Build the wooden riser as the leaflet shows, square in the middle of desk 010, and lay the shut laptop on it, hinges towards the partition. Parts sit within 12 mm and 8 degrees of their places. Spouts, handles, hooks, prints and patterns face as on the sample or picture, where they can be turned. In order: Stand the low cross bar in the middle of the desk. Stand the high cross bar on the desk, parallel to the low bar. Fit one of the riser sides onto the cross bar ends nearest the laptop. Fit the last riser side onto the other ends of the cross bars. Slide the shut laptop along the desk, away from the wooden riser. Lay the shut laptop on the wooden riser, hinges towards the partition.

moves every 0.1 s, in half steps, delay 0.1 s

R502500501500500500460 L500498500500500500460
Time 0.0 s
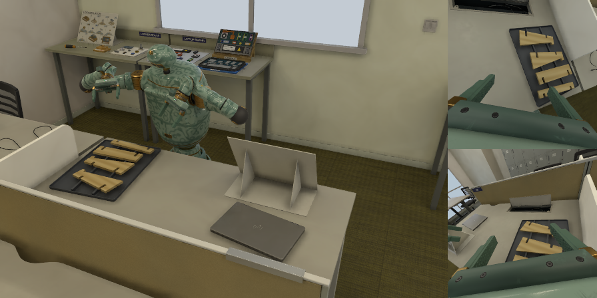C530 R346708739511538408401509492110e294722833 L426725708445579472438484576110e517719711

R512514498505494493460 L503490499498494499460
R528538496512486486464 L507476494499486497460
R548550500516476476500 L510460491495478496466
R569546506517466470500 L512446486491472494500
R576528514512462466500 L517436485487468495500
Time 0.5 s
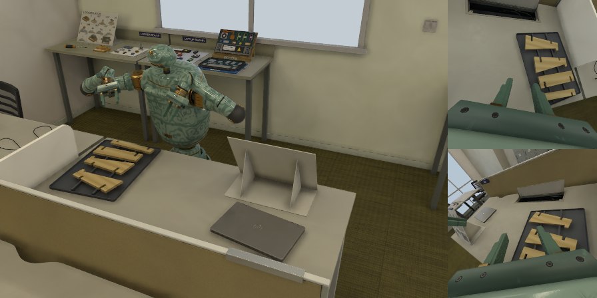C530 R356717739533544417406527477060e295730830 L428717705453579462426488566040e511713707

R579506519507462462500 L519432484484466496500
R573486521502466458500 L520428487481468499500
R566472523501470455500 L522428489480468502500e499426519
R557462523500472452500 L525428493479468504500e509424530
R549452524496474451500 L529426497479470504500e510430534
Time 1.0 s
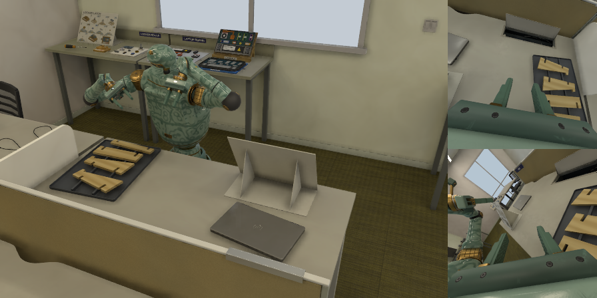C530 R374714744568528432432557455060e298741826 L433700702468572438410497544040e507698708

R535444521496478451500 L529428497478472506500e508440533
R523438518497482449500 L529432499477472508500
R513434516496484446500 L525442502480478507500
R503432514496486446500 L520456504485484505500
R491432507498490447500 L513472501492490503500
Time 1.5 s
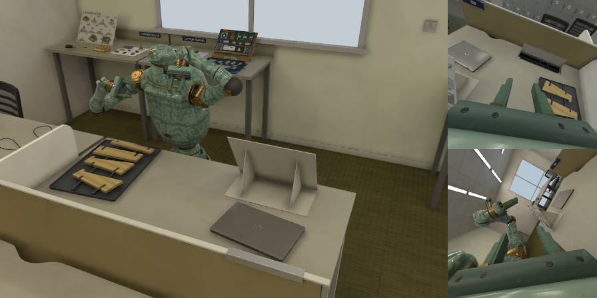C530 R380696750583484447480580444060e309759819 L440681701482556419402498520040e510681718

R480434502500492446500
R470442499505496446500
R463452489509500445500
R460480471521506454500
R460520449534512469500
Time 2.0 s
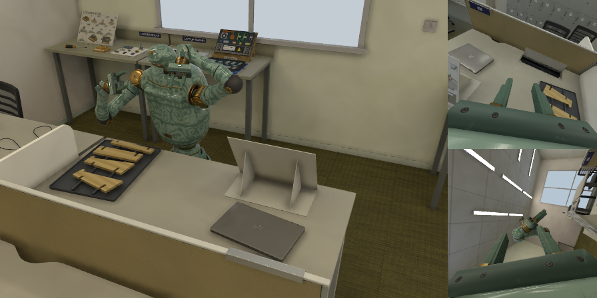C530 R373683748569452447519584449060e317768815 L441680701483555418402498518040e510680718

R460548439542518481500e480492528
R461564437547522485500
R458568440547524485500
R450568443546524482500
R447570450545526479500
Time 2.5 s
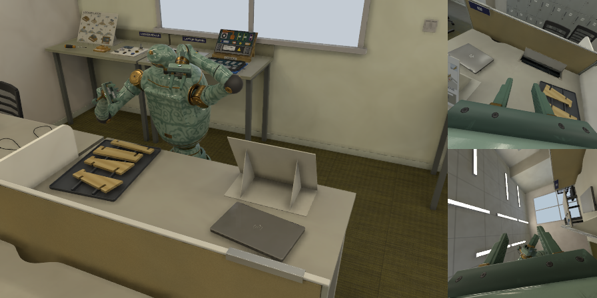C530 R360700730547471417530594484060e315769820 L441680701483555418402498518040e510681718

R447572459546526478500
R450576469546526478500
R455582477547524480500e501504507
R462588487549522481500e491498511
R469592496548520483500e487492512
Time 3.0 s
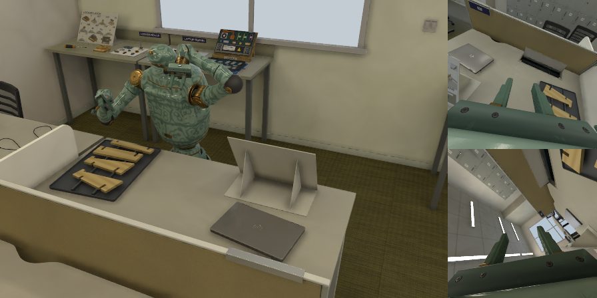C530 R348722722524505403548586516060e318772822 L441680701483555418402498518040e510681718

R478594506550516484500
R487596516552510484500
R497596529553506487500
R506596539555502488500
R515590547554496490500
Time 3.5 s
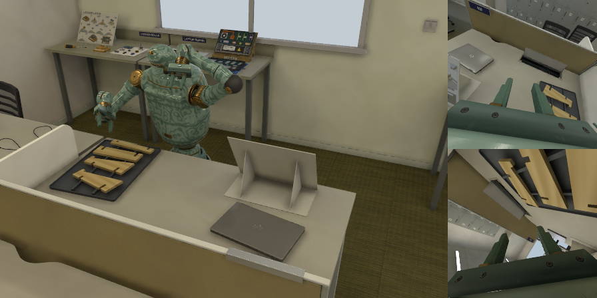C530 R345746726518543412561566545060e314770825 L441680701483555418402498518040e510681718

R523584555552492489500
R530576564552486489500
R535566573550480488500
R541556579548476487500
R547550582548472487500
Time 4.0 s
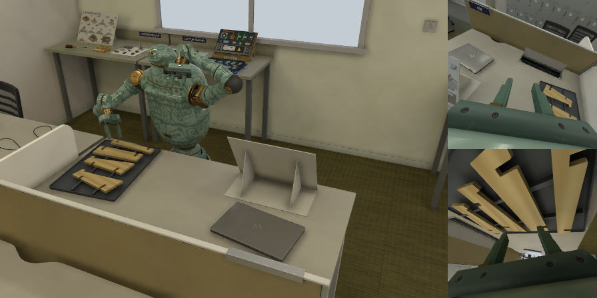C530 R353769746536578449557525578060e308764830 L441680701483555418402498518040e510681718

R542540573541474489500
R534530559532478491500
R521518539522486494500
R508506516
hold
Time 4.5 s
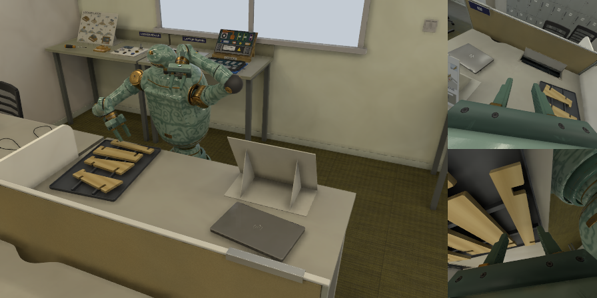C530 R360776759547585477544500590060e307762830 L441680701483555418402498518040e510681718

hold
R502502501
R509514499502498505500
R515528500504498510500
R516536498504498510500
R514536497503498508500
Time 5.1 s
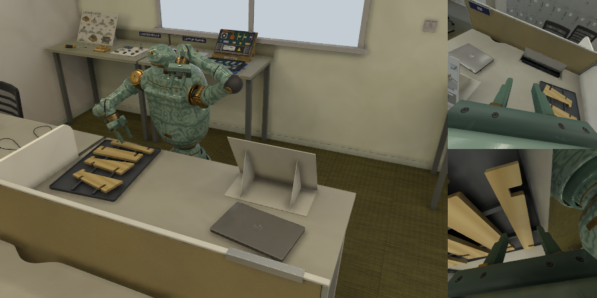C530 R363780759543588479543500590060e308763828 L441680701483555418402498518040e510681718

R510534497
R507528499
R504514500
hold
hold
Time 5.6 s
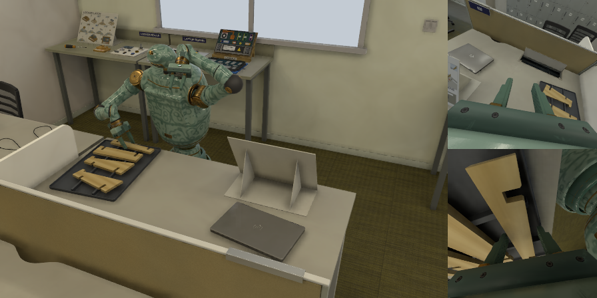C530 R365787758541589481543500591060e310765828 L441680701483555418402498518040e510681718

R500500500500500500460
R500500500500500500460
R500498500500500500460
R502498501500500500490
R502498501500500500490
R499498502500500500490
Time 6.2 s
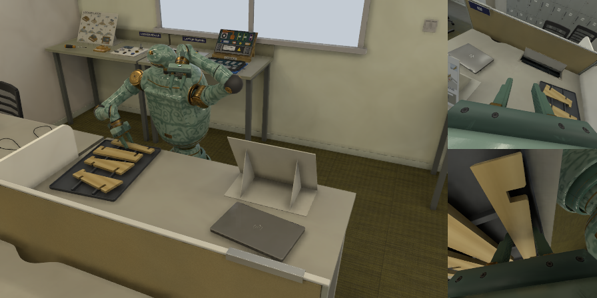C530 R365787758541589481543500591041e310765828 L441680701483555418402498518040e510681718

hold
hold
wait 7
R502474501 L489520500509500506500
R505450498501502498500 L477542497520500510500
R515438478505506489500 L467562495531500515500
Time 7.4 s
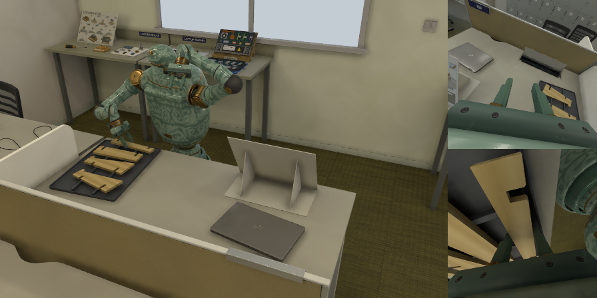C530 R365784758541589480543500590041e309763826 L439683701482558421402494518040e509682716

R528434457511512479500 L461574495538500518500
R537436440514516471500 L457578495540500518500
R541440430515518469500 L457578495539500520500
R543440427515520467500 L457578495539500520500
R545444427516520466500 L458578498540502518500
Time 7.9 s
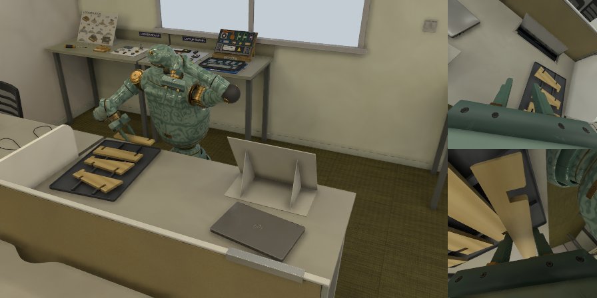C530 R373767744558580484552478583041e317761806 L428704699470578445405472512040e506694709

R546450424517522464500 L458576498541502521500
R548458418518524462500 L456576497541500521500
R550468414518524462500 L456574497539500520500
R549476412518524462500 L456574497539502520500
R549482412518524460500 L456572497539502520500
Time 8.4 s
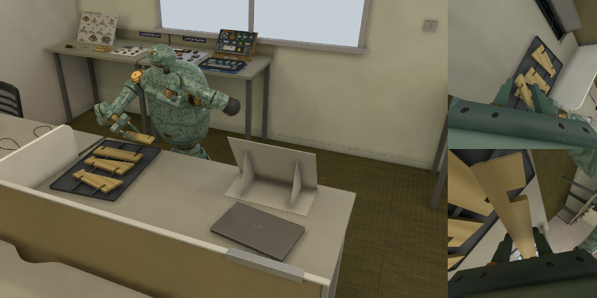C530 R385756724577561484555449567041e330762792 L417723699456586474411454499040e507706706

R546488413518524462500 L458568496537500520500
R538492427515522469500 L467554497530500517500
R528494447512516477500 L477538499521502511500
R514496471505510487500 L487518501510500506500
R504500491 L495506502503500503500
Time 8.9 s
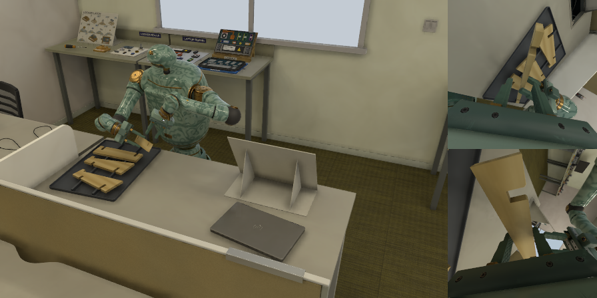C530 R397752703589539476545424546041e347761782 L407740697443582501419444484040e507716705

hold
hold
hold
hold
L501496503
hold
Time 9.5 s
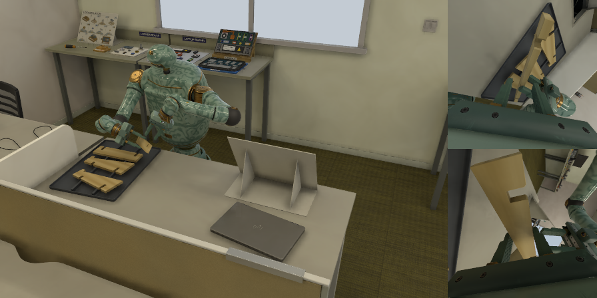C530 R397752702589537475545423545041e348762782 L406740698442581503420443483040e507717705

L501498503
hold
hold
L483512504500504500500
L467526506500506500500
L463536506500504500500
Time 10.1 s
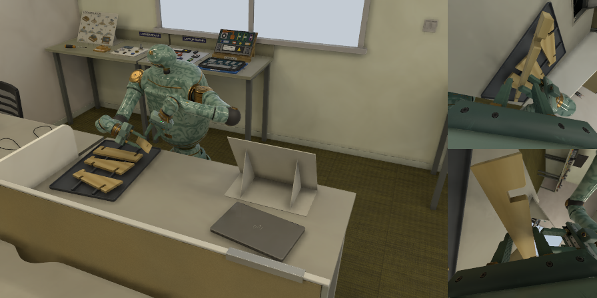C530 R397752702589537475545423545041e348762782 L405741698442581503419443484040e506717704

L467538506499502502500
L472534504499502502500
L480528502
L488516502
hold
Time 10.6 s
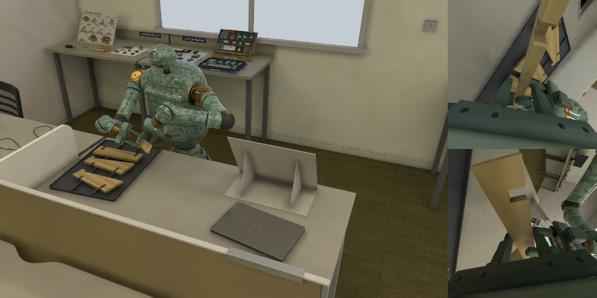C530 R397752702589537475545423545041e348762782 L396751699442581505419443486040e499722701

hold
L501498503500500500460
hold
hold
hold
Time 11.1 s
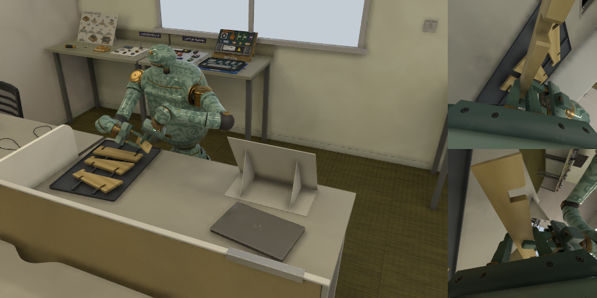C530 R397752702589537474545423545041e348762782 L396751699442581505419443486012e499722701

R499498502501498498500
hold
hold
hold
R501498503500500500525
hold
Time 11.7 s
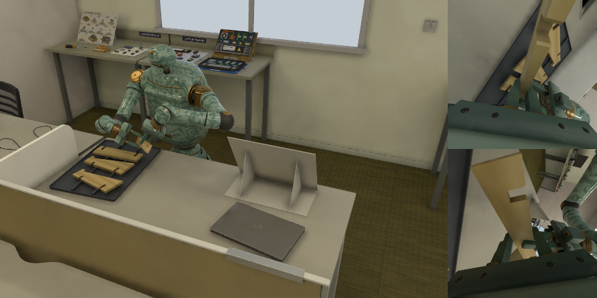C530 R397752702589537475545423545056e347762782 L396752699442581505419443486012e499722701

hold
hold
R488492504e500500500
R465484512
R446476517
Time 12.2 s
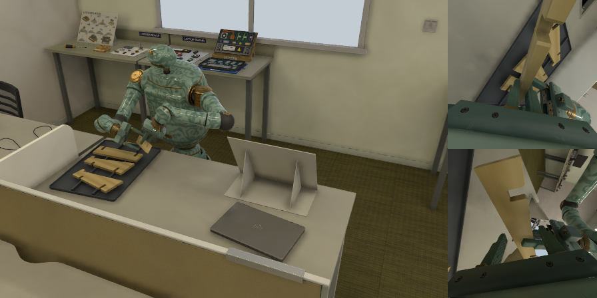C530 R395751703589537475545423545066e347762782 L396752699442581505419443486012e499722701

R435472521
R457480515492496503525 L507502494503498499500
R498494504481490510500 L518506483505492498500
R530506495469486518500 L533512472510486496500
R541508495461482523500 L543518463513484494500
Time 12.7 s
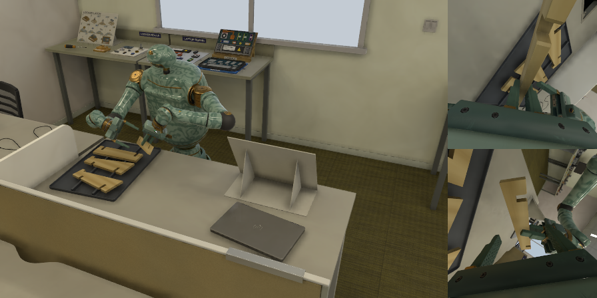C530 R386748705589539475546430555091e340759783 L398753697442582505419444481012e501722701

R529504499456478523500 L548522457516482493500
R509496504455476525500 L551522454516478493500
R493490508455476525500 L551522454516478493500
R485486511455476525500 L550522456516480493500
R480488513458474524500 L551522454516480493500
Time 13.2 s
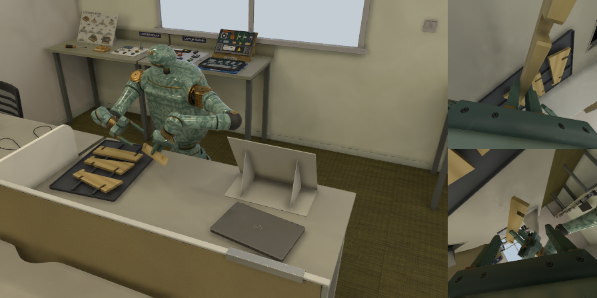C530 R389747706583549475541476588091e336755783 L413760683447584508422455456012e510723706

R477488514458474524500e476482505 L551522454516478493500e516494509
R477488514458472524500 L551524454516478492500
R479490515460470525500 L550522456516480492500
R477492514460470525500 L550522456516480493500
R477494514460470525500 L551522454516478493500
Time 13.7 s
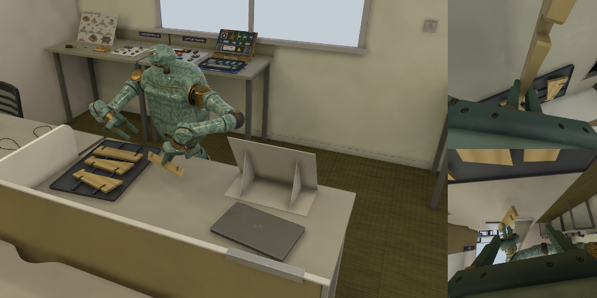C530 R383744710578558475516520597091e329749785 L427767670450586511431468435012e513723708

R479496515462468525500 L551522454516478493500
R479496515462468525500 L549522455516478493500
R476500516462466524500 L549522455516480493500
R478502517464466524500 L550522456516480493500
R478504517464464524500 L550522456516478493500
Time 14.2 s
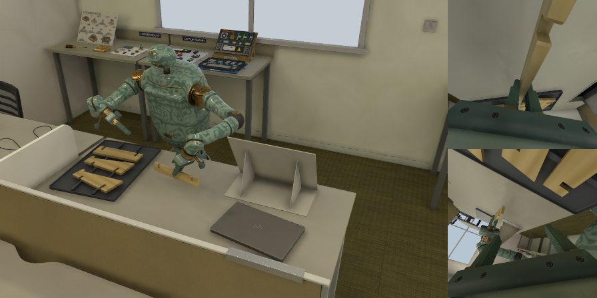C530 R377744713572565476482551584091e323745787 L439772658453587515442482420012e512724707

R478506517464464524500 L551522454516478492500
R477508519467462523500e481490514 L548524457516480493500
R477510519467462523500 L544528460514482493500
R478512517467460523500 L534532470510486496500
R477514519469460524500 L515534484503492497500
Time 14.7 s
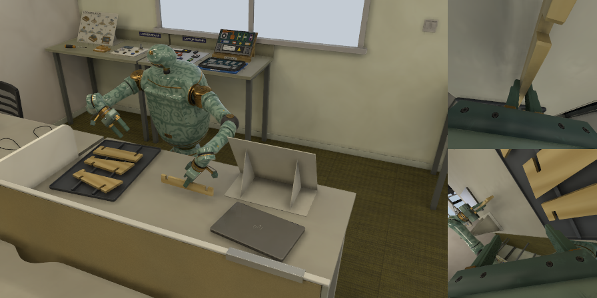C530 R370747718564573477441566546091e316740792 L453781646455587520459500409012e503727703

R477518519469460524500 L504528495e493504497
R479520520469458522500 L500516500
R478522521471458523500 L501506503500500500500
R476524521473458524500 L501502503
R476526521474456522500
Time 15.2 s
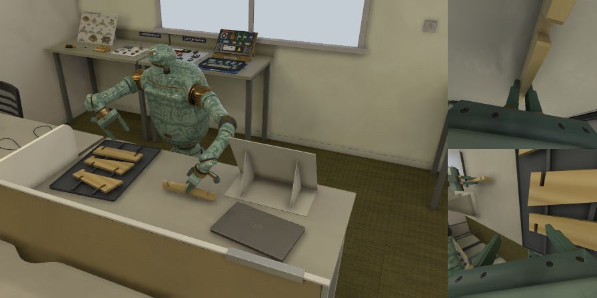C530 R364753723556580479418557499091e310737798 L454786645456588519460500408012e502728703

R478528521474454522500
R478530521474454522500
R478532523476454521500
R478532523476454521500
R476534523477454519500e487504521
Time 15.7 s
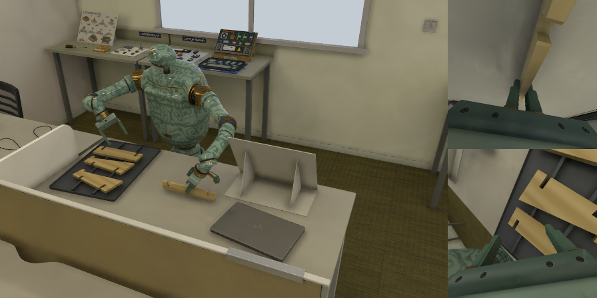C530 R358761728549585481419537456091e307736802 L454786645456588519460500408012e502728703

R478536523479452520500e490506520
R478538523481452520500
R478536523481452520500
R479536524482450518500
R480534522483454515500
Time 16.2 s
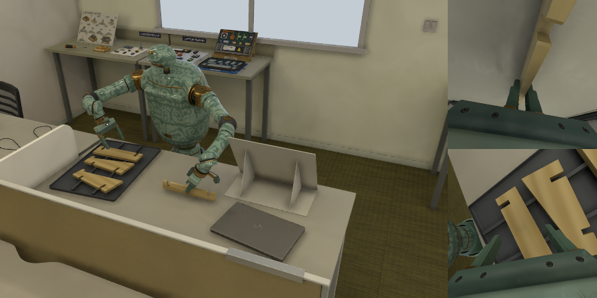C530 R352772734541590484444511418091e303737808 L454785645456588519460500408012e502728703

R484528519487464512500
R490518513492476510500
R497506507
R499500502
hold
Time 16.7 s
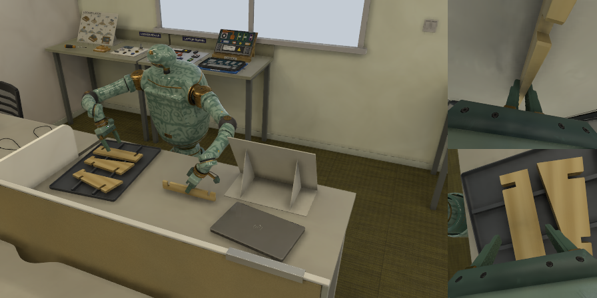C530 R349777738537592486465500406091e301736812 L454786645456588519460500408012e502728703

hold
R501518498500498500500 L491502496500502500500
R502536496 L483508493
R502540496 L483512493500502500500
R505534498 L490512494
R507528499 L494512498
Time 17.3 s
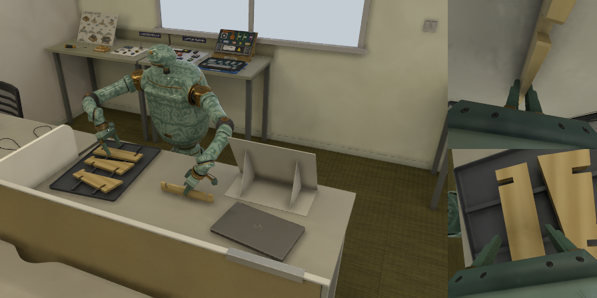C530 R349784737538592486465500406091e303740812 L451788644456587520459500409012e497730701

R506524500 L498510499
R504516500
hold
hold
R500498500500500500460
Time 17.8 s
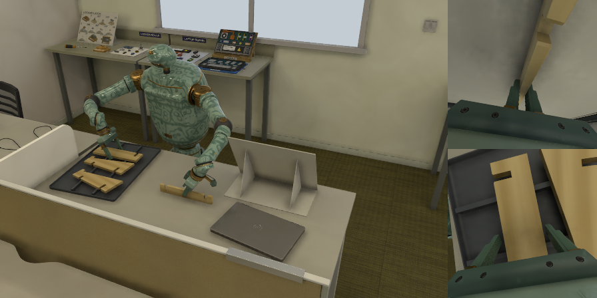C530 R350789737537592486465500406091e303742812 L450789643456588520459500409012e497730701

R500498500500500500460
R500498500500500500460
R500498500500500500490
R500498500500500500490
R500498500500500500490
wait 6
R501498498
hold
hold
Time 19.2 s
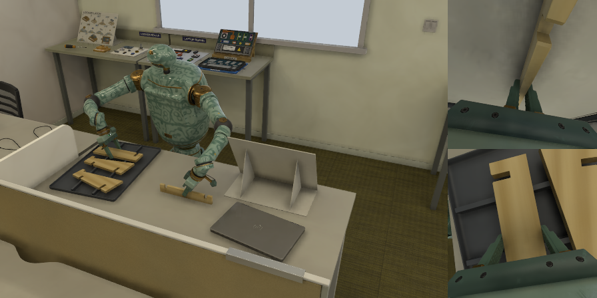C530 R350789737537592486465500406073e303742812 L450789643456588520459500409012e497730701

hold
R503484499 L499504502500500500524
R503470499 L500500500
R505460498501502498500 L502498501
R510456496503506497500
R525458486507512492500 L501496503
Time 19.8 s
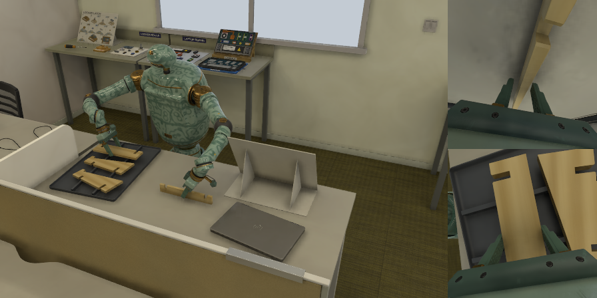C530 R351782736538592486464501407073e303738810 L450789643456588520459500409036e497730701

R538466475512520487500 L502492501500500500504
R547472469513524484500 L505470498
R547474469513524484500 L509444499497500501500
R548476472513526484500 L508422512491504505500
R549474470513526484500 L503412525484508507500
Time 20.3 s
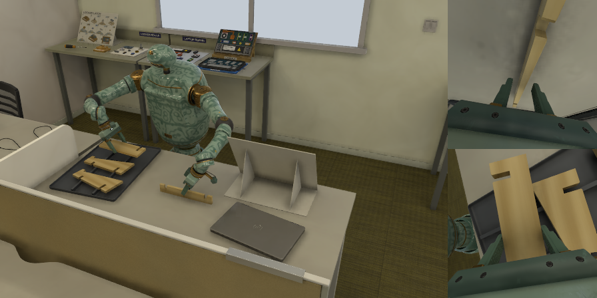C530 R362774729547588489447517417073e309738800 L451780643456588518459498409040e502726702

R549476470512526486500e530512465 L498410538479512509500
R547474469512526486500e531514465 L490408546474514511500
R547476469513524484500 L489408549472514515500
R547476469513524484500 L488408551472514515500
R548474468513526484500 L489408549473514513500
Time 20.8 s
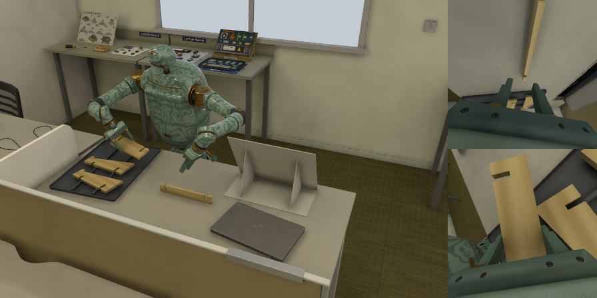C530 R375768720556582488433536435073e318741790 L450756654448585503451473417040e520719713

R548474468513526484500 L488408551473516513500
R546474467513526484500 L487408553472516515500
R545474469512526486500 L484410554472516515500
R547474469512526486500 L471420560472522515500
R546476467513524484500 L458436567472526517500
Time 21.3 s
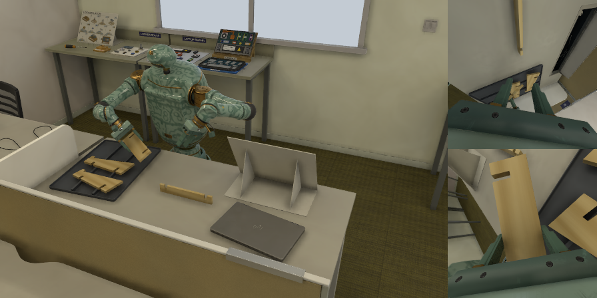C530 R388761711564575484426554459073e327742782 L446731668438577490445447436040e528716721

R543476468513524484500 L441472571476532516500
R539478473510522487500 L429506568483536515500
R531482478508518490500 L423532562488534513500
R521486485506512491500 L424550555492532510500
R511492494 L426560550494532509500
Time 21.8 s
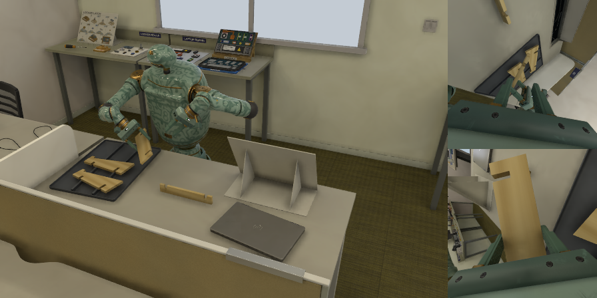C530 R398756703569569479428566481073e335742778 L428730686426567497438430464040e528717721

R503498499501502498500 L429560547497532507500e472510469
L441552539498526506500e473504472
R501498503 L456538529498518506500e476508479
L476520516498510504500e487508488
L493506508e495504496
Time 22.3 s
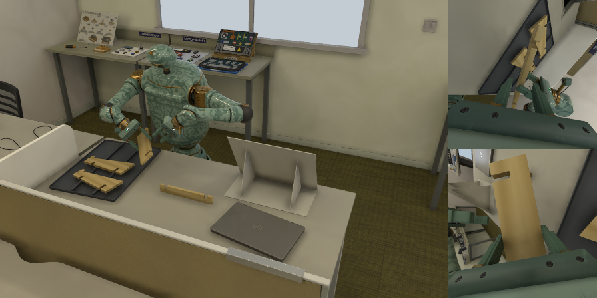C530 R399755702570568478428567483073e335742778 L413743696424563513436426481040e522719715

L499500502e499496497
Le498496499
hold
hold
hold
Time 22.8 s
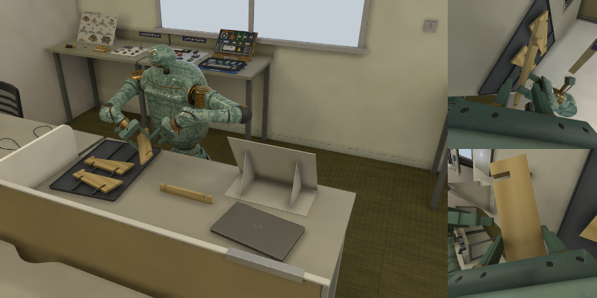C530 R399755702570568478428567482073e335742777 L412744696423563513436426482040e522719715

hold
hold
R499498502
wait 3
R501498503 B500502497
B499507489
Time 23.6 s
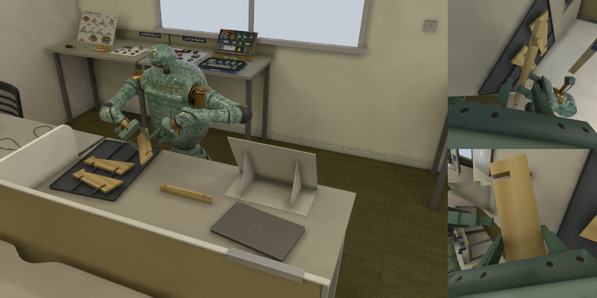C530 R399755702570568478428567482073e335742778 L412744696423563513436426482040e522719715

B498510484
B499508488
B500503495
B500501498
B499502497
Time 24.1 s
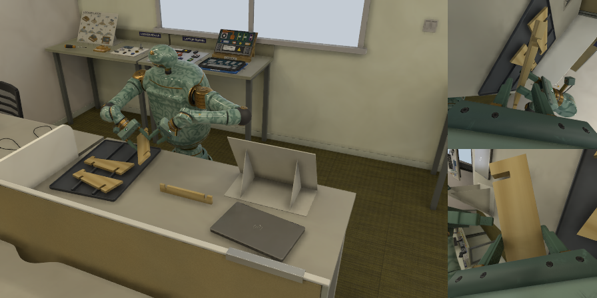C530 R398755702569569476428567485073e336742780 L410744695424563516435426484040e521719710

B499503495
B500504494
B500505492
B499506490
B499507489
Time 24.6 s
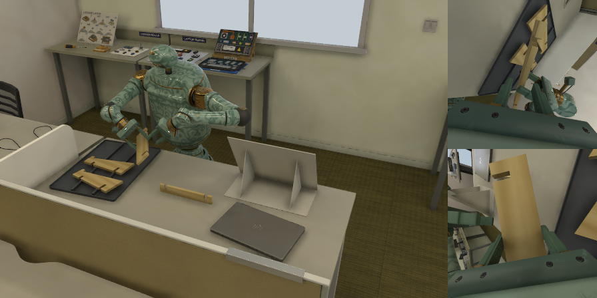C530 R396755702568568474427567487073e337742781 L409744695424563518435426486040e520719708

B499507488
B498508487
B498509486
B499510485
B499510484
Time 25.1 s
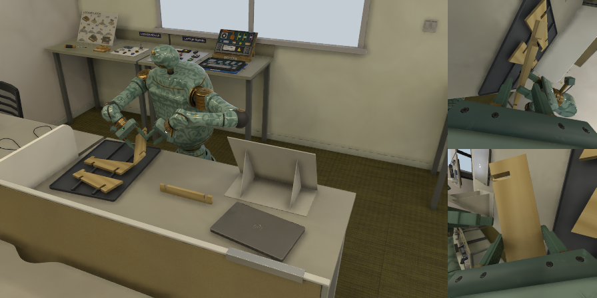C530 R394755703567568471427567490073e338742784 L406744695425563521434426489040e518719702

B499510484
B498510484
B498510483
B499510483
B499510484
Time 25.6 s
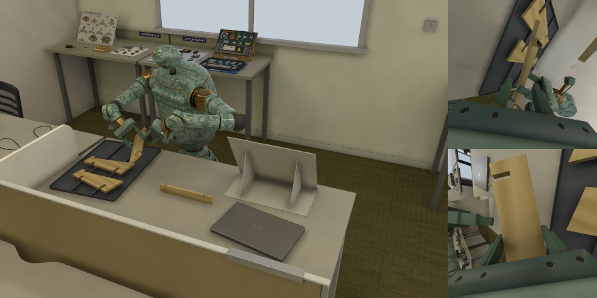C530 R391755703564568466426567496073e341742788 L402744694427563527434426494040e514719693

B498510484
B498510484
B499510484
B499510485
B499509486
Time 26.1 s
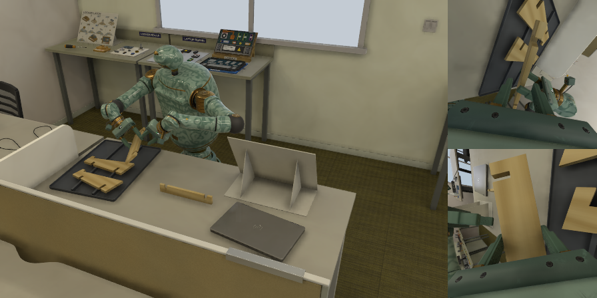C530 R388755703562568463426567500073e343742791 L399744694429563531433426497040e511719687

B499508488
B499507489
B499506490
B499505491
B499505492
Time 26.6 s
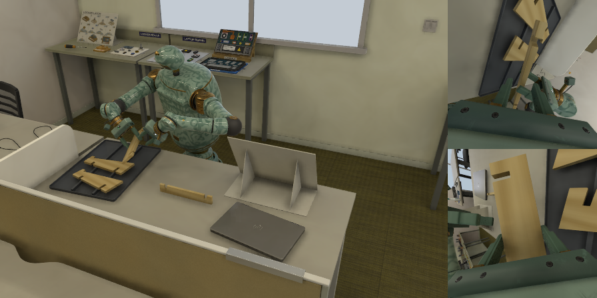C530 R386755704561568460426567503073e345742793 L397744694430563534433426500040e508719682

B499504494
B500503496
B500502497
hold
hold
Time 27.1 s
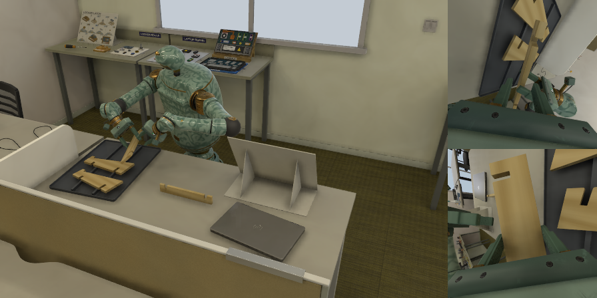C530 R385755704560568459426567504073e346742794 L396744694431563535433426502040e506719679

B500501499
B499502497
B499502495
B500503494
B500504494
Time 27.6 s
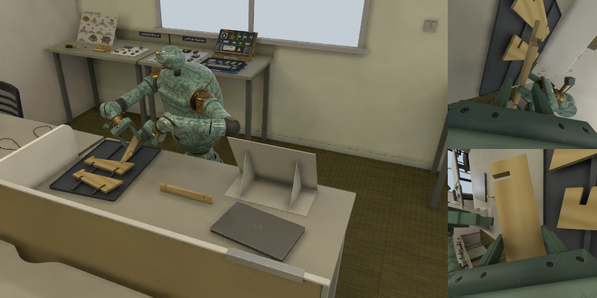C530 R385755704559568458426567505073e346742795 L395744694431563536433426503040e505719678

B499505493
B499505493
B499505492
B499505492
B499505492
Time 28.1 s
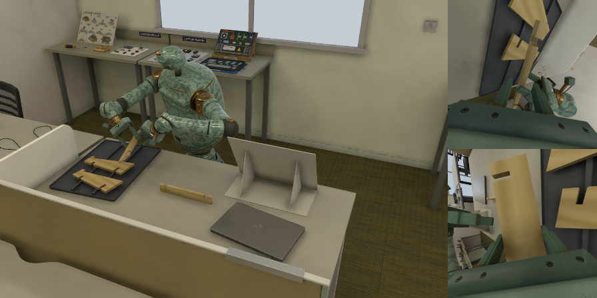C530 R384755704558568456426567507073e348742797 L394744694432563538433426504040e503719675

B500504493
B500504493
B499504494
B499503495
B500502497
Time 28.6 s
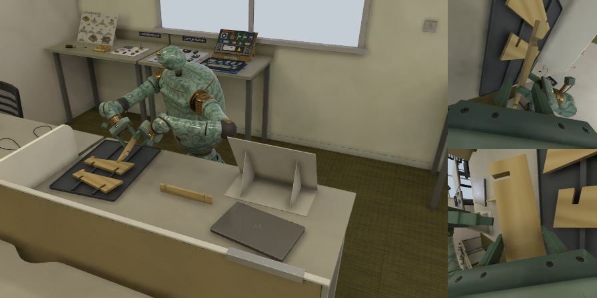C530 R383755705557569455427567509073e349742798 L392744694433563539433426506040e501719672

B500502498
hold
hold
hold
hold
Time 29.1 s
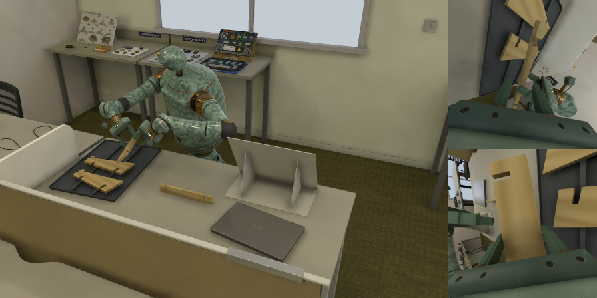C530 R382755705557568455427567509073e349742798 L392744694433563540433426506040e501719672

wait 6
L498500504
L485508511500502500500
L471518518501504498500
L462526524501504498500
L462530524
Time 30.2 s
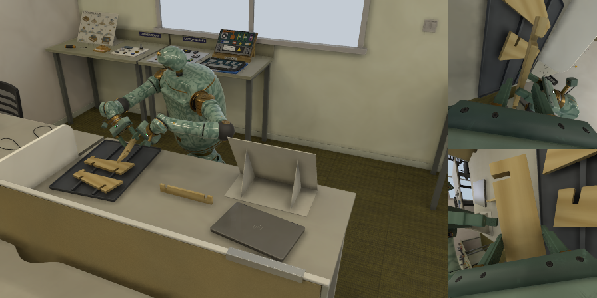C530 R382755705557569455427567509073e349742798 L389746696434563541433426507040e497720671

L469528522
L476522516
L487512510
hold
hold
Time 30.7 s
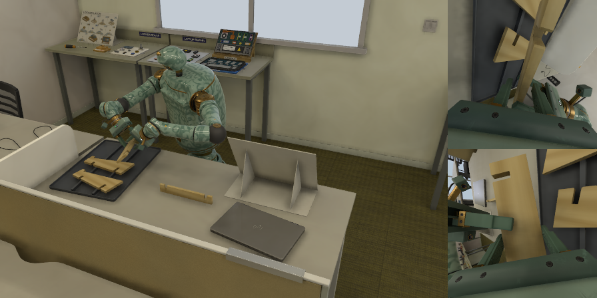C530 R382755705557568455427567509073e349742798 L381753701435563542433426507040e489722669

L502498501500500500460
hold
hold
hold
hold
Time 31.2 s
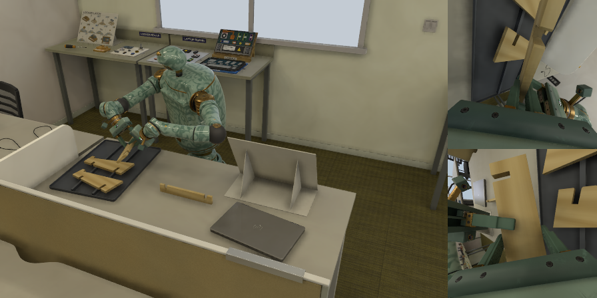C530 R382755705557568455427567509073e349742798 L381752701435563542433426507012e489722669

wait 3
R502498501500500500524
hold
hold
R499500502
R493490508
R479472520
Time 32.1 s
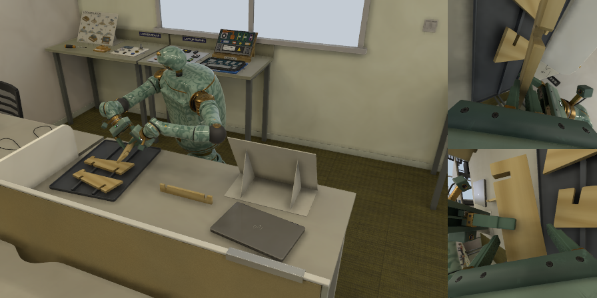C530 R382755705557568455427567509097e349742798 L381753701435563542433426508012e489722669

R466456530
R460448535
R463452532500500500503 L500500485501496498500
R473464524 L497504454505490493500
R484480513 L496508425507482488500
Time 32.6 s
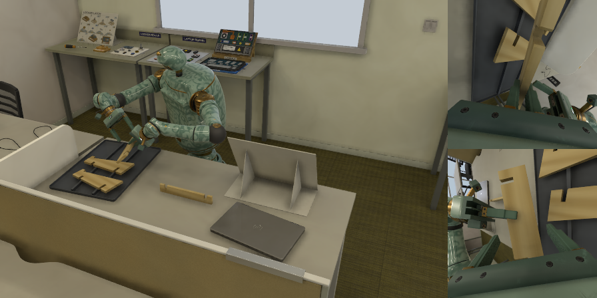C530 R373744712557568454427567509100e343735804 L381753698435564541432427506012e489722669

R493492506 L494512403509476484500
L494514394509472482500
L492514391509472482500e480492496
L495514390508470481500
L497512391508470481500
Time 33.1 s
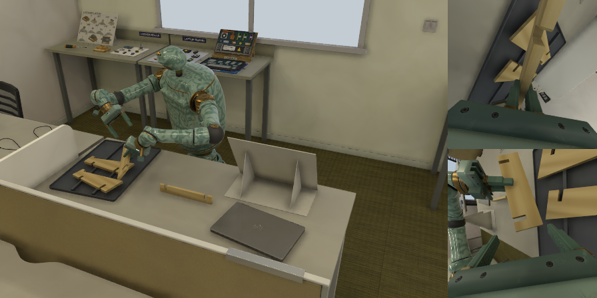C530 R371742714557568455427567509100e342735804 L379757674437570533423438485012e486722668

L503514391509470482500
L511516392510468480500
L527518397511468479500
L542518401511466479500
L557516407511464479500e487488501
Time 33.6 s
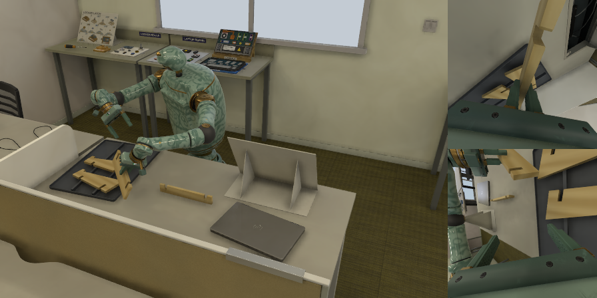C530 R371742713557568455427567509100e342735804 L381762644443579523421456457012e476721667

L571516416510464476500e495486502
L585516429510466476500e504492500
L594518439511468479500e515496500
L599516447510468480500
L602514455510470480500
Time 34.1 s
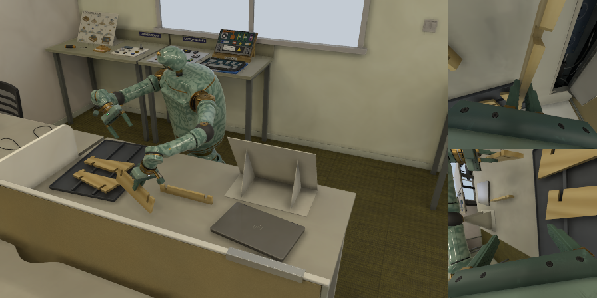C530 R371742713557568455427567510100e342735804 L402767622455588515433478429012e476719667

L603514458511472479500
L602516457511472479500
L593522462508472481500
L577532469506478485500
L551534480505486489500
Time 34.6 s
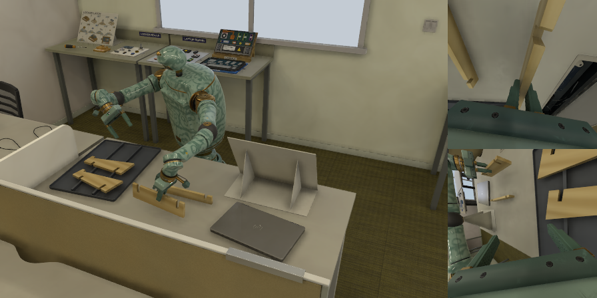C530 R371742713557568455427567509100e342735804 L429772609468594513453496412012e480719667

L521528491
L504518500
hold
hold
hold
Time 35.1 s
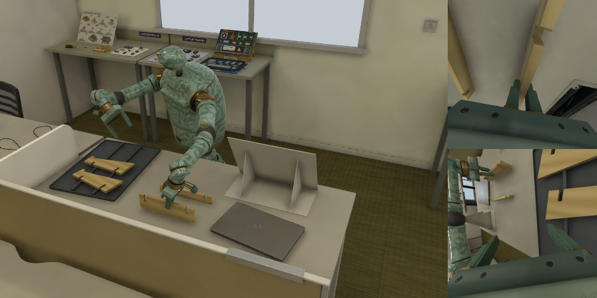C530 R371742713557568455427567509100e342734804 L436779607472595513458500409012e478722667

hold
L507502503500498500500
L514506503498498499500
L512508503498498499500
L508508501
L504508502
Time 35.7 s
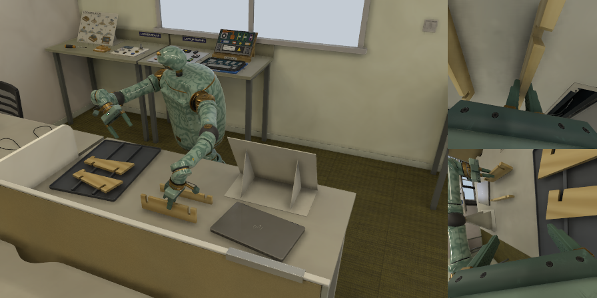C530 R372742713557568455427567509100e342734804 L438780607472595512460499409012e481722667

L502506501
hold
L499500502500500500500
hold
hold
L500500500500500500524
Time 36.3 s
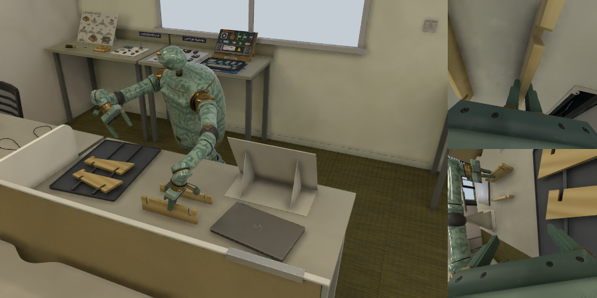C530 R371742714557568455427567509100e342734804 L438782607473595512460500409012e481723667

L499498502
hold
hold
L502496501
L502490501500500500504
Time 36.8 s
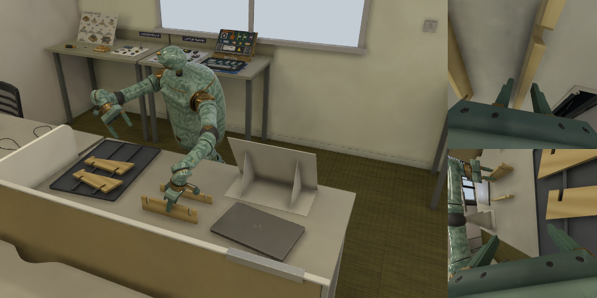C530 R371742713557568455427567509100e342735804 L438782607473595512460500409036e481723667

L504468500
L502442501498502499500
L482426508494510500500e503466497
L460424518490520498500e500462500
L440428525484528496500
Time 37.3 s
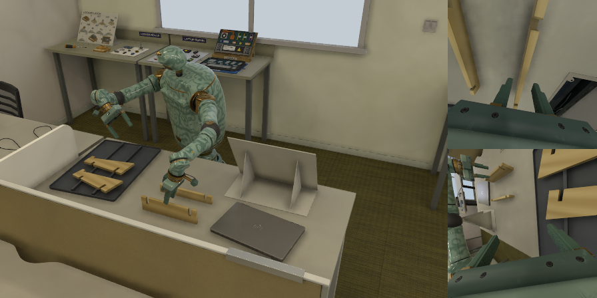C530 R372742713557568455427567509100e342735804 L435769608474596510455497411040e482718667

L430432530483532495500
L425434530483534495500
L425434530483534495500
L424434532483534495500
L424432532483534495500
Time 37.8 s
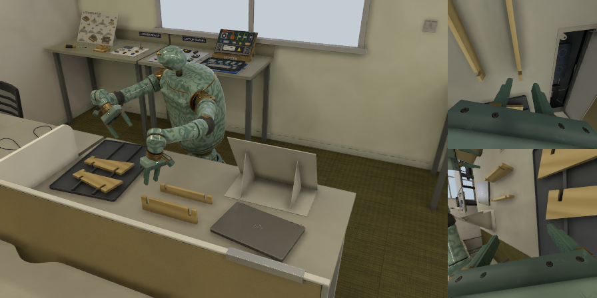C530 R371742713557568455427567509100e342734804 L414748616481598500427486433040e474709668

L423432529483534495500
L423434529483532495500
L424434532482532497500
L427434531482532497500
L438446525484528496500
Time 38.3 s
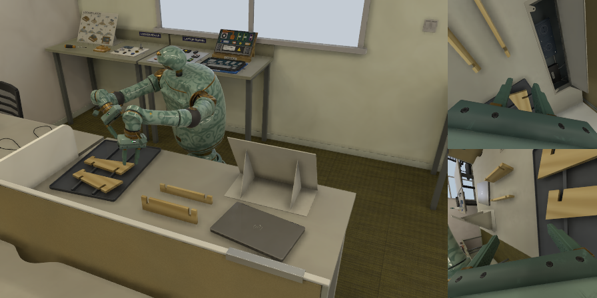C530 R371742713557568455427567509100e342734804 L393730625484598489410480462040e457700671

L452460517488520497500
L474478511494512500500
L494492504
hold
hold
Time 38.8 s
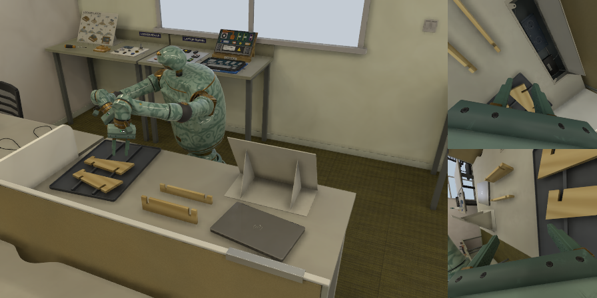C530 R371742713557568455427567509100e342734804 L386724627484598485406480472040e451697674

hold
B500500507
B500499518
B501498531
B501497542
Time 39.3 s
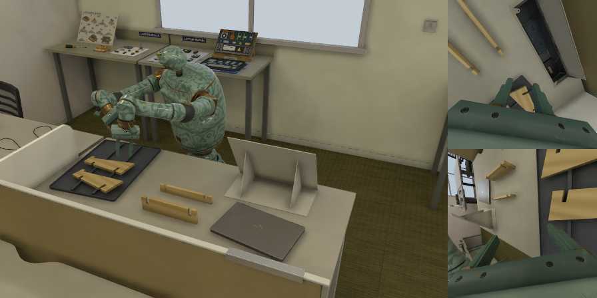C530 R376742709559568458426567506100e342734798 L395724624484598484408480467040e458697674

B501496552
R502498501 B501495561
B501495569
B501495573
B501495575
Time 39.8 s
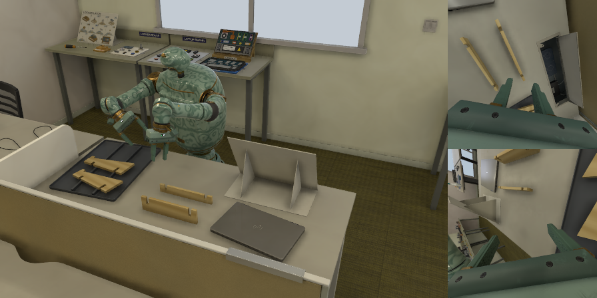C530 R401742693568568473427567488100e347734772 L440725614489598481418480446040e488697678

B501495575
B501495573
B501496568
B501496562
L499498502 B501496554
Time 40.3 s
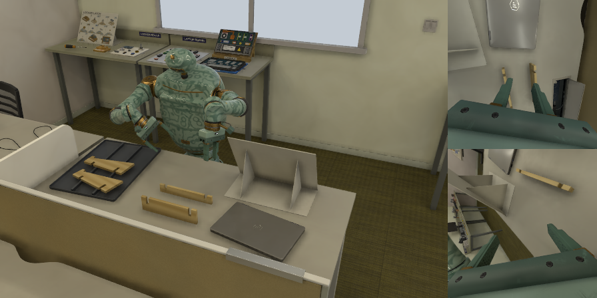C530 R430742683572568490432567471100e357734748 L487725616493597479434480428040e516697688

B501497543
B501498532
B500499520
hold
hold
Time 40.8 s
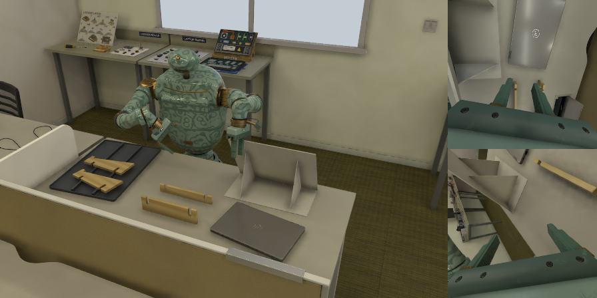C530 R446742680573569500437567462100e367734734 L511725622496597478444480420040e533697699

hold
hold
hold
hold
hold
hold
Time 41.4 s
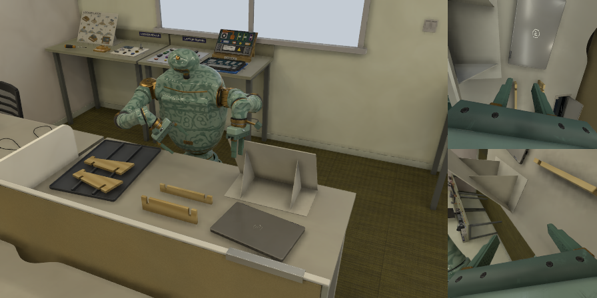C530 R445742681573568500437567462100e366734734 L510724621496598478443480420040e532697699

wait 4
R474508500495498502500 L495488496494500504500
R444518499490494504500 L487476490487498510500
R419524497486492507500 L481464488482498512500
R408528499485490511500 L480460485479498515500
R404530498483490510500 L484466487481498514500
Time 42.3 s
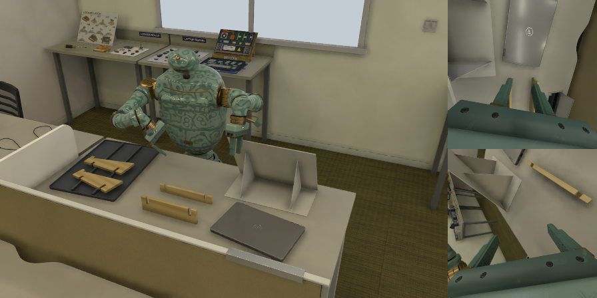C530 R432747680570571497436561454100e356735739 L507719619490594468446468422040e535696700

R402530497483490510500 L487474490487498510500
R400532496483488510500 L493486495491498505500
R402530497483488510500 L498494499
R405530496484490508500 L502498501500500500500
R403530495483490510500e463504532
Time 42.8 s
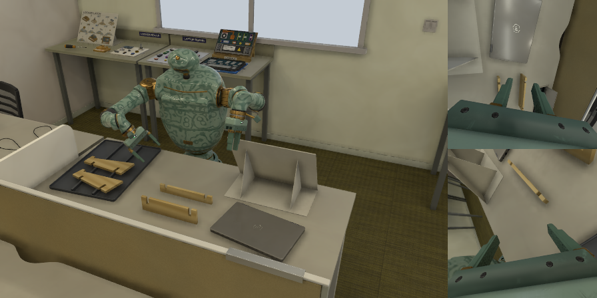C530 R405755679564576491437546438100e342735748 L505715617484590460449458425040e537696700

R402530497483490510500
R404530498483490510500
R404530498483490510500
R403530495483490510500
R403530495483490510500
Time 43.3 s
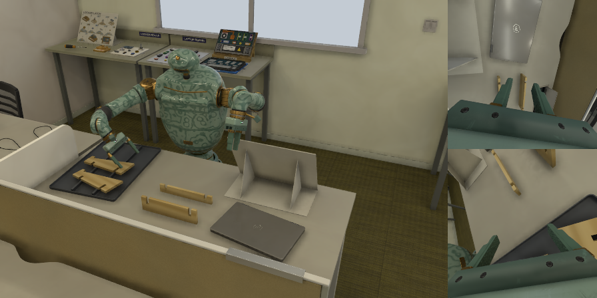C530 R381763677559579485439531427100e335735755 L505715617484590460449458425040e537696700

R403530495483490510500
R403530495483490510500
R403530495483490510500
R405530496484490508500
R406528497484490508500
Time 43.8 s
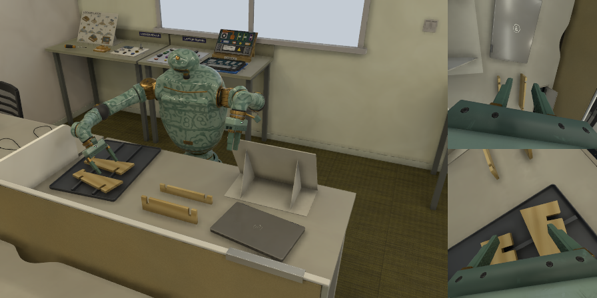C530 R351773675553581476446511417100e330734760 L505715617484590460449458425040e537696700

R422522496485492509500
R442516498488494508500
R470508499
hold
hold
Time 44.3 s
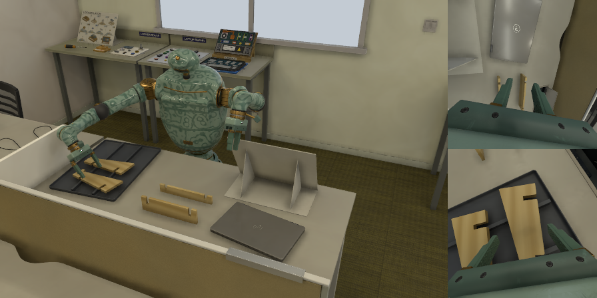C530 R335778675551581471450500413100e331733759 L505715617484590460449458425040e537696700

hold
hold
hold
R510512491
R520526482500498500500
R520534482
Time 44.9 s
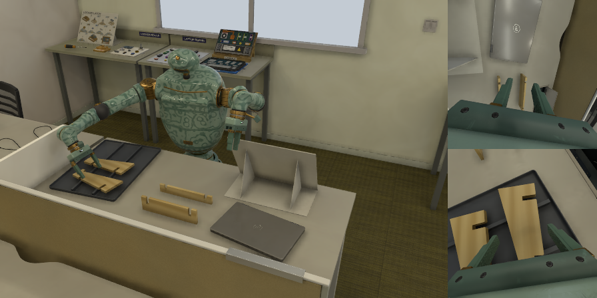C530 R337780673550581471450500413100e333734757 L505714617484590460449458425040e537696700

R515534489
R511530494
R510524496
R505514498
hold
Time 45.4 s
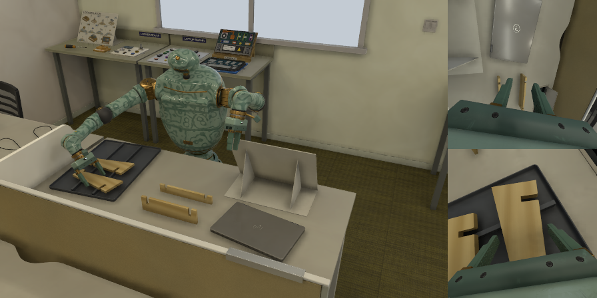C530 R340787670551582472451500413100e336737754 L505715617484590460449458425040e537696700

R499498502
R499498502500500500460
R499498502500500500460
R502498501500500500460
R500498500500500500490
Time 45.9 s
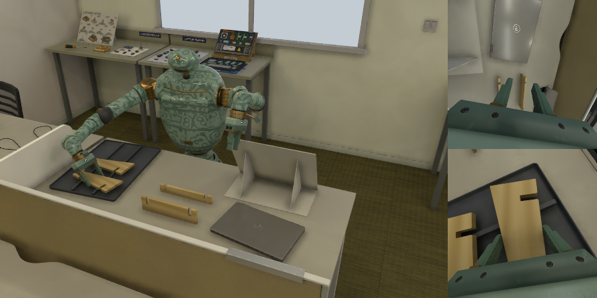C530 R340788670550582472451500413078e336737754 L505715617484590460449458425040e537696700

R499498502500500500490
R501498503500500500490
hold
hold
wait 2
R502472501
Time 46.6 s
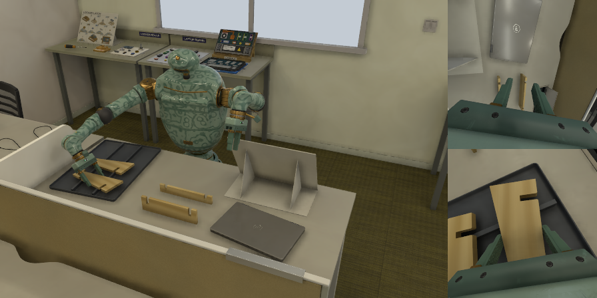C530 R340788670550582472451500413078e336738755 L505715617484590460449458425040e537696700

R508448501501502498500
R537444504506506496500
R569454506513510494500
R589466508516512492500e498510506
R600472508517514490500
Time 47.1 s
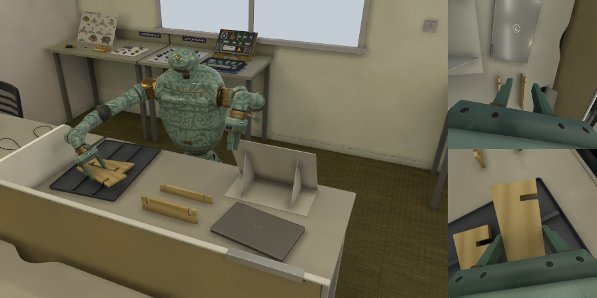C530 R348778671551582474447506415078e333735757 L505715617484590460449458425040e537696700

R602474509518514488500
R602474509518514488500
R602476509520514489500
R602476509519514490500
R601474506517514490500
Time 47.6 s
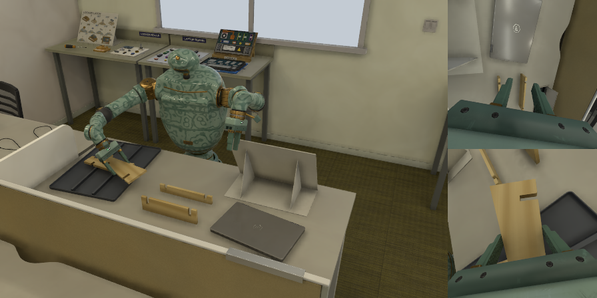C530 R379771673556581482437527428078e337738753 L505715617484590460449458425040e537696700

R601474506518514488500
R602474509518514488500
R602474509519514490500
R600474508519514490500
R601474506517516490500e547512469
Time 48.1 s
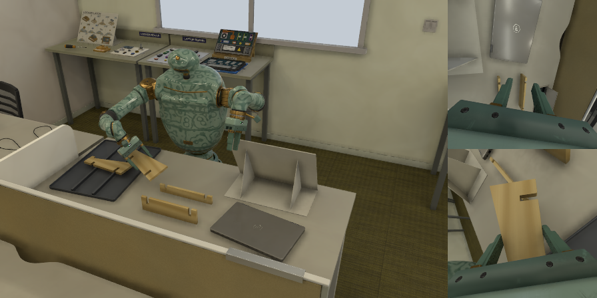C530 R407764675561578488431545443078e347739745 L505715617484590460449458425040e537696700

R601474506517516490500
R602476509518514488500
R602474509518514488500
R600474508517514490500
R601472506517514490500
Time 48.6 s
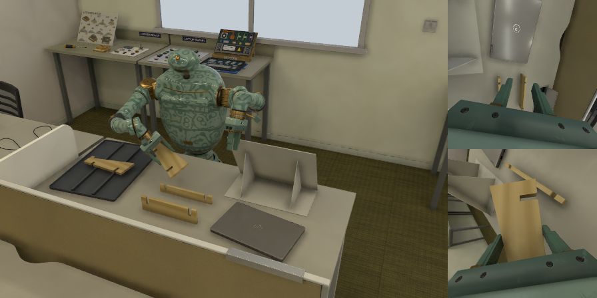C530 R432759677566574492429559461078e358741739 L505715617484590460449458425040e537696700

R598474508517514490500
R581478507515512491500
R561484505511510494500
R532490502
R510496502501502498500
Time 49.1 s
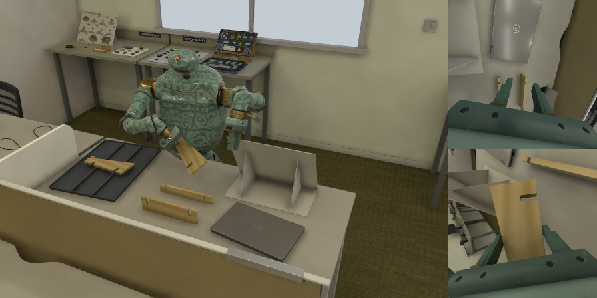C530 R456753678571570495430569479078e374740733 L505715617484590460449458425040e537696700

R499498502
hold
hold
hold
B500499497
B501497487
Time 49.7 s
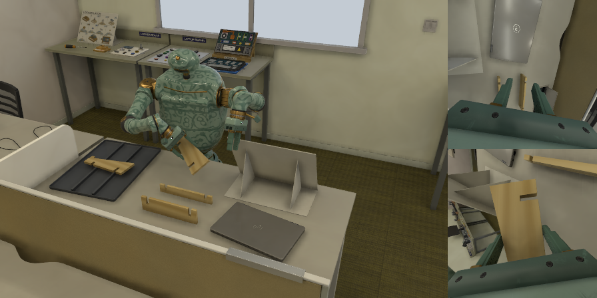C530 R457753678571570495431569480078e374740733 L505715617484590460449458425040e537696700

B502494472
B502491458
B503488446
B503486438
B503485432
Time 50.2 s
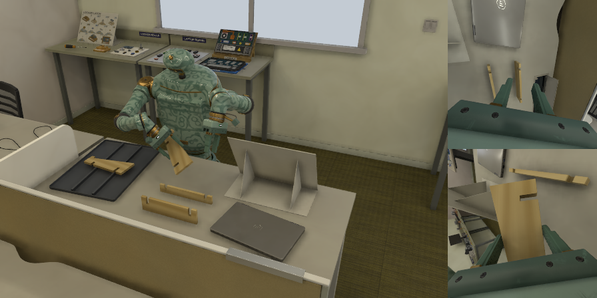C530 R437753680570570486429569489078e361740744 L477715613479590463440458432040e518696692

B503484429
B504484429
B503485433
B503487439
B503489449
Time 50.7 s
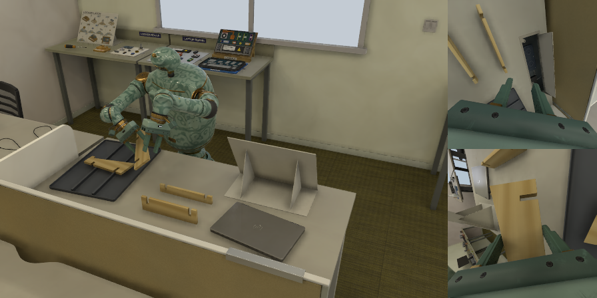C530 R393753691564570468429570508078e338740773 L414715616471590469424458450040e475696682

B502492461
B501494475
B501497489
hold
hold
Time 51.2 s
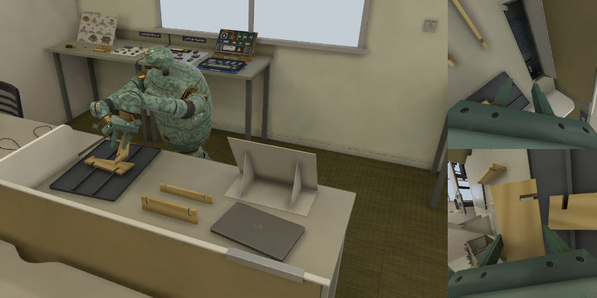C530 R374753701560570460430570517078e329740790 L385714624467590473419458460040e454696681

hold
hold
L501510529500504504500
L503524557503510510500
L506534580503514514500
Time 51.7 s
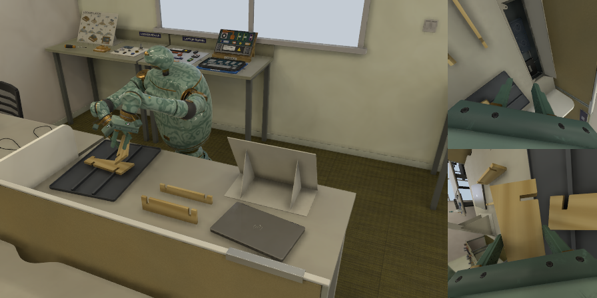C530 R374753701560570460430569517078e329740789 L386717628464590474419456461040e462700680

L506540597504516517500
L505544604505516519500
L504544603506516517500
L504544601504516517500
L504544603504518517500
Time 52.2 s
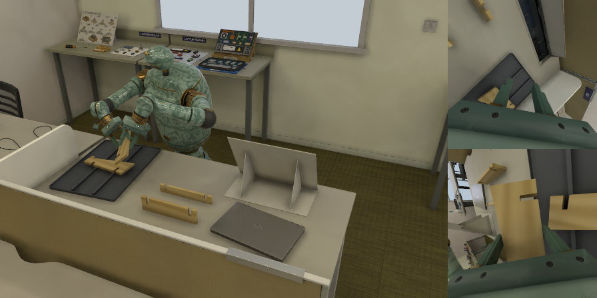C530 R374753701560570460430569517078e329740789 L387728654447583483422445471040e483710681

L505546604506518517500
L505544599506518517500
L504536586505516515500
L503526566504512510500
L502514538502506505500
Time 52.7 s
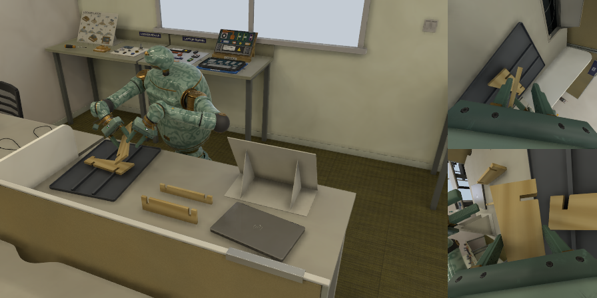C530 R374753701560570460430569517078e329740789 L388739677434575494427435480040e494716684

hold
hold
hold
hold
L487514499499502502500
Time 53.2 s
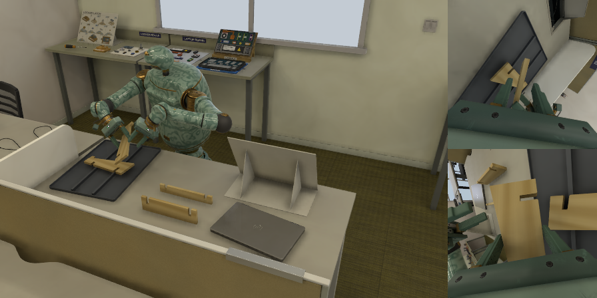C530 R374753701560570460430569517078e329740789 L388741682432574496428433481040e496717685

L475528498
L470534499
L470532501499500502500e476502490
L474528500
L478522500
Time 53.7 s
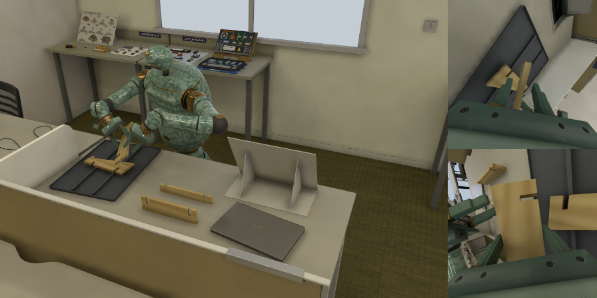C530 R374753701559570460430569517078e329740789 L380749681431573497429432482040e490718683

L487512501
hold
hold
L502498501500500500460
hold
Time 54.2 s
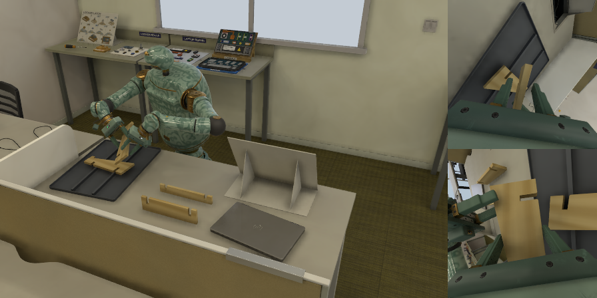C530 R374753701560570460430569517078e329740789 L378751681431573497429432482039e489719682

hold
hold
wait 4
R502498501500500500527
hold
hold
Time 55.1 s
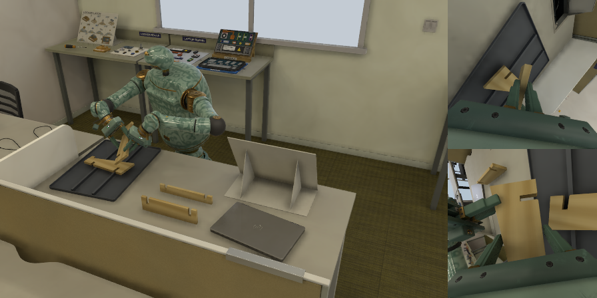C530 R375753701559570460430569517105e329740789 L378751681432573497429432482012e489719682

hold
R493490508
R475472518
R463456528
R457448532
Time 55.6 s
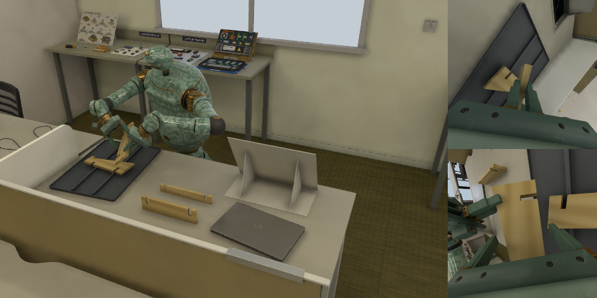C530 R371749703559570460430569517105e326737792 L378751681432573497429432482012e489719682

R469460522497498501495 L512496492499502497500
R493484506495496502500 L529490471496504494500
R511504494490496503500 L548482450493508491500
R520512487488494504500 L562478437491510485500
R523514486485492505500 L567474430488510482500
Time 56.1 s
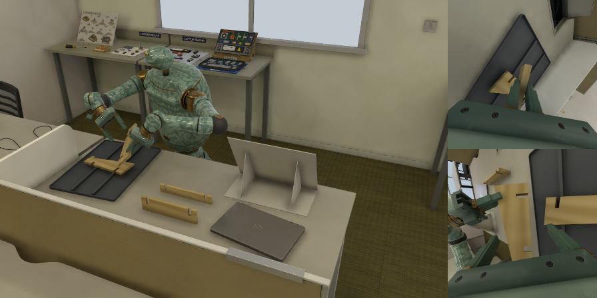C530 R367744706559568458429569511100e324737793 L386749673436577496424436489012e494718684

R524516484483492506500 L569474426487512484500
R524518484481494505500 L569476426487512484500
R526516485481492505500 L571478425488510482500
R526516485483492506500 L571480425486510481500
R524516484483492506500 L569484425485510483500
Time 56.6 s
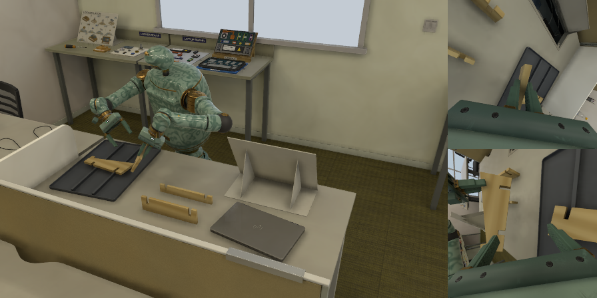C530 R374748701560564451425566494100e327743792 L405743652449586493414449505012e497716686

R524518484481492503500 L570486423485510483500
R526516485481492503500 L572490424486510481500e498490499
R525516486483492506500 L572494424486510481500e493488497
R525516486483492506500 L573498422486512481500
R524516484481492505500 L573502422486512481500
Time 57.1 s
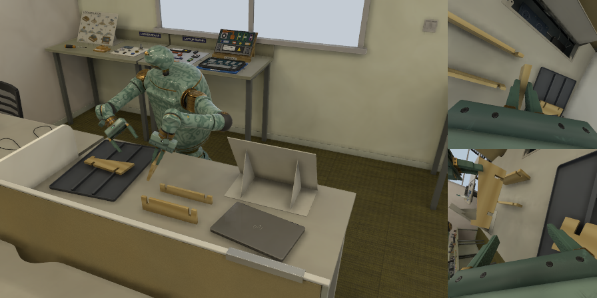C530 R381753697561558446423560478100e331749792 L424741631463592486408466521012e495714685

R524516484481492505500 L570506423486510481500
R523514486483494506500 L570508423486510481500
R522514487483494504500 L572508424486510481500
R520512489486494503500 L572510424486510481500
R514508493490496503500 L571510421485510483500
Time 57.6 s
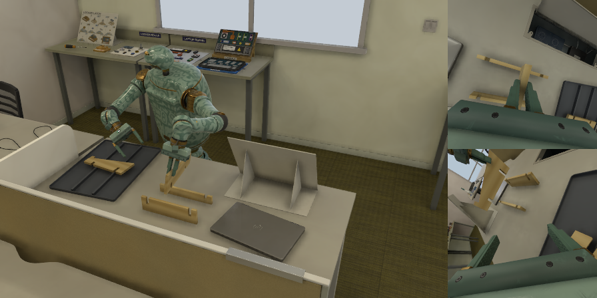C530 R387758692562551441423551463100e336754791 L444743610477595477407486535012e489714682

R508504497495498502500e510512497 L563518431487510484500
R503500499497498501500 L549530449488506487500e474496489
R502500501 L531534467493504491500
L514524486496502494500
L503514497
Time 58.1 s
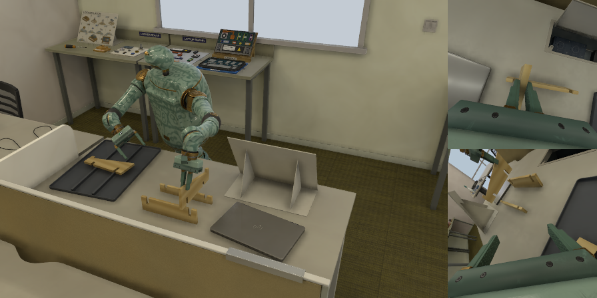C530 R389759691563550440423549460100e337755791 L456749595485594470409499542012e483713680

hold
L501500503
hold
hold
L508504507502498501500
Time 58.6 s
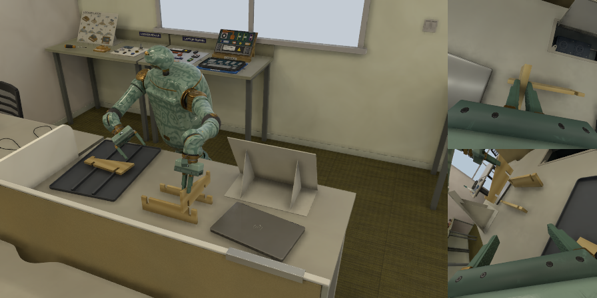C530 R389759691563550440423549460100e337755791 L457751595486594470409500542012e483714680

L517512511501496498500
L516520509
L507528505
L501532503
L501532503
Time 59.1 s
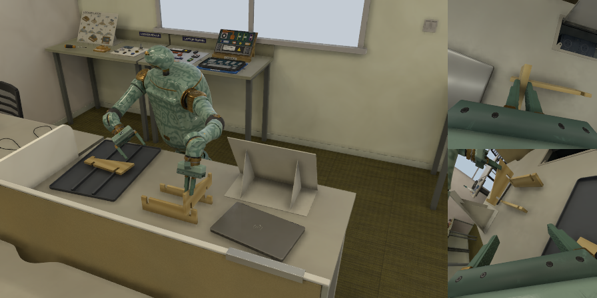C530 R389759691563550440423549460100e337755791 L459757596487594469409501541012e488717682

L501524503
L502514501
hold
hold
hold
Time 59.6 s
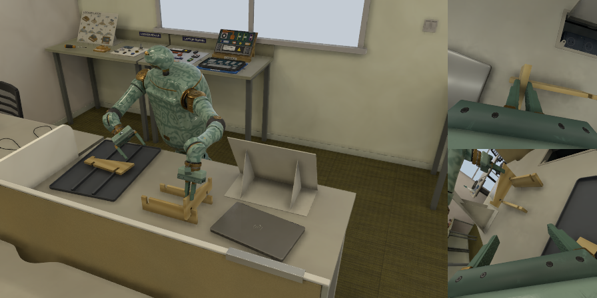C530 R389759691563550440423549460100e337755791 L459762596487594470409501541012e488718682

L499510502
L499520502
L501526503
L501528503
L500526500
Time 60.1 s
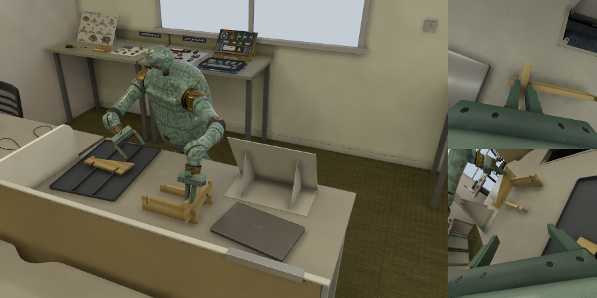C530 R389759691563550440423549460100e337755791 L459766596487594470409501541012e489720682

L502526501
L502526501
L501524503
L501514503
hold
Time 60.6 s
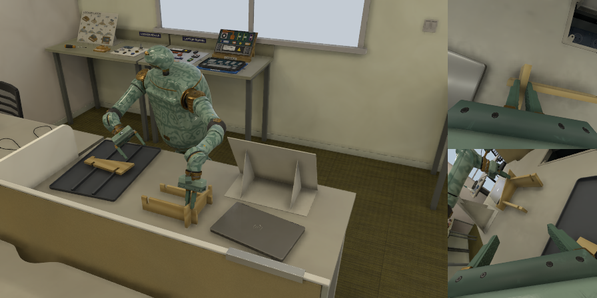C530 R389759691563550440423549460100e337755791 L459773596487594469409501541012e489722682

hold
R490504504498494504506 L500510500
R477510510496486509500 L500514500
R464518514494478515500
R459522516494474519500
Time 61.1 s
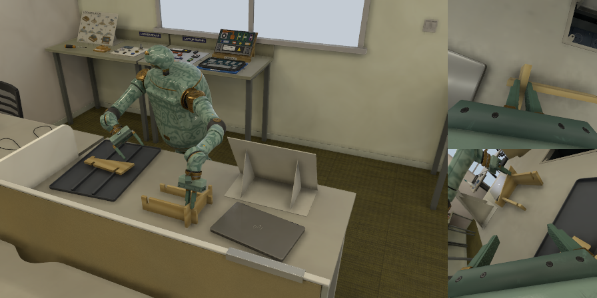C530 R384761694565552445424543451100e335753792 L459773596487594469409501541012e489722682

R455524516494472521500 L502506501
R452524517492470520500 L501498503
R451524519492470520500 L499496502
R450522521493470523500 L499496502500500500510
R450522523493470523500 L499496502500500500507
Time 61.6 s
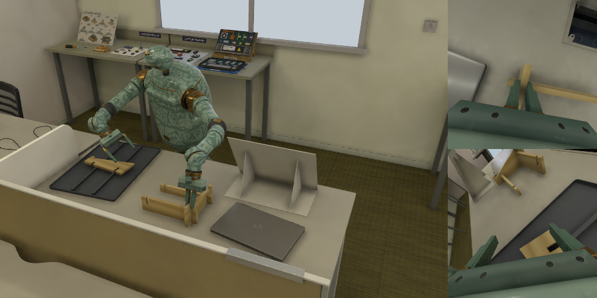C530 R370768698567562459434524428106e329746792 L459773596487594469409501541020e490722682

R452522524492470520500
R450526521494472521500 L499496502
R449524520494472521500 L499496502500500500508
R451522519492472520500 L502496501
R456520519492472519500 L502490501500500500519
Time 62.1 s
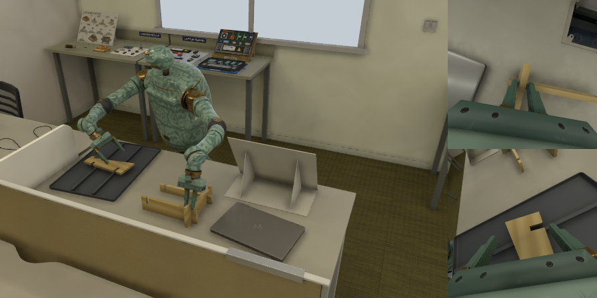C530 R357774704564572472453507412106e327739792 L459772597487594469409501541027e490722682

R464518515496478516500 L502466505
R474512511497486512500 L504440510
R489504506497492507500 L507418516
R497502503 L507406520
L508416518
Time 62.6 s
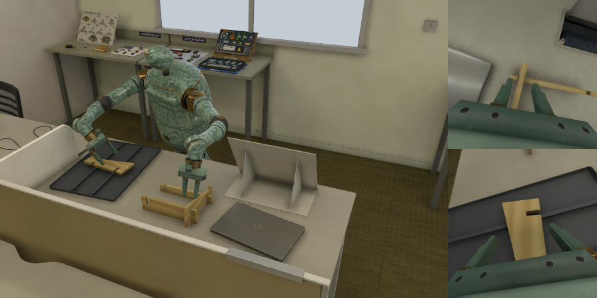C530 R350777706560577477465500407106e327736791 L460755599487594469409501541040e492717683

L506436513
L503464508
hold
hold
hold
R501516498500502500500
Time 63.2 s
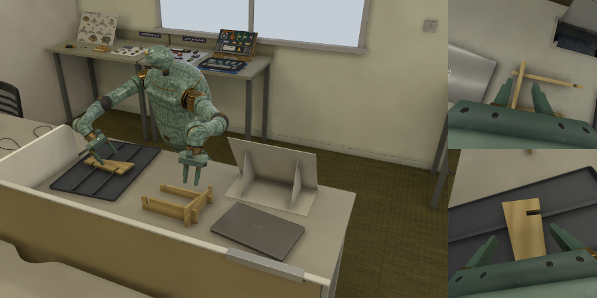C530 R351778706560577477464500407106e327736791 L461746601487594469409501541040e492715684

R502532494
R507534494
R509530495
R510528496
R510524497
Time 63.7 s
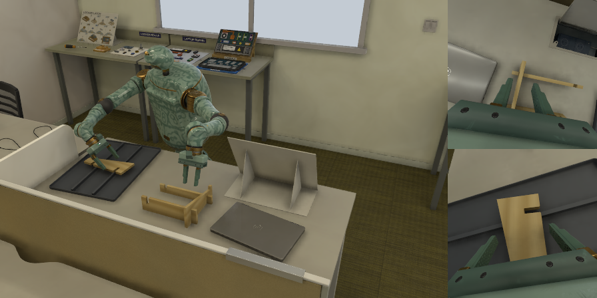C530 R352785705560577477464500407106e330740789 L461746601487594469409501541040e492715683

hold
R502502501
R500500500500502500460
R500500500500500500460
R499498502500500500460
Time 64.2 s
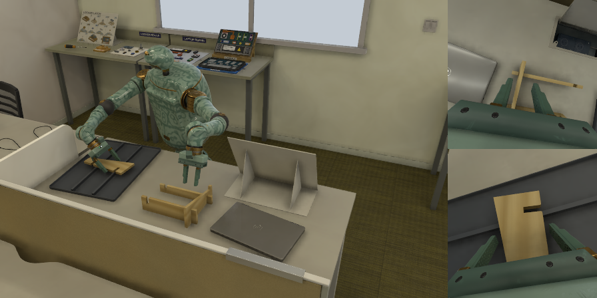C530 R353788704560577476463500407089e330741789 L461746601487594469409501541040e492715684

R501498503500500500490
R501498503500500500490
R502498501500500500490
R500498500
hold
hold
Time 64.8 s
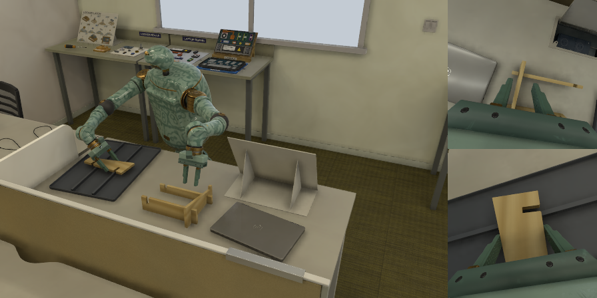C530 R353788704560577477463500407085e330741789 L461746601487594469409501541040e492715683

R502478501 L478490523504496506500e514494508
R502456501500502500500 L454482548508490512500
R504444500506512496500 L439476566511488515500
R509444495515522489500 L429474575512486518500
R512454492519528486500 L423474577514484519500
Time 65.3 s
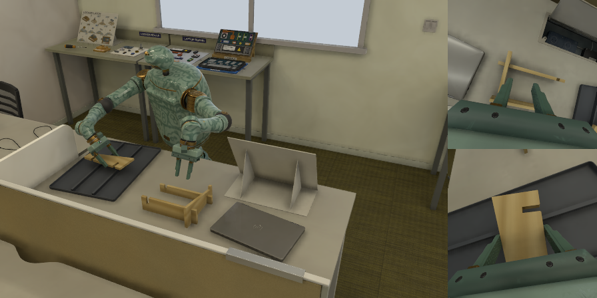C530 R354778704561576476455507411085e328737789 L448742614479594474406488532040e497715686

R515464491521534485500 L423474579515484521500
R513468490524536484500e503502497 L422474581515484521500
R513466488524536484500 L421476582515484521500
R515468489524536484500 L420480580516484519500
R515466489522536483500 L420484580516484519500
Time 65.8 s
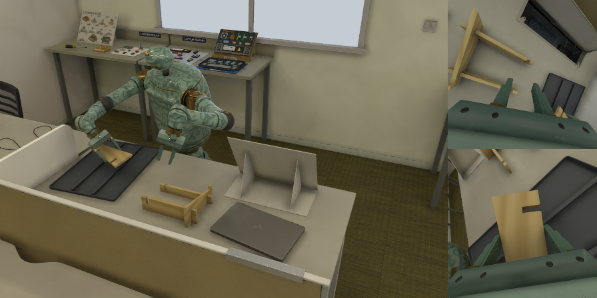C530 R358769700563572471432533435085e329736788 L427736635465592482407467514040e499715687

R515466491522536483500 L419490582515484521500e501494498
R515468491522536483500 L419494582513484520500
R513468488522534483500 L419498582513484520500
R513468488524534484500 L419504582515484521500
R513468490524536484500 L420506580515484521500
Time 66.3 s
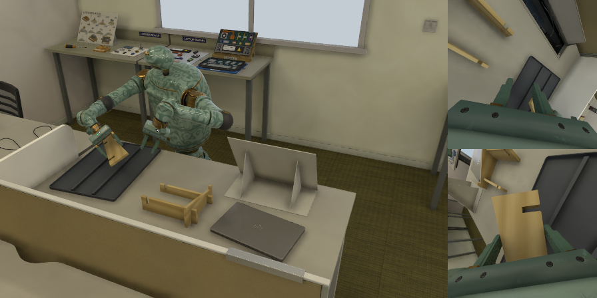C530 R361760697563569466423556470085e330734787 L405735657451586487414450495040e497714686

R513466490524536484500 L420506580515484521500
R513468490522536483500 L420508580515484521500
R513470490521534485500 L422510576513484520500
R512476492518528488500 L435508564510486517500e470498488
R509480495513520490500 L451504551507490514500e473492491
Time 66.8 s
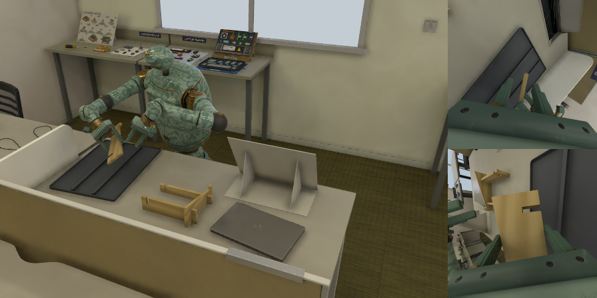C530 R365753694561568460428569508085e330732786 L384738677438577489426437476040e489714682

R505488498507510494500 L473500528505494509500
L491500511
hold
hold
L484510502497502503500
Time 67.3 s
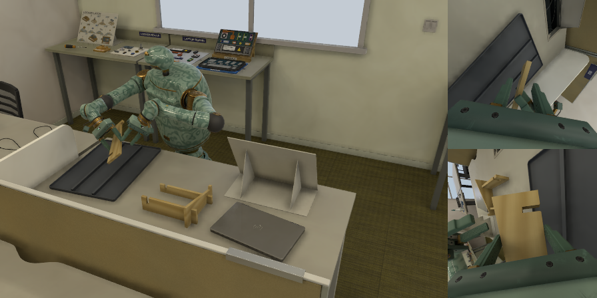C530 R365751693561568460430570513085e331732786 L381738681435575489429435473040e487714682

R499498502 L468522504493504506500
L462530502494502504500
L463532500
L470530499497500501500
L477526497
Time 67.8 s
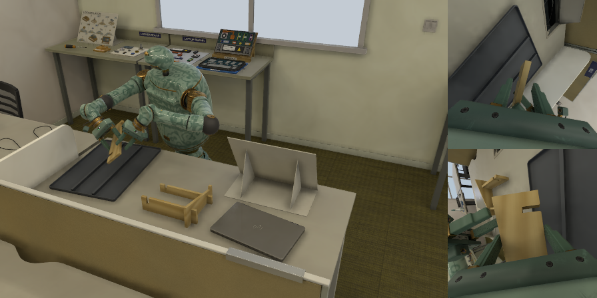C530 R365751694561568460430570513085e330732786 L371746681433573487431432476040e480717679

L487514499
R501498503500502500500
hold
R501498503500500500500 L502498501500500500460
hold
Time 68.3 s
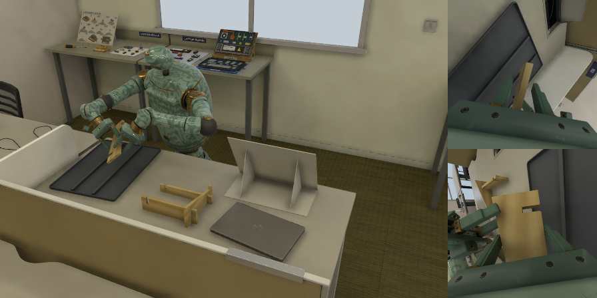C530 R365751694561568459430570514085e330732786 L370748681433573487431432477026e479717679

hold
R500496500
hold
hold
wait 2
R502498501501500498525
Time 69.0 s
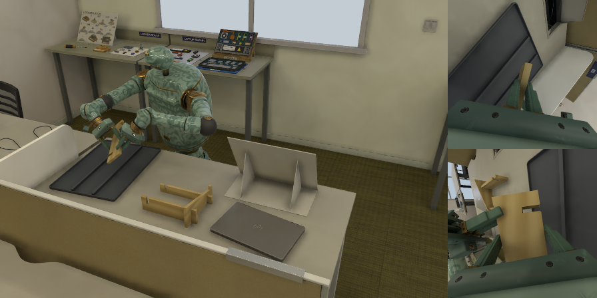C530 R365751694560569460430570513085e330732786 L370748681433573487430432476012e478717679

hold
hold
hold
R491488507
R475472518
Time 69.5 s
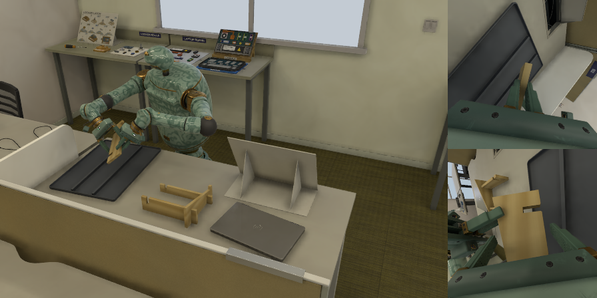C530 R365751694561568460430570513110e331732786 L370748681433573487431432477012e478717679

R463456528
R459448533
R470462520498502499490 L509496489497504497500
R493492497494502498500 L525496465492510488500
R509510482493502497500 L544496440489514480500
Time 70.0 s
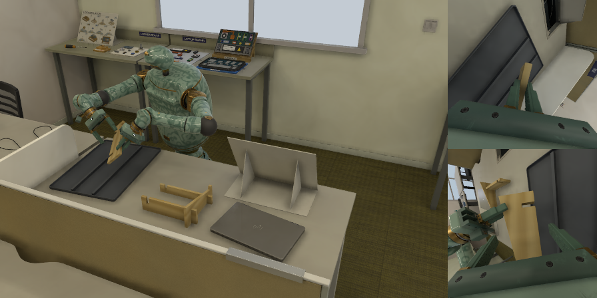C530 R356742698561567458431571513100e325728790 L372748677436575487427434482012e480717679

R515514480494502498500 L555496423485518474500
R512508486494502498500 L560494416481522473500
L561492413480522470500
R500500500 L564492412480520470500
L562492411480520470500
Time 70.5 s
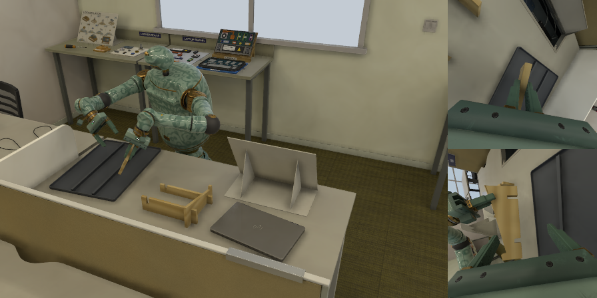C530 R358744695562564455432573511100e326730789 L386747656453587484412453506012e482716680

L563492409480520470500e494486500
L563494409480522470500
L563492409478522469500
L562494411478520469500
L555502419481518473500
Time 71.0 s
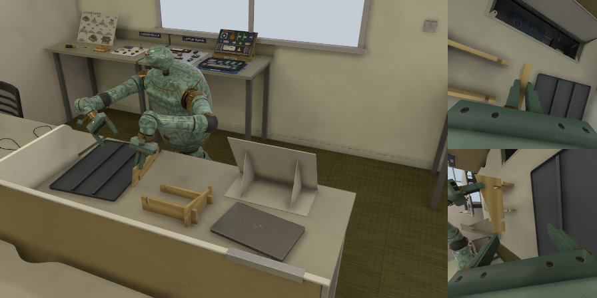C530 R358744695562564455432573511100e326730789 L405746629476593472407486533012e479713679

L546516435485514479500
L531524456489510485500
L515522480
L503514497
L501504503
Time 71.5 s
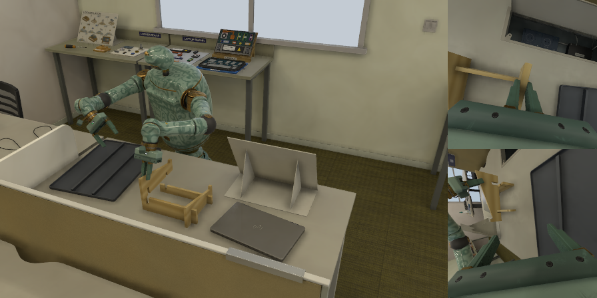C530 R358744695562564455432573511100e326730789 L412751618485593466409500541012e478715679

hold
hold
L497510501498500499500
L497522501
L499528502498498499500
L502528501
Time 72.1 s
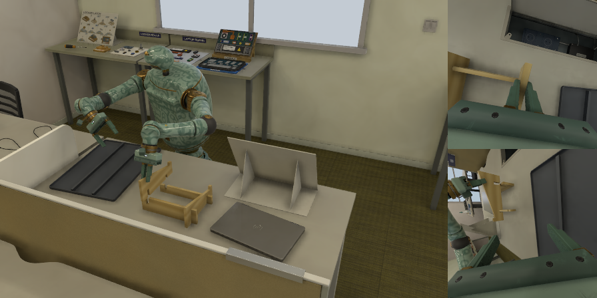C530 R358744695562564455432573511100e326730789 L411755618485592465409501541012e478717679

L502530501
L501532503
R502500501 L501524503
L502514501
hold
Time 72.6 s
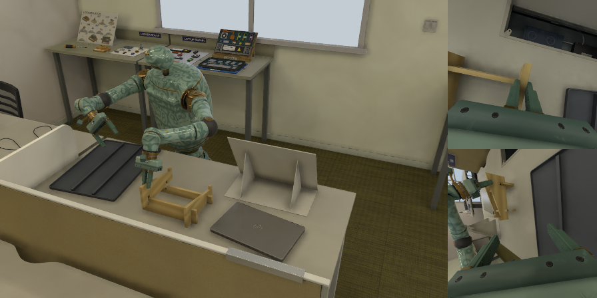C530 R358744695562564455432573511100e326730789 L411762618485592464409501541012e479719679

hold
hold
L499510502e498498499
L498522504e502500501
L498528504
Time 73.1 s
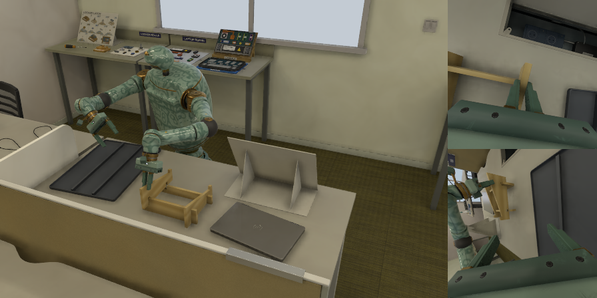C530 R358744695562564455432573511100e326730789 L411765618485592464409501541012e479719679

L499528502
L500528500
L502530501
L502530501
L502526501
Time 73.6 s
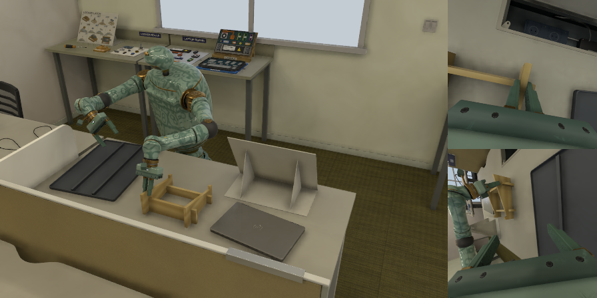C530 R358744695562564455432573511100e326730789 L411772618485592464409501541012e479721679

L501516503
hold
L500514500
hold
hold
R491486522496508498460 L502506501
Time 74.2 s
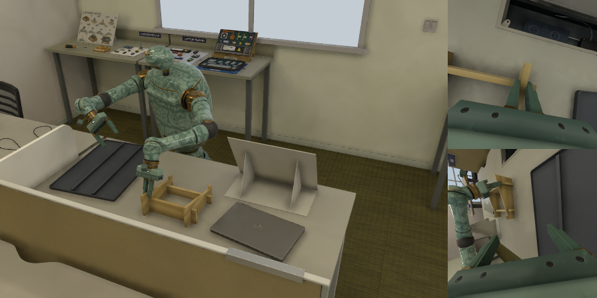C530 R359744696562564455432573511100e326730789 L411773619485592464409501541012e480722679

R480472550493516495460e457536558 L501498503500500500500
R469460572490520492469 L499496502
R466454583489524491500 L499496502500500500510
R466450590487524490500 L499496502500500500507
R465450592487524488500
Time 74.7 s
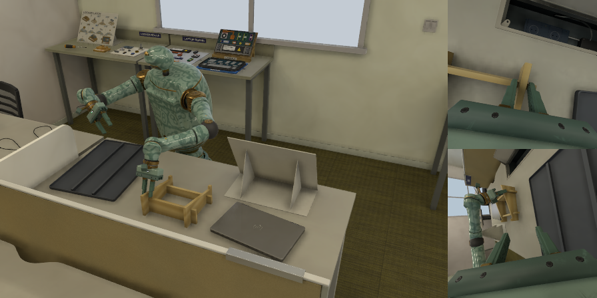C530 R351734714555555437440578517054e313740810 L411773619485592464409501541022e480722679

R466452590489524489500 L502496501
R466452590489524489500 L502496501500500500508
R463454591487526488500e485526589 L502494501
R461458592487526490500e493526592 L499490502500500500512
R455466594487526490500e499524599 L502470505
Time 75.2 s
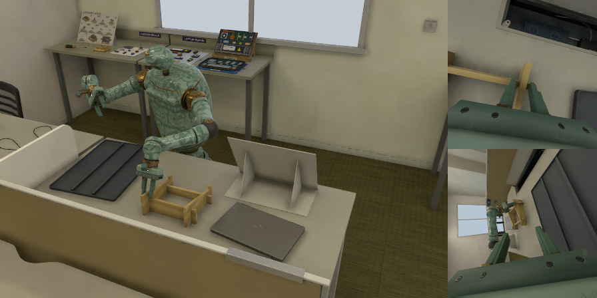C530 R340721739542542420453586521054e308747835 L411772619485592464409501541040e480721679

R452474593486526488500 L503448510500500500540
R445484592486528488500 L502428512499502502540
R442494591487528488500 L496414509499502502531
R438504589487528488500 L493406506497502501500
R433514585486530488500e556542601 L490404504497502501500
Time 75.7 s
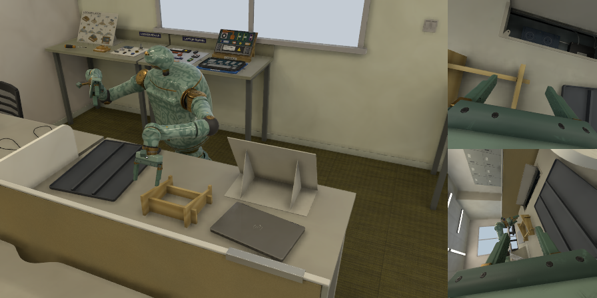C530 R326718761525529407467592520054e311753859 L411754621483592464409500542100e481717680

R431524580486528488500e568552584 L488404504497504501500
R431534575487528490500e574558567 L487404501497504501500
R428542572487528490500 L487402501497504503500
R426548569487526488500 L488402504e474456505
R426552565489526489500 L488404504496502500500
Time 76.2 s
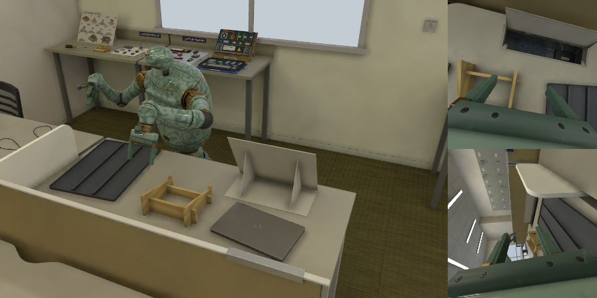C530 R307726782502515401482597514054e330767881 L407727621481590462410500544100e475708679

R427556563489526491500 L488404504495504502500
R425560562489526489500e566548503 L487406501
R424560564489526489500e558542495 L487408501497502501500
R424560564487526490500e551534492 L490422503496502500500
R429556564489526491500e542528491 L494440504497502503500
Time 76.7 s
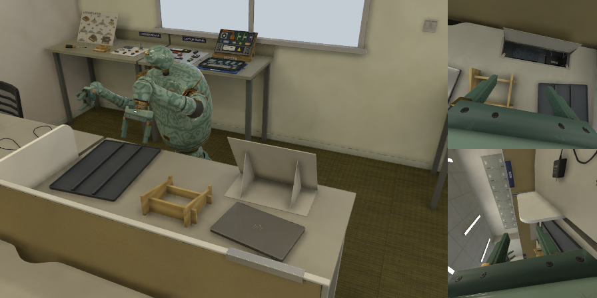C530 R287742799479505402494600506054e348779883 L404702622479589460412500547100e464695681

R441548554490522492500 L497468501
R456536540492518493500
R473520524 L500500500498500499500
hold
hold
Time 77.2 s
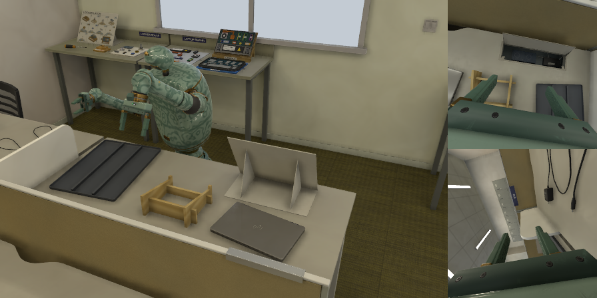C530 R275751810465500406500600500054e356784881 L403696622478588458412500547100e460691683

hold
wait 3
L501498498
hold
hold
L502500501
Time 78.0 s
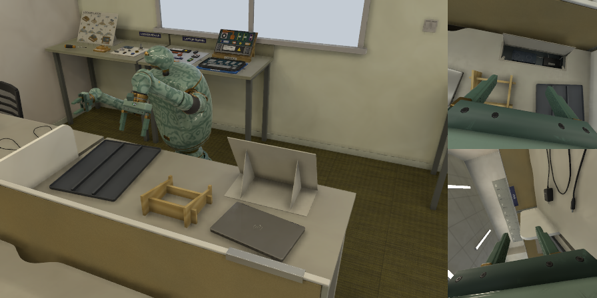C530 R275751810465500406500600500054e356784881 L403696622478588458412500547100e460691683

hold
hold
B498501499
B496503498
B494505497
B492506496
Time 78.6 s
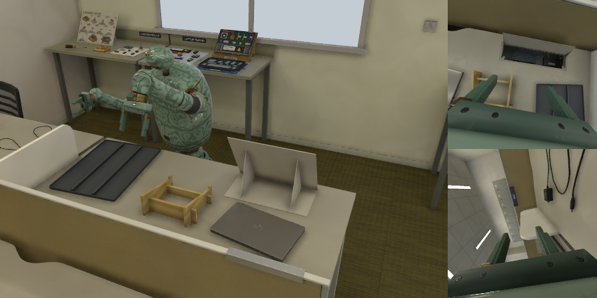C530 R276751810465500406500600500054e357784882 L403696622478588458412500547100e460691683

B490508495
B489509495
R502500501 B487511494
B484512492
B482514491
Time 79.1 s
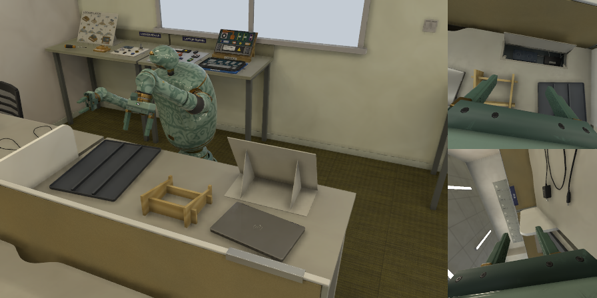C530 R284752814463500407500600500054e368784884 L407696623477588459413500549100e467691683

B481515491
B479516490
B477518489
B476520488
B474521487
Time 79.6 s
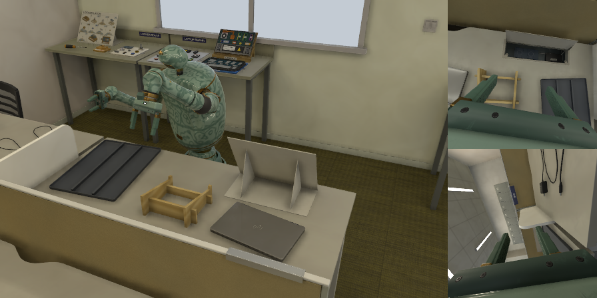C530 R299752822459500409500600500054e386784888 L414696626475588460415500553100e476691683

B472522486
B470523485
B469525484
B468526484
B466527483
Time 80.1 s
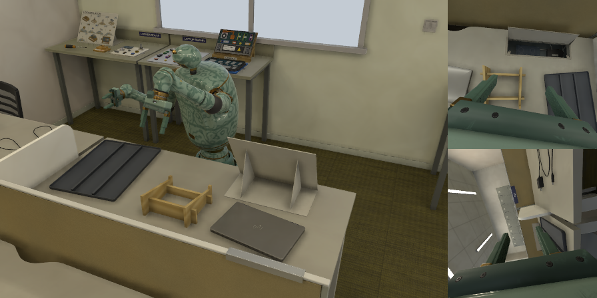C530 R317752830454500411500600500054e406784892 L423696629473588461418500557100e486691682

B464528483
B463530482
B462531481
B461532480
B459532480
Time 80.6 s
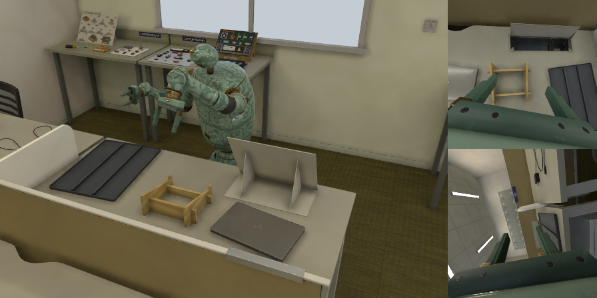C530 R344752839448500414500600500054e436784895 L436696631471588463422500562100e502691681

B458533479
B457535479
B456536478
B455536478
B455537477
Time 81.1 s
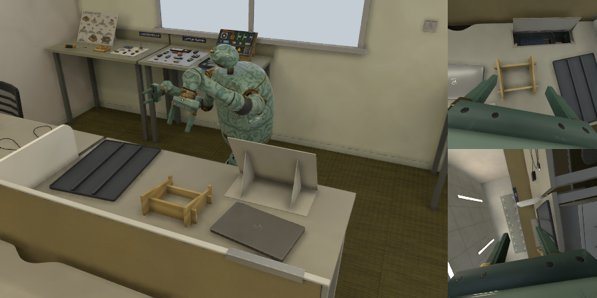C530 R376752848442500419500600500054e472784897 L450696634468588466427500569100e521691678

B454537477
B453538476
B452539476
B451539476
B451540476
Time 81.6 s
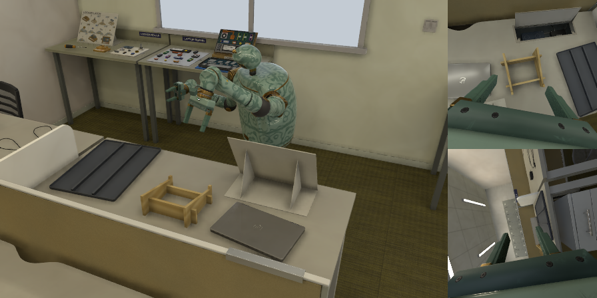C530 R416752856434500425500600500054e521784894 L468696635464588469434500575100e545691671

B451540475
B450540475
B450541475
B450541475
R501498498 B449541475
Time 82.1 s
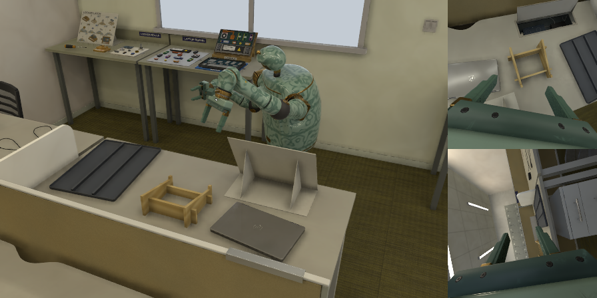C530 R451752859428500431500600500054e554784889 L484696635462588472441500581100e562691665

B449541475
B449541475
B450541475
B450541475
B450541475
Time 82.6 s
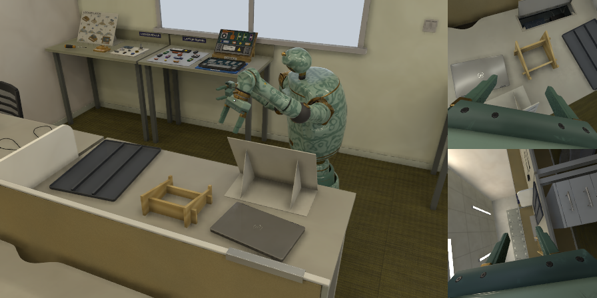C530 R495751859421500439500600500054e605784876 L504696632459588476450500587100e586691652

B450540475
B450540475
B451540475
B451540476
B452539476
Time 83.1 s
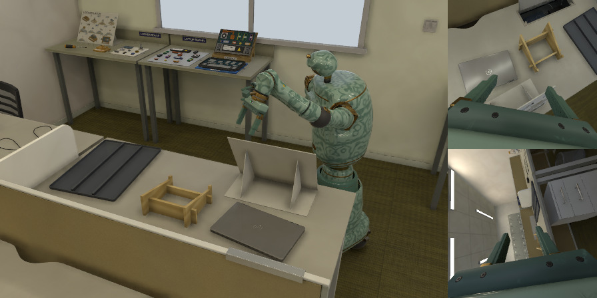C530 R530751856416500446500600500054e637784865 L520696629457588480458500591100e601691643

B453538476
B453538477
B454537478
B455536478
B456535478
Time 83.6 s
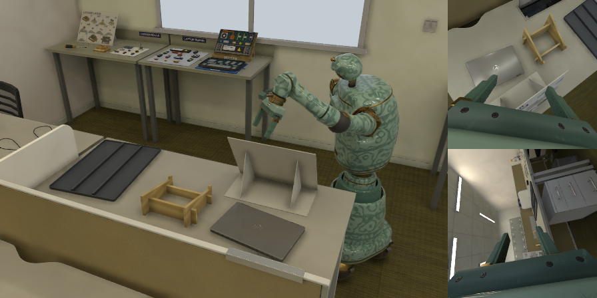C530 R566751848411500454500600500054e674784848 L536696623456588484466500594100e619691631

B457535478
B458534479
B459533480
B460532480
B462531480
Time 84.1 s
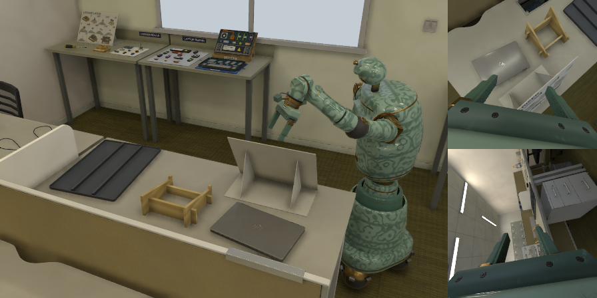C530 R601751838408500462500600500054e712784827 L551696617454588488475500597100e635691615

B463530481
B464529483
B465527483
B467526484
B469525484
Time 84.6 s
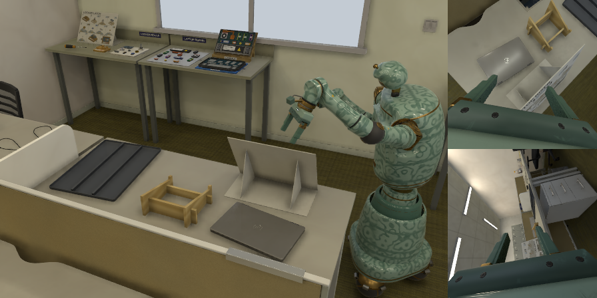C530 R628751829405500469500600500054e737784809 L562696611454588491481500598100e646691604

B470524485
B471523486
B473521487
B475520488
B477518489
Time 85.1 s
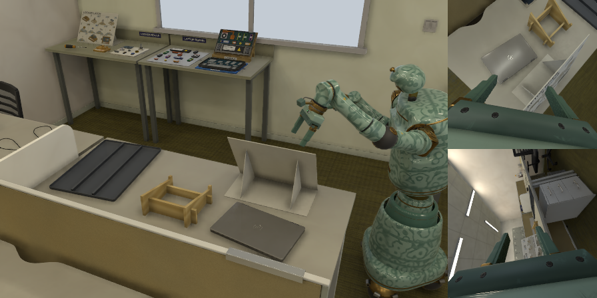C530 R647751820404500473500600500054e752784797 L570696606453588493486500599100e653691596

B479517489
B480516490
B482514491
B484512492
B486511493
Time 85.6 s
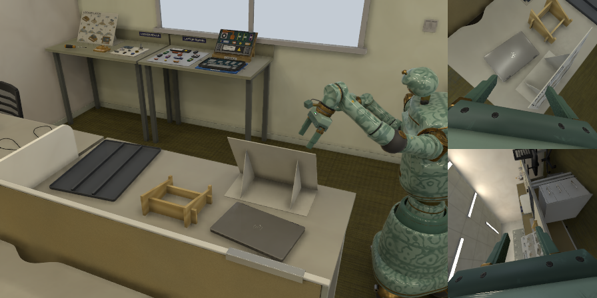C530 R663751812403500477500600500054e768784784 L577696602453588496491500600100e659691588

B488510494
B490508495
B492506496
B494505497
B495504498
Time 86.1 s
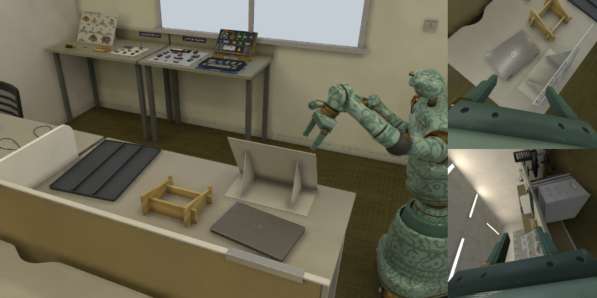C530 R669751809402500479500600500054e773784780 L580696600453588496492500600100e661691585

hold
hold
hold
hold
hold
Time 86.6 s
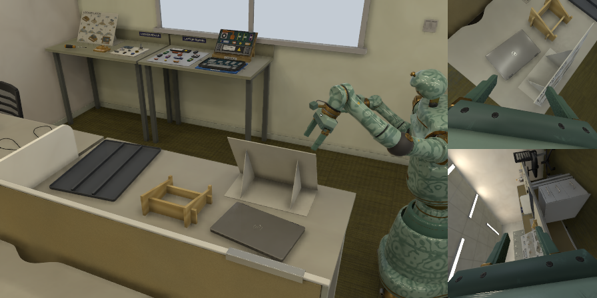C530 R670752808402500480500600500054e774784778 L580696600453588496493500600100e662691584

hold
hold
hold
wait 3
B500503498
B500508495
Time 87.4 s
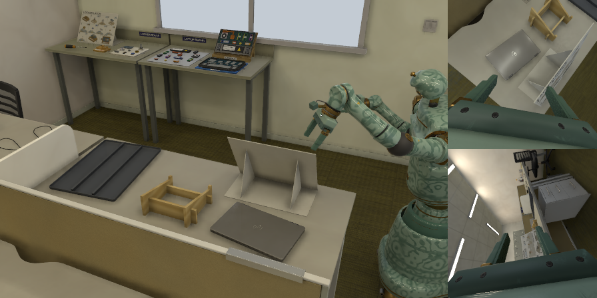C530 R671752808402500480500600500054e774784778 L580696600453588497493500600100e662691584

B499515490
B499521486
B499528481
B499534477
B499539474
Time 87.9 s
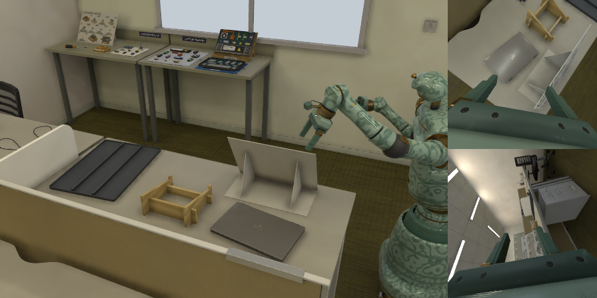C530 R676752801401500486500600500054e778784765 L573696599453588499499500600100e653691578

B500544471
B500549467
B499554465
B499557463
B500559461
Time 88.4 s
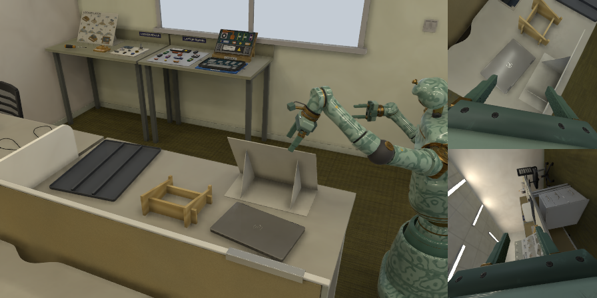C530 R685751785400500498500600500054e781784736 L557696597453588505512500599100e634691566

B500561459
B500563458
B500563458
B500563458
B499563458
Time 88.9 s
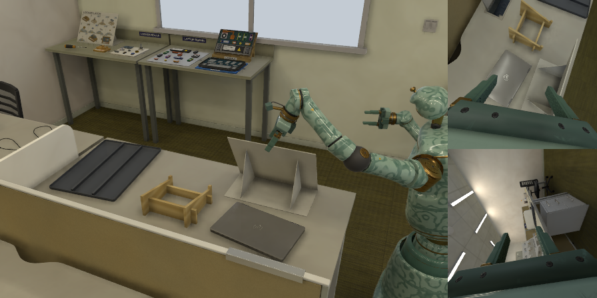C530 R694751764401500514500600500054e781784700 L537696599454588513527500596100e609691556

B499561460
B500558462
B500555463
B499552465
B499548468
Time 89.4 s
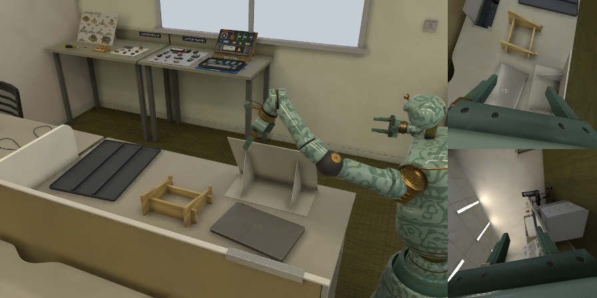C530 R699752743404500529500600500054e776784668 L520696603457588519541500591100e584691551

B499543472
B500538475
B500532479
B499525483
B499519487
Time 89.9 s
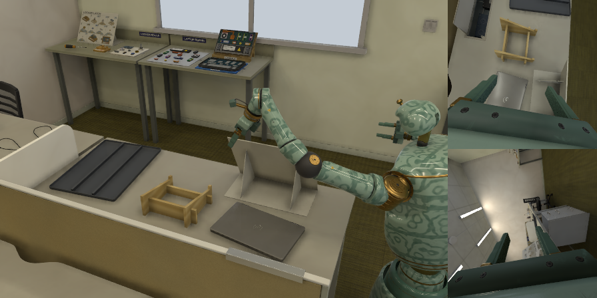C530 R700751730407500537500600500054e770784648 L509696607459588523549500587100e569691549

B500513491
B500506496
hold
hold
hold
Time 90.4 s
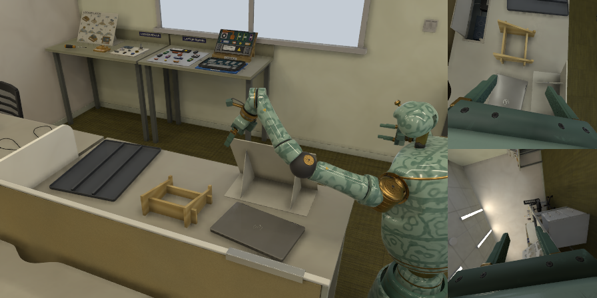C530 R700752728408500539500600500054e769784645 L508696608459588524551500586100e566691549

hold
hold
hold
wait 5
L493526497
L484558496
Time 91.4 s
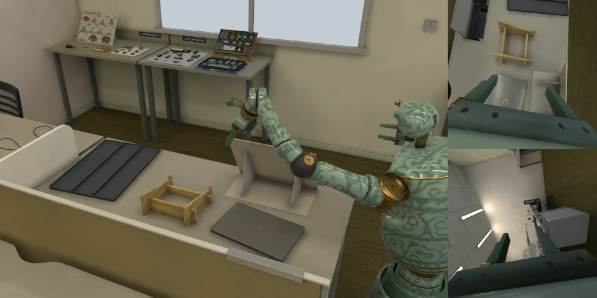C530 R700751728408500539500600500054e769784645 L507696608459588524551500586100e565692548

L477582493500502500500
L473594493
L473598493
L473598493500502500500
L473598493
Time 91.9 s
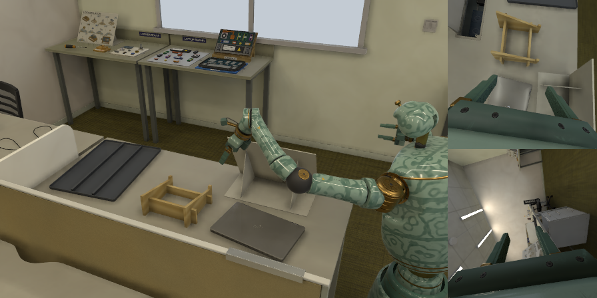C530 R700751728408500539500600500054e769784645 L501721606459588524552500586100e562707540

L473600493e496538479
L473600493500502500500
L471598491
L471598491500502500500
L473598493
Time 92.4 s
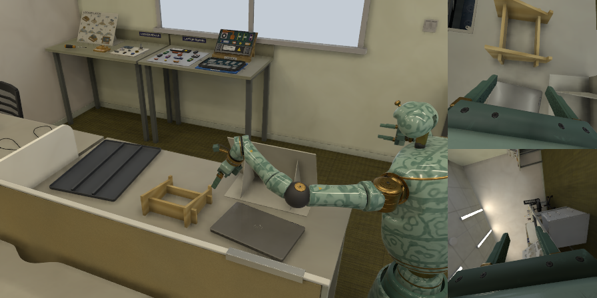C530 R700751728408500539500600500054e769784645 L493746605460588525553500585100e561715537

L473598493502502501500
L474596494
L478580495
L482560497500502500500
L493532497
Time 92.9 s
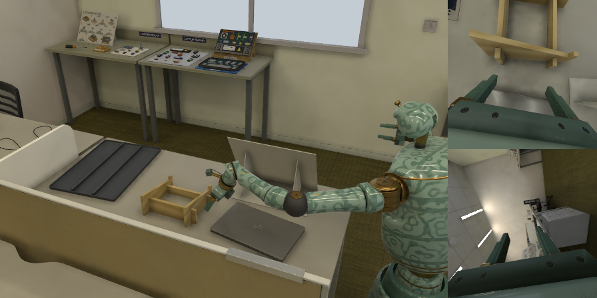C530 R700751728408500539500600500054e769784645 L486772603461588526555500584100e561726539

hold
hold
hold
L500498500
hold
L499508502
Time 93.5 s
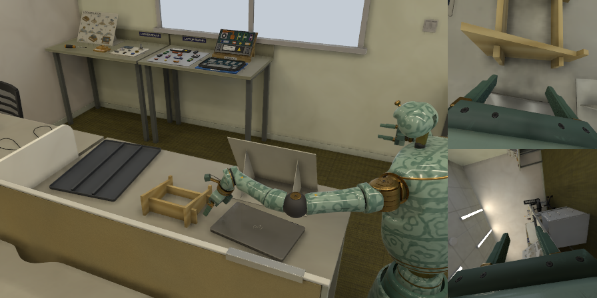C530 R700751728408500539500600500054e769784645 L485777603461588526556500583100e561727540

L497528503
L497544503500498500500
L499552502
L504544500e504514502
L511532494e503504486
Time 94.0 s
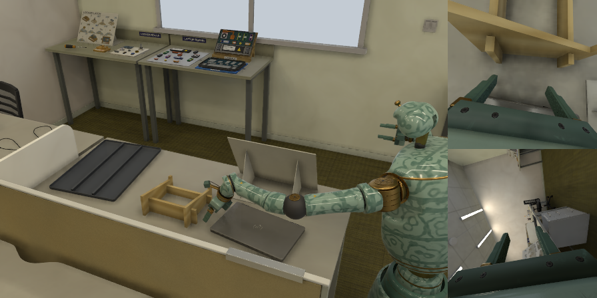C530 R700751728408500539500600500054e769784645 L485788604461588526555500584100e561732543

L516516487
L519506486
L517500485
L516498483500498500500
L519498475500494500500
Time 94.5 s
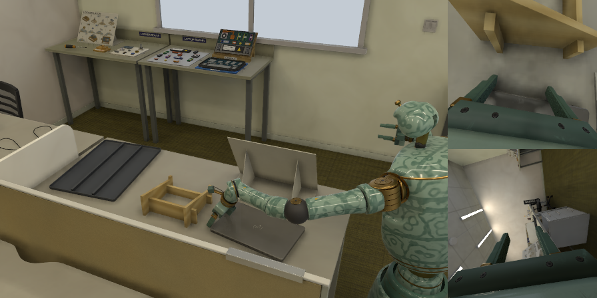C530 R700752728408500539500600500054e769784645 L489790600460588526555500584100e562731535

L528500464500490500500
L539502451498488499500
L541502447498488499500
L543502448499488497500
L544502449501488498500
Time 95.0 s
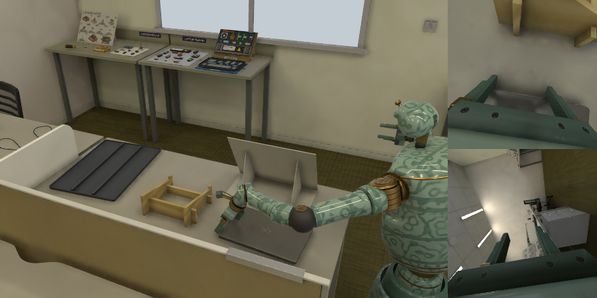C530 R700752728408500539500600500054e769784645 L498790589458588522546500589100e565728519

L544500449500488500500
L546500452498488499500
L547500454498488499500
L547500454498488499500
L549500455500488500500
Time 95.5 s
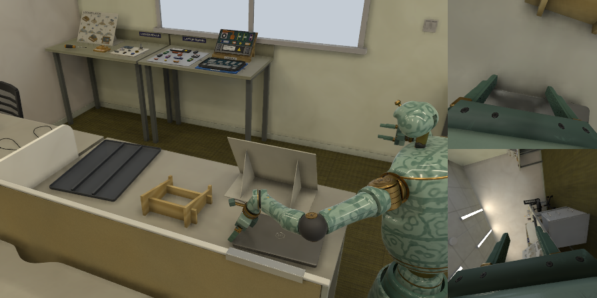C530 R700752728408500539500600500054e769784645 L510790577456588518537500593100e570725508

L550500456500490500500
L551500458498490499500
L551502458498488499500
L551502460498488499500
L553502461499488497500
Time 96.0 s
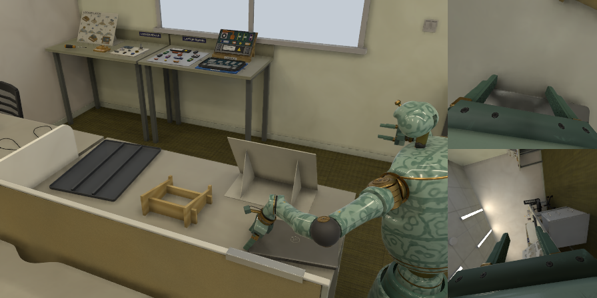C530 R700751728408500539500600500054e769784645 L525790564454588512525500597100e578719494

L554502462498488499500
L556502464498490499500e527488470
L557502465498490499500e530492469
L555500466500488500500e528486475
L554500468498490499500e524482479
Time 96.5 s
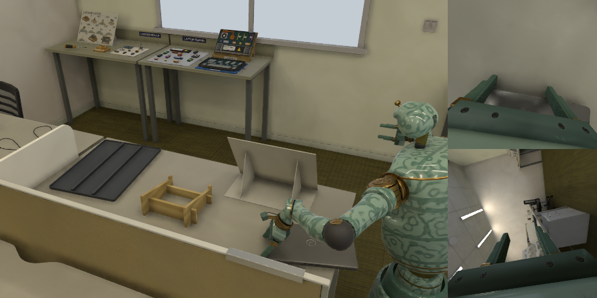C530 R700752728408500539500600500054e769784645 L538790555453588507515500599100e585716487

L550500473498490499500e520486482
L543502479500492500500
L532502485500494500500
L515498489499496497500
L493488495
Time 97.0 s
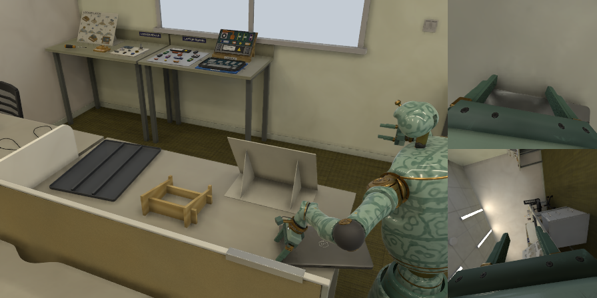C530 R700751728408500539500600500054e769784645 L550790549453588504506499600100e591712482

L482468501
L484444502
L489436500
L494446500
L496466500e507502494
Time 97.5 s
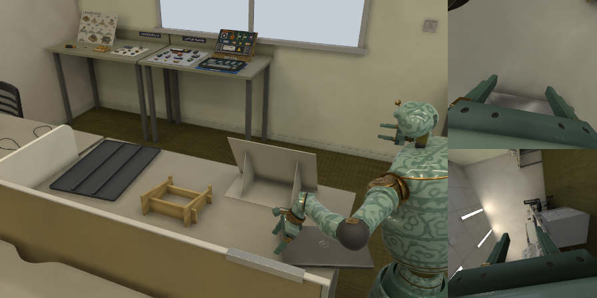C530 R700751728408500539500600500054e769784645 L546778549453588503507500600100e593710481

L497486501
hold
hold
hold
L503472514501504503500
L504442532502510505500
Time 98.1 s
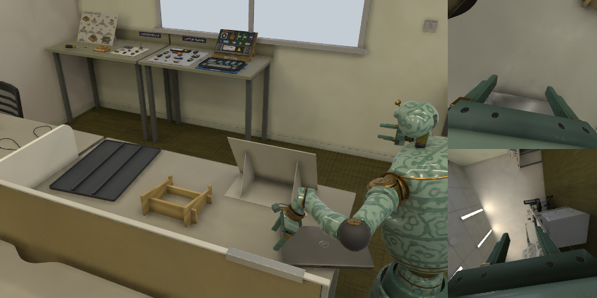C530 R700751728408500539500600500054e769784645 L546775550453588503506500600100e594710480

L505422545503514508500
L505412552503516508500
L506406554503516508500e469516524
L505406556503516508500
L503406555503516508500
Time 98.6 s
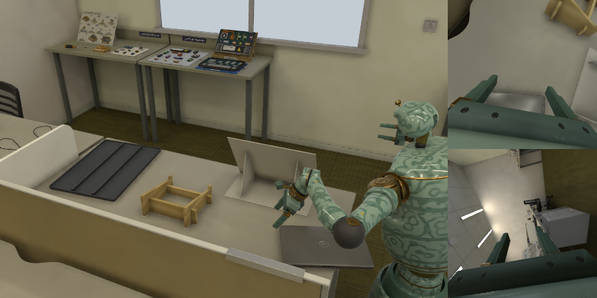C530 R700752728408500539500600500054e769784645 L547754561448585511519498598100e589711484

L505406556503516508500
L505404556505516509500
L505404556505516509500
L505404556505516509500
L505404556503516508500
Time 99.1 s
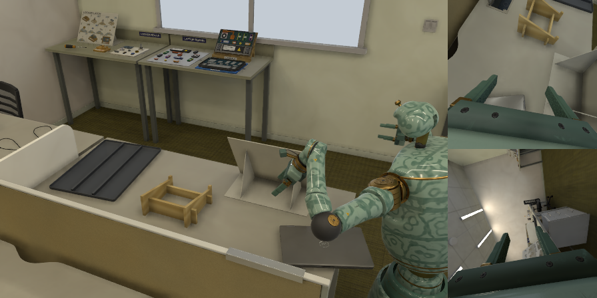C530 R700751728408500539500600500054e769784645 L549726578444580523535497594100e572716504

L505406556503516508500e459474585
L506404559505516509500e474452569
Re502498501 L508402555505516509500e486442561
L508404555505516509500e495438554
L506406554504516510500e500436552
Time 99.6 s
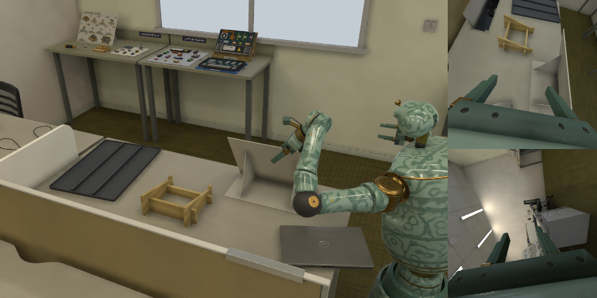C530 R700752728408500539500600500054e769784645 L550699593443574534549497587100e565704523

L508404555504516510500e507432546
L508404555505516509500e513432542
L507406552505516509500e513442546
L506422543503514508500e512456546
L504442534504510506500
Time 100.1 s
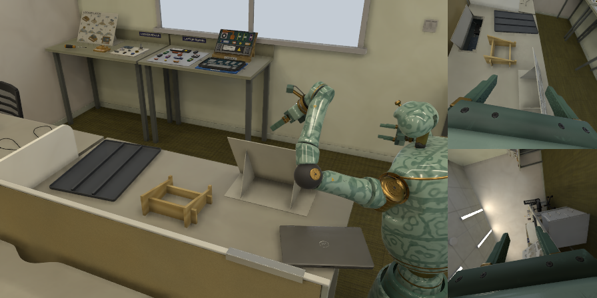C530 R700751728408500539500600500054e769784645 L552674608443569545561500579100e568687536

L501468518503506503500
hold
hold
hold
hold
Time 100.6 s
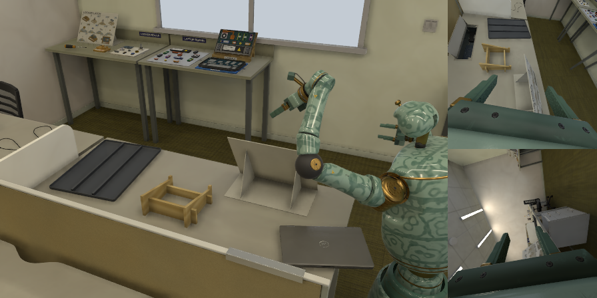C530 R700752728408500539500600500054e769784645 L552668611443567548564500577100e568685539

B494502502
L500498500 B483505506
B472509511
B462512515
B453515519
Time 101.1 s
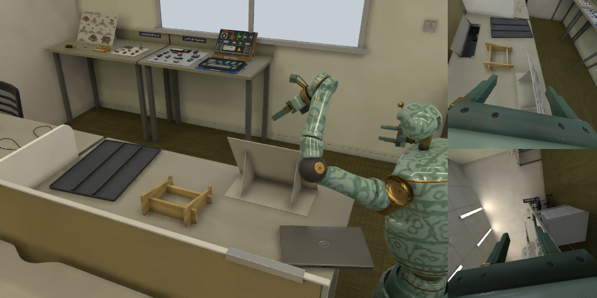C530 R700752720407500536500600500054e771784636 L555668600442567546562500578100e574685524

B446516521
B441517523
B439518523
B440519523
B443518522
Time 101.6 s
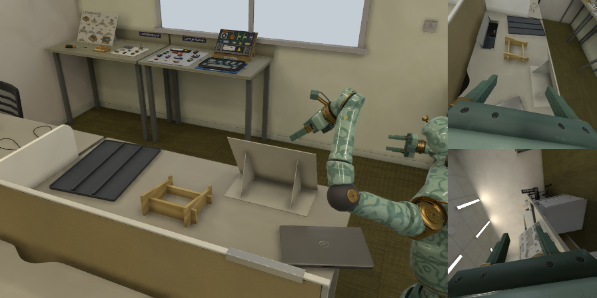C530 R700751692404500529500600500054e777784616 L564668562439567542556500583100e588685491

B447516521
B455514518
B464511514
B474508510
B486504506
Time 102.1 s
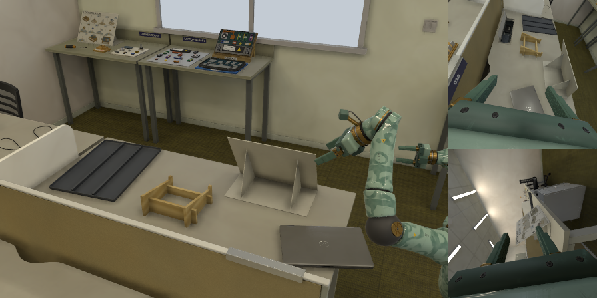C530 R702751664402500522500600500054e785784594 L577668523436567537550500587100e606685454

B495503502
B499505501
B498511502
B495518503
B493525504
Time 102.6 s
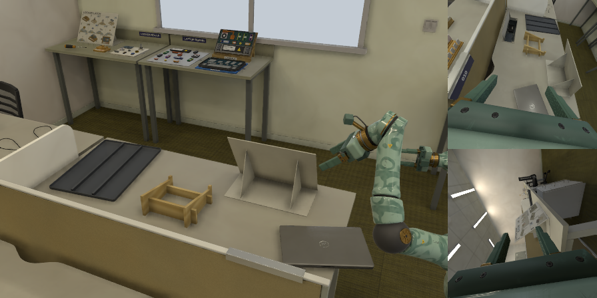C530 R701752661402500521500600500054e784784591 L577668519435567536549500587100e606685450

B491530506
B490535507
B489540508
B488544508
B487548509
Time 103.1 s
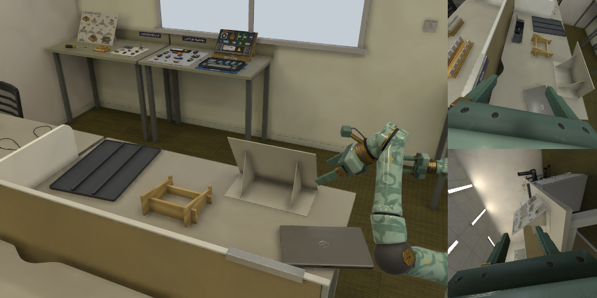C530 R688752641402500518500600500054e772784571 L568668495434567534547500589100e598685425

B486551509
B485552510
B485554510
B485555511
B485555510
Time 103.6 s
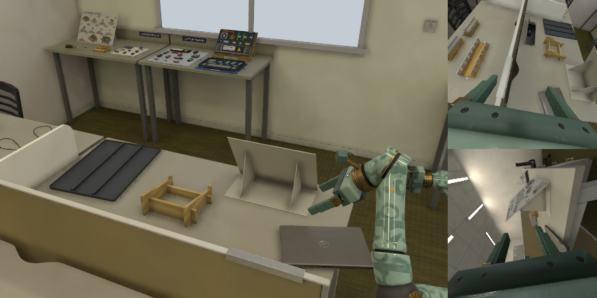C530 R673751614401500515500600500054e760784550 L558668465433567532544500590100e591685399

B485553510
B485552510
B486549510
B487546509
B488543508
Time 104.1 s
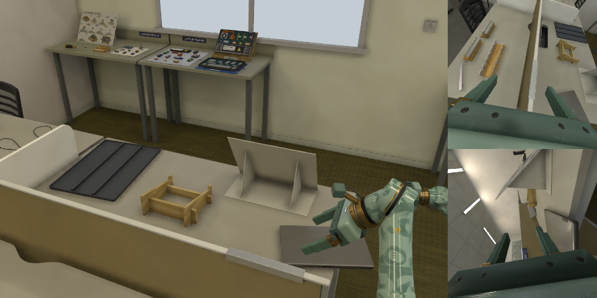C530 R655751581401500511500600500054e744784519 L546668427432567530540500592100e582685360

B489538507
B491533506
B493527505
B494522504
B496516503
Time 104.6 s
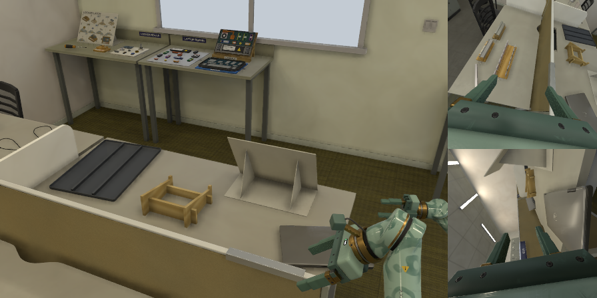C530 R646751563400500509500600500054e737784505 L541668407431567528538500593100e578685343

B498509502
hold
hold
hold
hold
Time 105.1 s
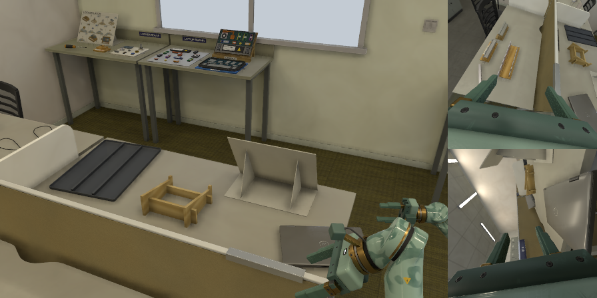C530 R644752559400500508500600500054e735784501 L539668402431567528537500593100e577685338

hold
hold
hold
hold
hold
R500504500
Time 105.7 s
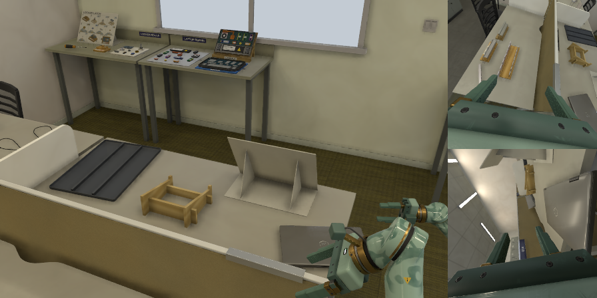C530 R644751558400500508500600500054e735784501 L539668401431567528537500593100e577685338

R501526498
R501552498
R501574498500498500500
R501588498
R500596496500498500500
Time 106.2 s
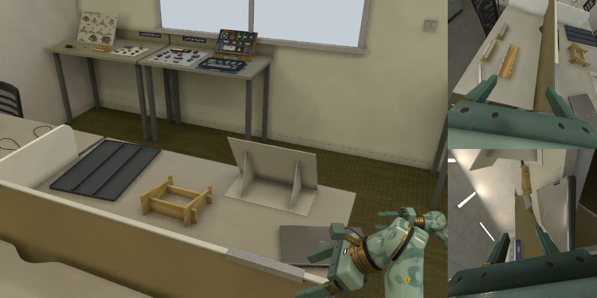C530 R644764558400500507500600500054e735786496 L539668401431567528537500593100e577685338

R500598496500498500500e483516474
R494596498500496500500e478516480
R486586498
R461552501
R438518503
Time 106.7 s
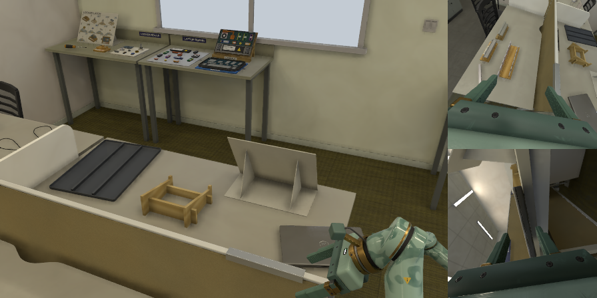C530 R641790557400499505499600500054e730790490 L539668402431567528537500593100e577685338

R436502504
R443500503
R449498503
R451498504
R452498502
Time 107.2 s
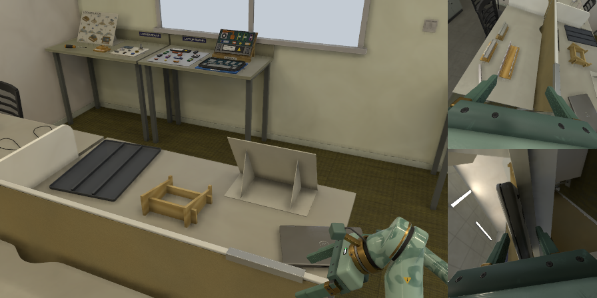C530 R625791558400500505500600500054e719792494 L539668402431567528537500593100e577685338

R458498502
R476498501e476502501
hold
hold
R502498501500500500460
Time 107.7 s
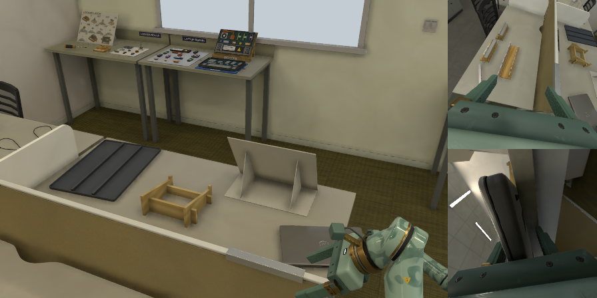C530 R617791559400500505500600500054e712792496 L539668401431567528537500593100e577685338

R500500500500500500460
R500500500500500500463
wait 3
R501498498
R501484498
R501468498501500503500
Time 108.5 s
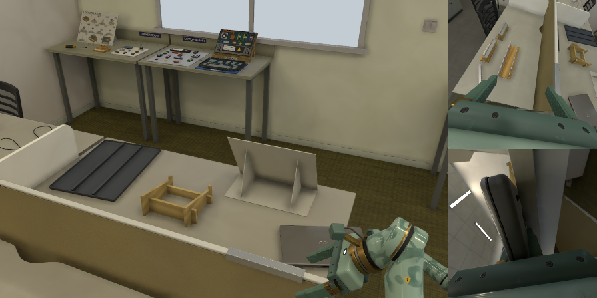C530 R617790559400500505500600500020e713792496 L539668401431567528537500593100e577685338

R500456500501500507500
R503452499
R502456496
hold
hold
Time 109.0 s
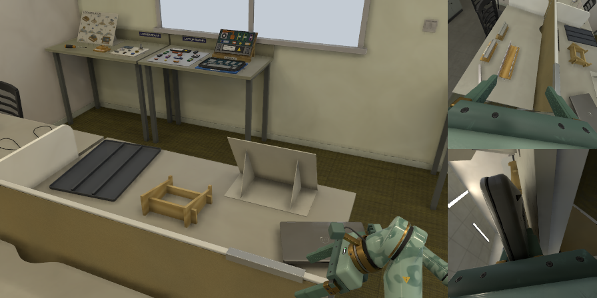C530 R617784559400503506503600501020e715791498 L539668402431567528537500593100e577685338

hold
hold
hold
R502484496
R502484494
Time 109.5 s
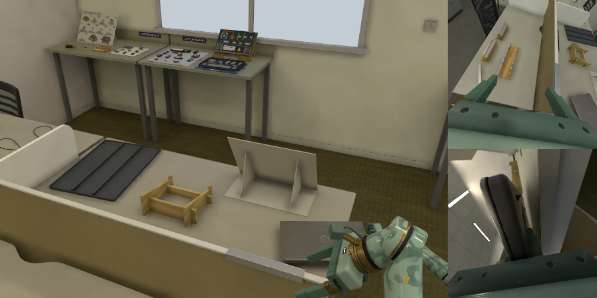C530 R617783559400502506503600501020e715791498 L539668402431567527537500593100e577685338

R502486494498500514500
R502490496498500516500
R501490498498500516500
R501488498
R517476500499494513500 L512502507500506500500
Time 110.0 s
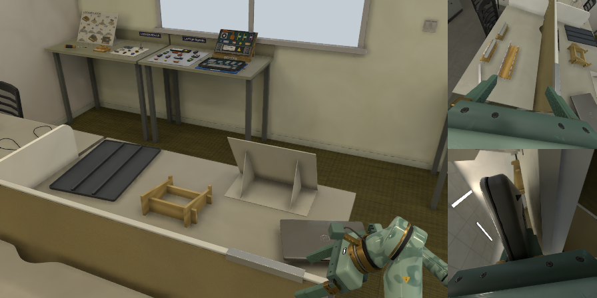C530 R617783559400499506499600500020e714791497 L539668402431567527537500593100e577685338

R538460502499488513500 L526506521498514499500
R555446509499484513500 L540508534494524498500
R564440513500484511500 L549512544493530495500
R568436513498482510500 L552514547495532496500
R568436513497482512500 L554516548495532496500
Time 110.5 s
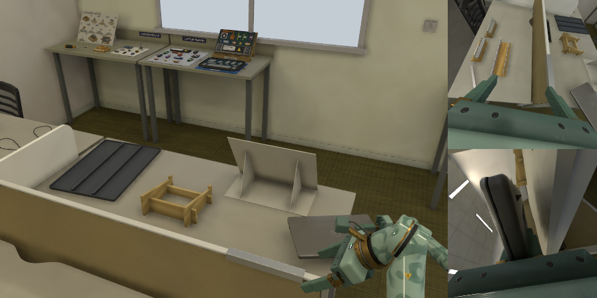C530 R630773561400498490498600501020e724784508 L548671411439570537554502584100e576686341

R569436515497482512500e531466536 L554516548493534495500
R569436515498484510500e530462534 L554514548493534495500
R569436515498484510500e526462532 L552516547496532494500
R568436513495484511500e522462531 L552514547496532494500
R569436515494484510500e520460532 L552516547495532496500
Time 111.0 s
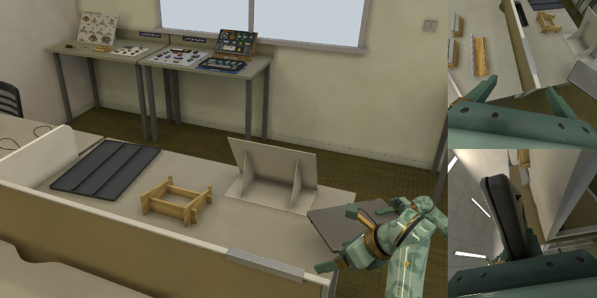C530 R649758565405498470498600501020e734770519 L562676425456575550578504563100e574686348

R569438515496484509500e518456531 L553514545495532496500
R564442513496486509500e512460529 L547512539495528496500
R552448510494490510500e511466522 L535508530497522497500
R534464507492494510500e504482510 L522506515499514497500
R514480502e496500505
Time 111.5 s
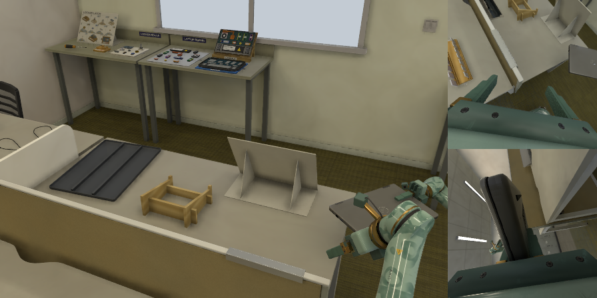C530 R664746569411498455497600501020e739758526 L573679436471578555590503543100e572687356

R503488499494502509500e494510498
Re493512497
R503490497492500510500e492510499
R503490497490500509500e494510500
Re492510499
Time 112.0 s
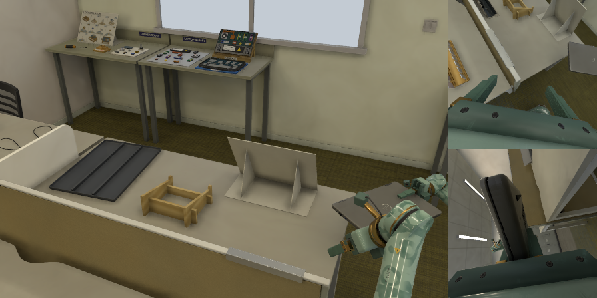C530 R665745569411498455497600501020e739757527 L574680436473579556591503540100e572687356

Re492512499
R502490496492500510500e491510501 B500498500
Re492510499 B501493500
Re492510499 B503487500
Re494510500 B504481500
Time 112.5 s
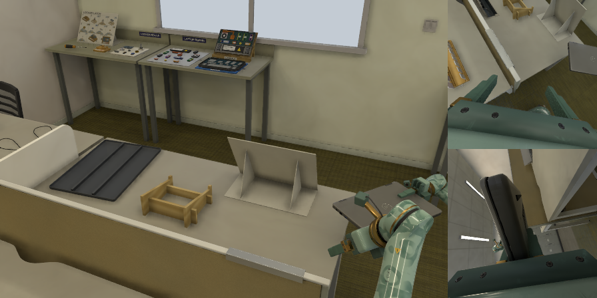C530 R666745571411497455497600499020e741757530 L575679438473578556591503541100e573687359

R502492501e494510500 B504475501
Re492512499 B505469501
Re492510499 B507463501
Re492510499 B508458501
Re492510499 B509454501
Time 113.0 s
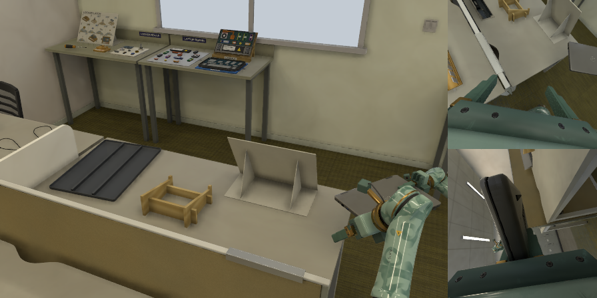C530 R672745586411497454497600499020e747757547 L581679453473578556591503541100e580687376

Re492510499 B509450501
Re492510499 B510445501
Re492510499 B510442501
Re492510499 B511440501
Re492510499 B512437502
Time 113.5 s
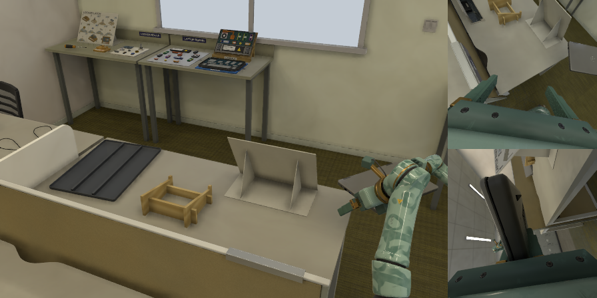C530 R682745615411497454498600499020e758757576 L591680481473579555591503541100e591688404

Re492510499 B512435502
Re492510499 B512434502
Re492510499 B512434501
Re492510499 B512434501
Re492510499 B512434501
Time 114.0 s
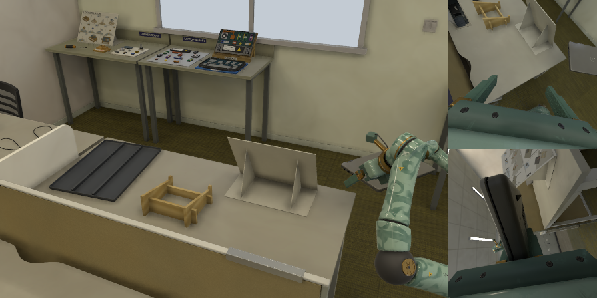C530 R694745649411497454497600499020e770757610 L604680514472579555591503542100e604687438

Re492510499 B512435502
Re492510499 B512437502
Re492510499 B511440501
Re492510499 B510443501
Re492510499 B510446501
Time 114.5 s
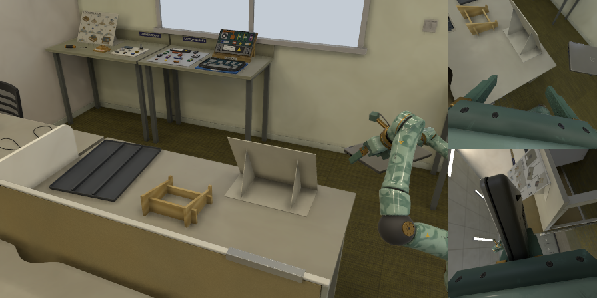C530 R704745679412497453498600499020e779757637 L615680544472579555591503542100e614687464

Re492510499 B509450501
Re492510499 B508454501
Re492510499 L502498494500500500500 B507459501
Re492510499 L502498494 B507464501
Re492510499 B506470501
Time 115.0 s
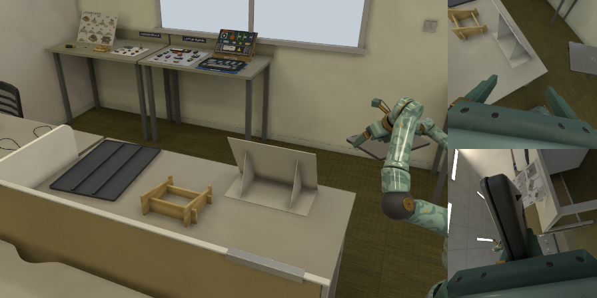C530 R713745704412497453497600499020e788757663 L625679569472579555590503543100e624687489

Re492510499 B504476501
Re492510499 B503482500
Re492510499 B502488500
Re492510499 B501494500
Re492510499 B501497501
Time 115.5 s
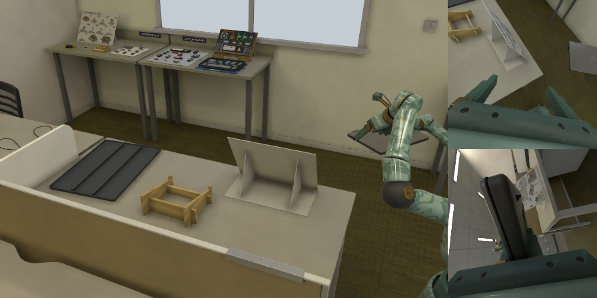C530 R718745716412497453497600499020e792757675 L629680581472579555590503543100e629687501

Re492510499 B502496503
Re492510499 B503493506
Re492510499 B504489509
Re492510499 B506485511
Re492510499 B507482514
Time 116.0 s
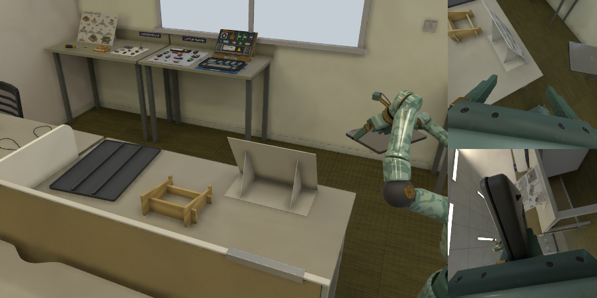C530 R715745718413497451498600499020e791757679 L629680582471579554590503544100e630687502

Re492510499 B509478517
Re492510499 B510475520
Re492510499 B512472523
Re492510499 B513468526
Re492510499 B514465528
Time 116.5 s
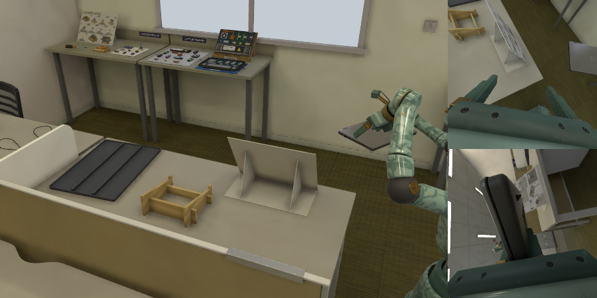C530 R704745730417497444498600499020e781757699 L629680587466579552586503551100e637687508

Re492510499 B516462530
Re494510498 B518459533
Re494510498 B519456536
Re494510498 B519454537
Re491510496 B520451539
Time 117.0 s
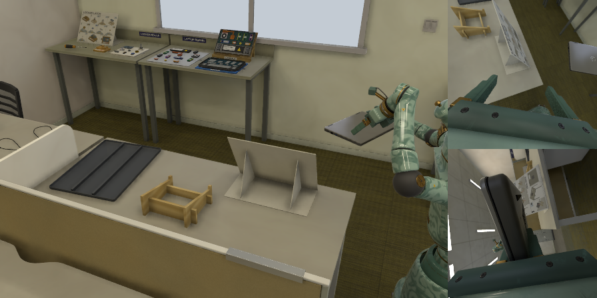C530 R686745745424497436498600498020e768757720 L627680594461579548580503560100e644687516

Re491510496 B522448541
Re491510496 B524446544
Re493512495 B525444545
Re493512495 B525442547
Re493512495 B526441548
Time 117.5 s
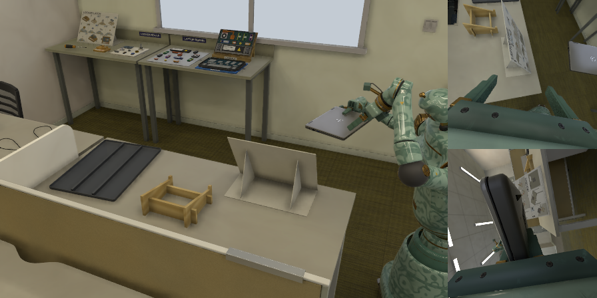C530 R658745762435497424498600498020e743757752 L624680605454579541569503572100e653687530

Re491510494 B527439550
R501490498e493510495 B528437551
Re493510495 B528436552
Re493510495 B528435553
Re496512494 B529433554
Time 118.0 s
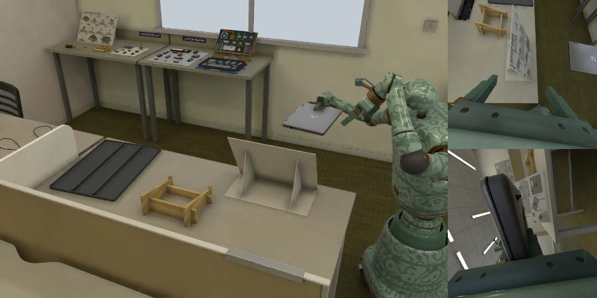C530 R621745777451497413499600498020e706757783 L618680616447579531554503584100e661687548

Re496512494 B530432554
Re494512493 B530432555
Re496510494 B531432555
Re496510494 B531432555
Re496508494 B530431556
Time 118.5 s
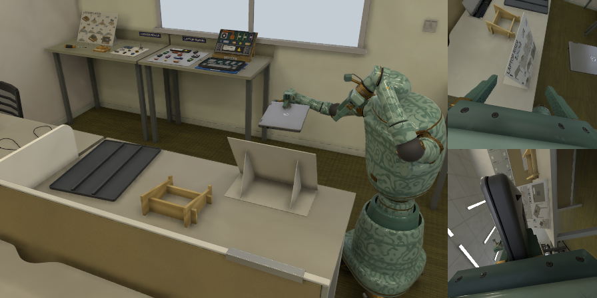C530 R574745785472497404499600497020e651757812 L609679628441579518533503594100e665687574

Re496508494 B530432556
Re496508494 B530432555
Re498508495 B530432554
Re497512492 B530433554
Re497510492 B530434554
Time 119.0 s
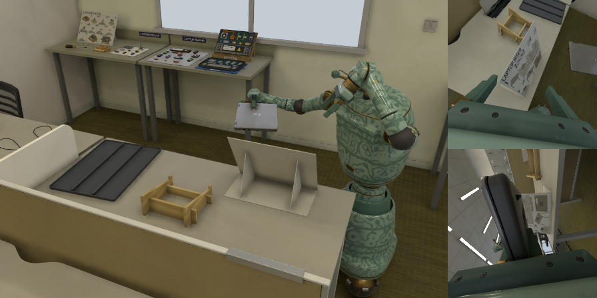C530 R535745784491497400500600497020e610757824 L599680635439579507514503599100e665687591

Re497510492 B529435553
Re500508496 B528436552
Re500508496 B527438550
Re497510490 B526439549
Re497510490 B526441548
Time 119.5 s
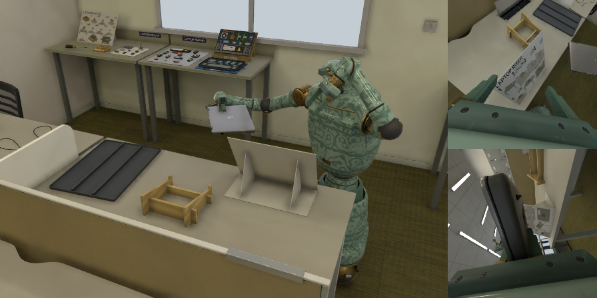C530 R491745772513497401500600497020e551757828 L586679642439579493492503600100e659687615

Re499510493 B525442546
Re499512491 B524445544
Re499512491 B523447543
Re499510491 B522449541
Re500510494 B520452539
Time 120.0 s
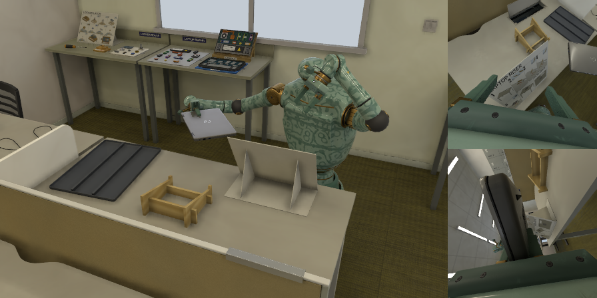C530 R459745757530497405501600497020e509757822 L574680645441579482475503597100e652687631

Re500510494 B519454537
Re501512492 B518457534
Re501510492 B517460532
Re501512492 B516463530
Re501512492 B514466527
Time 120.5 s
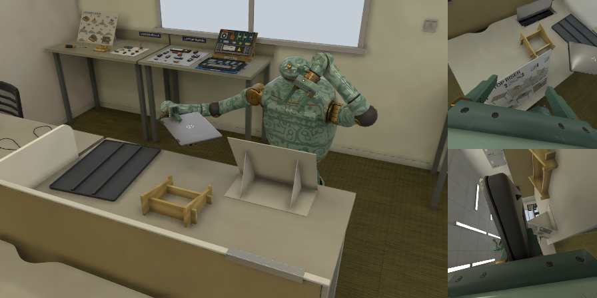C530 R436745741542497409501600497020e478757813 L565680646444579475462503593100e645687642

Re501512492 B513470524
Re501508492 B511473522
Re501508492 B510476520
Re502510494 B508479517
Re502510494 B507483513
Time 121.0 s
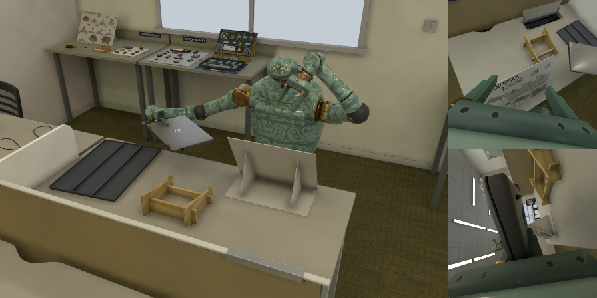C530 R422745730550497413501600497020e459757805 L560680646446579470455503589100e640687648

Re501508492 B505487510
Re501508492 B504490508
Re501508492 B502493505
Re503510493
Re503510493
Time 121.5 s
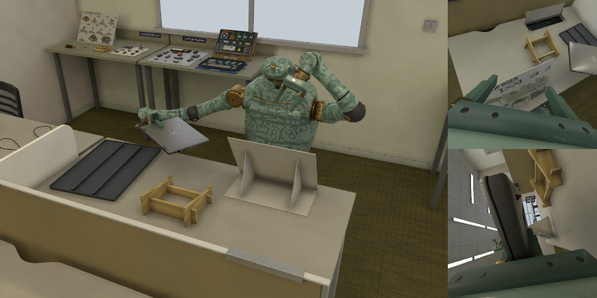C530 R417745725553497415501600498020e453757803 L558680646447579468452503588100e638687650

Re501510492
Re501510492
Re501510492
Re502510494
Re502510494
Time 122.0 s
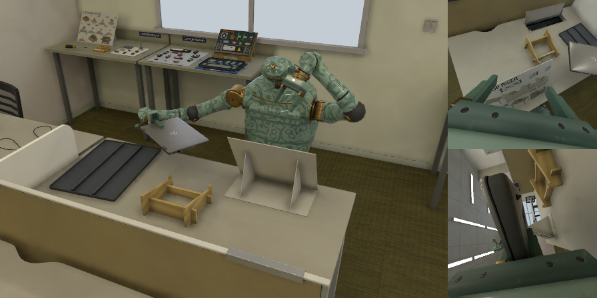C530 R417745725552497415501600498020e454757803 L558680646447579468452503588100e638687650

Re501510492
Re501510492
Re501510492
R504492502
hold
hold
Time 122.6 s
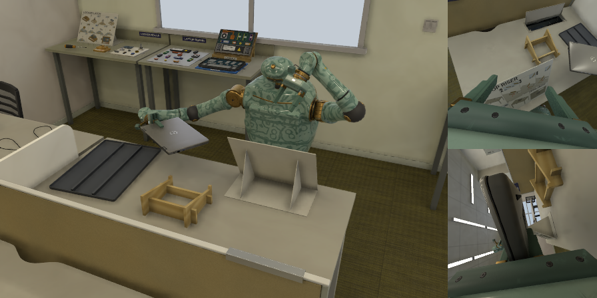C530 R418745725552497415501600498020e454757803 L558680646447579468452503588100e638687650

hold
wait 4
B501496505
B503489516
R499492502 B507480530
B510472543
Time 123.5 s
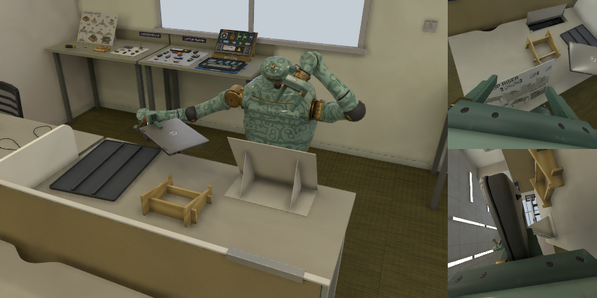C530 R416745721555497417501600498020e451757801 L559679646448579467449503586100e638687652

B513464553
B515458562
B517454568
R502492501492500493500 B518452573
B518451574
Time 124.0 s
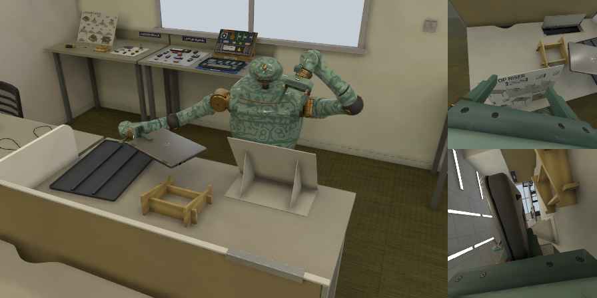C530 R409745686573497431502600498020e426757774 L565679645457579456431503572100e641687668

B518452573
B517454569
R503488503493500491500 B516458562
B513464554
B510471543
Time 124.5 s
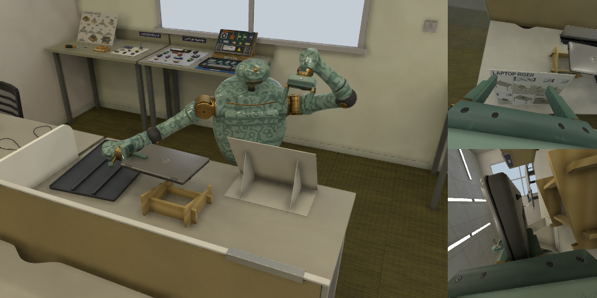C530 R411746642589497454502600497020e402757727 L572680646471579446414503550100e638687691

R504490506495500491500 B507479531
R502488505 B504488518
hold
hold
hold
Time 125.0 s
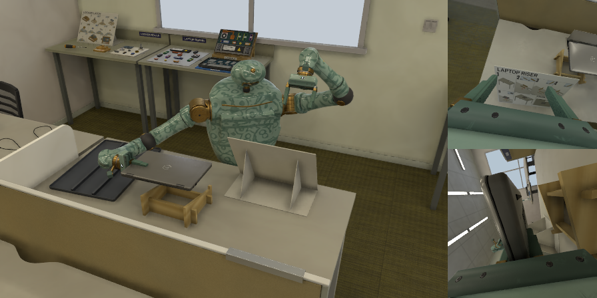C530 R413745633591497460501600497020e399757717 L574680646474579444411503545100e637687695

R501490503498500488500
hold
R501490503498500488500
hold
R503490503498500488500
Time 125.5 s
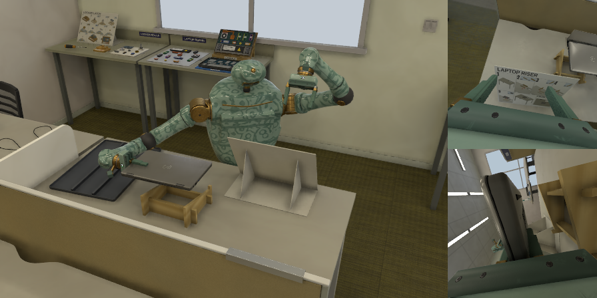C530 R413745633591497460502600498020e399757717 L574680646474579444411503545100e637687695

R501490503
hold
R501492503
hold
hold
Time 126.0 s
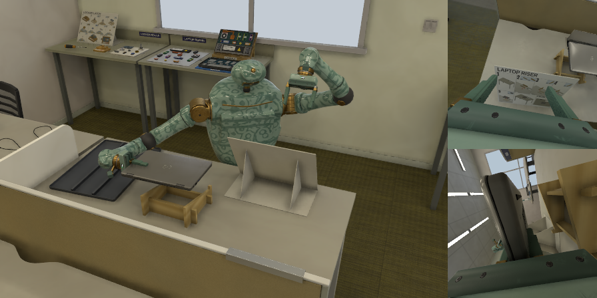C530 R413746633591497460502600498020e399757717 L574680647474579444411503545100e637687695

R503490503
hold
R503494503496500490500
R502506505490500492500
R502518505486502497500
R503524503486502498500
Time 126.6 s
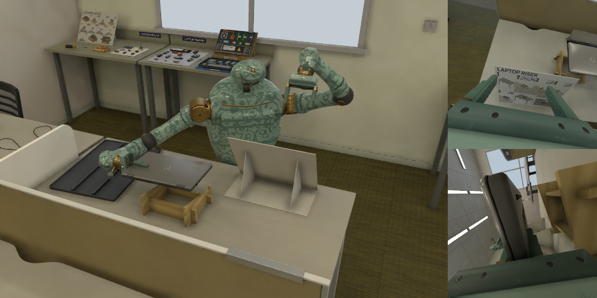C530 R414749633591498459499600493020e400759718 L574680646474579444411503545100e637687695

R505526504484502496500
R504526506484502496500
R502526505484502496500
R505524504486502497500
R505518504487502495500
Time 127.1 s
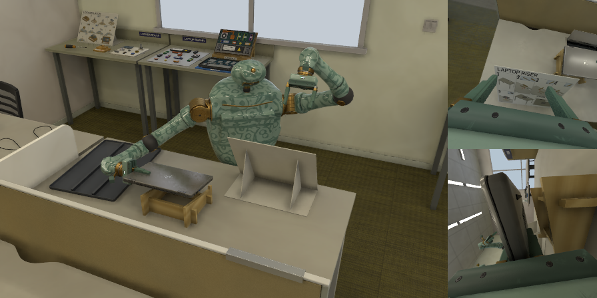C530 R414759634591499458492598481020e401761719 L574680646474579444411503545100e637687695

R503508503
R503498503496500490500
hold
R501490503496500490500
hold
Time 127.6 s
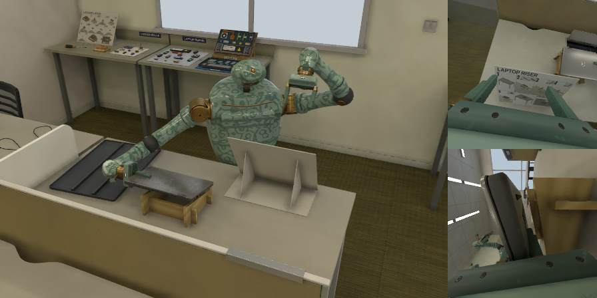C530 R414762634591500458490597478020e402762719 L574680647474579444411503545100e637687695

hold
hold
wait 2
R503488503
hold
hold
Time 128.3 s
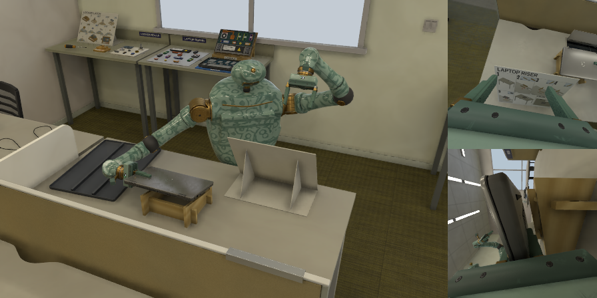C530 R415762634591500458490597478020e402762719 L574680646474579444411503545100e637687695

R503502503496498490500
R503516503495498491500
R501520503
R501518503
R501512503497502490500
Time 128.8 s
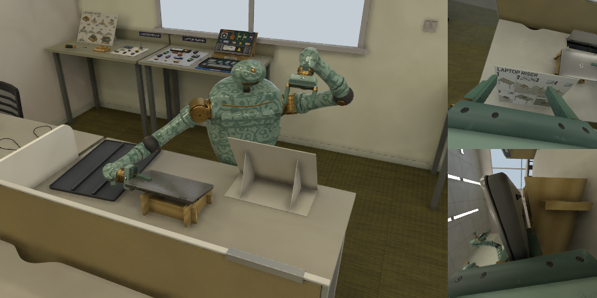C530 R415768634591500459489597477020e402763718 L574680646474579444411503545100e637687695

R502508501499502493500
R502500501
hold
hold
R501494503500500496500
R502500501502500505524
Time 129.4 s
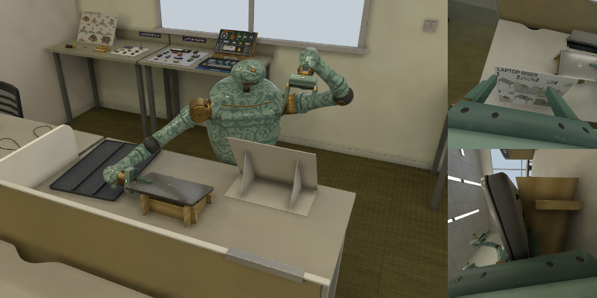C530 R415770634591499458490597478020e403763718 L574680647474579444411503545100e637687695

hold
R501502503
hold
hold
hold
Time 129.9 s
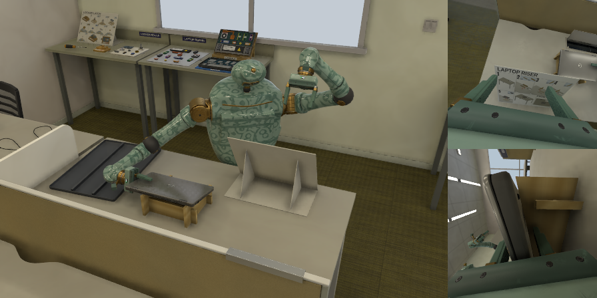C530 R415770634591502458488597479044e402763718 L574680647474579444411503545100e637687695

hold
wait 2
R498502499
R498504499
hold
hold
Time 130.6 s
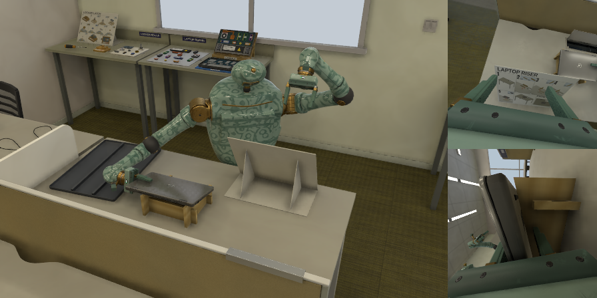C530 R415771634591502458488597479044e402763718 L574680647474579444411503545100e637687695

R486498507501500498500
R471498512
R466498514501500498500
R471498514499500497500
R484498508
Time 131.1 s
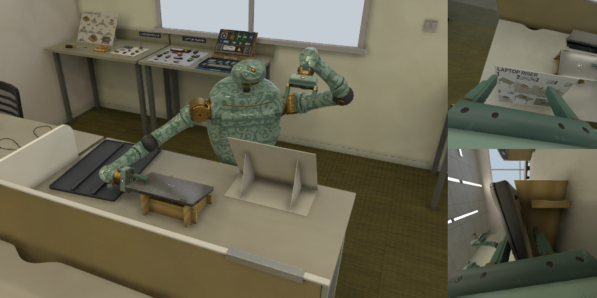C530 R408771636591500458490597479044e400760717 L574679647474579444411503545100e637687695

R495498502
hold
R500498500500500500460
R500498500500500500460
R501500503500500500471
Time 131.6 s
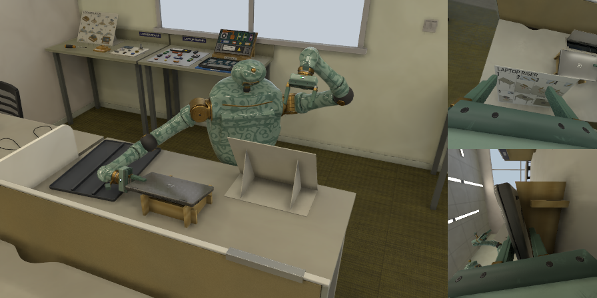C530 R407770637591500458490597479020e400759717 L574679647474579444411503545100e637687695

hold
R500504500
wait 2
R500498500501498498500
R500492500500498496500
R500486500497498490500
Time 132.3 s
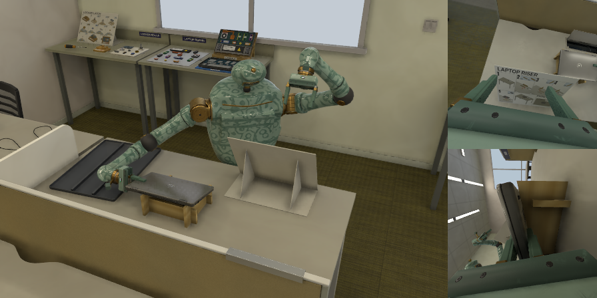C530 R407770637591500459490597478020e400759717 L574680647474579444411503545100e637687695

R500480500496498488500
hold
hold
hold
R503486503
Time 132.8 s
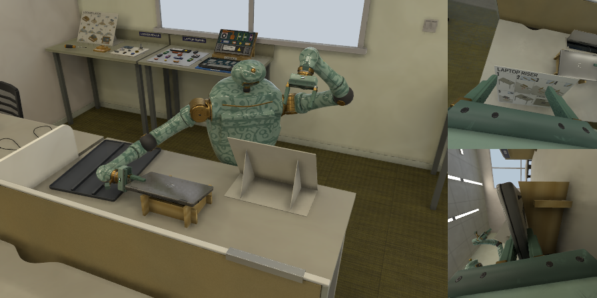C530 R407769636591500460490597478020e400758716 L574679647474579444411503545100e637687695

R506486502
R516486498
R526488493e519528497
R533488492e519530497
R533484492496498488500e517526496
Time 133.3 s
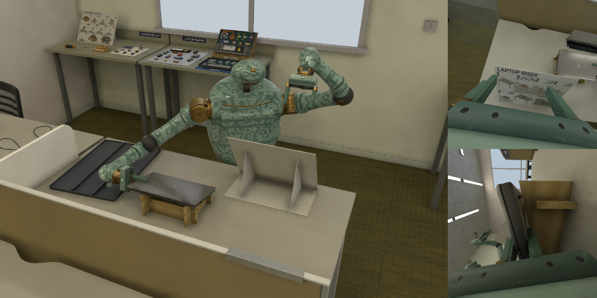C530 R411768635591500459490597478020e401760717 L574679647474579444411503545100e637687695

R521490496497500490500
R511500500499500493500
R506508502498502495500
R503510503501502498500
R501506503
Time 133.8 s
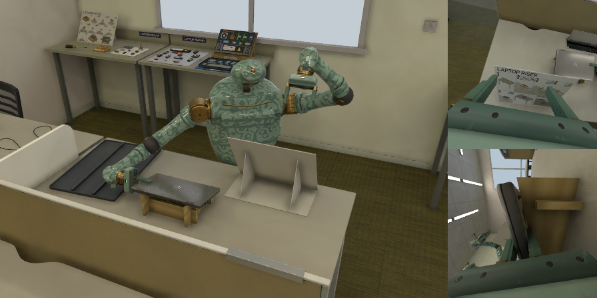C530 R415769633591500459490597478020e403763717 L574679647474579444411503545100e637687695

R502504501
hold
hold
R502506501502500501540
R502506501502500501540
R500506500502500501540
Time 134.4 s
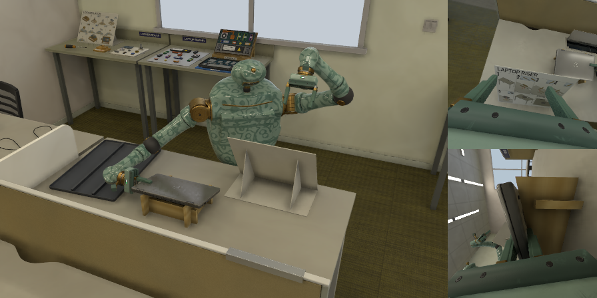C530 R415770634591500458491597478040e403764717 L574680647474579444411503545100e637687695

R500502500502500501517
hold
hold
R499498502
hold
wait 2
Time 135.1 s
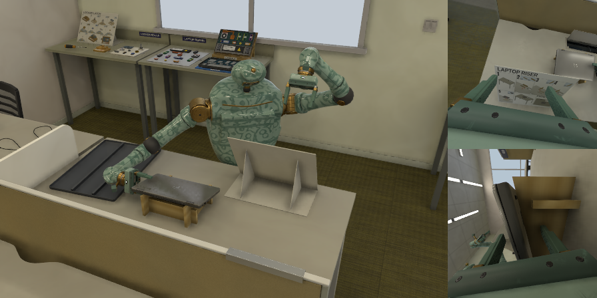C530 R415771634591500458490597479073e403764717 L574679647474579444411503545100e637687695

R485494509502500505500
R469490518503502508500
R455488525504504510500
R447486528506504513500
R443480529507502516500
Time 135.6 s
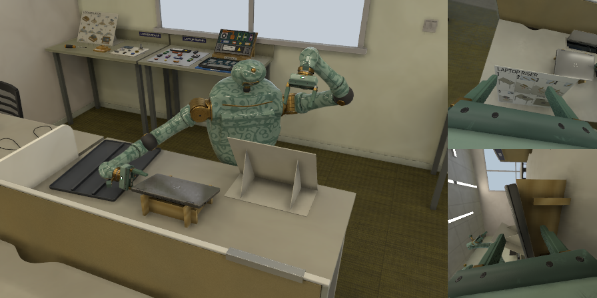C530 R407769638590507457483597482073e400760720 L574679647474579444411503545100e637687695

R446470526508504516500
R461448517510506523500
R477428508514508529500
R486418503515508532500e483458515
R486418503513508531500
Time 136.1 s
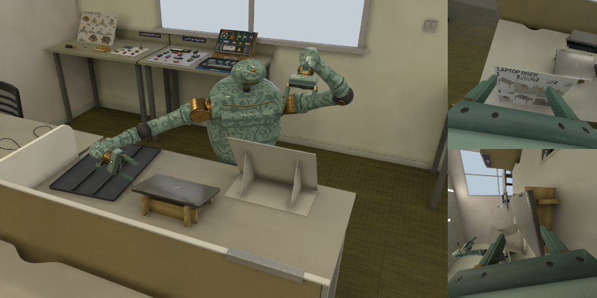C530 R396755642583531454462592494073e393747725 L574679647474579444411503545100e637687695

R486432503512506524500
R490448503508504518500
R496472500504502510500
hold
hold
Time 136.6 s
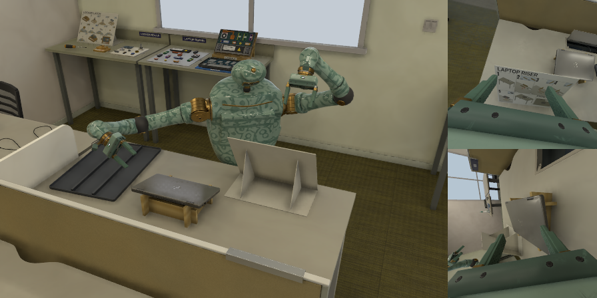C530 R393742642574549454446584503073e390738725 L574680647474579444411503545100e637687695

R499498502
hold
hold
hold
hold
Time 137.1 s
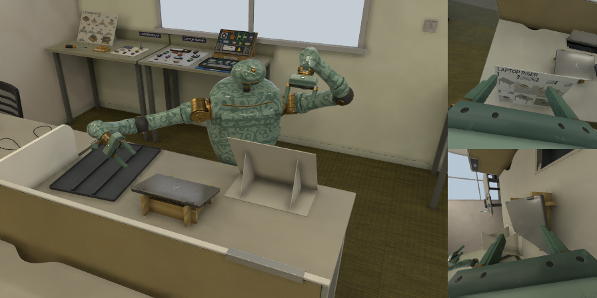C530 R393742642574549454446584503073e390737725 L574679647474579444411503545100e637687695

hold
hold
hold
hold
hold
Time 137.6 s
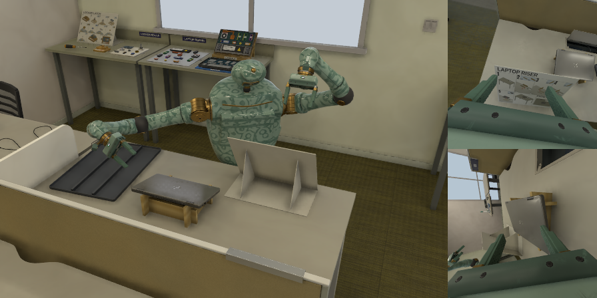C530 R393742642574549454446584503073e390737725 L574679647474579444411503545100e637687695

done
